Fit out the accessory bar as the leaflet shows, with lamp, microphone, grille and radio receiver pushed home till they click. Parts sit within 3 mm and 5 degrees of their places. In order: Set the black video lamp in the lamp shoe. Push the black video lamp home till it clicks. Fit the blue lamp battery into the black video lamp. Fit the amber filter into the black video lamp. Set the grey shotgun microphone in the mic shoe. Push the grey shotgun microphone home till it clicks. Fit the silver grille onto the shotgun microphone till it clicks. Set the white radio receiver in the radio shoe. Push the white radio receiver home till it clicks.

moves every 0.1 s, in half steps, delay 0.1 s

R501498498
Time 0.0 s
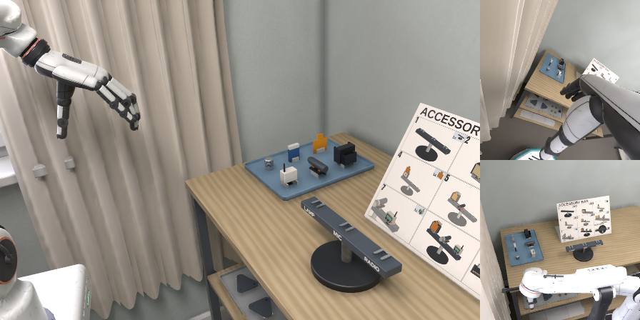C527 R407587486500600501597500524136t521485675i530648677m506649678r482650673l460647646e382514370

hold
Ri501500500m501500500r500485502l500497502
Ri503500500m502500500r501441491l502469509
Rm503500500r502416458l509424494
Ri503501500r503430424l511414454
Rr501468434l507445436
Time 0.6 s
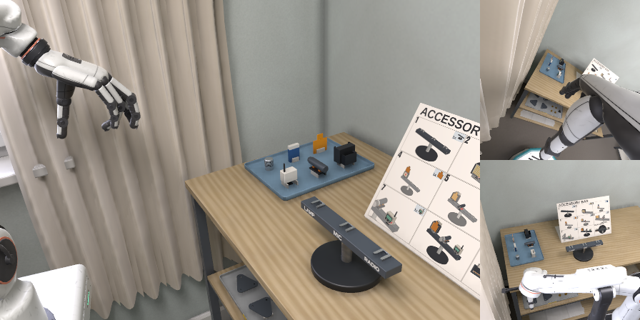C527 R407587486500600500597500524136t521485675i533648677m508649678r484573647l466588650e382514370

Rr501494466l501486451
Rr501500492l499502478
Rr501500497l500502493
R502494496l501500497
R502482496i500501500l501500498e501482498
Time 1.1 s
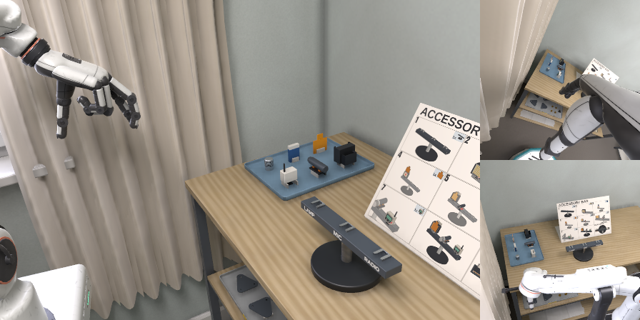C527 R407587486500600500597500524136t521484675i534648677m509649678r486557594l469556587e382514370

R501464498l501500498e500464500
R501452498e500456500
R501448498e500458500
R501448498e500458500
R501458498e500458500
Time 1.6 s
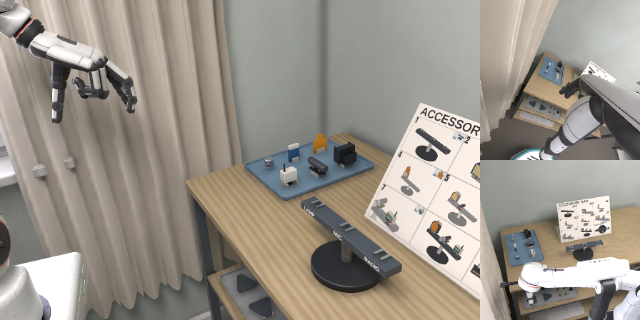C527 R407575486500600501597500524136t521484675i534649677m509649678r486557593l470556585e382503369

R501458498e500458500
R502464496e500458500
R502476496e500464500
hold
hold
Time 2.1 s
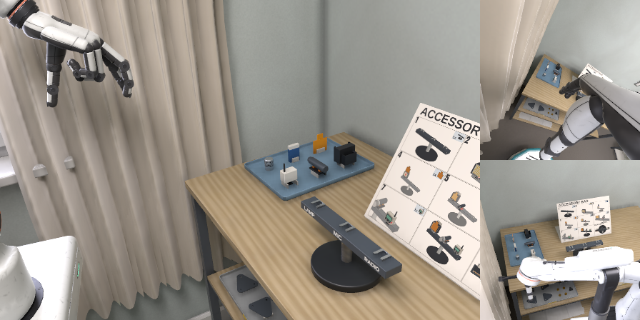C527 R407567486500600500597500524136t521484675i534649677m509649678r486557593l470556585e382494369

hold
hold
hold
B502502497
B510509487
B520519474
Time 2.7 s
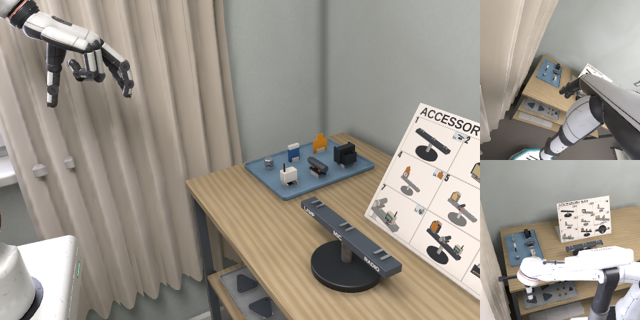C527 R408567486500600501597499523136t521484675i534649677m509649678r486557593l470556585e383494371

B530528462
B538535453
B543538447
B546540443
B544538445
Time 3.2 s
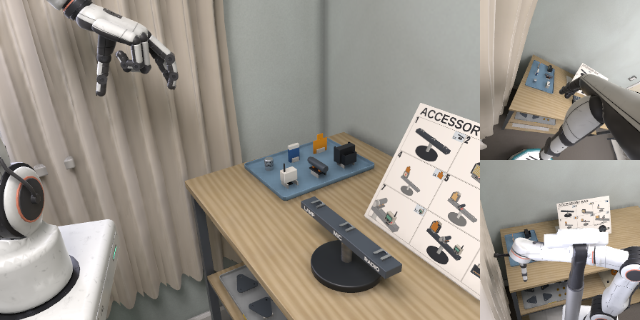C527 R436568497501600501600499509136t521484675i534649677m509649678r486557593l470556585e394494386

B539535451
B532529459
R497498497 B523521470
B513512483
hold
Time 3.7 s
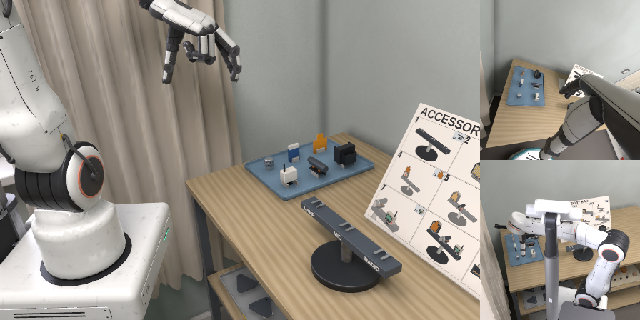C527 R472568505500600500600500492136t521484675i534649677m509649678r486557593l470556585e411494403

hold
hold
hold
hold
hold
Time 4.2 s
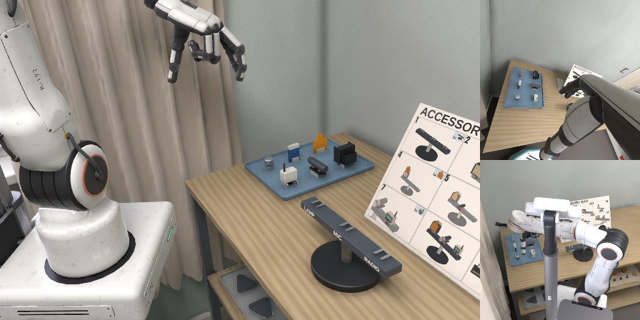C527 R473568505500600500600500491136t521484675i534649677m509649678r486557593l470556585e411494403

hold
R510504491500504500500t500503501i500494501m500497500
R523510488502512501500t500508501i500489501m500492500
R542522492504520500500t500512501i500486501m500488500
R561534500505526498500t500511500i500488500m500488500
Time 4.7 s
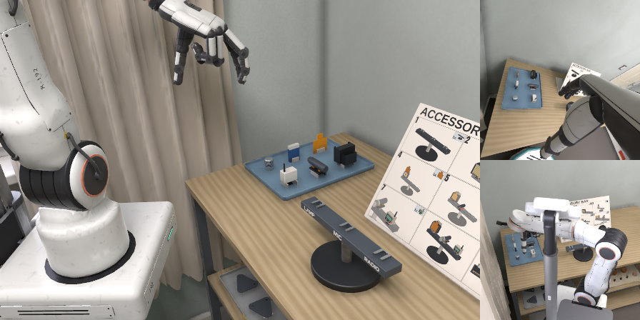C527 R476569504500600501599500485130t521490677i534639678m509644678r486557593l470556585e411494404

R576546510505530498500t500512500i500489500m500488500
R587554519503530497500t500513500i500489500m500488500
R589554525503526497500t500514500i500489500m500488500
R589556527503524497500t500513500i500489500m500488500
R587556526504524495500t500511500i500496500m500488500
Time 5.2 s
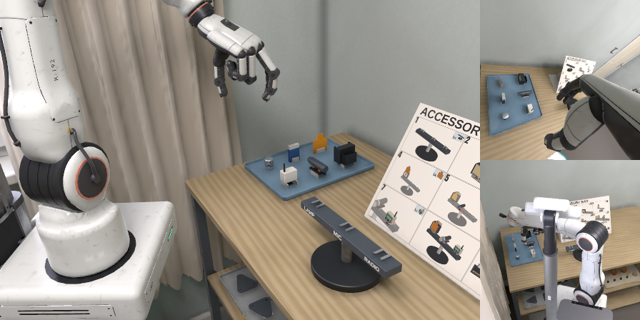C527 R500584510501600505591501459087t521512677i534619678m509622678r486557593l470556585e420494427

R586556528504522495500t500503500i500495500m500495500
R585554529504520495500t500503500m500496500
R588556533504520495500i500498500
R586556532505520493500t500510499i499495499m500494499r500501497l500500497
R584554531505520493500t500501500i500499500m500499500r500501500l501500500
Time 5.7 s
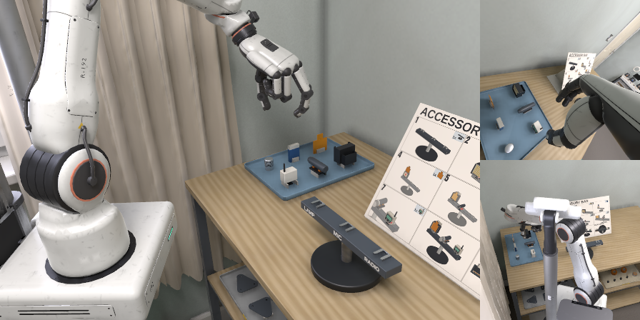C527 R524600518504600507581500442072t521520676i534614678m509613678r486557593l470556584e436502448

R582554532504520495500r500500501l500500501
R584556533504520495500
R585558536504522495500
R583556535504522495500
R579554533505522493500
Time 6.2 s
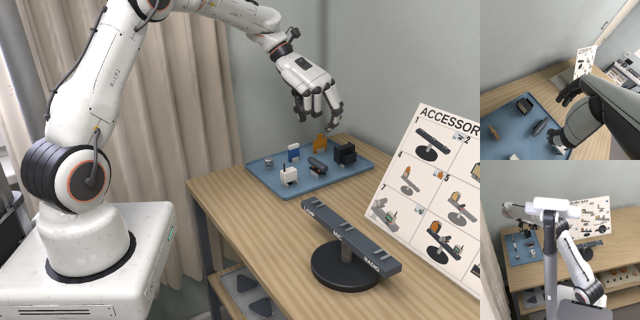C527 R545614527508599508569500428073t521519677i534614678m509614678r486557594l469556585e451516463

R576550532505522493500
R564544529503522493500
R551538524502522494500
R543532520504520495500
R534526517504518495500
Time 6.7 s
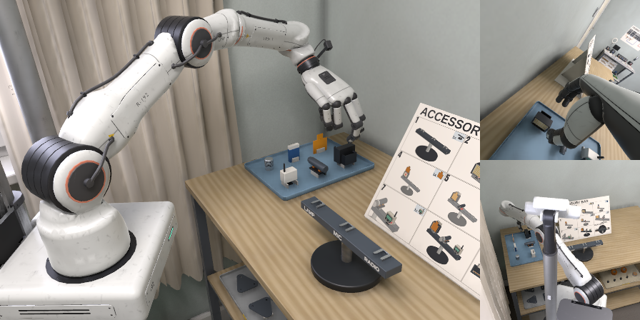C527 R562626535513599507552500415073t521519677i534614678m509614678r486557594l469556585e466543477

R523522512502514494500
R510510507502508496500
R502502501
hold
hold
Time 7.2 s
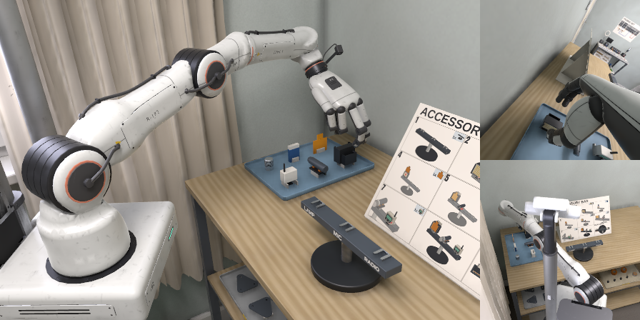C527 R567631537515599507544500410073t521519677i534614678m509614678r486557594l469556585e471561481

hold
hold
hold
R495494496
hold
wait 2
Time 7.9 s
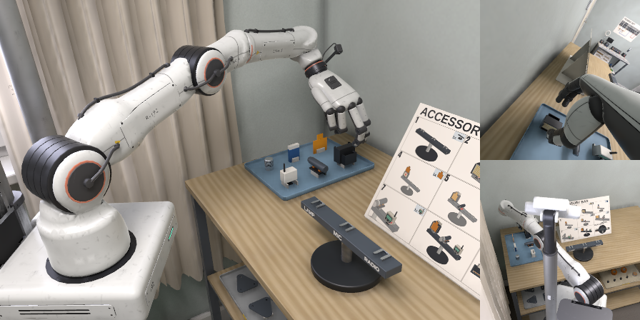C527 R567630537516598508545500410073t521519677i534614678m509614678r486557594l469556585e470559481

hold
R495518496t500505500i500495500m500495500
R492538492t500510500i500490500m500490500
R492554492t500512500i500488500m500488500
R493556495t500511500i500487500m500488500
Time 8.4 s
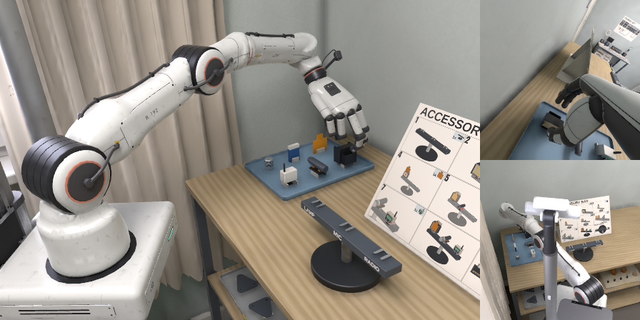C527 R566636536515599507545500411059t521526677i534607678m509606678r486557594l469556585e470559481

R494548498t500510500i500487500m500488500
R496534498t500509500i500487500m500488500
R499516497t500510500i500494500m500495500
R499506497t500499500i500498500m500500499
Rt501510497i499494498m500496498r500501498l501500498
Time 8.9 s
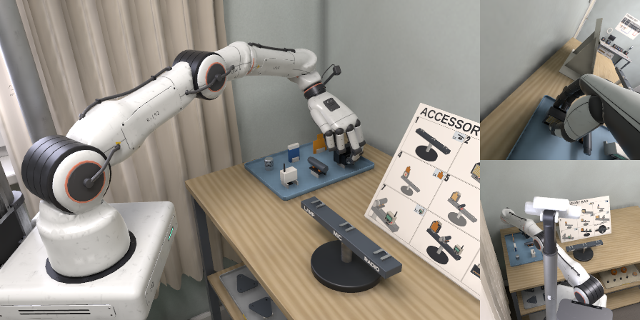C527 R566646536516598508545500411034t521537677i534592679m509593678r486557594l469556585e471562481

Rt502521494i498489496m500490496r500500496l501501496
Rt503529491i498485495m500486495r500500496
Rr500500496l501501496
R496496498t503529491i498484495m499486495r500500496l501501496
R496484498r500500496
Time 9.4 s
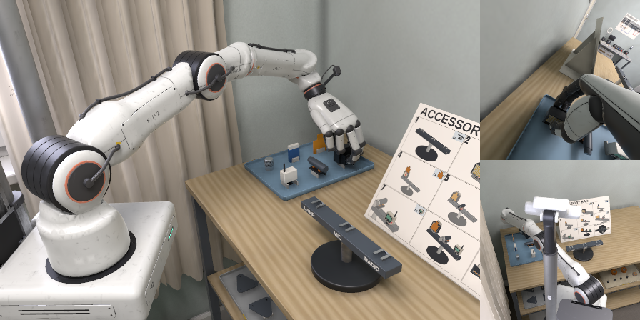C527 R566646536516599507545500410032t522538676i534591678m509592677r486557588l470557579e471562481

R497470497r500501496l500501497
R497458492500496500500r500501496l500501497
R495456487500490500500
R490458478500482500500t503529491r499501496l500501497
R485462468500474500500
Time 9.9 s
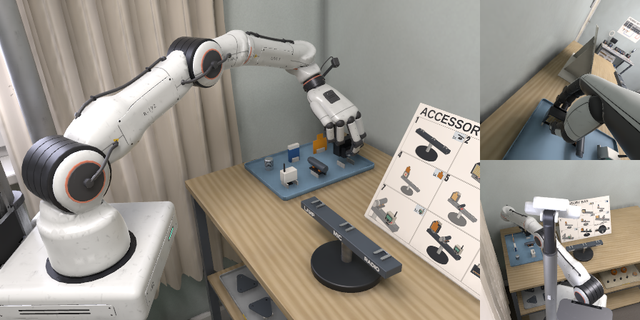C527 R565638535515599508549500413032t522538676i534591678m509592677r486558583l470558575e469554480

R479462457502470501500
R476462449502468501500r500502499l500501498
R472462438500466500500
R467464430500466500500
R461462418500464500500r499502499
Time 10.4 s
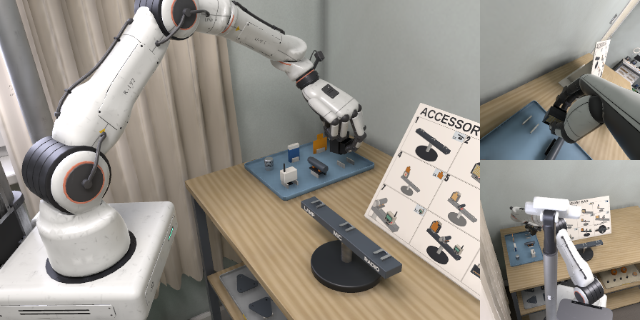C527 R560629522512598513573500432032t522538676i534591678m509592677r486560580l469560572e461526466

R457464410500464500500
R457468406499466502500
R454468403499466502500
R456470403499466502500
R455472401500464500500
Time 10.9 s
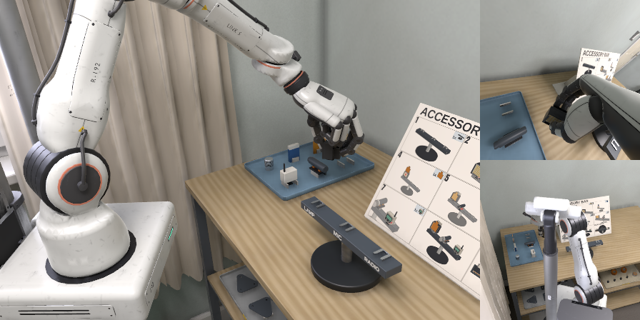C527 R549621498507598516592500461032t522538676i534591678m509591677r485561579l469560572e446504443

R456476403500466500500
R457478402499466502500
R465484418499470502500
R475490440499478502500
R480492455499482502500
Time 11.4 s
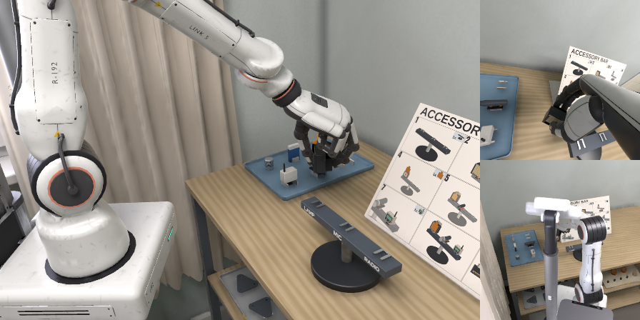C527 R538615474502598518600500491032t522538676i534591678m509591677r485561579l469560572e429495423

R481492457499484502500
R481494457499484502500
R484496465500484500500
R487496469500486500500
R486496470499486502500
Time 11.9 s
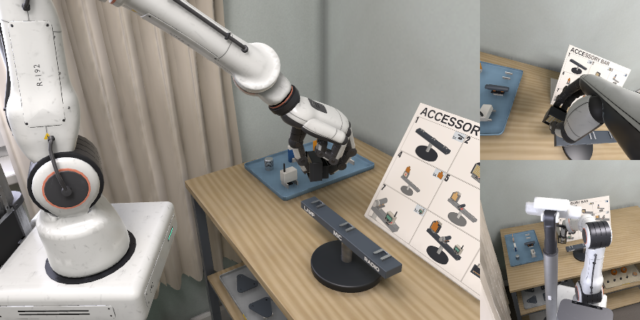C527 R533614463499598517600500507032t522538676i534591678m509591677r485561579l469560572e421493417

R486496470499486502500
R487498469500486500500
R487500469500484500500
R487498469500480500500
R488498471500480500500
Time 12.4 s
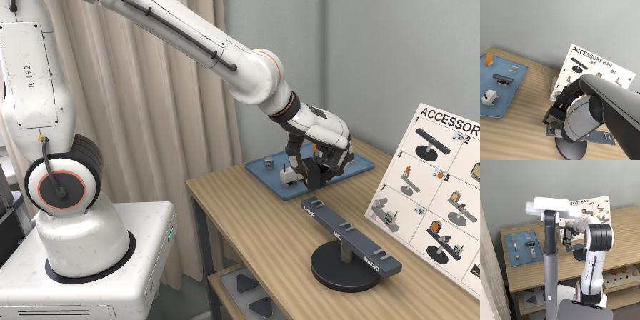C527 R530614455496599517598500522032t522538676i534591678m509591677r485561579l469560572e417493416

R488502471500478500500
R486506470499474502500
R489508474500474500500
R495512481502480501500
R497512488500488500500
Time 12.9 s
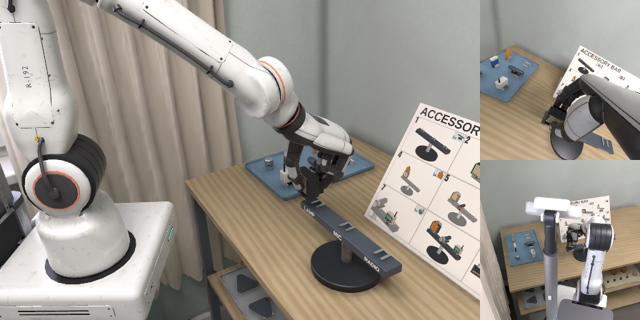C527 R527615449493599516591500541032t522538676i534591678m509591677r485561579l469560572e419493416

hold
hold
hold
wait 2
R500500500
hold
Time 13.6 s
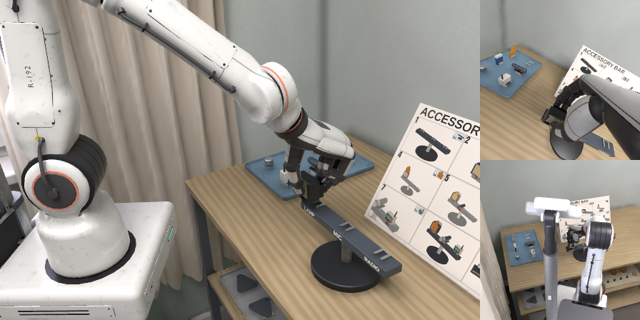C527 R527617448492599515590500544032t522538676i534591678m509591677r485561579l469560572e421493416

hold
hold
R499500497
R501504498
R502508496
R502510496502502501500
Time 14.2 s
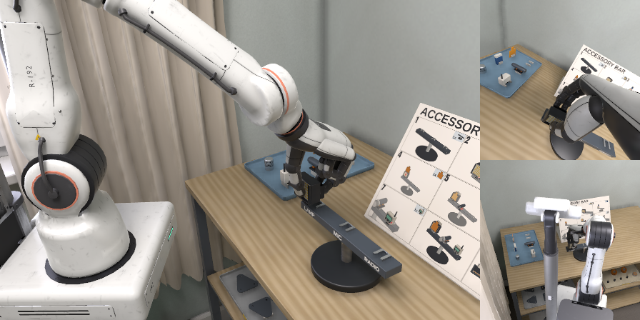C527 R528618448492599515590500544032t522538676i534591678m509591677r485561579l469560572e422494416

R502510496
R502510496
R501506498m500487496
R498506499
R498506499
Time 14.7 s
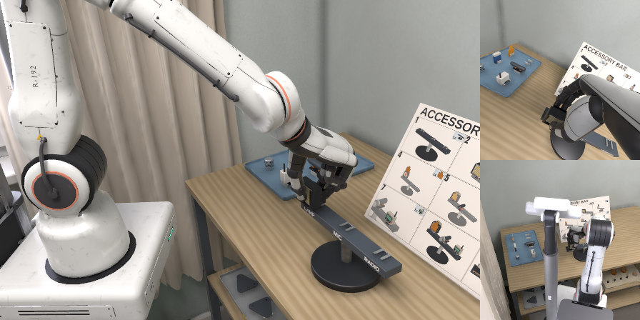C527 R528621447492598516590500543032t522538676i534591678m509592678r485561579l469560572e425494416

R499506497
R499504497
R498498499
hold
hold
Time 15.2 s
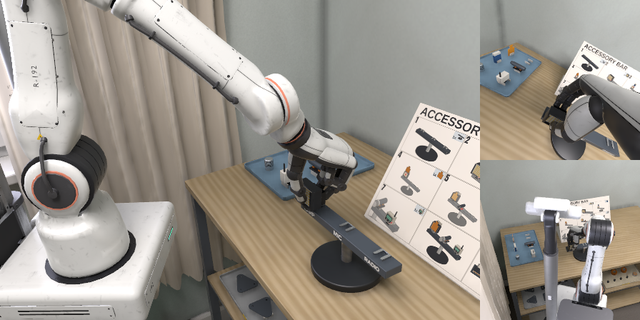C527 R528621448492598516590500543032t522538676i534591678m510592678r485561579l469560572e425494416

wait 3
R503500499
R508500501
R511502505
R512502507
hold
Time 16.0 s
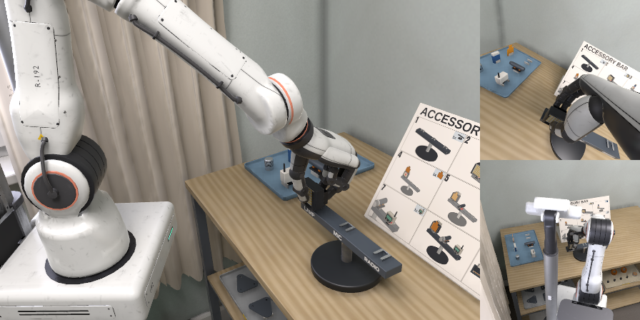C527 R530621448492598516590500543032t522538676i534591678m509591678r485561579l469560572e427494416

hold
R500500500
hold
R502502501
R507502505501500498500
R512502507502500496500
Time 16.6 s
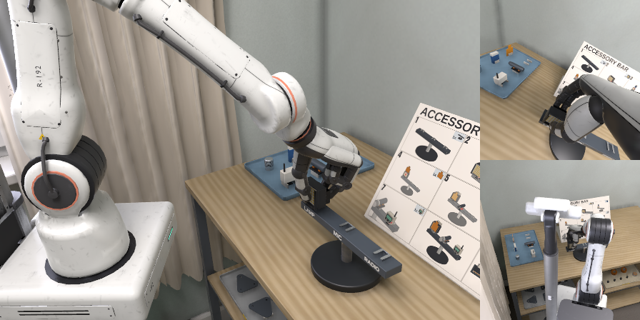C527 R531622449492598516590500543032t522538676i534591678m509591678r485561579l469560572e428494416

R514506508502500494500
R514510508504500495500
R515510506504500495500
R518510508502502494500m499489495
R517510507
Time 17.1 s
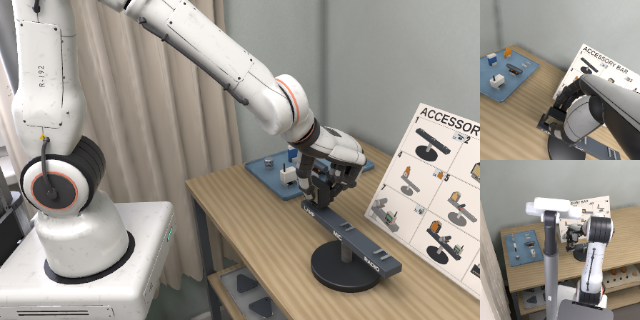C527 R534622450495598517590497543032t523534676i534588677m509588677r485561579l469560572e431495416

R513510505502500496500
hold
hold
hold
R509510504502506494500
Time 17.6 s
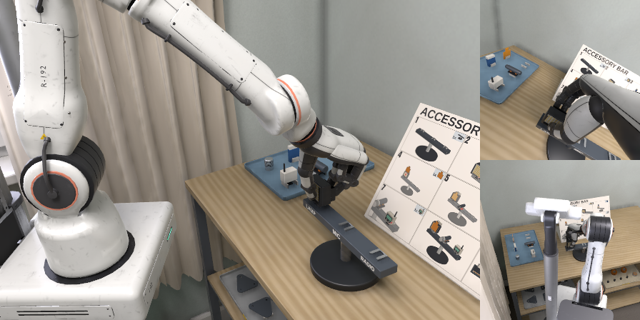C527 R535622451495598517590497543032t525534676i534588677m509587676r485561579l469560572e432495416

R508512506502512494500
hold
R507512503502504496500
hold
hold
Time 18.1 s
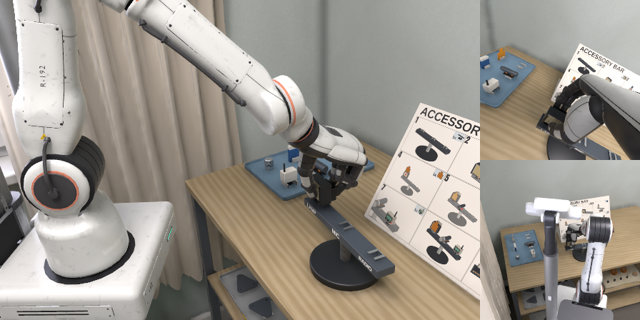C527 R536622452497598519593495538032t524534676i534588677m509587676r485561579l469560572e431495417

R507512503500504496500
R507514503500508496500
R507514503
R507512503502504496500
R507512503502502496500
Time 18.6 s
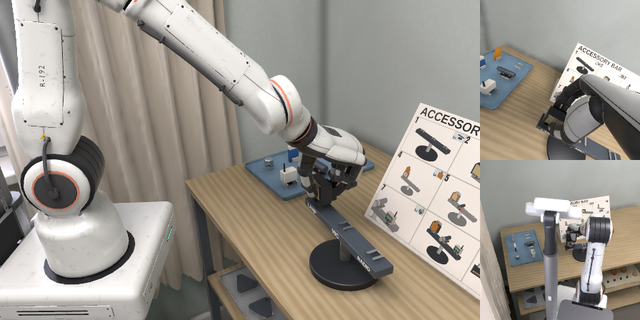C527 R536622452499598518594495534032t524534676i534587677m509587676r485561579l469560572e430495417

hold
hold
R507514503502504496500
R507514503502506496500
R507514503
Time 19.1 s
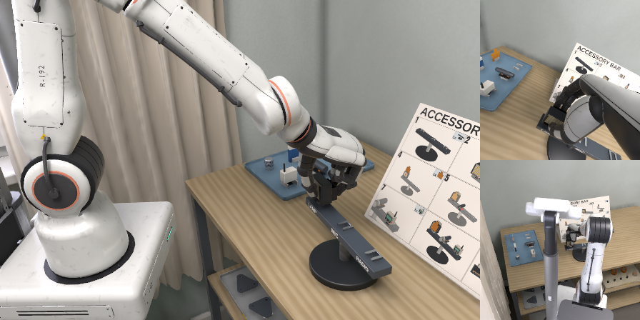C527 R537622452500598519595494532032t524534676i534587677m509587676r485561579l469560572e430495417

R509514504
hold
hold
hold
R499508502499502502500t500517497i499494499m500496499
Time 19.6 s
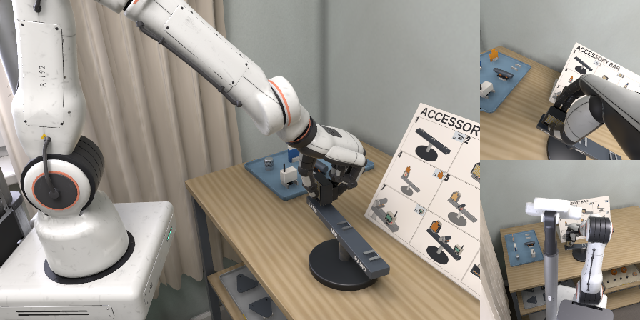C527 R537622452500598519595494531032t524533676i534587677m509586676r485561579l469560572e430495417

R496500500497504507500t499500500i500499500m500499500
R494496500495504511500t500499500i500501500m500500499
R496500500493502510500t500498500m500501500
R497504501491500511500t501499500i500502500m500502500
R501508503487498514500t501498500i500503500m500502500
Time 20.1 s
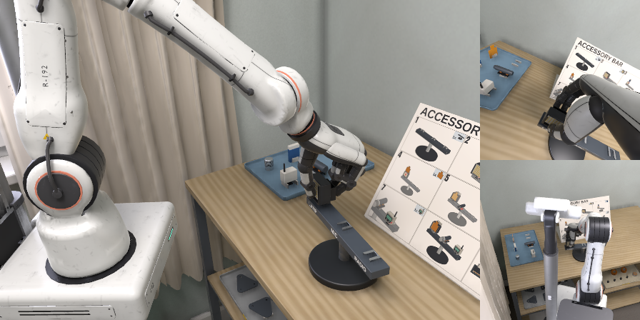C527 R536622452491599514595505529037t523531677i534589677m509589676r485561579l469560572e431495418

R501512503485498515500t500492500i500514500m500514501r500498505l501498505
R501512503483498519500t498490500i500517501m500518502l500499505
R501514503480496522500t498494500r500497509l502495506
R501516503477496523500t498500500r500500506l501499505
R497516501480498522500m500502500r500501505l500500504
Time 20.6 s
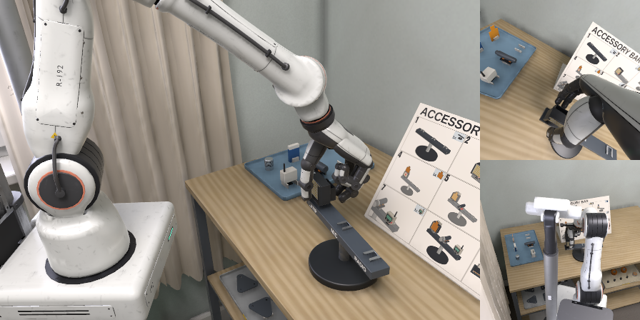C527 R535626452472596497592527529063t522523677i534607678m509607678r485558588l470556579e441497421

R496510498485498515500r500500503l500501504
R494504498492498510500t500501500r500500503
R494500498i500501500r500499502
Rr500499502l501499501
R496498498498500499500l501499501
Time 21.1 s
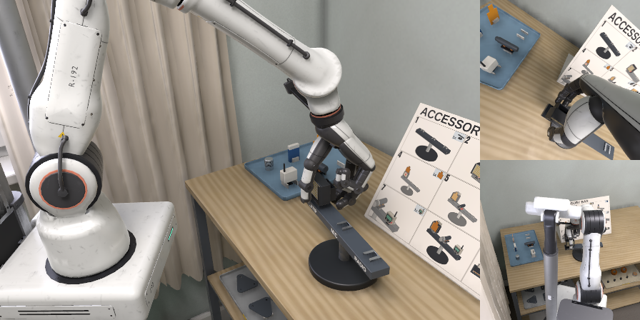C527 R534628452464593490589537527062t521524677i534608678m509608678r486558592l469557583e445499423

Rr500499501l501499501
R498500499r500499501
hold
Rl500500501
Rt500502500i500497500m500498500
Rt500508500i500491500m500492500
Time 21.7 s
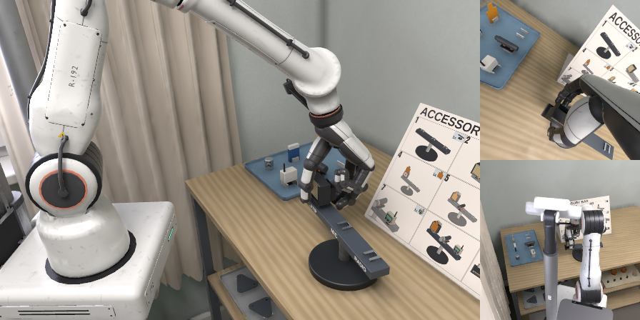C527 R534628452464593489589537527062t521525677i534608678m509608678r486557594l469555585e445499423

R498496499t500512500i500487500m500488500
R500496500t500511500i499487500m500488500l501500500
R500496500500502500500t500510500i499487500m500488500
R500498500t500497500i500493500m500495500
Ri500499499m500499500
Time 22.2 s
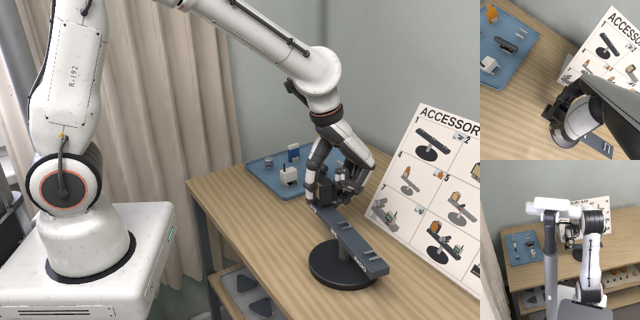C527 R535627452464593489589537526033t521537677i534592679m509592678r486557594l470556585e445499423

R498500499t501507498i499495498m500498498r500500499l500500499
R500498500t501520496i498490497m499492497r500500496l500500496
Rt502531492i498484496m499487495l501500496
Rt503532490i498483495m499487495r500500496l501501496
Rt503533490i498482495m500487495r500500496l501501496
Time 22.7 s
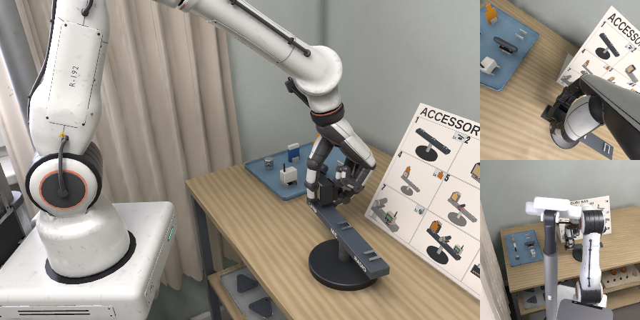C527 R535627452464593489589537526029t521539676i533589678m509589677r486557590l470556581e446499423

Ri498482494r500501496
Rr500501496l501501497
Rr500501496l500501497
R498500499502500501500
Rt503531490i497483494r500501496l500501497
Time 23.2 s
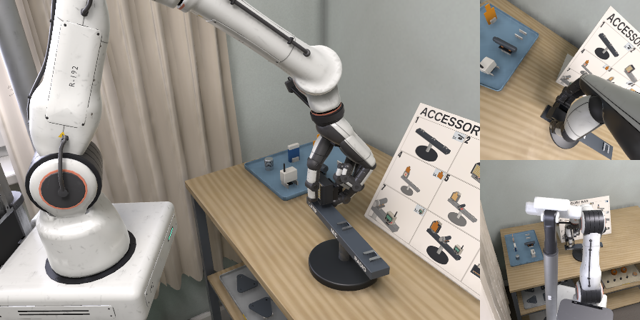C527 R535627452465593490589537525027t522540676i534588678m509588677r486558584l470558576e445499423

hold
Rt502525493i497487496m499490497
Rt501509498i499495499m500496499r500500501l500500501
Rt500499500i501500500m500501500l500499502
Rt500499500i501501500
Rt500499500i500502500m500502500r500500501
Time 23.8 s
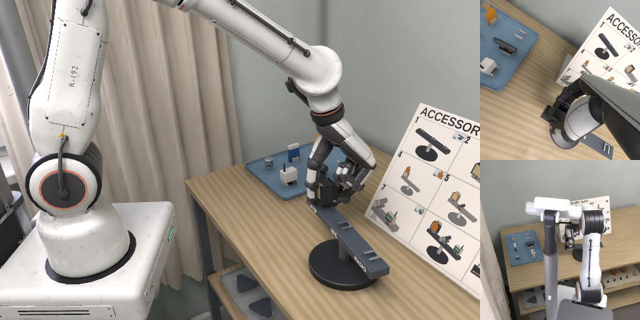C527 R535627452465593490589537526030t522538676i534590678m509589677r486558582l469558575e445499423

R496500498t500499500i500502500m500503500
Rt500496500i500506500m500507500r500499502l501500501
Rt500489500i500513500m500512501r500498504l501498503
Rt500485500i499517500m500516501r500497504l501497504
Rt500490500r500500503l501497504
Rt500497500r500500503l500500502
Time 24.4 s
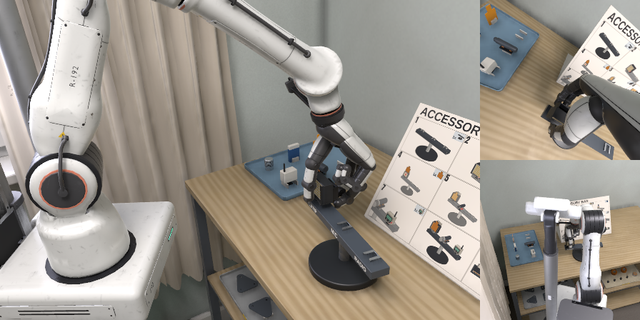C527 R535628452464593490589537526060t521525676i534606679m509605678r487555587l470555579e446499423

Rr500500503l501500503
Rr500500503
R500498500r499500503l501500503
R503498499
R503494499500500496500r500501502l500501502
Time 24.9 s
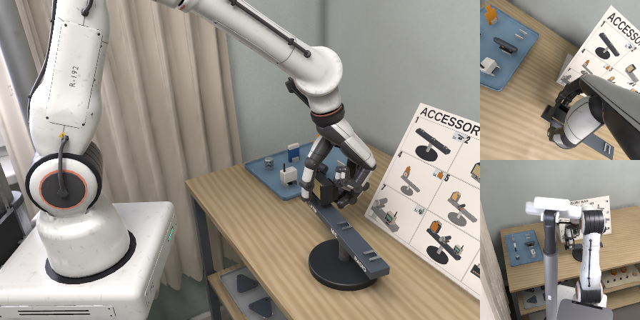C527 R535628452464593490589537526064t521524676i534609679m509609678r486556591l470554583e446499423

R501488498501500492500r500501502
R498476499504500486500
R496466498506500481500
R493456497508500475500
R491448496506500474500
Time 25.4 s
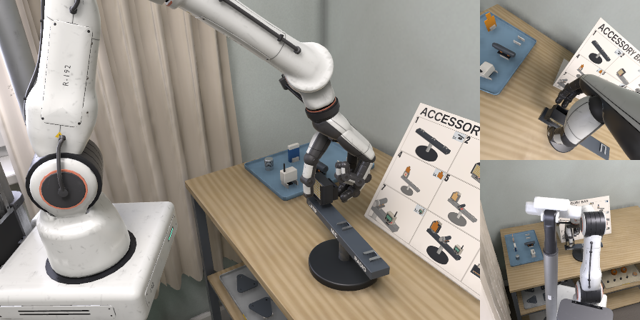C527 R536623453473596492592528527064t521524676i534609679m509609678r486557594l470555585e439497422

R493448497506500476500
R494456498506500481500
R496474498504500491500
hold
hold
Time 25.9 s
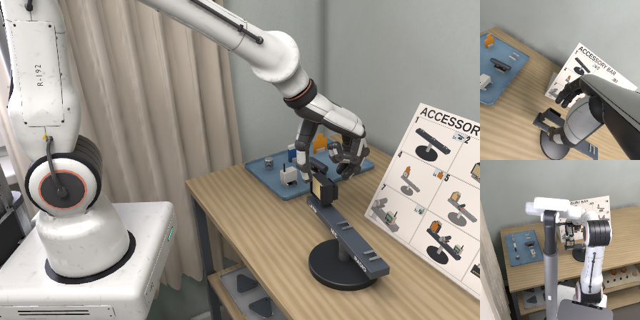C527 R536612453492600498596508528064t521524676i534610679m509609678r486557594l470555585e423494418

hold
R498490504500496500500t500502500i500497499m500498500
R498484510501488498500t500508500i500491499m500492500
R498484521501478498500t500512500i500487500m500488500
R497488533500468500500t500501500i500498500m500499500
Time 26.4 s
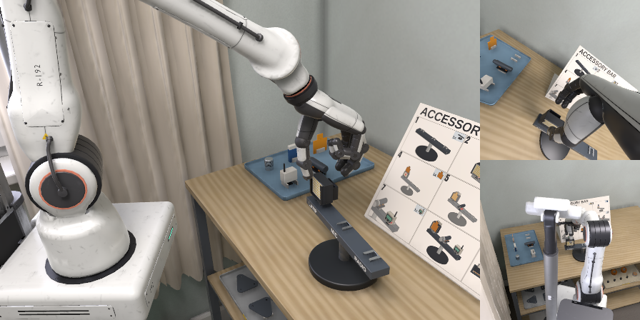C527 R536610454493600497594508534054t521529676i534604678m509604678r486557594l470555585e423494418

R495494559503456499500t500507499i500497500m500497499r500500498l500500499
R492500581503448499500t500499500i500497500m500497500r500501500l501500500
R493506595503448499500t500503500m500495500l500500501
R492512601504452500500t500502500r500500501l500500501
R490516602505456498500t501510499i499496499m499496499r500500499l500500499
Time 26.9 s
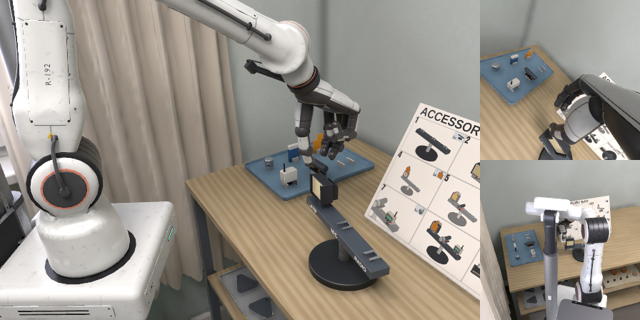C527 R534610474495600494572507569041t521534676i534596678m509597678r486558594l470555585e432495422

R489518604507458499500t500500501i500499500m500499500r500499500l500500499
R491520603506460500500t500502500i500498500m500498500
R492520601504462500500t499497501i501502501m500501501r500500501
R490522600504464500500
R490524602506462500500
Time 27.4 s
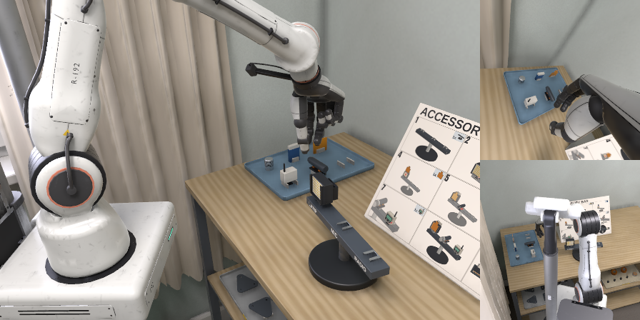C527 R532615502498600494540506591036t521537677i534595678m509595678r486557594l469555584e446501432

R491524598506462500500m500501500
R490526600507460499500
R490526600507458499500
R491528598506458500500
R492528596506454500500
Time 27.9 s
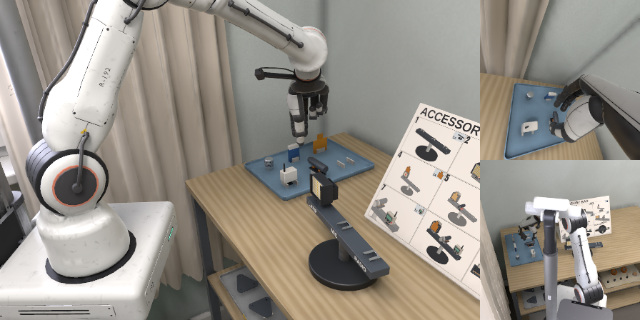C527 R530623529500600496503504600038t521536677i534596678m509596678r486557594l470555584e459512447

R492530590506452500500
R493526573506452500500
R495520554504458502500
R496514535504468502500
R496510520504480502500
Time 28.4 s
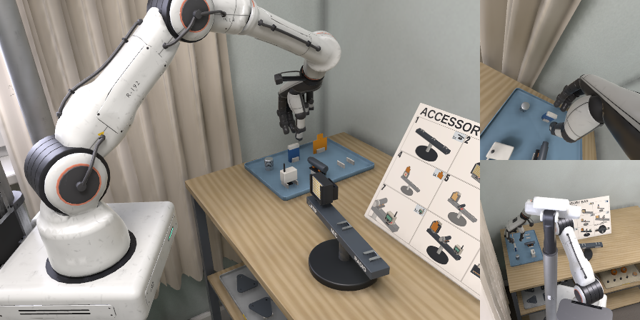C527 R529629548501600498465502594038t521536677i534596678m509596678r486557594l469555584e469527459

R497504507502490501500
hold
hold
R499498497
R499502497t500504500i500495500m500497500
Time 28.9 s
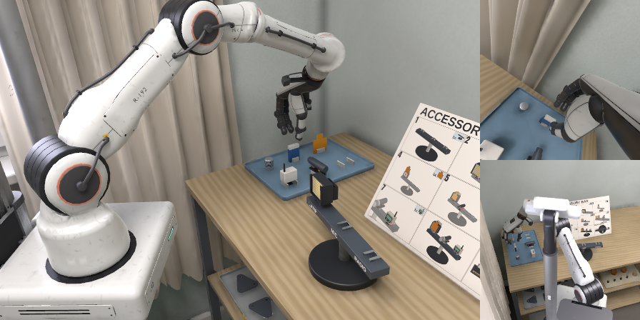C527 R529631551500600499456501590038t521536677i534596678m509596678r486557594l469555584e472533462

R499520497t500507500i500493500m500495500
R499540497502502501500i500493500m500495500
R499544497t500506500i500493500m500495500
R499536497t500505500i500493500m500495500
R496520498t500505500i500493500m500495500
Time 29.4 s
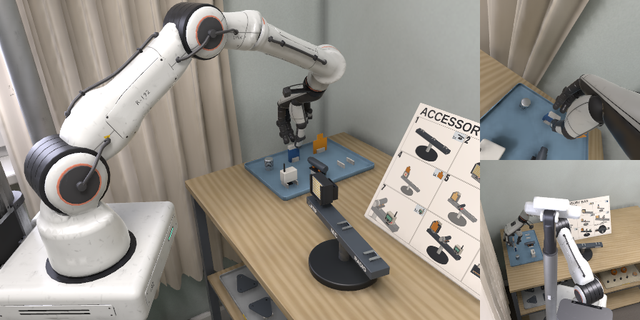C527 R529639551499600500457500590023t521544677i534587679m509590678r486557594l469555584e473535463

R498506499t500505500i500493500m500495500
Rt500505500i500493500m500495500
Rt500505500i499492499m500495500
Rt500501500i499498499m500495500
Rm500495500
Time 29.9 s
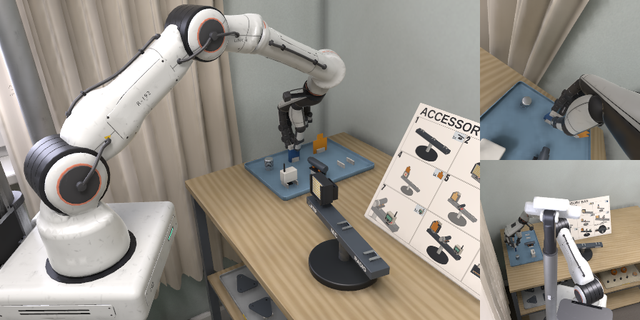C527 R529641551500600500457500590010t521549678i535579679m509582678r486557594l469555584e474536463

Rm500494500
Rt500509498i499494499m500498499
Rt502521494i498489497m500494496r500501496l501501498
Rt503531489i497485494m499489493r500500496l501501496
Rt503533487i496483493m499486493r500500496
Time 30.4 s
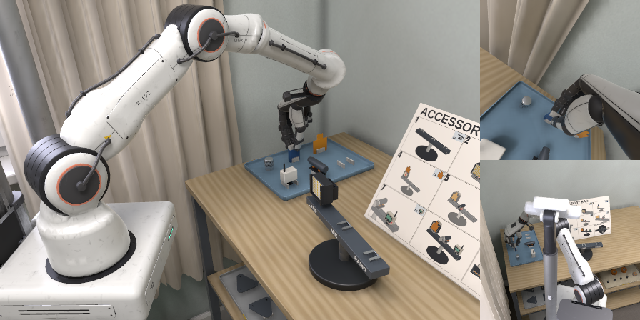C527 R529641551500600500457500590006t521551677i534578679m509579678r486558591l470556582e474536463

Ri496482493m499485493r500500496l501501496
R497496497r500500496l501501497
R497484497r500500496l501501497
R499470497r499501496l500501497
R500466496500508500500
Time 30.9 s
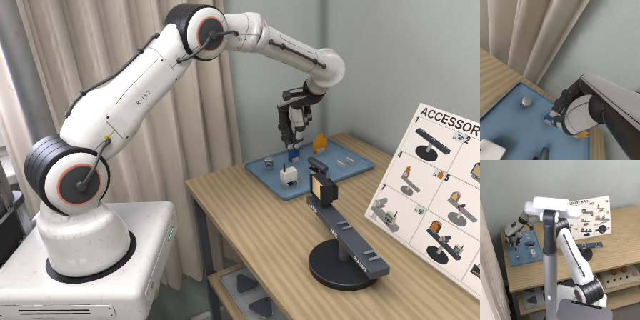C527 R529638551500600500457500590006t521552677i534578679m510579678r486557585l470558577e473535463

R498474490500520500500r500501496l500501497
R497482486500536500500
R499484482500548500500r500501497l500501497
R499484478499558497500
R499482471499566497500t504531488r499502498
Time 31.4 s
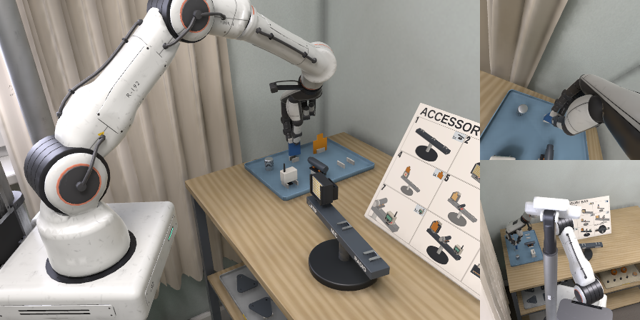C527 R529634547499600500492500600006t521552677i534578679m510580678r486559581l469559573e466522457

R499480467499568497500
R501478461499568497500
R500480463499560497500
R501482468499550497500
R499484471498542499500
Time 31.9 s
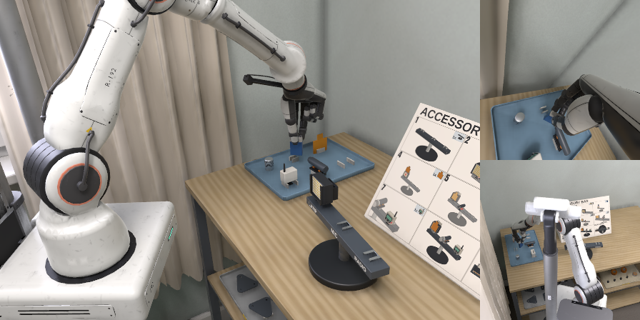C527 R530629539499600501544500590006t521552677i534578679m510580678r486560580l469559572e455511450

R500486474498536499500
R499488476497532497500
R500488478497528497500
R500488478498528499500
R501488477498528499500
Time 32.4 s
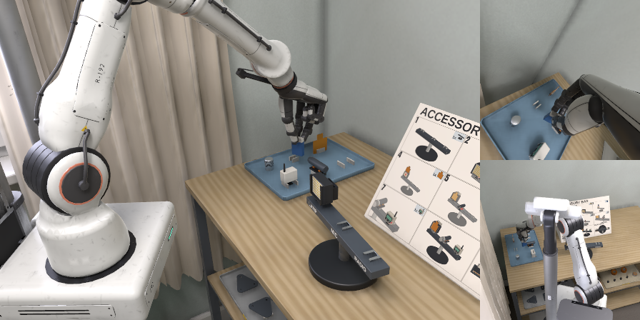C527 R531626533500600501571499571006t521552677i534578679m510580678r486560580l469559572e448506446

R499488476498528499500
R500486474498530499500
R502486470496534498500
R504482465496540498500
R503478458498548499500
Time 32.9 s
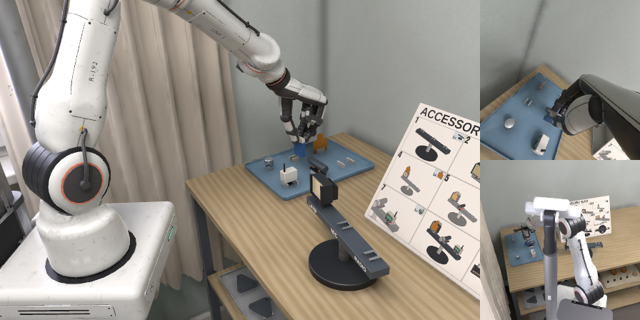C527 R531623526500600501588500547006t521552677i534578679m510580678r486560580l469559572e443503444

R504476450498556499500t505531488m498484492r500501499
R505472441496564498500
R508472436496568500500
R506472435496570500500
R506472435496570500500
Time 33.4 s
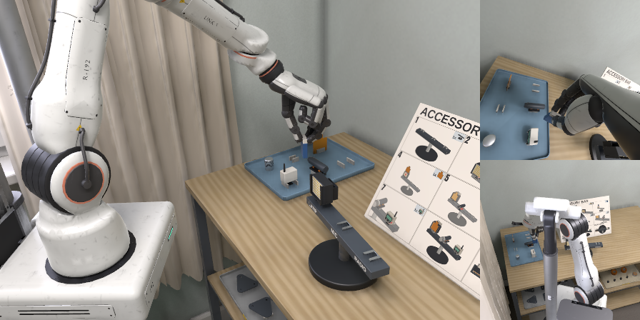C527 R533616510500600502599500485006t522552677i534578679m510579678r486561579l469559572e438501442

R506472435496570500500
R506472433496570500500
R505474432495570502500
R506474435495568502500
R506474435496570500500
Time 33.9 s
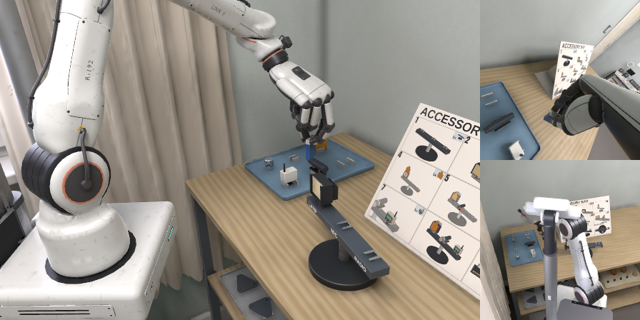C527 R534610494501600502575501434006t522552677i534578679m510579678r486561579l469559572e440502443

R506476435497572501500
R505478437497570503500
R506480440497568503500
R506478440497570503500
R505480441497570501500
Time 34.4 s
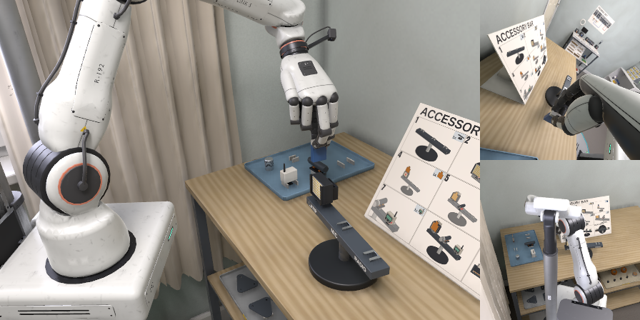C527 R536603476501600501512501401006t522552677i534578679m510579678r486561579l469559572e451506445

R504482445497570501500
R502484449499572502500
R503486451499570502500
R503488456498570504500
R502490460498570504500
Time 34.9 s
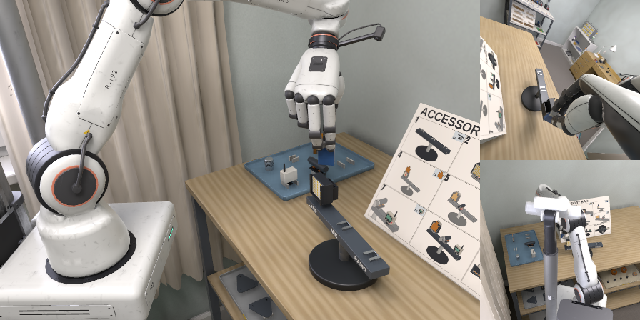C527 R538599464501600500455501411006t522552677i534578679m510579678r486561579l469559572e459511444

R502492464499568502500
R501494468500568500500
R500496474500564500500
R500496480501556503500
R500500485502546501500
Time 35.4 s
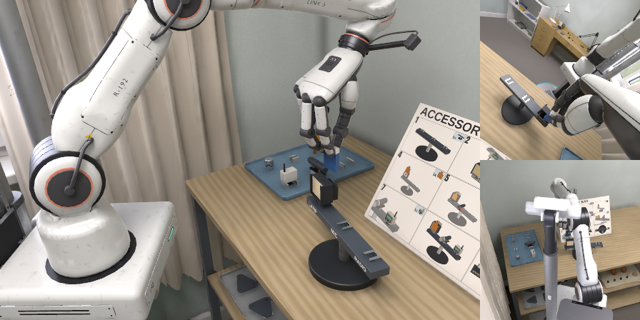C527 R538598456500600499409500458006t522552677i534578679m510579678r486561579l469559572e471517438

R499504487500532500500
R498502490500520500500
hold
hold
hold
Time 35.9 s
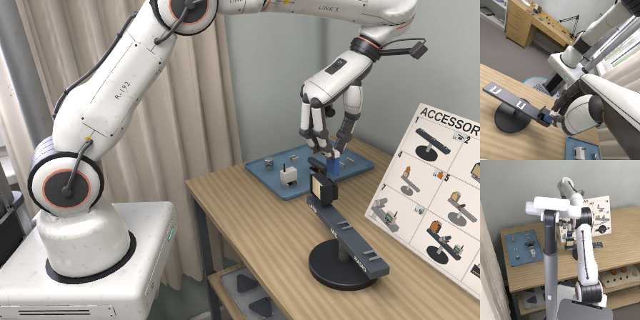C527 R539599454500600499403500474006t522552677i534578679m510579678r486561579l469559572e473518435

hold
R497502497
R497506497499498502500
R495508496498498504500
R497508497498498504500
R497510497t506531488m498484491
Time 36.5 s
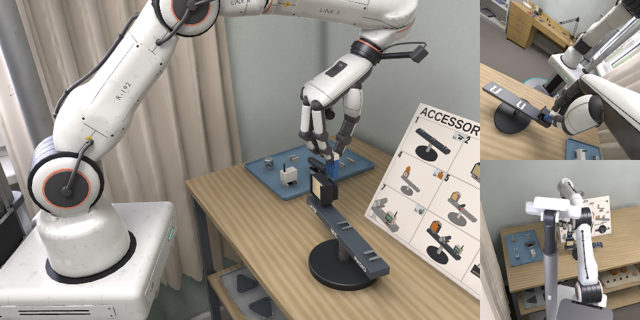C527 R538601453498600498404498473006t522552677i534578679m510579678r486561579l469559572e474519436

R498510499499500502500
R496510498
R494508498
R493508497
R494508498502500501500
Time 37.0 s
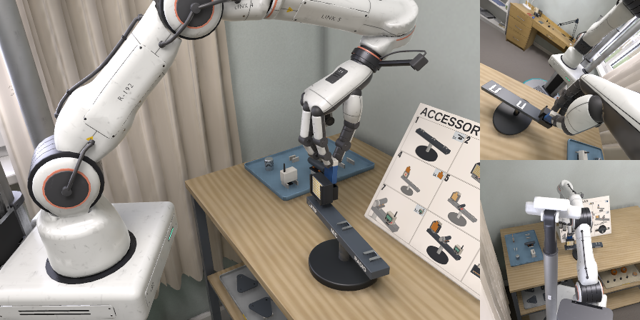C527 R538603453497600498404496473006t522552677i534578679m510579678r486561579l469559572e474520436

R497508497
R497510497
R496510498
R496508498501500498500
R496508498
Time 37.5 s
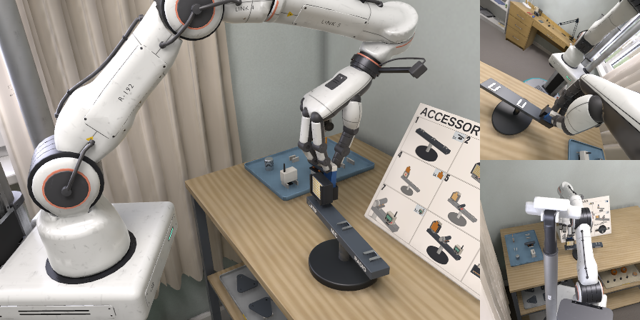C527 R537607453497600498404496473006t522552677i534578679m510579678r486561579l469559572e475520436

R496508498502500496500
R496510498
R496508498
R497508497501498498500
R497510497
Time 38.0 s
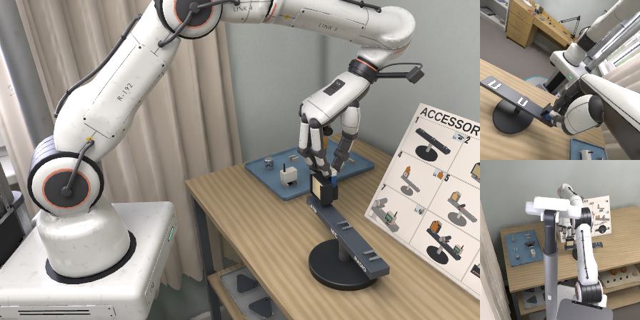C527 R537609453498600499404498473006t522552677i534578679m510579678r486561579l469559572e474520436

R496510498502500496500
R498508499
R498498499500500500500
hold
hold
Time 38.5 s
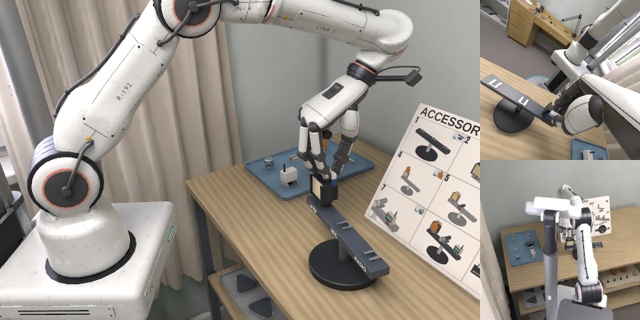C527 R537611453499600499404499472006t522551677i534578679m510579677r486561579l469559572e474519436

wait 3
R499496497501500498500t504528490i496484494m498486494
Rt502513496i498493497m499494497
R498494499t500499500i500500499m501500500
R498494499t500499500i500501500m501501500
R497490497t500499500i500501500m500502500
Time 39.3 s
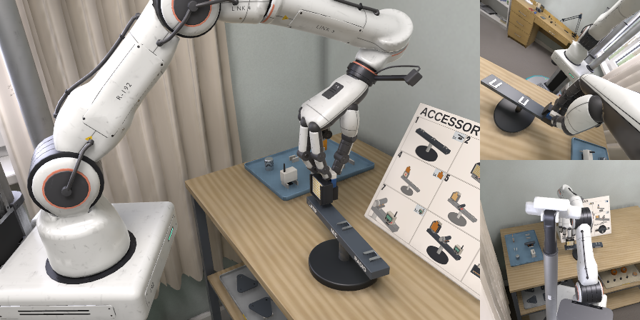C527 R537611453500600499404500472009t522550677i534580679m510580678r486561579l469559572e474519436

R497486497t500499499i500502500m500502499
Rt500497500i500503500m500504500
Rt500491499i499511499m500509500r500500504l501498505
R498498499t499491500i499511499m499510500r500498505l500498504
Rt499495500m499507500r500497510l501497508
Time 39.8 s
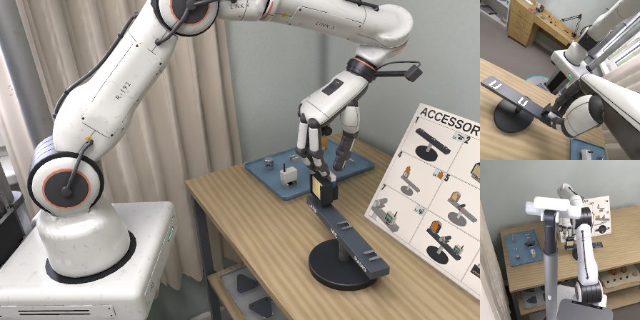C527 R537609453500600499404500472018t522546677i534584679m510585678r486560580l469559573e473518435

Ri500503500r500499506l500499505
R499496497t500502500i500499500m500499500r500500505l500500504
R498486499500498500500m500499500r500500503l500500502
R498478504500492500500r500500503l501500502
R499480508502478501500r500500503l501500502
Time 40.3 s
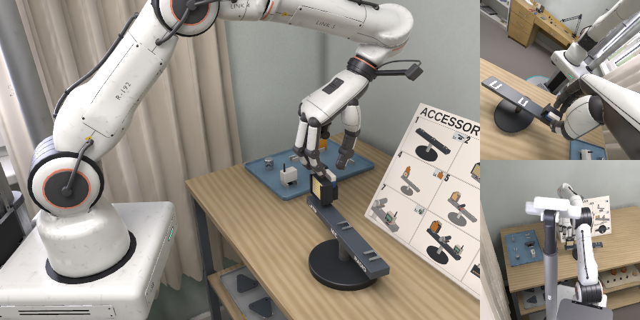C527 R537608453500600499404500472028t522542677i533591678m509591678r486558590l469557581e473518436

R500490511502464501500r500499502l501500502
R500496515502450501500r500499502l500499502
R500496522501440503500
R502498527499436502500
R504500532499432502500l501500500
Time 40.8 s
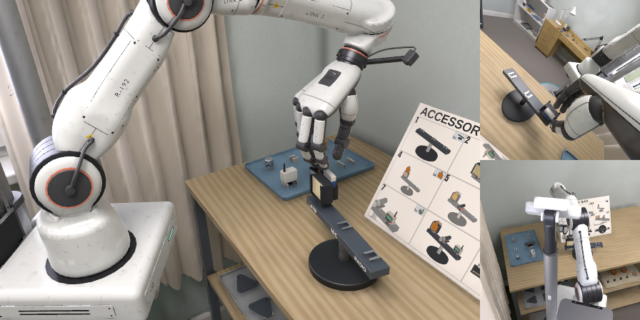C527 R538605458498600501425499434028t522542677i533591678m509591678r486557594l469555584e469517442

R503502538499432502500
R502502542502434501500
R502502546502434501500
R505504550500434500500
R505506554500432500500
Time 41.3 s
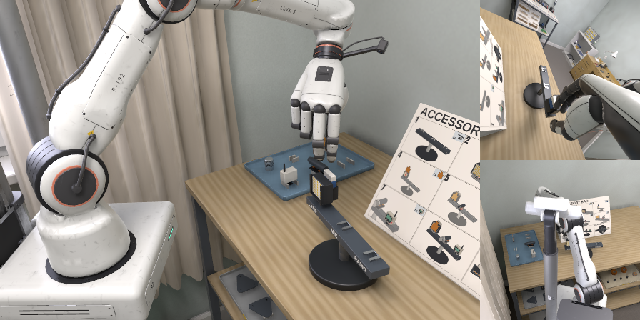C527 R539606469496600499478498402028t522542677i533591678m509591678r486557594l470556584e461514448

R506508557499432502500
R506508559500434500500
R505508561500434500500
R504508562502434501500
R505510565502434501500
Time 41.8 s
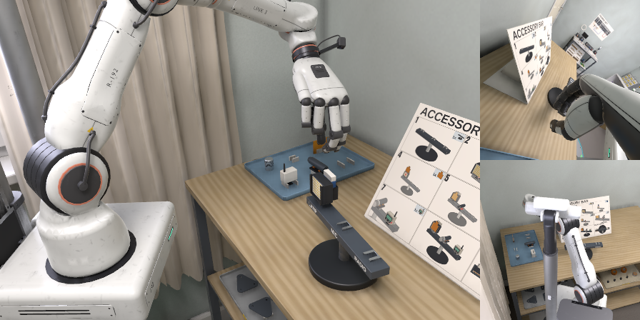C527 R541609484495600495535497406028t522542677i533591678m509591678r486557594l470556584e455511451

R506512568501434498500
R506512568501434498500
R505514570502432501500
R505512570503434499500
R507514570503434499500
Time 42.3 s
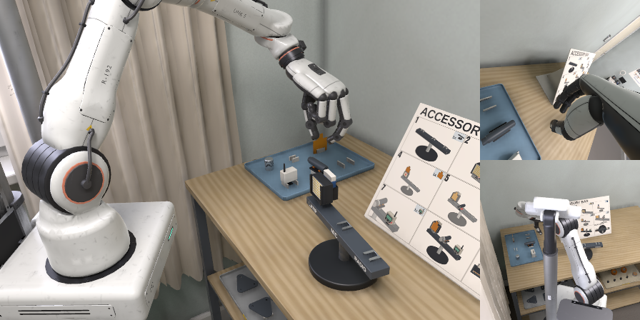C527 R543612502497599490583497445028t522542677i533591678m509591678r486557594l470556584e449509453

R505514570503434499500
R506514568501434498500
R507514566503434497500
R507516566503434497500
R506514563503434499500
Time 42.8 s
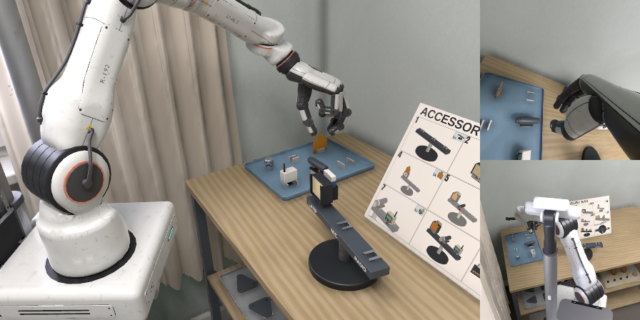C527 R546617521504599488600497505028t522542677i533591678m509591678r486557594l470556584e448509453

R505514561503436499500
R505512556504438500500
R506510548504446500500
R508508538505454498500
R505506530507462499500
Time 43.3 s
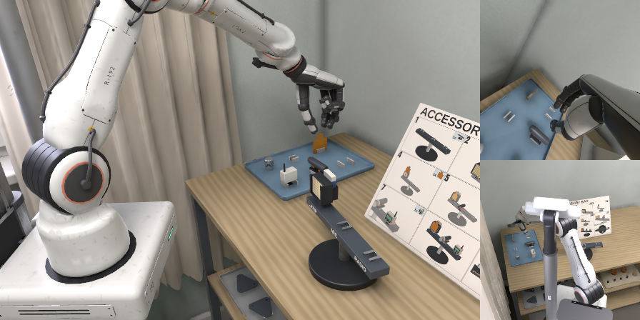C527 R547621538510599490580498559028t522542677i533591678m509591678r486557594l470556584e452511454

R504504526504466500500
R504504521504470500500
R504504521504470500500
R502506520504468500500
R503506523502466501500
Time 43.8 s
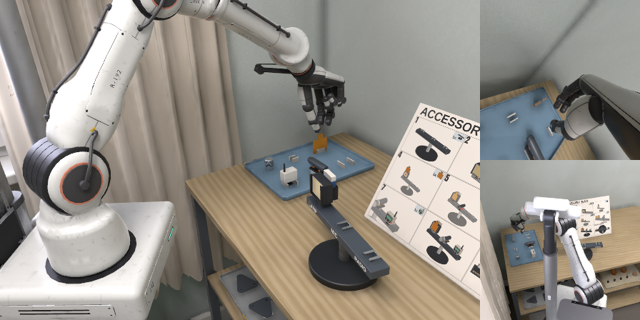C527 R549623546515599495554496584028t522542677i533591678m509591678r486557594l470556584e458515455

R503506523502462501500
R504506528504458502500
R503506529504452500500
R505508530504444500500
R505508528504440500500
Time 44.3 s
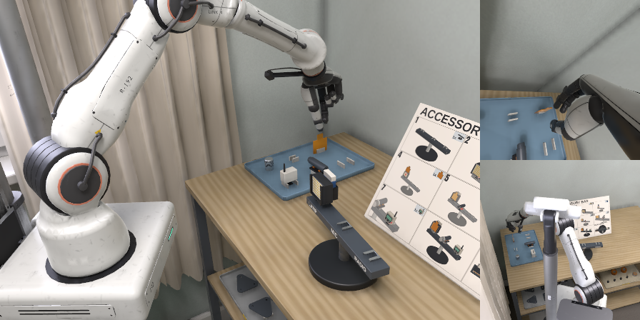C527 R550626554517599501515496599028t522542677i533591678m509591678r486557594l470556584e467525459

R505508524506438502500
R503506519506442502500
R503504512504450502500
R501502509504464502500
R501504507503476503500
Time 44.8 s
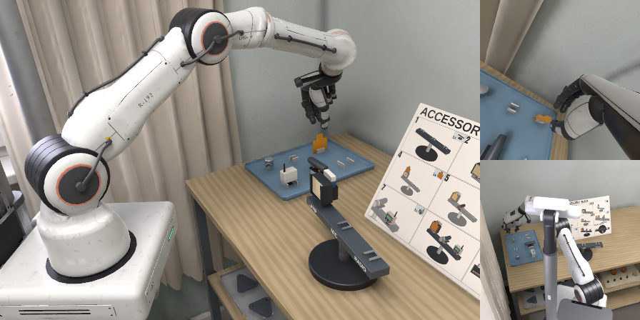C527 R551628560516598510467495594028t522542677i533591678m509591678r486557594l470556584e477540463

R500504504501486503500
hold
R499498497500498500500
R499496497
hold
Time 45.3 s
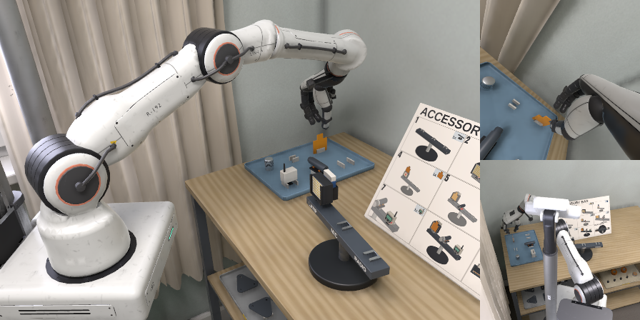C527 R551629562513598513455494589028t522542677i533591678m509591678r486557594l470556584e480548465

R496508498t500506500i500495500m500495500
R497528497
R498544495t500506500i500495500m500495500
R498542495t500505500i500495500m500495500
R497530497t500505500i500495500m500495500
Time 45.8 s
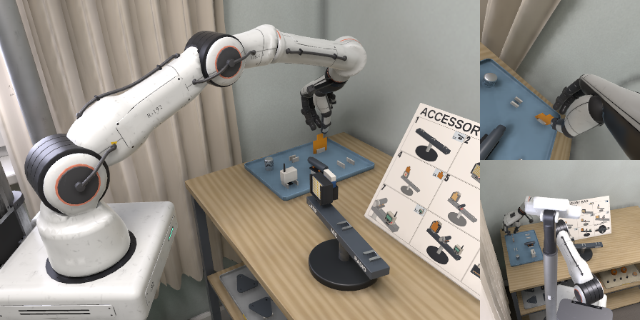C527 R551634562513598513455495589017t522548677i533586678m509586678r486557594l470556584e481551465

R498514499t500505500i500495500m500495500
R498504499500498500500t499505500i500495500m500495500
Rt499505500i500495500m500495500
Rt500505500i500494500m500495500
Rt500503500i500496500m500498500
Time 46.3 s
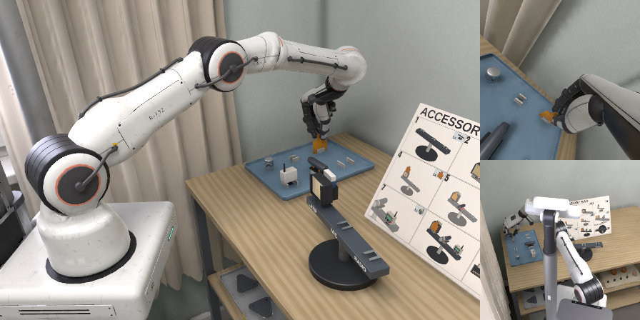C527 R551639562513598513454494589001t521556677i534578678m509578678r486557594l470556584e482553466

Rt501510496i499495498m499496498r500500498l500500499
Rt502521491i498491496m499491495r500500496l500500496
Rt503530487i497487494m499487493r500500496l501500496
Rt503528488r500500496l501501496
Ri496487494m499487493r500500496l501501496
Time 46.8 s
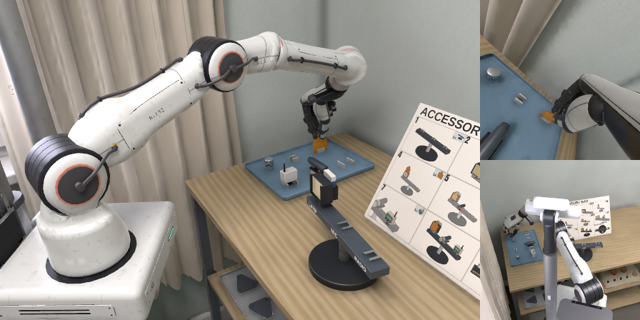C527 R551639562513598513454494589000t521558676i534575678m509576677r486557590l470556581e482553466

Rr500500496
Rr500501496l500501497
Rr500501496l500501497
hold
R496496498r499501496l500501497
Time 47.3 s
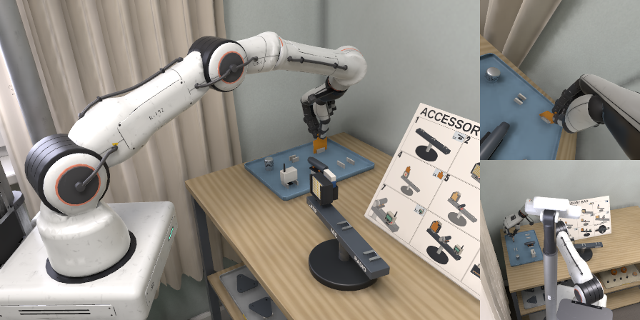C527 R551639562513598513454494589000t521559676i533576677m510576677r486558584l470557576e482553466

hold
hold
R497496497i498487495r500502498l500501499
hold
hold
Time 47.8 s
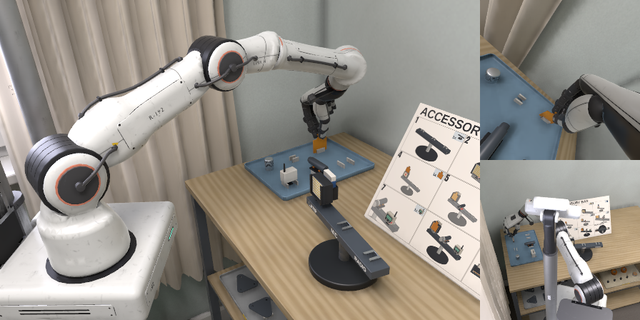C527 R551639562513598513454494589000t521559676i533576678m510576677r486559580l469559573e482552466

R498486499
R499472497
R496468494500506500500
R495476491500512500500
R495482491500522500500
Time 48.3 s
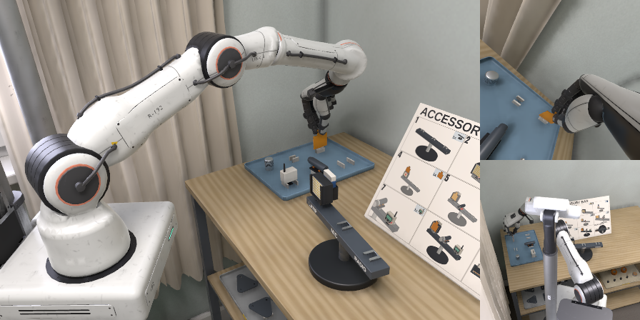C527 R551634561513598512457494590000t521559676i534575678m510576677r486560580l469559572e480547464

R494486489499534502500
R492486484499548502500
R492484477499556502500
R491480470500562500500
R491478466500566500500
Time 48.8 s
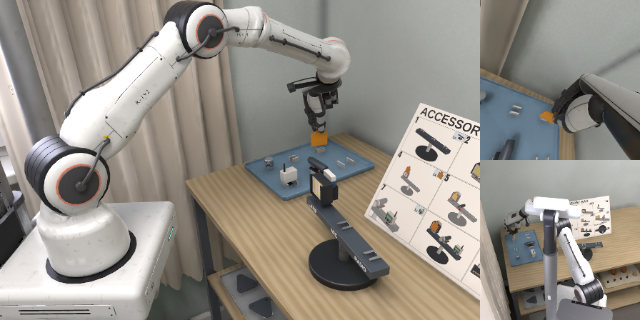C527 R550631558514599507490494599000t521559676i534575678m510576677r486560580l469559572e473532461

R491476466500560500500
R492480468498550499500
R491482470498546499500
R492482473498538499500
R494484474498534499500
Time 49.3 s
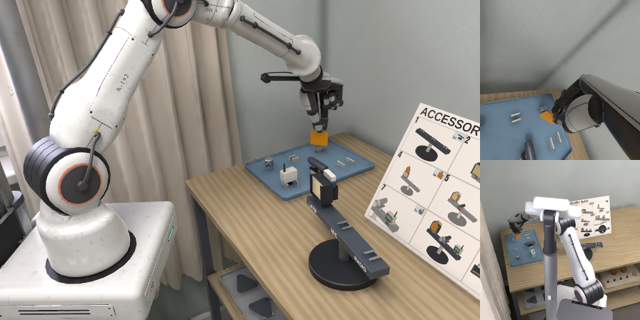C527 R548626548514599500545494589000t521559676i534575678m510576677r486560580l469559572e459516455

R493486475498530499500
R492486477498528499500
R493486475500528500500
R494486474499530502500
R493484471497534501500
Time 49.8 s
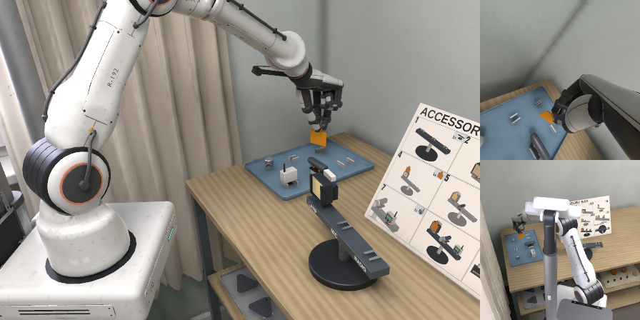C527 R546623542512599497568494573000t521559676i534575678m510576677r486560580l469559572e453511452

R494482467498538499500
R493480460498542499500
R493478456498546499500
R490474446498556499500
R488470436500566500500
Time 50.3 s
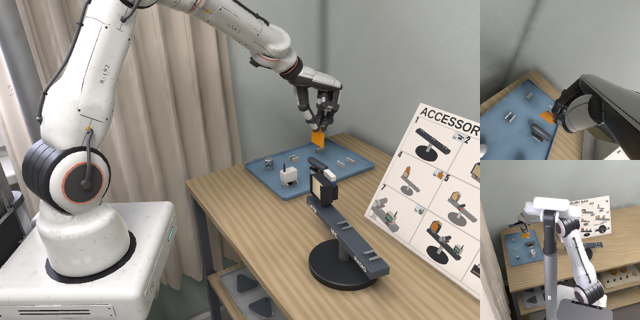C527 R545619533510599494588494546000t521559676i534575678m510576677r486560580l469559572e448508451

R486468431500568500500
R486468431498568499500
R488470430497568501500
R489470428497568501500
R487468427498568499500
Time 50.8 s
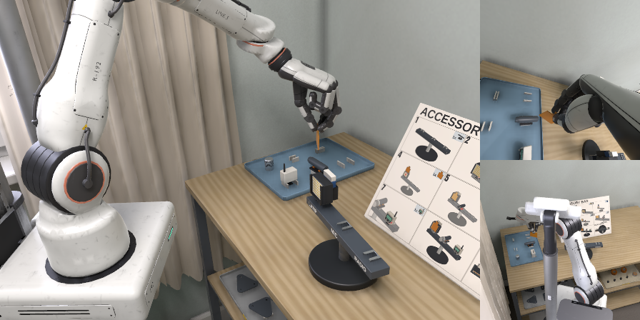C527 R541612515505600493599494486000t521559676i534575678m510576677r486560580l469559572e443505448

R485470427498568499500
R485472427498568499500
R485474427497570501500
R485474427497570501500
R486474429498568499500
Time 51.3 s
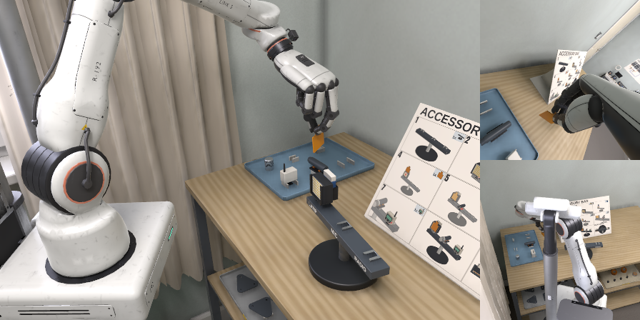C527 R537603494501600494567495426000t521559676i534575678m510576677r486560580l469559572e445505448

R486476429498568499500
R486480431497568501500
R486482435497568501500
R487482438498568499500
R488484441498568499500
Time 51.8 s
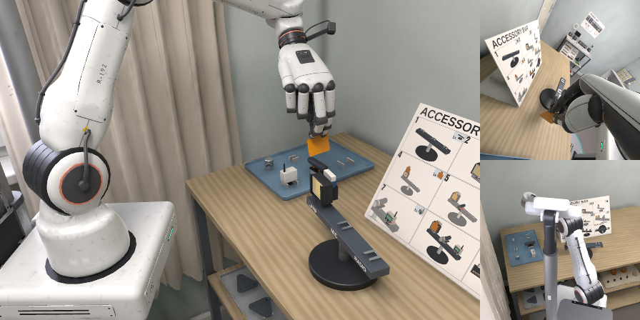C527 R534598477500600495510495401000t521559676i534575678m510576677r486560580l469559572e451507446

R488486441497570501500
R488488445497570501500
R489490450498568499500
R491494455496568498500
R492496458496570500500
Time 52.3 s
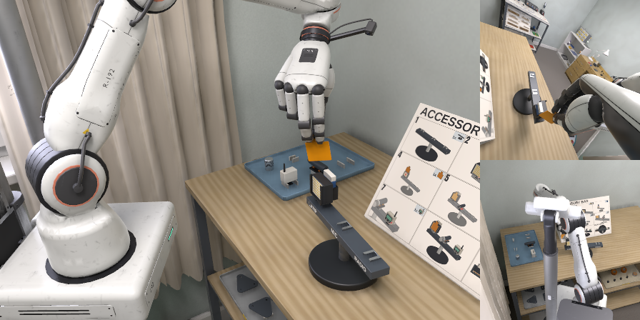C527 R531594462499600495449495414000t521559676i534575678m510576677r486560580l469559572e460510443

R492500462497570501500
R492502466498566499500
R493504475498560499500
R494504482500550500500
R495510485499536502500
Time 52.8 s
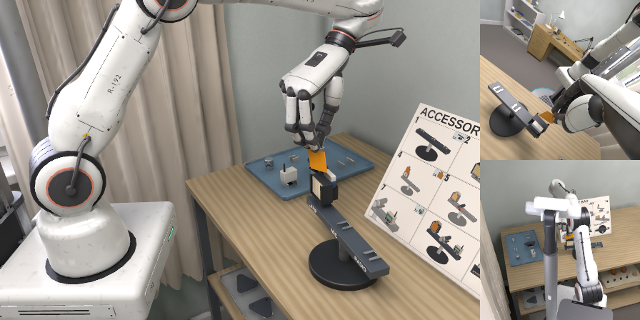C527 R530595454497600494409494458000t521559676i534575678m510576677r486560580l469559572e467513437

R497514488500524500500
R497510492
hold
hold
hold
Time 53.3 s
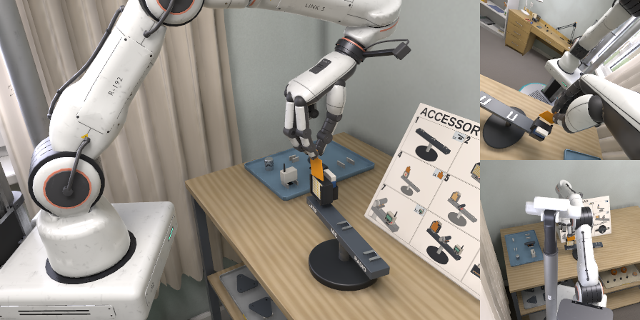C527 R529598452496600494404494472000t521559676i534575678m510576677r486560580l469559572e468514435

R498500499500500500500
R496504498498500499500
R496506500495500496500
R496506500496500494500t503526490m498486493r499501499
R502502501
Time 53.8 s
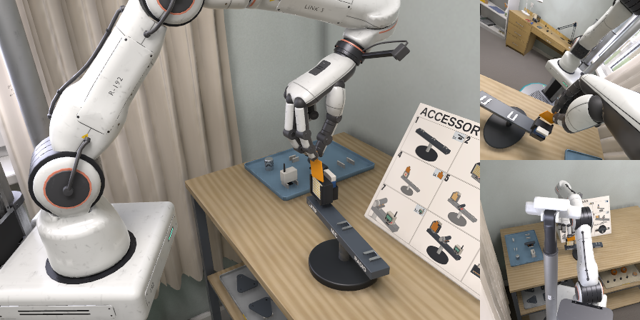C527 R529599453497600492404495472000t521559676i534575678m510576677r486560580l469559572e467513436

R506500502
R505500504
R500498506
R494498508
R493498506503500499500
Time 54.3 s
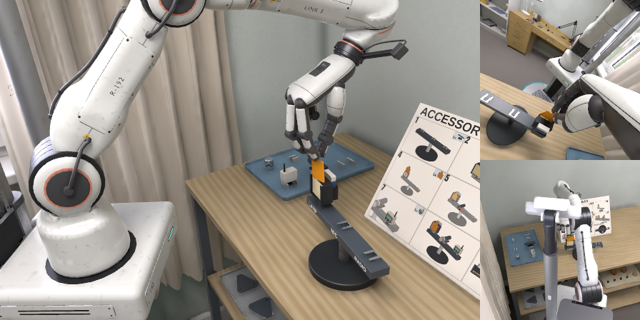C527 R531600454498600492404496472000t521558676i534576678m509576677r485561579l469559572e468515437

R498498495510500502500
R502498486517500505500
R503502482519502506500
R503504484518502503500
R502504486516500503500
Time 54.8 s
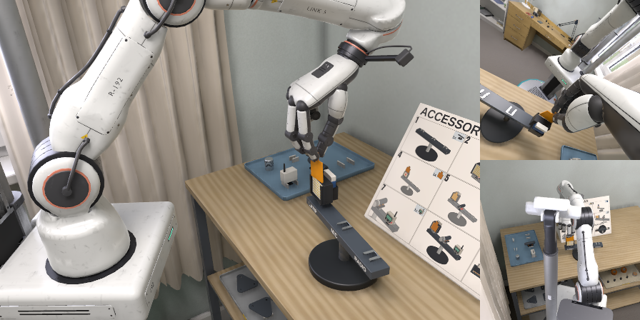C527 R531600453494600503404496472000t521558676i534576678m509576677r485561579l469559572e469514433

R498504488512500503500
R497508492
R496510494504500502500
R498510495
R498508495
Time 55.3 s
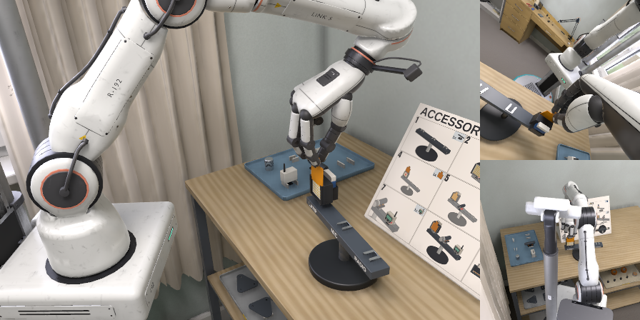C527 R531602452492599511404496472000t521558676i534576678m509576677r485561579l469559572e470514431

R497508497
R497508497
R497510497
R497510497
R497510497
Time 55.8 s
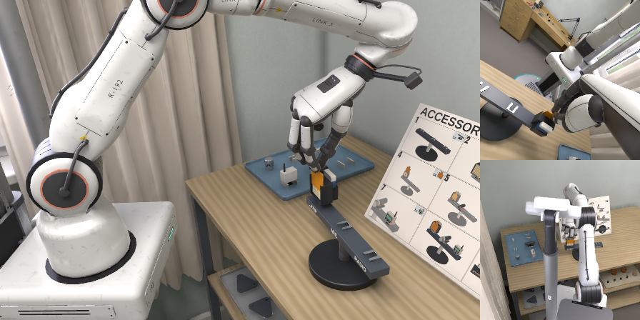C527 R531605451492599511404496472000t521558676i534576678m509576677r485561579l469559572e470515431

R497508497
R496510498
R496510498
R497510497
R497508497
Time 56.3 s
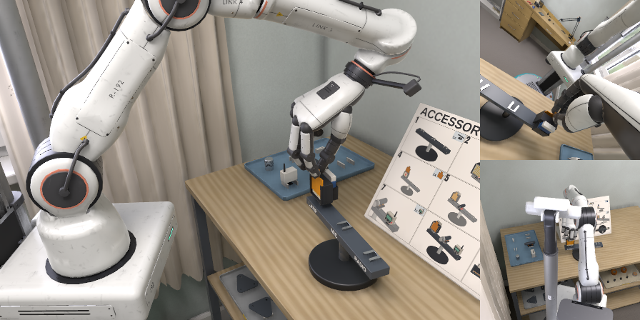C527 R530609451492599511404496472000t521558676i534576678m509576677r485561579l469559572e471515431

R499510497
R499510497
R498508499
R496502498
R497498497
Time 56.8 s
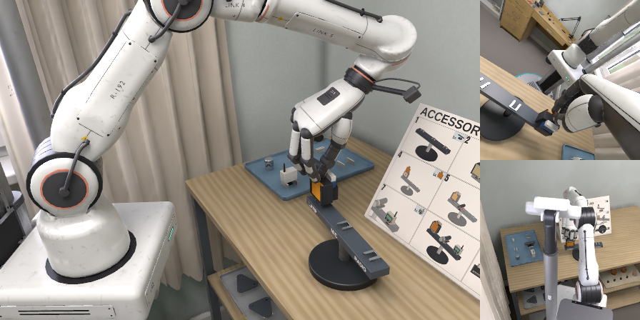C527 R531611451492599511404496472000t521559676i534576678m509576677r485561579l469559572e471516431

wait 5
R496496498t502517494i498491497m499491496
Rt500504499i500498499m500498499
R494494498t500499500i500501500m500501500
R494494498t500499500i500502500m500502500
R496490498t500499500i500502500m500502500
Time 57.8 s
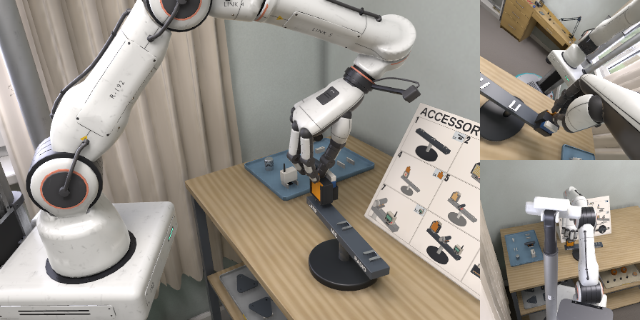C527 R530610451492599511404496472000t521556677i534577678m509577678r485561579l469559572e471515431

R496488498t500499500i500503500m500502500
R496490498t500493499i500507500m500506500r500499502l500499502
Rt500491499m500506500r501495505l500500505
Rt500493500m500505500r500498509l501498505
R499498497t500497500r500499506l501497508
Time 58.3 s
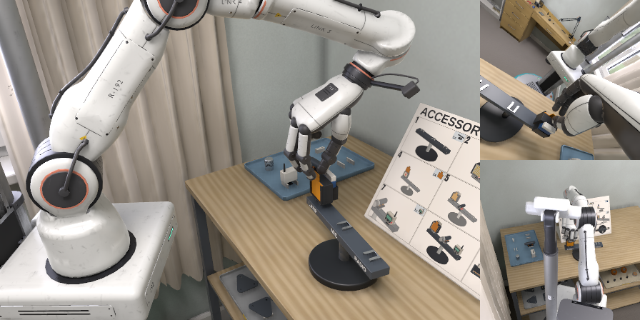C527 R530609451492599511404496472014t521548676i534584678m509583678r486557583l468559576e470515431

R499496497t500498500i500503500m500504500r500500504
R499486502500498500500t500493500i500509500m500509500r500500503l500500504
R500476506501492498500t500487500i500514500m500514500r500500503l501500503
R500478515501480498500t500484500i500517500m500516500r500500503
R503488529498466499500t500482500i500517500m500517500r500500503
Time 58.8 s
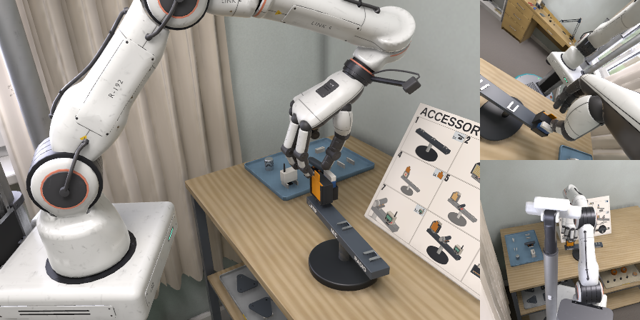C527 R530606452492599511405496468037t521538676i534596678m509596677r486557590l469556583e469514432

R507502555496452498500t500482500i500517500m500517500r500500503
R511510581495442496500t500482500i500517500m499517500
R513518597496442494500t500482500i500517500m499517500
R514522601498444495500t500482500i500517500m500517500
R515528604498448495500t500482500i500516500m500517500
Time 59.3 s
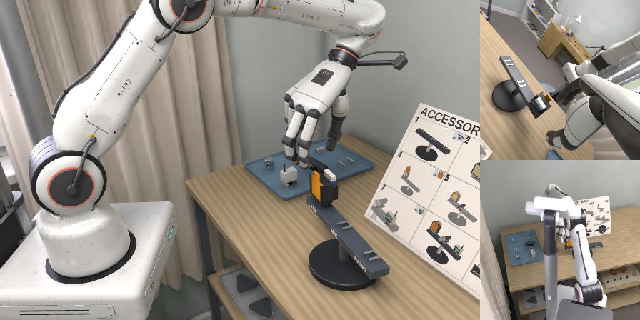C527 R533607468491599505427497432087t521513676i534621678m509621678r486557594l470556584e470519445

R516532602500452494500t501485501i500517500m500517500
R515534604500452494500t500489500
R514534599500454494500
R516538602503452493500
R516542600505450493500
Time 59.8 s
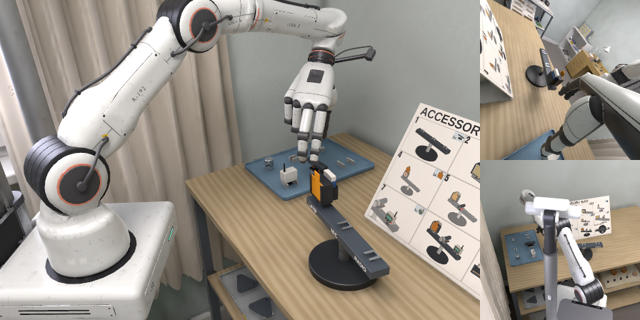C527 R538617499493600499470497405132t521490677i534644678m509643678r486557594l470556584e471536467

R515544598505446493500
R512546594505444493500
R510544578506446492500
R508540558508450492500
R504532536507462494500
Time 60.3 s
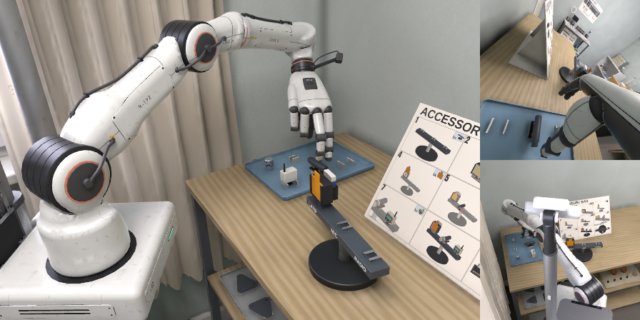C527 R541628521497600498514498401132t521490677i534643678m509643678r486557594l470556584e467545477

R503524519504476495500
R501514507503488497500
hold
hold
hold
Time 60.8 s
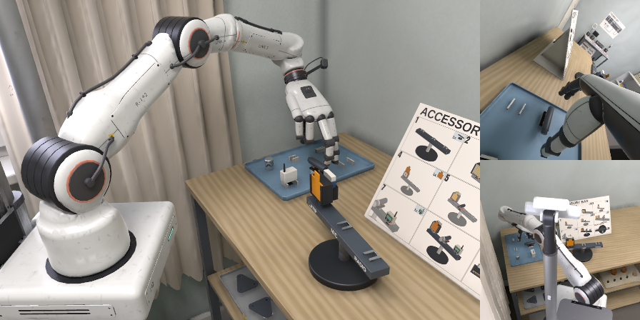C527 R542634526499600499534500406132t521490677i534643678m509643678r486557594l470556584e464543478

R496512498501502498500t500503500i500497500m500497500
R496528498t500509500i500492500m500491500
R496538498501502498500t500512500i500489500m500488500
R499538497t500511500i500489500m500488500
R499532497t500511500i500489500m500488500
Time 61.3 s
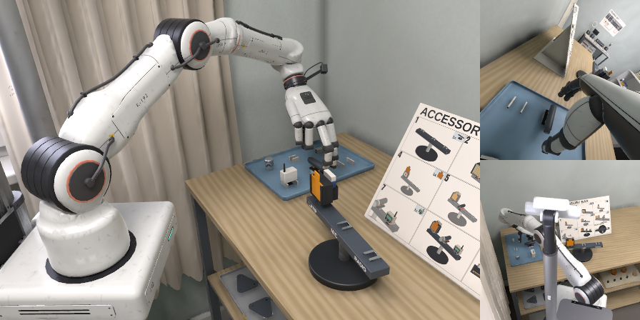C527 R542641526500600500532500405111t521500677i534633678m509633678r486557594l470556584e465545479

R498522499t500512500i500489500m500488500
R498512499t500511500i500489500m500488500
Rt500510500i500489500m500488500
R497500497t500510500i500489500m500489500
Rt500497500i500495500m500495500
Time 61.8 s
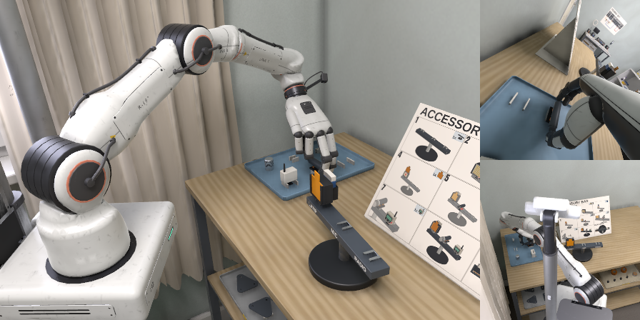C527 R542646527500600500532500405080t521515677i534617678m509616678r486557594l470556584e465547479

Rt500499500i499500500m500501500
Rt501510499i499495499m500497499r500500498l500500499
Rt502524498i499489499m500491498r500500496l501500496
Rt502531496i499485498m500487497r500500496
Rt502527496i499483498r500500496l501501496
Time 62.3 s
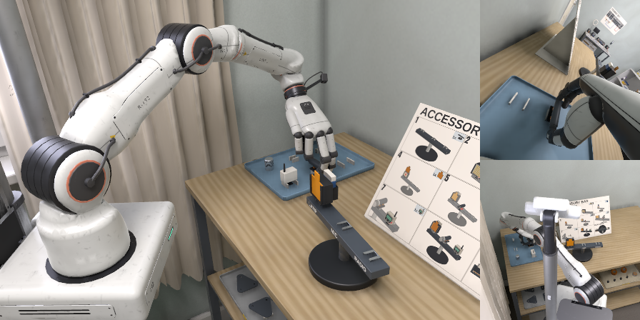C527 R542646526500600500532500405066t521522677i534616678m509602676r486557590l470556581e465547479

Rt503526496i498477497m500492499r500500496l501501496
R498494499t503519497i498480498m500497500r500501496
R498482499t504516498i498481499m500500501r500501496l500501497
R499470497t504512499i498484499m500504502r500501496l500501497
R498466490500496500500t503508499i498485499m500505501r499501496l500501497
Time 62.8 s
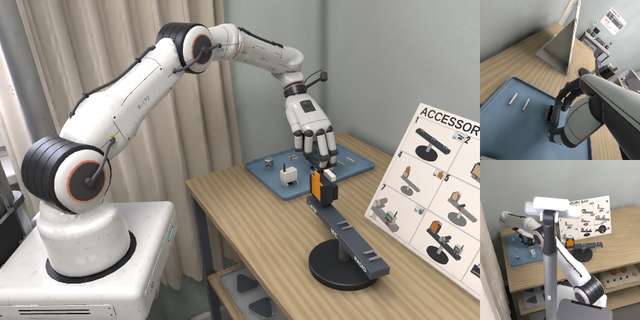C527 R542644527500600500532500405063t520523677i535617678m509597675r486558585l470558576e465546479

R498468484500490500500t502507499i498487499m500505501r499501496l500501497
R496466474500482500500t502506500i498488499m500504501r499501497
R493460460500474500500r500502498l500501498
R490448441500468500500t502510499i499487499m501500500
R489440428500466500500t502514498m500498499r500502499
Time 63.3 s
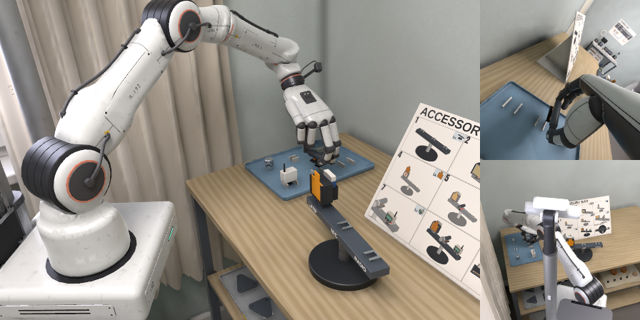C527 R541633518500600500550500414069t522519677i534614678m509603677r486560580l469559572e459528470

R489436419500466500500t502516498i499487499
R490436411500468500500
R490438411498470499500m500499500
R489440408497472501500
R489442408497474501500
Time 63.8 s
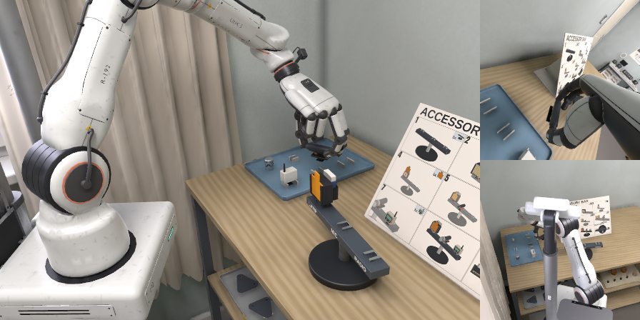C527 R539618497500600501572501431067t522520676i534615679m509601676r486560579l469560572e449509452

R489444407498474499500t502514499i498488499
R488446404498474499500
R488450404500474500500t502513499m500501500
R489454402500472500500t502512499
R489458402498472499500i499488499
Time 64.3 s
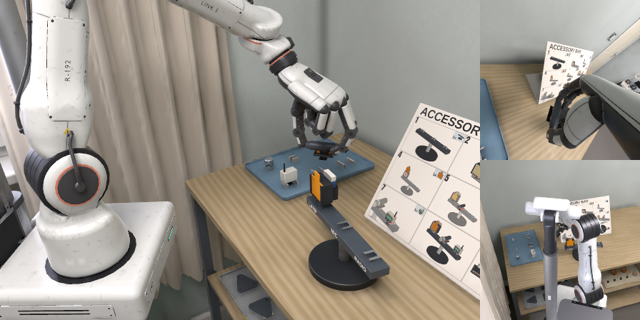C527 R537604469499600501589501455067t522520677i534615679m509601676r486560579l469560572e429495425

R488462399498472499500
R488468399500472500500i499487498
R490478400500470500500
R491488403498468499500
R491504418498470499500
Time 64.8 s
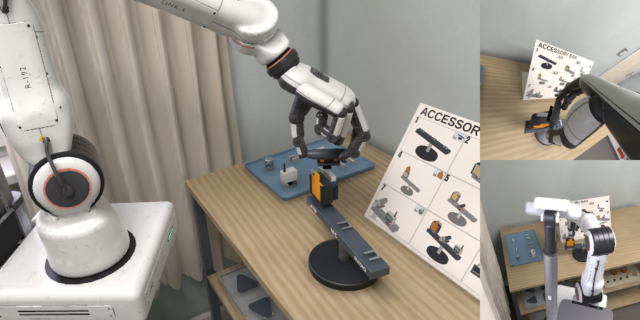C527 R534597443499600500598501483067t522519677i534615678m509601676r486560579l469560572e410493414

R492514432500472500500t502514499
R494522443500474500500
R496530453498476499500
R498540464498478499500
R498544469498480499500
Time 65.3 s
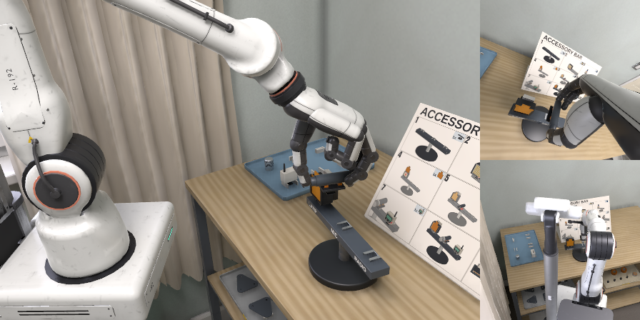C527 R533604428499600500600501507067t522520677i534615678m509601676r486560579l469560572e409493415

R497550475501484498500
R498552484501490498500
R498550490
R500536496498498499500
R499520497
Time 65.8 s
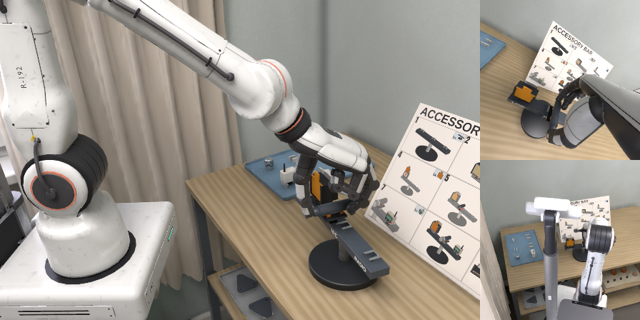C527 R533616424499600500599501516067t522520677i534615678m509601676r486560579l469560572e416493415

hold
hold
hold
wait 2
R499500502
hold
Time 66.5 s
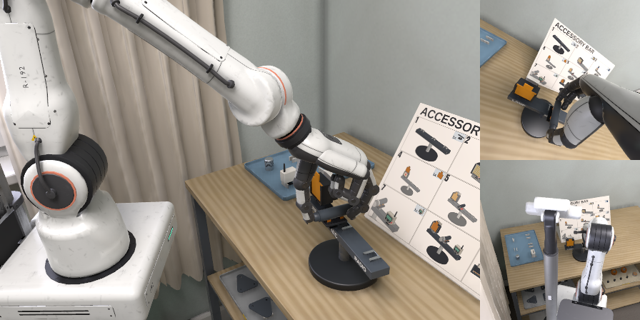C527 R533618424499600499599501516067t522520677i534615678m509601676r486560579l469560572e418493415

hold
hold
hold
R503502499503500499500
R506506500
R506508500
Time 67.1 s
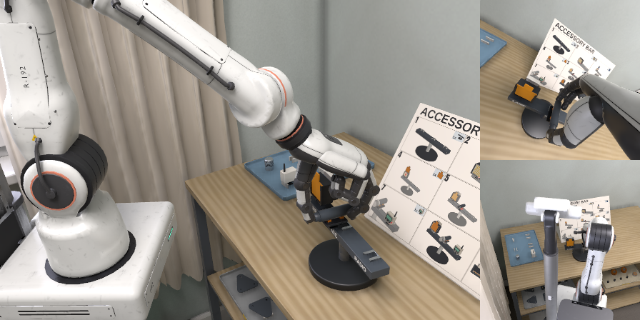C527 R534619425500600500599500516067t522520677i534615678m509601676r486560579l469560572e419493415

R506506500
R503506499
R501506498
R498506499
R498506499
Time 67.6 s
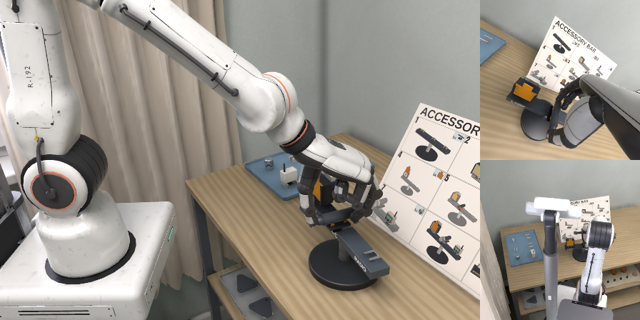C527 R535621425500600500599500516067t522520677i534615678m509601676r486560579l469560572e422493415

R498498499
hold
hold
hold
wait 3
R502500501
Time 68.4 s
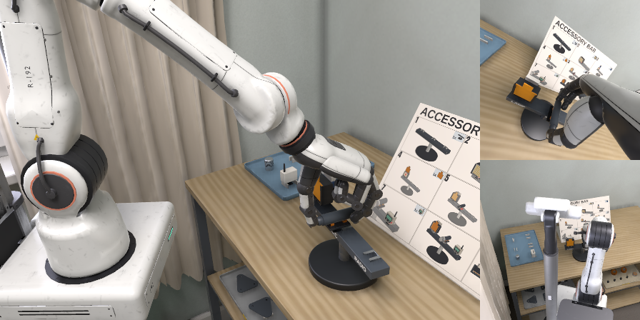C527 R535621425500600500599500516067t522519677i534615678m509601676r486560579l469560572e422493415

R507502503
R517502505
R524502506
R518502503i499487499m500499500
hold
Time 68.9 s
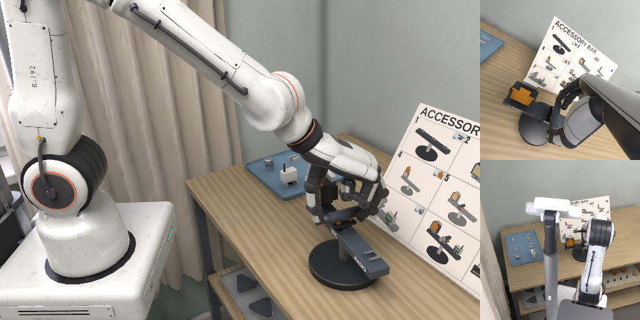C527 R539621426500600500599500516067t522519677i534614678m509601676r486560579l469560572e426494415

Rt502515498
Ri498487499
Rt501511499i499490499
R500500500t500504500i500497500
Rt500499500i500501500m500501500
R500500500501498503500t500499500m500502500
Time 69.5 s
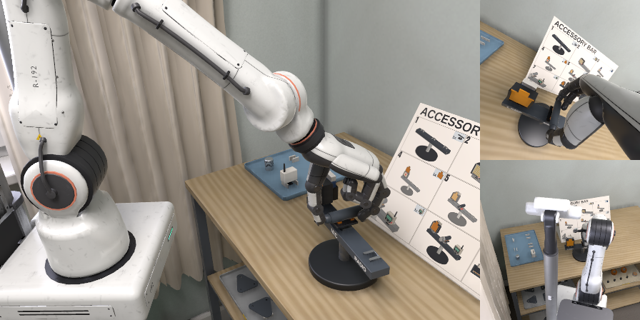C527 R539621426500600500599500516068t522518677i534614678m509601676r486560579l469560572e426494415

R500502500500498506500t500498500i500502500m500503500
R503506503498496514500t500498500i500502500m500503500
R505510504497492523500t500495500i500506500m500508500r500499502l500499502
R507514505495492528500t500491500i500510500m500518501r500496504
R505514504493492532500t500490500i500511500m500520501r500498508l501497507
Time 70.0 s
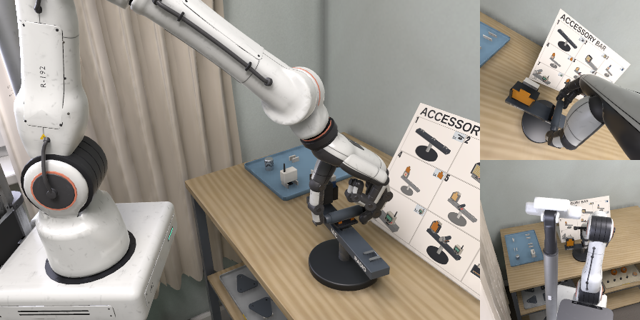C527 R540623427487599498597513521079t521514676i534620678m509608676r486560581l469559573e431495415

R503512503491490531500t500495500i499506500r500499506l501498504
R499510502492492529500i499500500r500500504l501498507
R497508501494494524500m500502500r500500503l501499506
R496506500496496516500r500500503l501499506
R496502500497496507500r500500503l500500503
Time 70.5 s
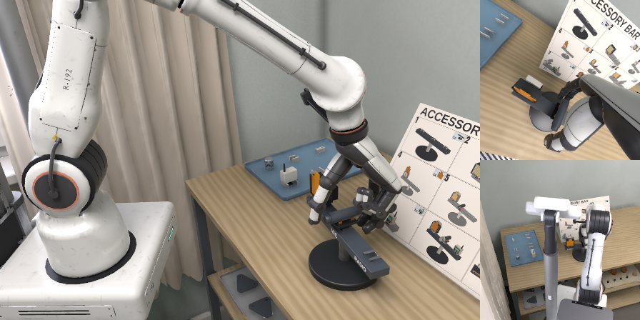C527 R539626427462592490589539525098t521507676i533626678m509625677r486557589l470556582e447499417

Rr500500503l500500501
R498498499500500500500r500500503
hold
Rt500503500i500497500m500497500
Rt500509500i500491500m500492500
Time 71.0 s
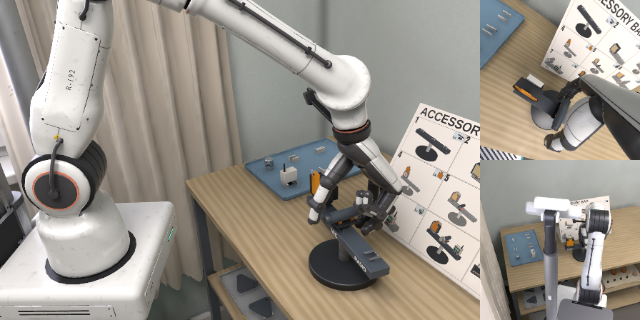C527 R538626427460591488587542525097t521507676i533626678m509625677r486557593l469555584e449500417

R498496499t500513500i500488500m500488500
Rt500512500i500488500m500488500
Rt500511500i500488500m500488500
Rt500509500i500488500m500489500
Rt500502500i500489500m500489500
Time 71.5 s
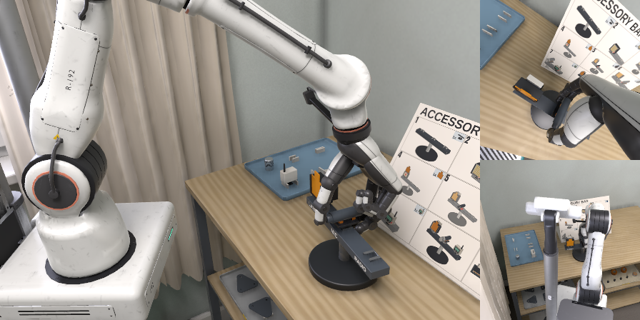C527 R538626427460591488587542525063t522523677i533607678m509607678r486557593l469555584e448500417

Rt500504500i500499500m500500499r500500499l501500499
Rt501516498i499495499m500496498r500500496l501501497
Rt502530494i499490497m500491496l501501496
Rt502532493i499487497m500488497r500500496l501501496
Rt502534492i499481496m499483496r500500496l501501496
Rt502532493r500500496
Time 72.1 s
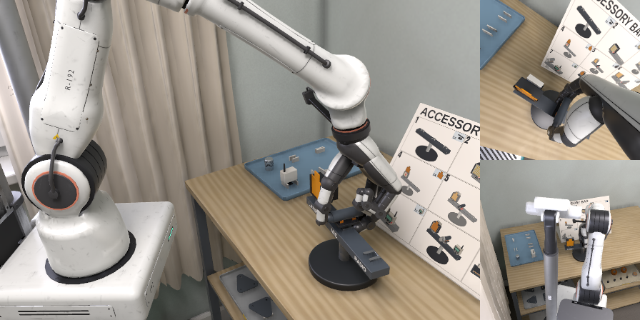C527 R538626427460591489588541525058t522527676i534606678m509606677r486557589l470557580e448500417

Rr500501496l500501497
R500498500r499501496l500501497
Ri498483497r499501496l500501497
hold
R503498499r500501497l500501497
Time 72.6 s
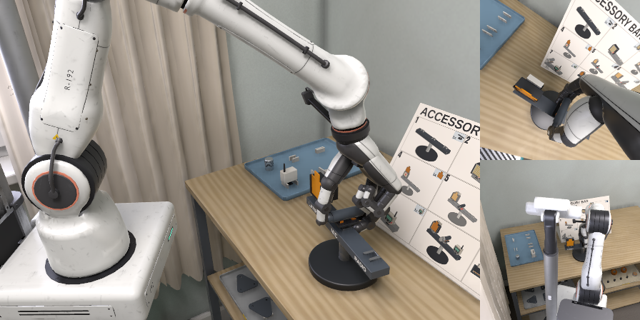C527 R538626427461591489588541526057t522526676i534605678m509605677r486558583l470558575e448500417

hold
hold
R503498499t501534492r499502499
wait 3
R503500499501500498500
R504504500502500494500
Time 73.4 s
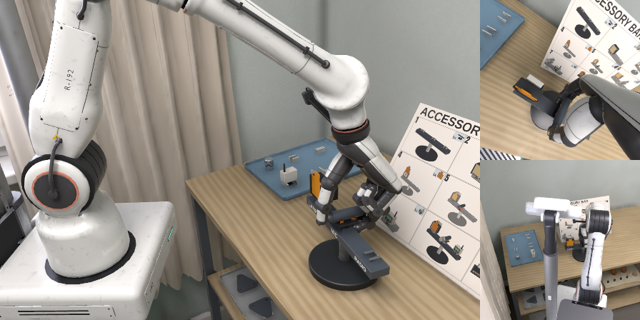C527 R538626427461592489588540526057t522525676i534604678m509604677r485560580l469559572e447499417

R504506500503500493500
R504506500501500492500
R504508500i499487497m500488496r500501499
R504508500502500496500
hold
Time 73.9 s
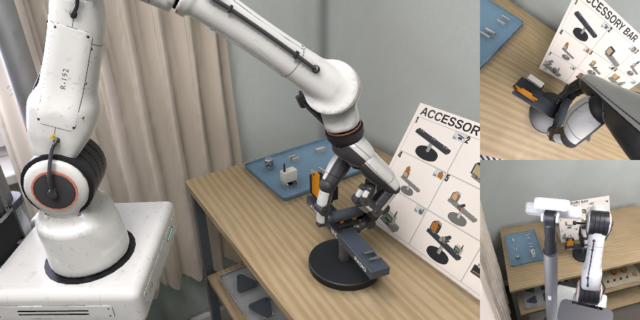C527 R539627428467594490590535526055t522524676i533601677m509601677r485561579l469559572e445499416

Rm500490497
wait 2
R503500499t500518497i499494499m500495499
R501498498t500499500i500499500m500499500
R503496499i500501500m500501500
R504494500t500499500i500502500m500501500
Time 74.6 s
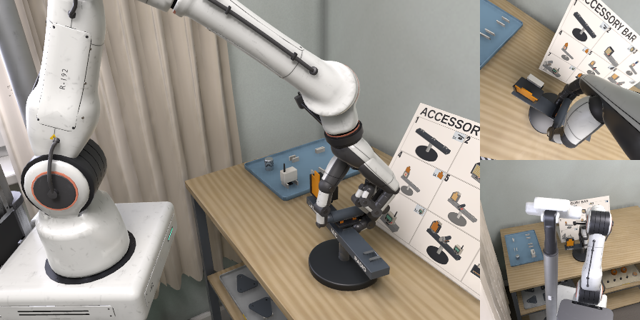C527 R539627428468594491591534526057t522523676i534601677m509601677r486561579l469559572e445499416

R504492500502500496500t500499500m500502500
R504490500502500490500i500503500m500503500
R503482499504500484500t499495499i500511500m500511500r500498505l501498504
R501472498506500481500t499490500i500517501m500517501l500498504
R498462499506500476500t499484500i500520501m500520501r500498510l501497508
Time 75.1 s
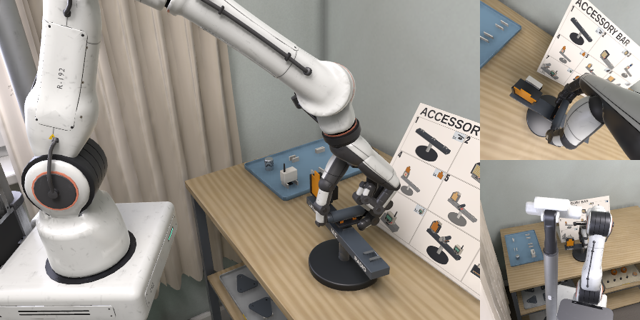C527 R541624428476597493593525527073t522515676i534609678m509609677r486559582l469558574e439497416

R494460500506500476500t499485500i500516500m500516501r500499507l500499505
R493460497507500479500t500494500r500500505l501500505
R494468498507500483500t500501500m500504500r500500503l501500502
R496480498504500491500r500500503l501500502
Rt500502500l500500502
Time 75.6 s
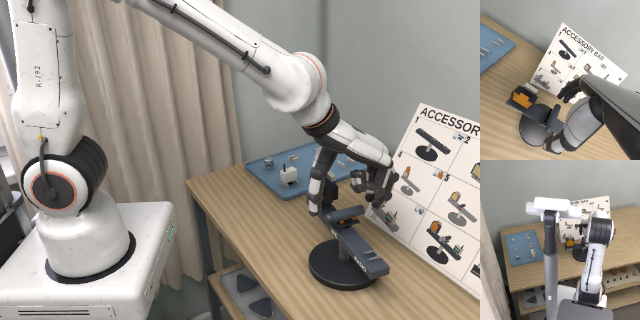C527 R541615428494600498596507528106t521502676i534629678m509628678r486558590l469556582e427494415

R499500497500500500500r500499502l500500502
hold
Rl501499501
R497496501t500503500i500497500m500497500
R498482506500498500500t500509500i500491500m500492500
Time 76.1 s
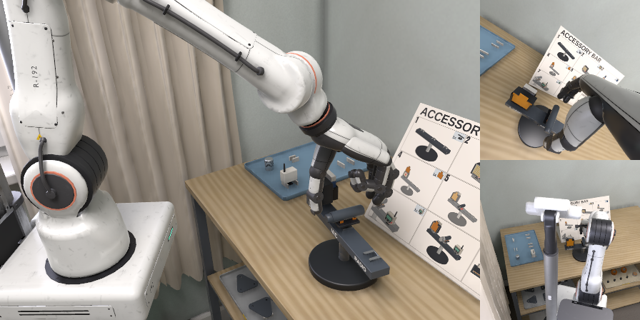C527 R541615428495600499596505528103t521504676i534628678m509628678r486557594l470555584e426494415

R496466509498496499500t500513500i500487500m500488500
R491458520493490497500t500512500i500488500m500488500
R486460538487480495500t500502500i500499500m500499500
R479470565482474492500t501512500i500494500m500494499r500500498l500500498
R472480586481470490500t500502500i500497500m500496500r500500501l500500501
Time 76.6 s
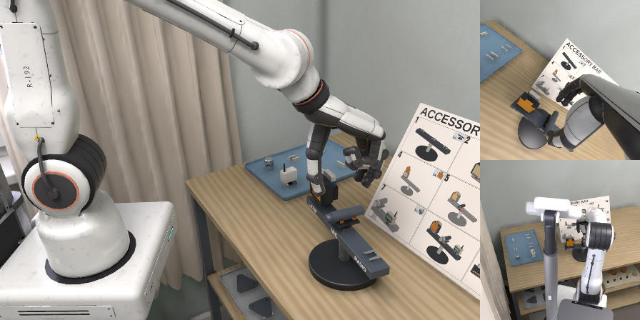C527 R539606434499600491593504538079t521516677i534617678m509617678r486557594l470555584e420493416

R468492602482470490500t500504500r500500501l500500501
R466504607485472489500t500508499i500495499m500495499r500500499l501500500
R466514607487474490500t499500500i500499500m500501500r500501500l501500500
R463520608489476491500t500498500i500501500m500501500r499500500
R464526606491478490500r500500501l500500501
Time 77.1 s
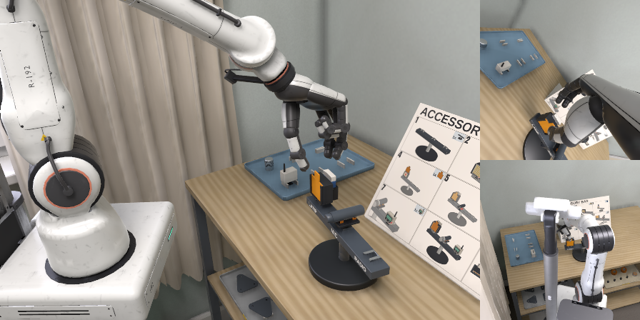C527 R530607464515596475579504561067t521523676i534611678m509612678r486557594l470555584e416493416

R464530606491478490500
R465534604493478491500
R465536604493478491500
R464538602494478489500
R465538598494480489500
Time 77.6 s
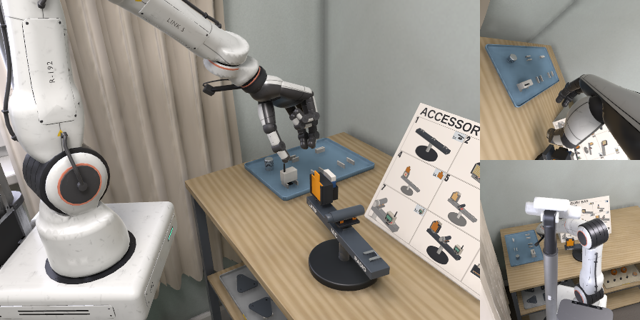C527 R522615492530591470566503575070t521521676i534612678m509612678r486557594l470555585e424494424

R465540598494478489500
R467542599495478487500
R467542599495476487500
R468542597493476486500
R467544593494474482500
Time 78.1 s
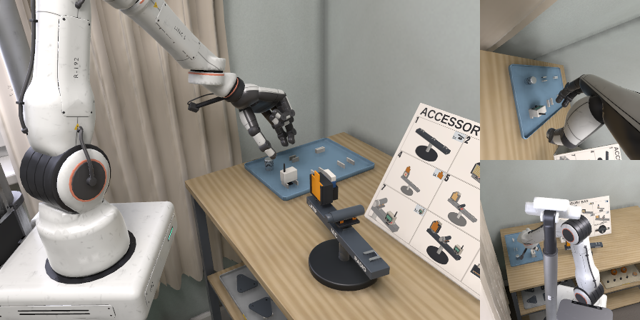C527 R514626520547583471550503587070t521521676i534612678m509612678r486557594l470555585e431499442

R468548591495472481500
R472542577495470481500
R478536562497470481500
R485528541498476484500
R491520522500484489500
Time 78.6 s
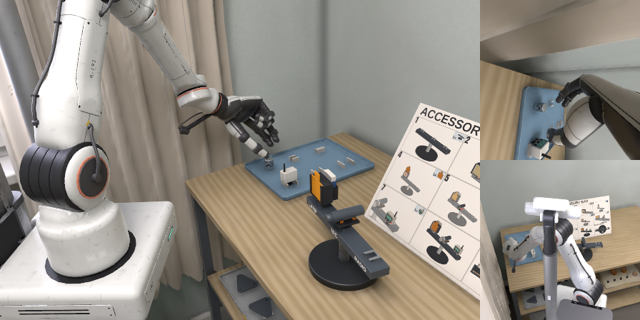C527 R507636540566572480527501596070t521521676i534612678m509612678r486557594l470555585e433506458

R497510507
R500504500
hold
R502498496500500500500
hold
hold
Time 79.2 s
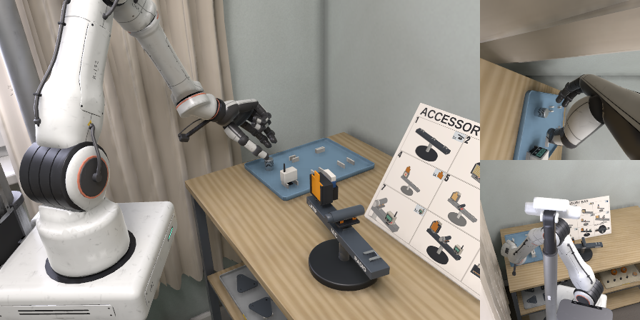C527 R507637542569571483524500597070t521521676i534612678m509612678r486557594l470555585e433507460

hold
hold
hold
R500498496
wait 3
R500524500t500506500i500495500m500495500
R499546502t500512500i500489500m500489500
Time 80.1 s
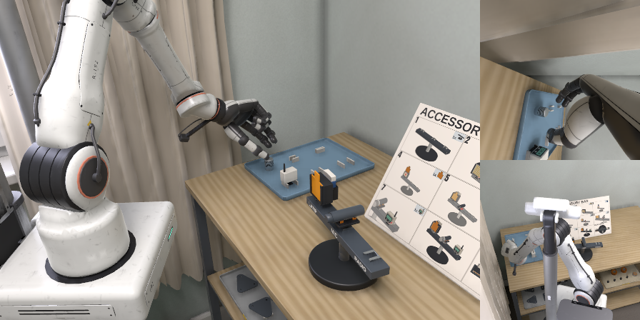C527 R507637541569571483524500597070t521521676i534612678m509612678r486557594l470555585e433507460

R499552502t500512500i500488500m500488500
R499540502t500511500i500489500m500488500
R498524499t500509500i500489500m500488500
R499508497t500509500i500489500m500488500
Rt500510500i500489500m500488500
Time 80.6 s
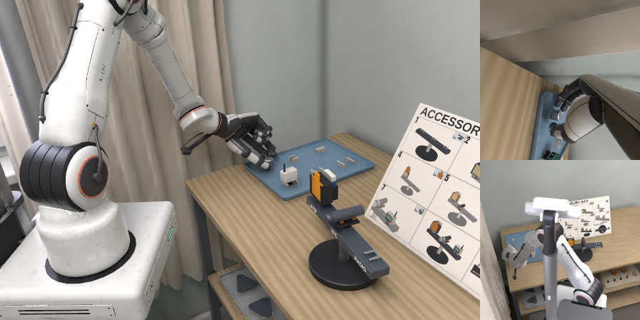C527 R507648542569571483524500597035t521537677i534594678m509593678r486557594l470555585e436513467

Rt500510500i500490500m500495500
Rt500509500i500495500m500495500
Rt500502499i500499499m500498499
Rt502509496i499496498m500494497r500500497l500501497
Rt502517494i498492497m499491496r500500496l501500496
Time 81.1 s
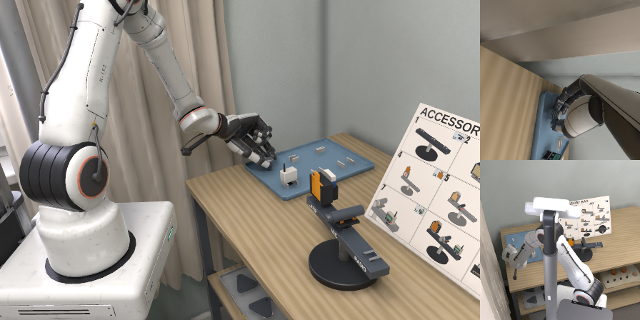C527 R507648542569571483524500597021t521544678i534587678m509586679r486557594l470555585e436513467

Rt502519494i498491497m499491496r500500496l501501496
Ri498490497m499491496r500500496l501501496
Rr500500496l501501496
Rt502518495m500491497r500500496
Rr500501496l500501497
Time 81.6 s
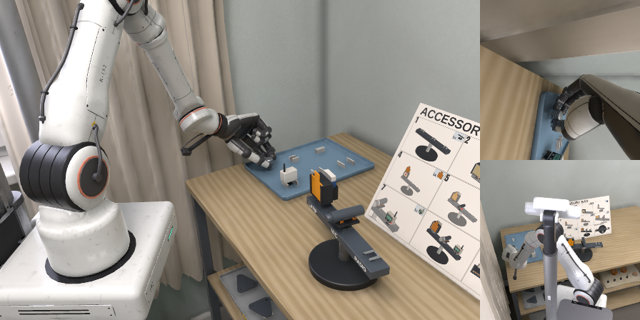C527 R507649542569571483524500597019t521545676i533586678m508584677r486557587l470557578e436513467

Rr500501496l500501497
hold
Rr499501496l500501497
R499486497
R499472493
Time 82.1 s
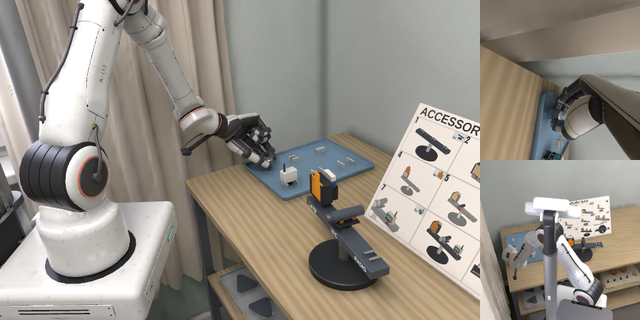C527 R507648542568571483524500597019t522545676i533586678m509584678r486558581l470558574e436512466

R497462477r500502499l500501499
R496460457
R495456439
R496456433497504501500r499502499
R498466447494516504500
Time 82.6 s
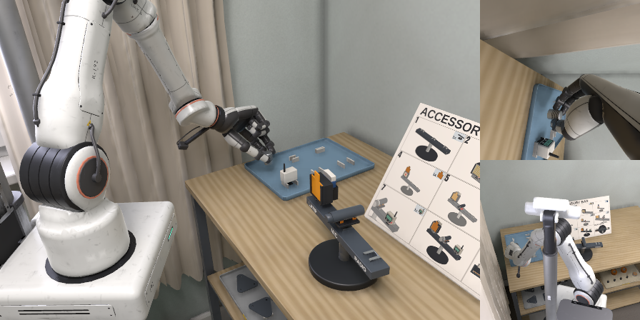C527 R506638532569571484524500597019t522545676i533586678m509584678r486560580l469560572e432504453

R501476466491530507500
R502482475487538510500
R500480474486538512500
R501476466487544514500
R503470458489552517500
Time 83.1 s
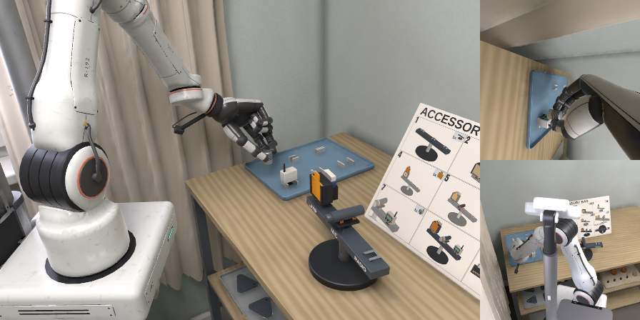C527 R506632523557573463546509588019t522545676i533586678m509584678r485561579l469560572e430502452

R504468450487558521500
R505466441486562522500
R506466435487564525500
R505464431491566527500
R508462425495566526500
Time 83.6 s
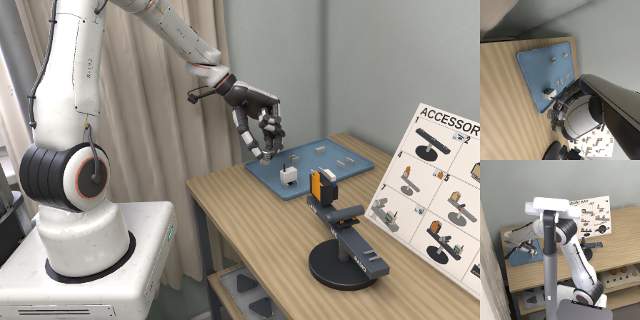C527 R505624507515575436580528552019t522545676i533586678m509584678r485561579l469560572e433503453

R508464423497566527500
R510466420499566528500
R510466415501566529500
R511468413504564528500
R509470412507564525500
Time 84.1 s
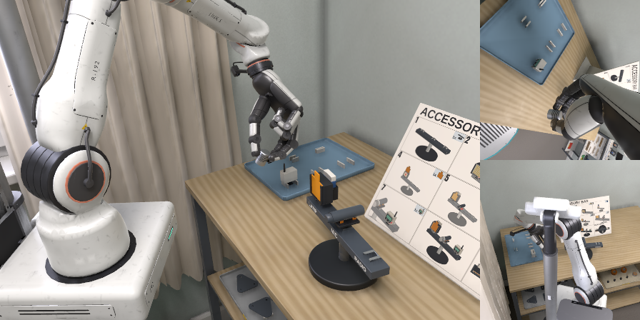C527 R505615487458572444586550500019t522545676i533586678m509584678r485561579l469560572e443504448

R508472410509566525500
R508474410511564524500
R508476410513564521500
R506478409516564520500
R503482410518562519500t501518494
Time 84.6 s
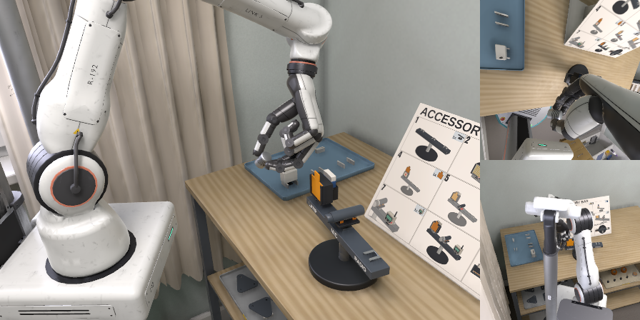C527 R505608465422562489561569461019t522545676i533586678m509584678r485561579l469560572e450503434

R502484412519564517500
R502488414521564513500
R502492418522562509500
R501496420523562507500
R499500426524562506500
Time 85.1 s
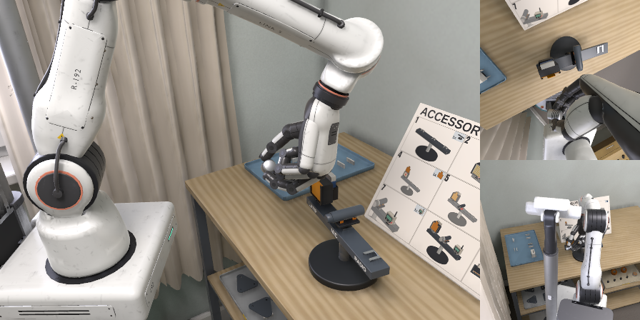C527 R507603446426547548523585452019t521545676i533586678m509584678r485561579l469560572e449500419

R499504430523562503500
R499508436522562499500
R500514444523562497500
R500520448524564495500
R501524457523564492500
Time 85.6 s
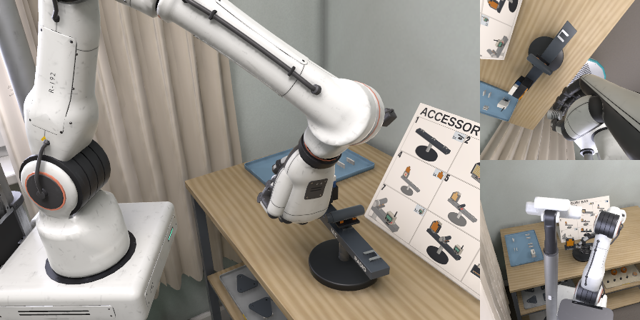C527 R510605429473526593495596471019t521545676i533586678m509584678r485561579l469560572e442498405

R501530466520564489500
R503534473518562488500
R506540481516560487500
R509544489514556487500
R513548495509546489500
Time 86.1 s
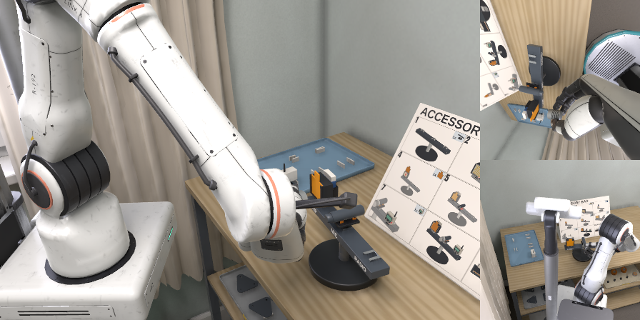C527 R515613421530505595497600495019t521545676i533586678m509584678r485561579l469560572e437497400

R514548497505532493500
R516544503501516498500
R514534504
R507518503
hold
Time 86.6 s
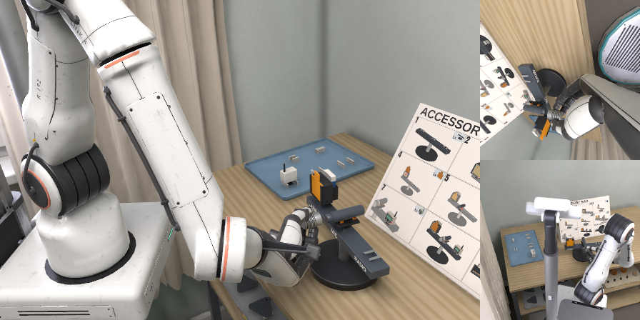C527 R520623420548499587501600501019t521545676i533586678m509584678r485561579l469560572e443500395

hold
hold
R499500502
R499500502500502500500
R502500501
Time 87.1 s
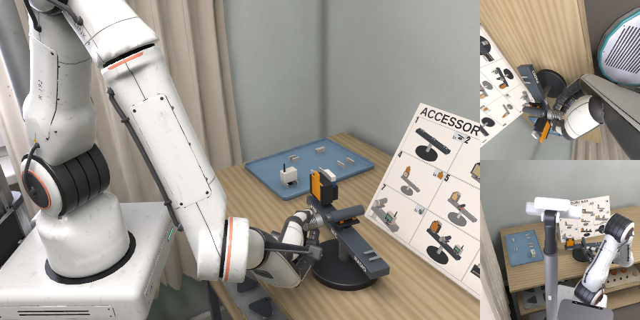C527 R520624420548500587501600500019t521545676i533586678m509584678r485561579l469560572e443500395

R504498502
R507498503
R509498504
R510500502
R510500502
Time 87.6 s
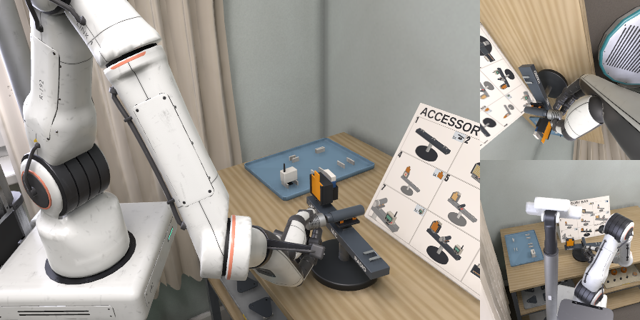C527 R522624421549500587501600500019t521545676i533586678m509584678r485561579l469560572e444501396

R509498504
R509498504
R510498502
R510498502
R508498501
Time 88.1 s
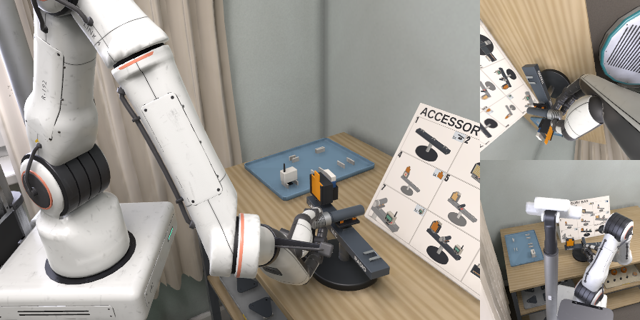C527 R525624421549500587501600500019t521545676i533586678m509584678r485561579l469560572e445501396

R506498500t500517495m500491496
R506498500
hold
R500500500500500500500
R500498500
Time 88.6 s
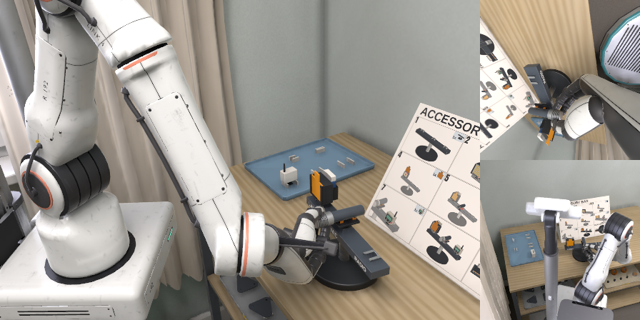C527 R526624422549500587501600500019t521545676i533586678m509584678r485561579l469560572e446501396

R500498500
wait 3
R496498498500502500500
R494498498
Rt502517495
hold
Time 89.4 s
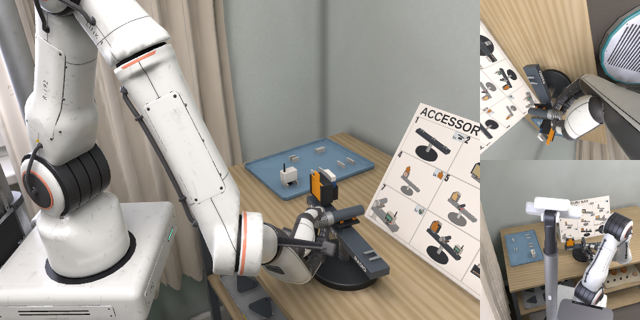C527 R526624422550500587500600500019t521545676i533586678m509584678r485561579l469560572e446501396

hold
R495498496t501509498i499495499m499495498
R493498495t499500500i500499500m500499500
R493498495t500499500i500501500m500501500
R492498494t500499500i500501500m500501500
R490498492t500498500i500502500m500502499
R490498492t500497500i500503500m500502499
R494498493t500491500i500509500m500511499r500498505l501497503
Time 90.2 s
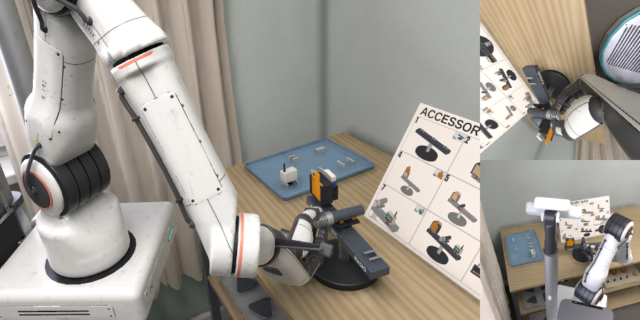C527 R524624420550500587500600499024t521542676i534588678m509588678r485561579l469560572e445501395

Rt500488500i500513500m500517499l500498504
R497500501t500491500m500513500r500497510l501497508
R497500501m500505500r500499506l501499505
Rr500500505
Rr500500503l501500502
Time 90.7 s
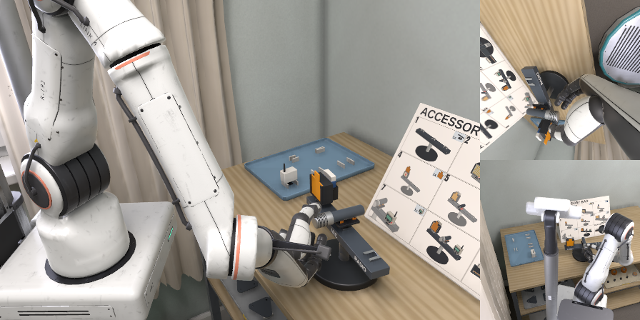C527 R524624420550500587500600500050t521531676i534601678m509603678r486558589l469556580e445501395

Rr500499504l500500502
R499498502r500500503l500500502
Rr500499502l500500503
R497500501
R497500501
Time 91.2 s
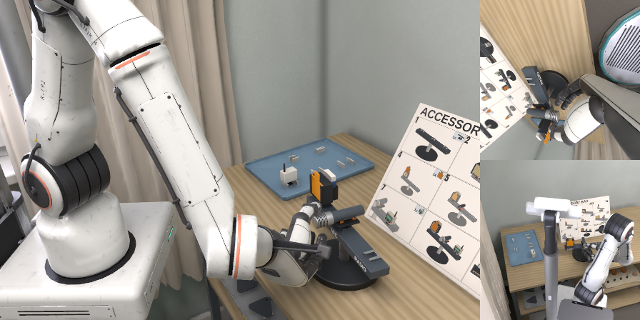C527 R524624420550500587500600500050t521530676i534602678m509603678r486557594l469556584e444501395

Rl501499501
R493498495t500494501i500507500m500506501
R483498484
R477498484497498501500i500505500m500504500
R474498494494494504500
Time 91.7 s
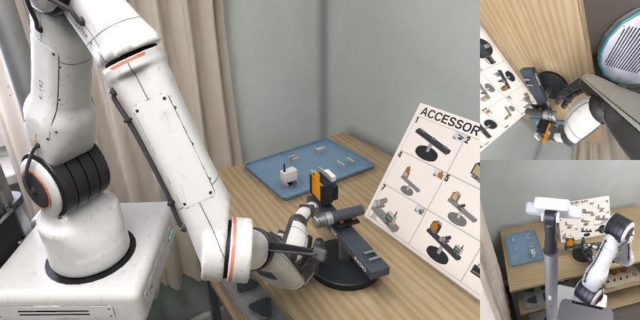C527 R521624418550501587500600499061t521525677i534608678m509608678r486557594l470555585e444501395

R477496514484486508500
R480494533472480514500
R484492554463474517500
R486492574458472517500
R489494587458472513500
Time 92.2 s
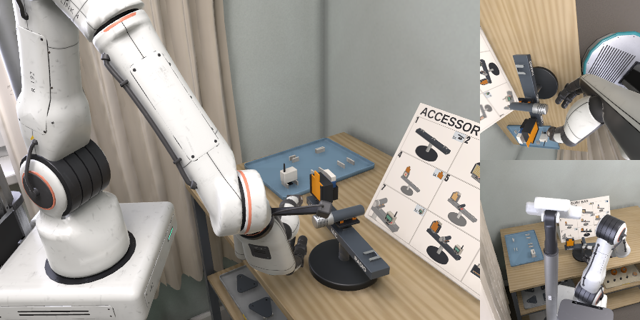C527 R514624428531530590490595472062t521525677i534608678m509608678r486557594l470555585e431495408

R493494593461474510500
R497496594466476508500
R500496593467478506500
R499498595467480506500
R502496598470480505500
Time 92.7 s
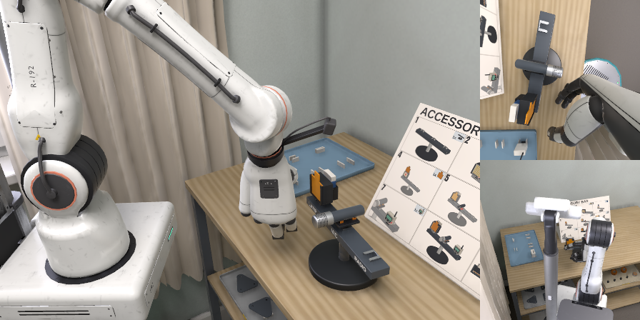C527 R512625453510561578494579439062t521525677i534608678m509608678r486557594l470555585e424494416

R503498606468478504500
R505500606469478502500
R505502611468478499500
R508502610468478498500
R510502611467478497500
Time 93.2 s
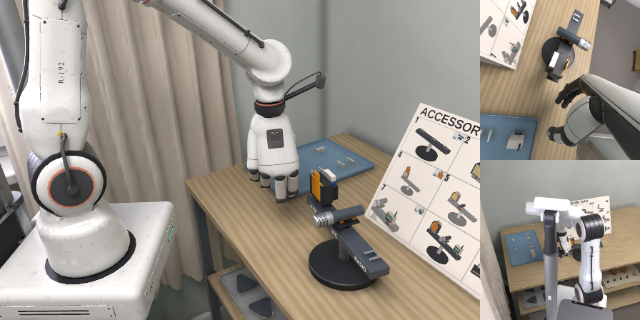C527 R513626479496582558506558419062t521525677i534608678m509608678r486557594l470555585e433496425

R512502611465476496500
R513504608464474493500
R515506604461472490500
R516508596460472487500
R518508577462474486500
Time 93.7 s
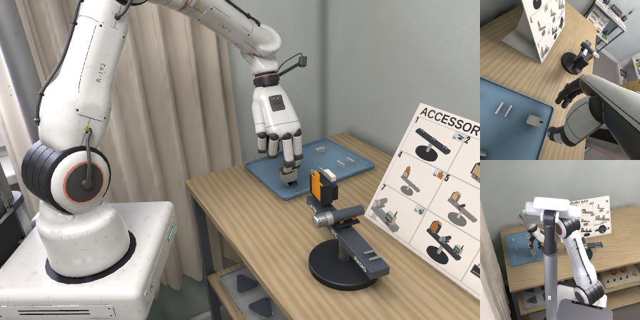C527 R516628507493597522530523407062t521524677i534608678m509608678r486557594l470555585e446507450

R517508553471478488500
R517508531482484490500
R514506513492492494500
R508502501
R501500498501498498500
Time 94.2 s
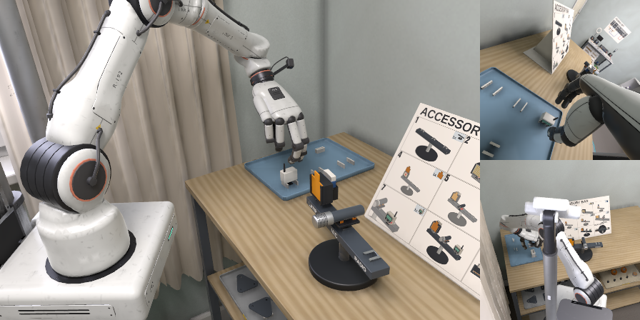C527 R521630517500600500544500410062t521524677i534608678m509608678r486557594l470555585e450519468

hold
R499498497
R500508496t501509500i500494500m500495500
R499528493t501514500i500488500m500489500
R499546493t500515499i500487500m500488500
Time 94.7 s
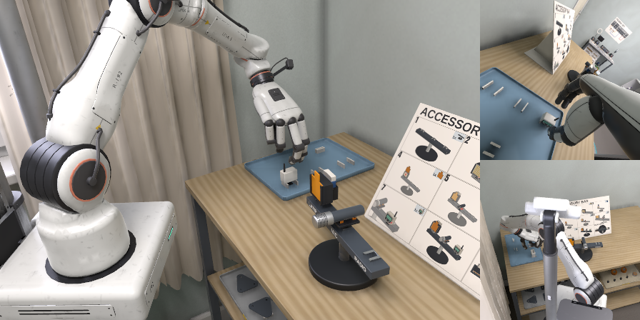C527 R521632517500600500544500410055t521529677i534605678m509605678r486557594l470555585e450519468

R500554496t500513499i500487500m500488500
R498554495t500511500i500487500m500488500
R497542497t500509500i500494500m500488500
R499524497t500502500i500493499m500495500
R499512497t500504498m500498498
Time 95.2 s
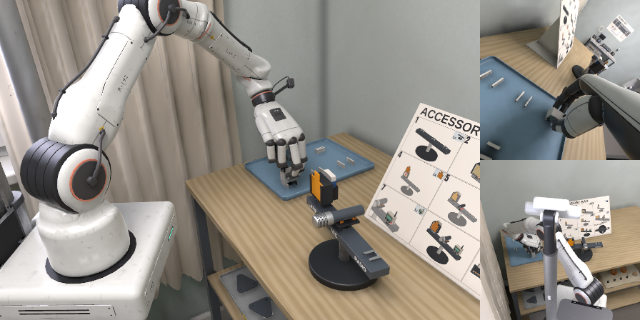C527 R521645516500600500544500410021t521545677i534588679m509588679r486557594l470555585e452524471

Rt502515495i498490497m499494496r500501497l500501497
Rt503526491i497487496m499490495r500500496l501501496
Rt503529490i497485495m499488495r500500496
Rr500500496l501501496
Rm499488495r500500496
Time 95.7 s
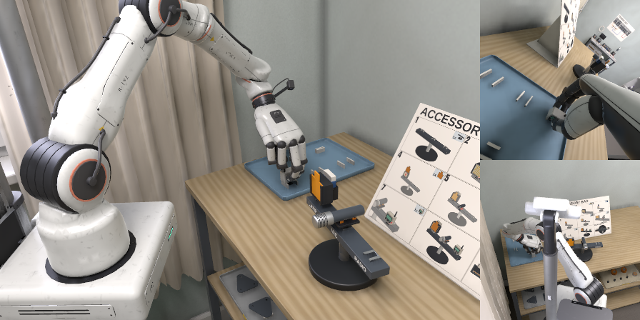C527 R521646516500600500544500410019t521546676i534586678m509587677r486557589l470556580e453525472

R498492499t504528490r500501496l501501497
R498478499r500501496l500501497
R500466496500498500500
R505464489499494502500r500501496l500501497
R512466477499486502500
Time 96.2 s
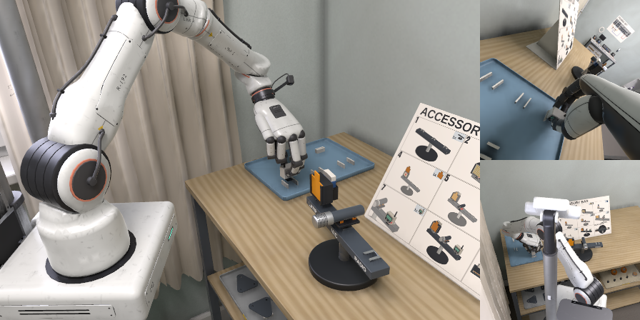C527 R521640515500600500546500411019t521546676i534586678m508587677r486558583l469558576e451522469

R522466464500476500500r500501497l500501497
R532466444500468500500r499502498
R544464427500466500500
R548464416500466500500
R549466410500468500500i497484494r500502499
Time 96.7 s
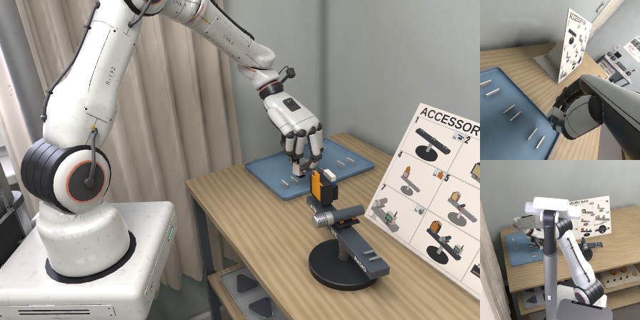C527 R530632502499600500567501426019t521546676i534586678m508587677r486560580l469559573e449513459

R550468408501470498500
R551470404501472498500
R547472403501472498500
R546474402499474497500
R544476401499474497500
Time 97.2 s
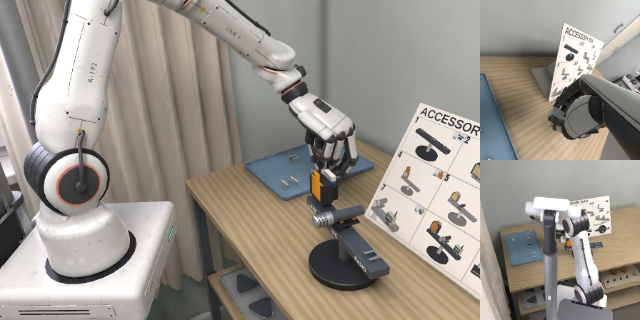C527 R544625477498600500585501448019t521546676i533586678m508587677r486561580l469559572e446503440

R541478402499476497500
R541478398499476497500
R537478396501474498500
R533480397501474498500
R528480397499474497500
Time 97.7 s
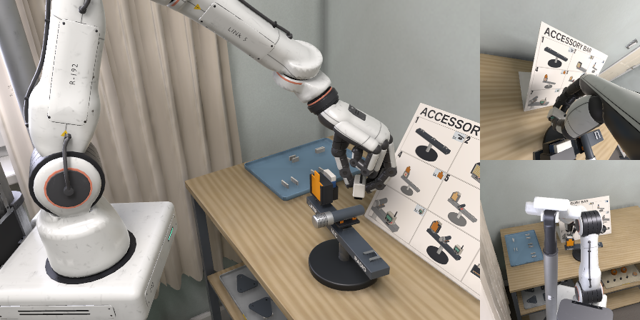C527 R556619448498600500596502473019t521546676i533586678m508587677r486561580l469559572e442498424

R523482405499476497500
R512488420501480498500
R506492435500482500500
R503490441498482499500
R498490443499484497500
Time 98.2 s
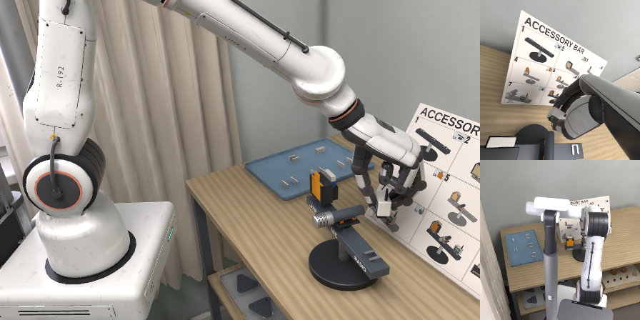C527 R560617427499600499600501493019t521546676i533586678m508587677r486561580l469559572e440497418

R492494447501484498500
R489498448500484500500
R489498450498484499500
R481498453500482500500
R472500453500480500500
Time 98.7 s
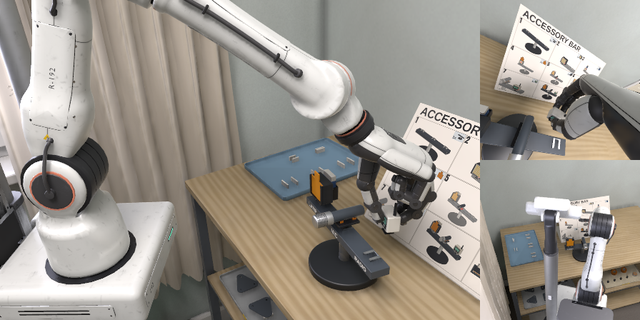C527 R558616415499600498600501507019t521546676i533586678m508587677r486561580l469559572e438496414

R465502455500480500500
R461504460500480500500
R452506465500482500500
R446508473500486500500
R449508481500492500500
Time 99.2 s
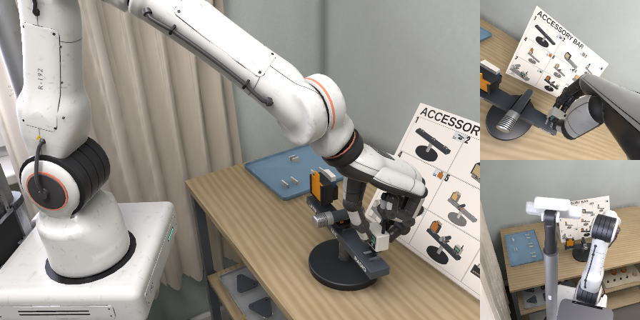C527 R548617404500600498597500524019t521546676i533586678m508587677r486561580l469559572e434495411

R460506487
R478504495
hold
hold
R498498499499498502500
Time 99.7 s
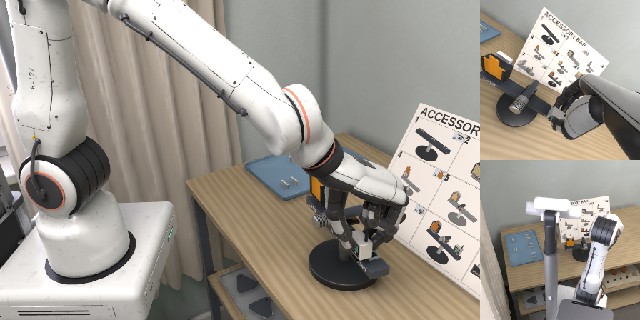C527 R541619402500600498596500526019t521546676i533586678m508587677r486561580l469559572e429494411

R498498499
hold
R500500500
R502502501
R504506502503500499500
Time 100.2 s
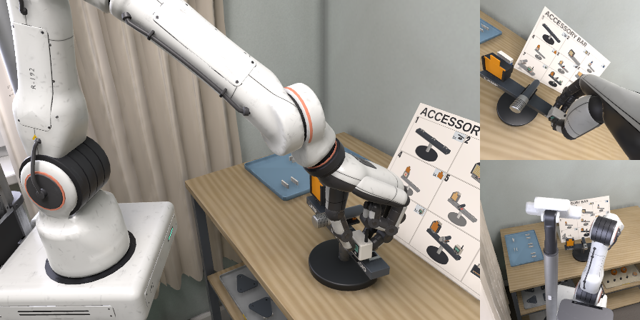C527 R541619402500600498596501527019t521546676i533586678m508587677r486561580l469559572e430495411

R504506502
R502506501
R500506500
R498506499
R498506499
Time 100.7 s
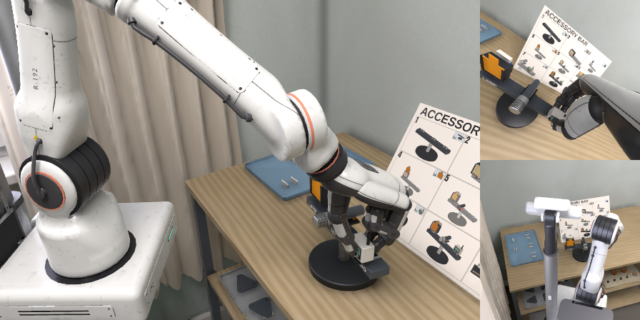C527 R542621402500600499596500527019t521546676i533586678m508587677r486561580l469559572e432495411

R498498499t503528490m500489496
hold
hold
hold
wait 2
R504500502
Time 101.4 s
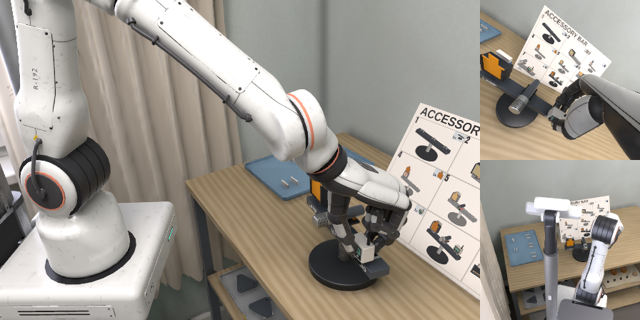C527 R542621402500600499596500527019t520546676i533586678m509587677r486561580l469559572e431495411

R509502504
R517502507
R521502507
R514502504
hold
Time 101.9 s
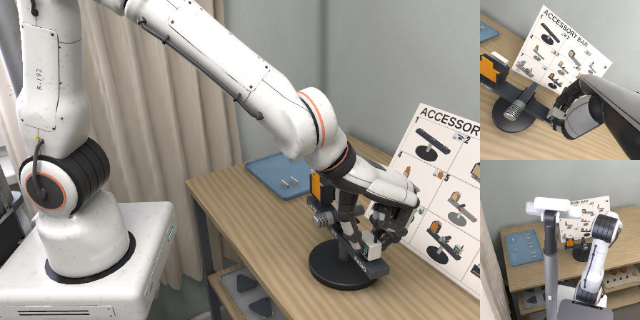C527 R546621403500600499596500527019t520546676i533586678m509587677r486561580l469559572e434495410

R500502500
hold
Rt503521493i499488496m499491497
Rt501507498i500496499m500497499
R498500499t500499500i500501500m500501500
R500502500500500504500t500499500i499502500
R502506501498500510500t500499500i499502500m500502500
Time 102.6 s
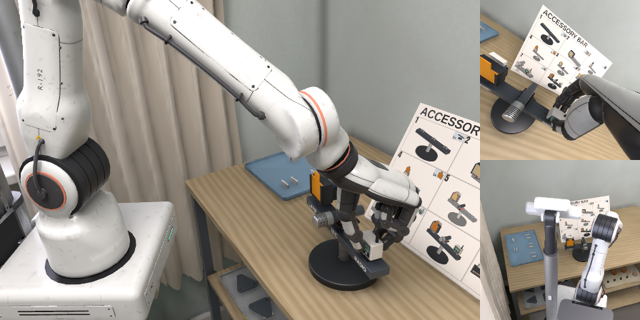C527 R546621404500600499596500527022t520544676i534587678m509588677r486561580l469559572e435496410

R506514502496500520500t500499500i500502500m500503500
R509518504494500526500t500495500i500506500m500506500r500499502l500499502
R512520503492498529500t501488500i500512500m500511500r500500505l500500504
R512520503491498531500t501483500i500513500m500512500r500499506l500498504
R509518499490500528500t501490500r500495506l501497508
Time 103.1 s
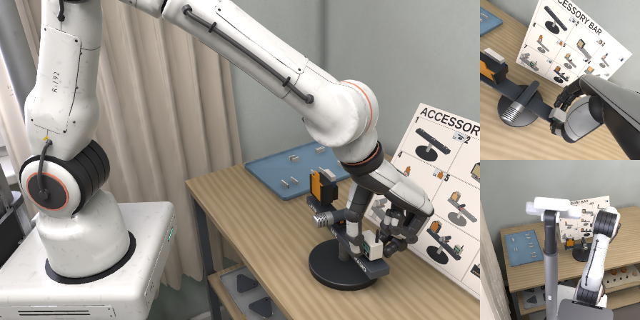C527 R548626404475597494593525527046t521532676i533599678m509599677r486560584l469558576e448500409

R507514499493500523500t500497500r500496506
R503506499495500513500r500499506l500501504
Ri500501500r500501505l501500503
Rr500500503
Rr500500502
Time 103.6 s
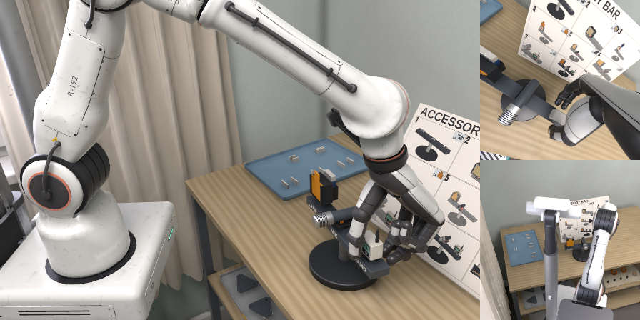C527 R548628404465593490589537525053t521529676i533603678m509603677r486557592l469556583e454503410

Rt500502500i500497500m500498500
Rt500508500i500491500m500493500l500500501
R497496501t500511500i500488500m500489500
Rt500511500i500488500m500489500
R500498500t500510500i500488500m500489500
R502498501t500509500i500500499m500498500
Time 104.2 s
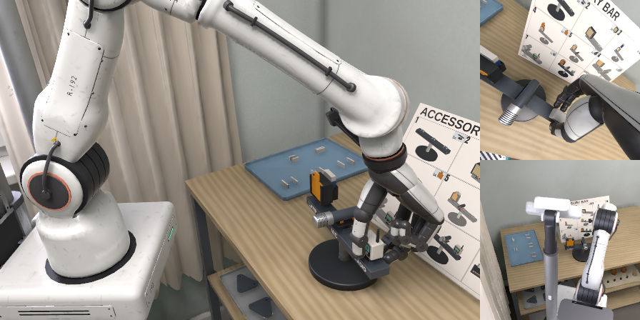C527 R548627404465593490590536525030t521540676i534592679m509592678r486557594l469556585e454503410

R500498500t500501499i500497498
R500500500t501512496i499493497m499496497r500500497l501500497
Rt503523492i498487497m499489495r500500496l501501496
R502500501t504532489i498484496m499486494r500500496
R502500501502500496500r500500496l501501496
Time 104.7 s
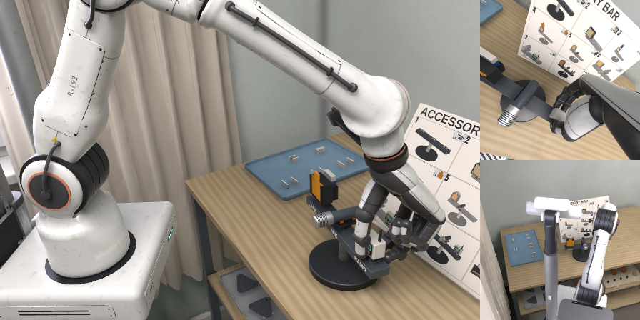C527 R549628404465593490590536525026t521541676i534589677m508589676r486557591l470556582e455503410

R500502500t503532489m500488496r500500496
R500504500502500496500m500489496r500500496l501501497
Rt503533489i497486495r500501496l500501497
Rr500501496l500501497
Rt503532489r499501496l500501497
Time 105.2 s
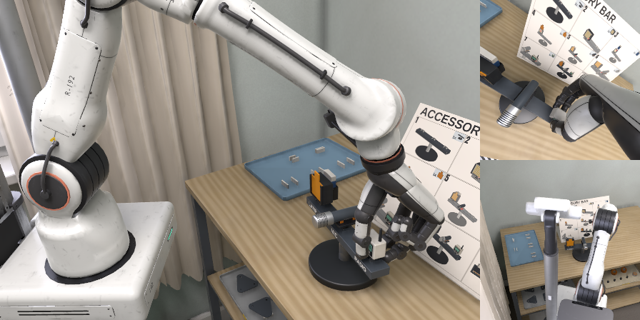C527 R549628404468594491591533526024t521542676i534587678m509587676r486557585l470558577e453502409

Rr499501496l500501497
Rl500501497
Rr500502498
Rr500502499l500500499
Rr500502499
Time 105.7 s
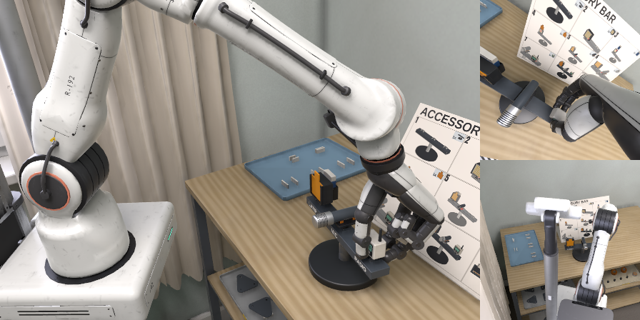C527 R549628404468594491591533526024t521542676i533587677m509587676r486561579l469559572e453502409

Rr499502499
hold
hold
hold
Rr501500500
Rl500501500
Rl500501500
Rm499490497l499500500
Rl500499500
hold
Rm500490496r499500500l502500500
hold
hold
hold
hold
hold
Rt503532489l499500500
hold
hold
Rl501500500
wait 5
R500500500t502522494i499491498m500494498
R498498499t500505499i500498500m500498500r501500500l499500500
R496496498500500500500t500499500i500501500m500501500
R494494498501500498500t500498500m500501500
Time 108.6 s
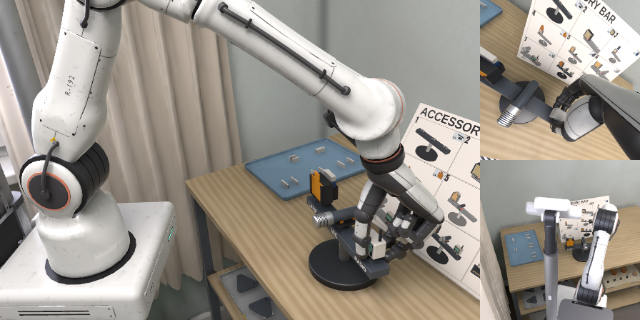C527 R549627404469595491591533526026t521541676i533588678m509588677r486561579l467559572e453502409

R493486497502500496500i500501499m500502499r499500500l501500500
R493474497501500492500t500498500i500502500m500502500
R492458499504500486500t500494500i500508500m500508500r499499502l502498503
R494444498506500481500t500488500i500514500m500513501r500496505l501499504
R493434497507500479500t500488500i500515500m500515501r500497509l501499506
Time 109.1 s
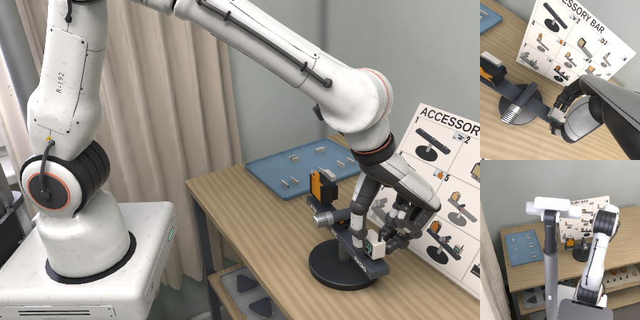C527 R548621404477597493593524527037t521536676i533594678m509594677r486560581l468558574e447499410

R491428496506500481500r500499505l501499503
R484426496505500483500r500500503l502497505
R476428494505500483500r500500503l501498504
R464436492506500485500l501499506
R453448487505500489500r500500503l500500503
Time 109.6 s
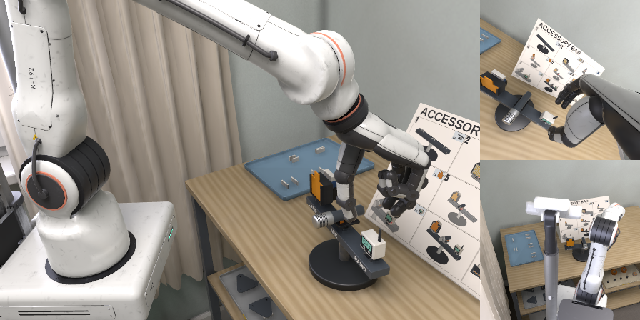C527 R544600403496600498596504528060t521526676i533607678m509607678r486557590l470555582e424494413

R448462485503500493500r500500503l501500503
R448472485502500496500r500500503
R458484487503500499500
R469494491
R484500496
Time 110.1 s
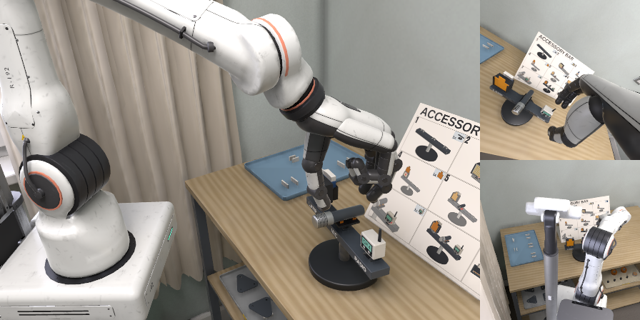C527 R533594399502600501596498527060t521526676i533607678m509607678r486557593l470555585e410493417

R494500498
hold
hold
R500500500
hold
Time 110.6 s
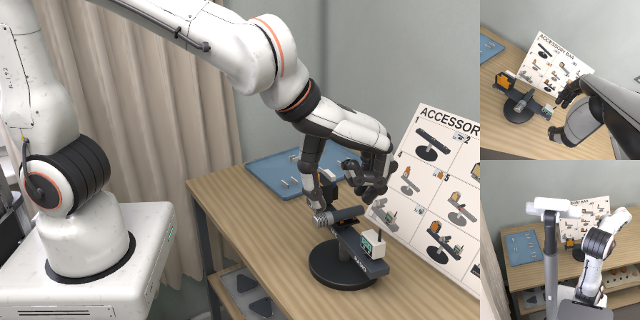C527 R532594399501600501596499528060t521526676i533607678m509607678r486557593l470555585e410493417

hold
hold
hold
hold
hold
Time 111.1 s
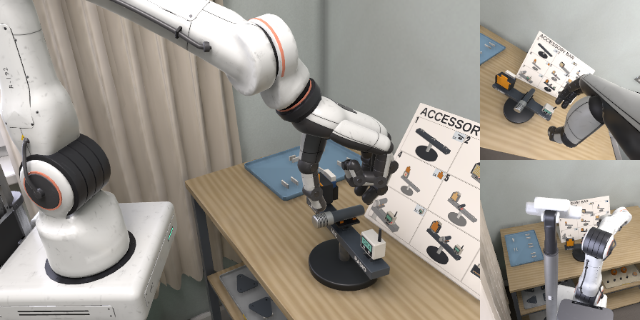C527 R532594399501600501596499528060t521526676i533607678m509607678r486557593l470555585e410493417

hold
hold
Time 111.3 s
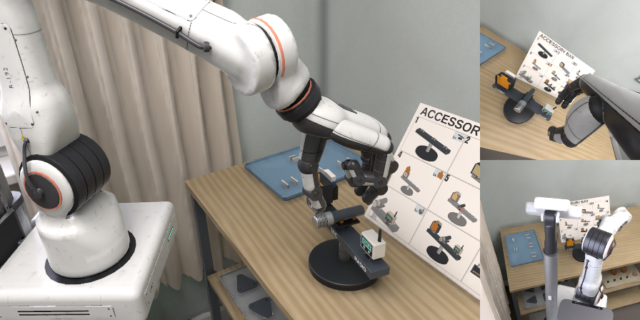C527 R532594399501600501596499528060t521526676i533607678m509607678r486557593l470555585e410493417

hold
hold
hold
hold
hold
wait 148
done
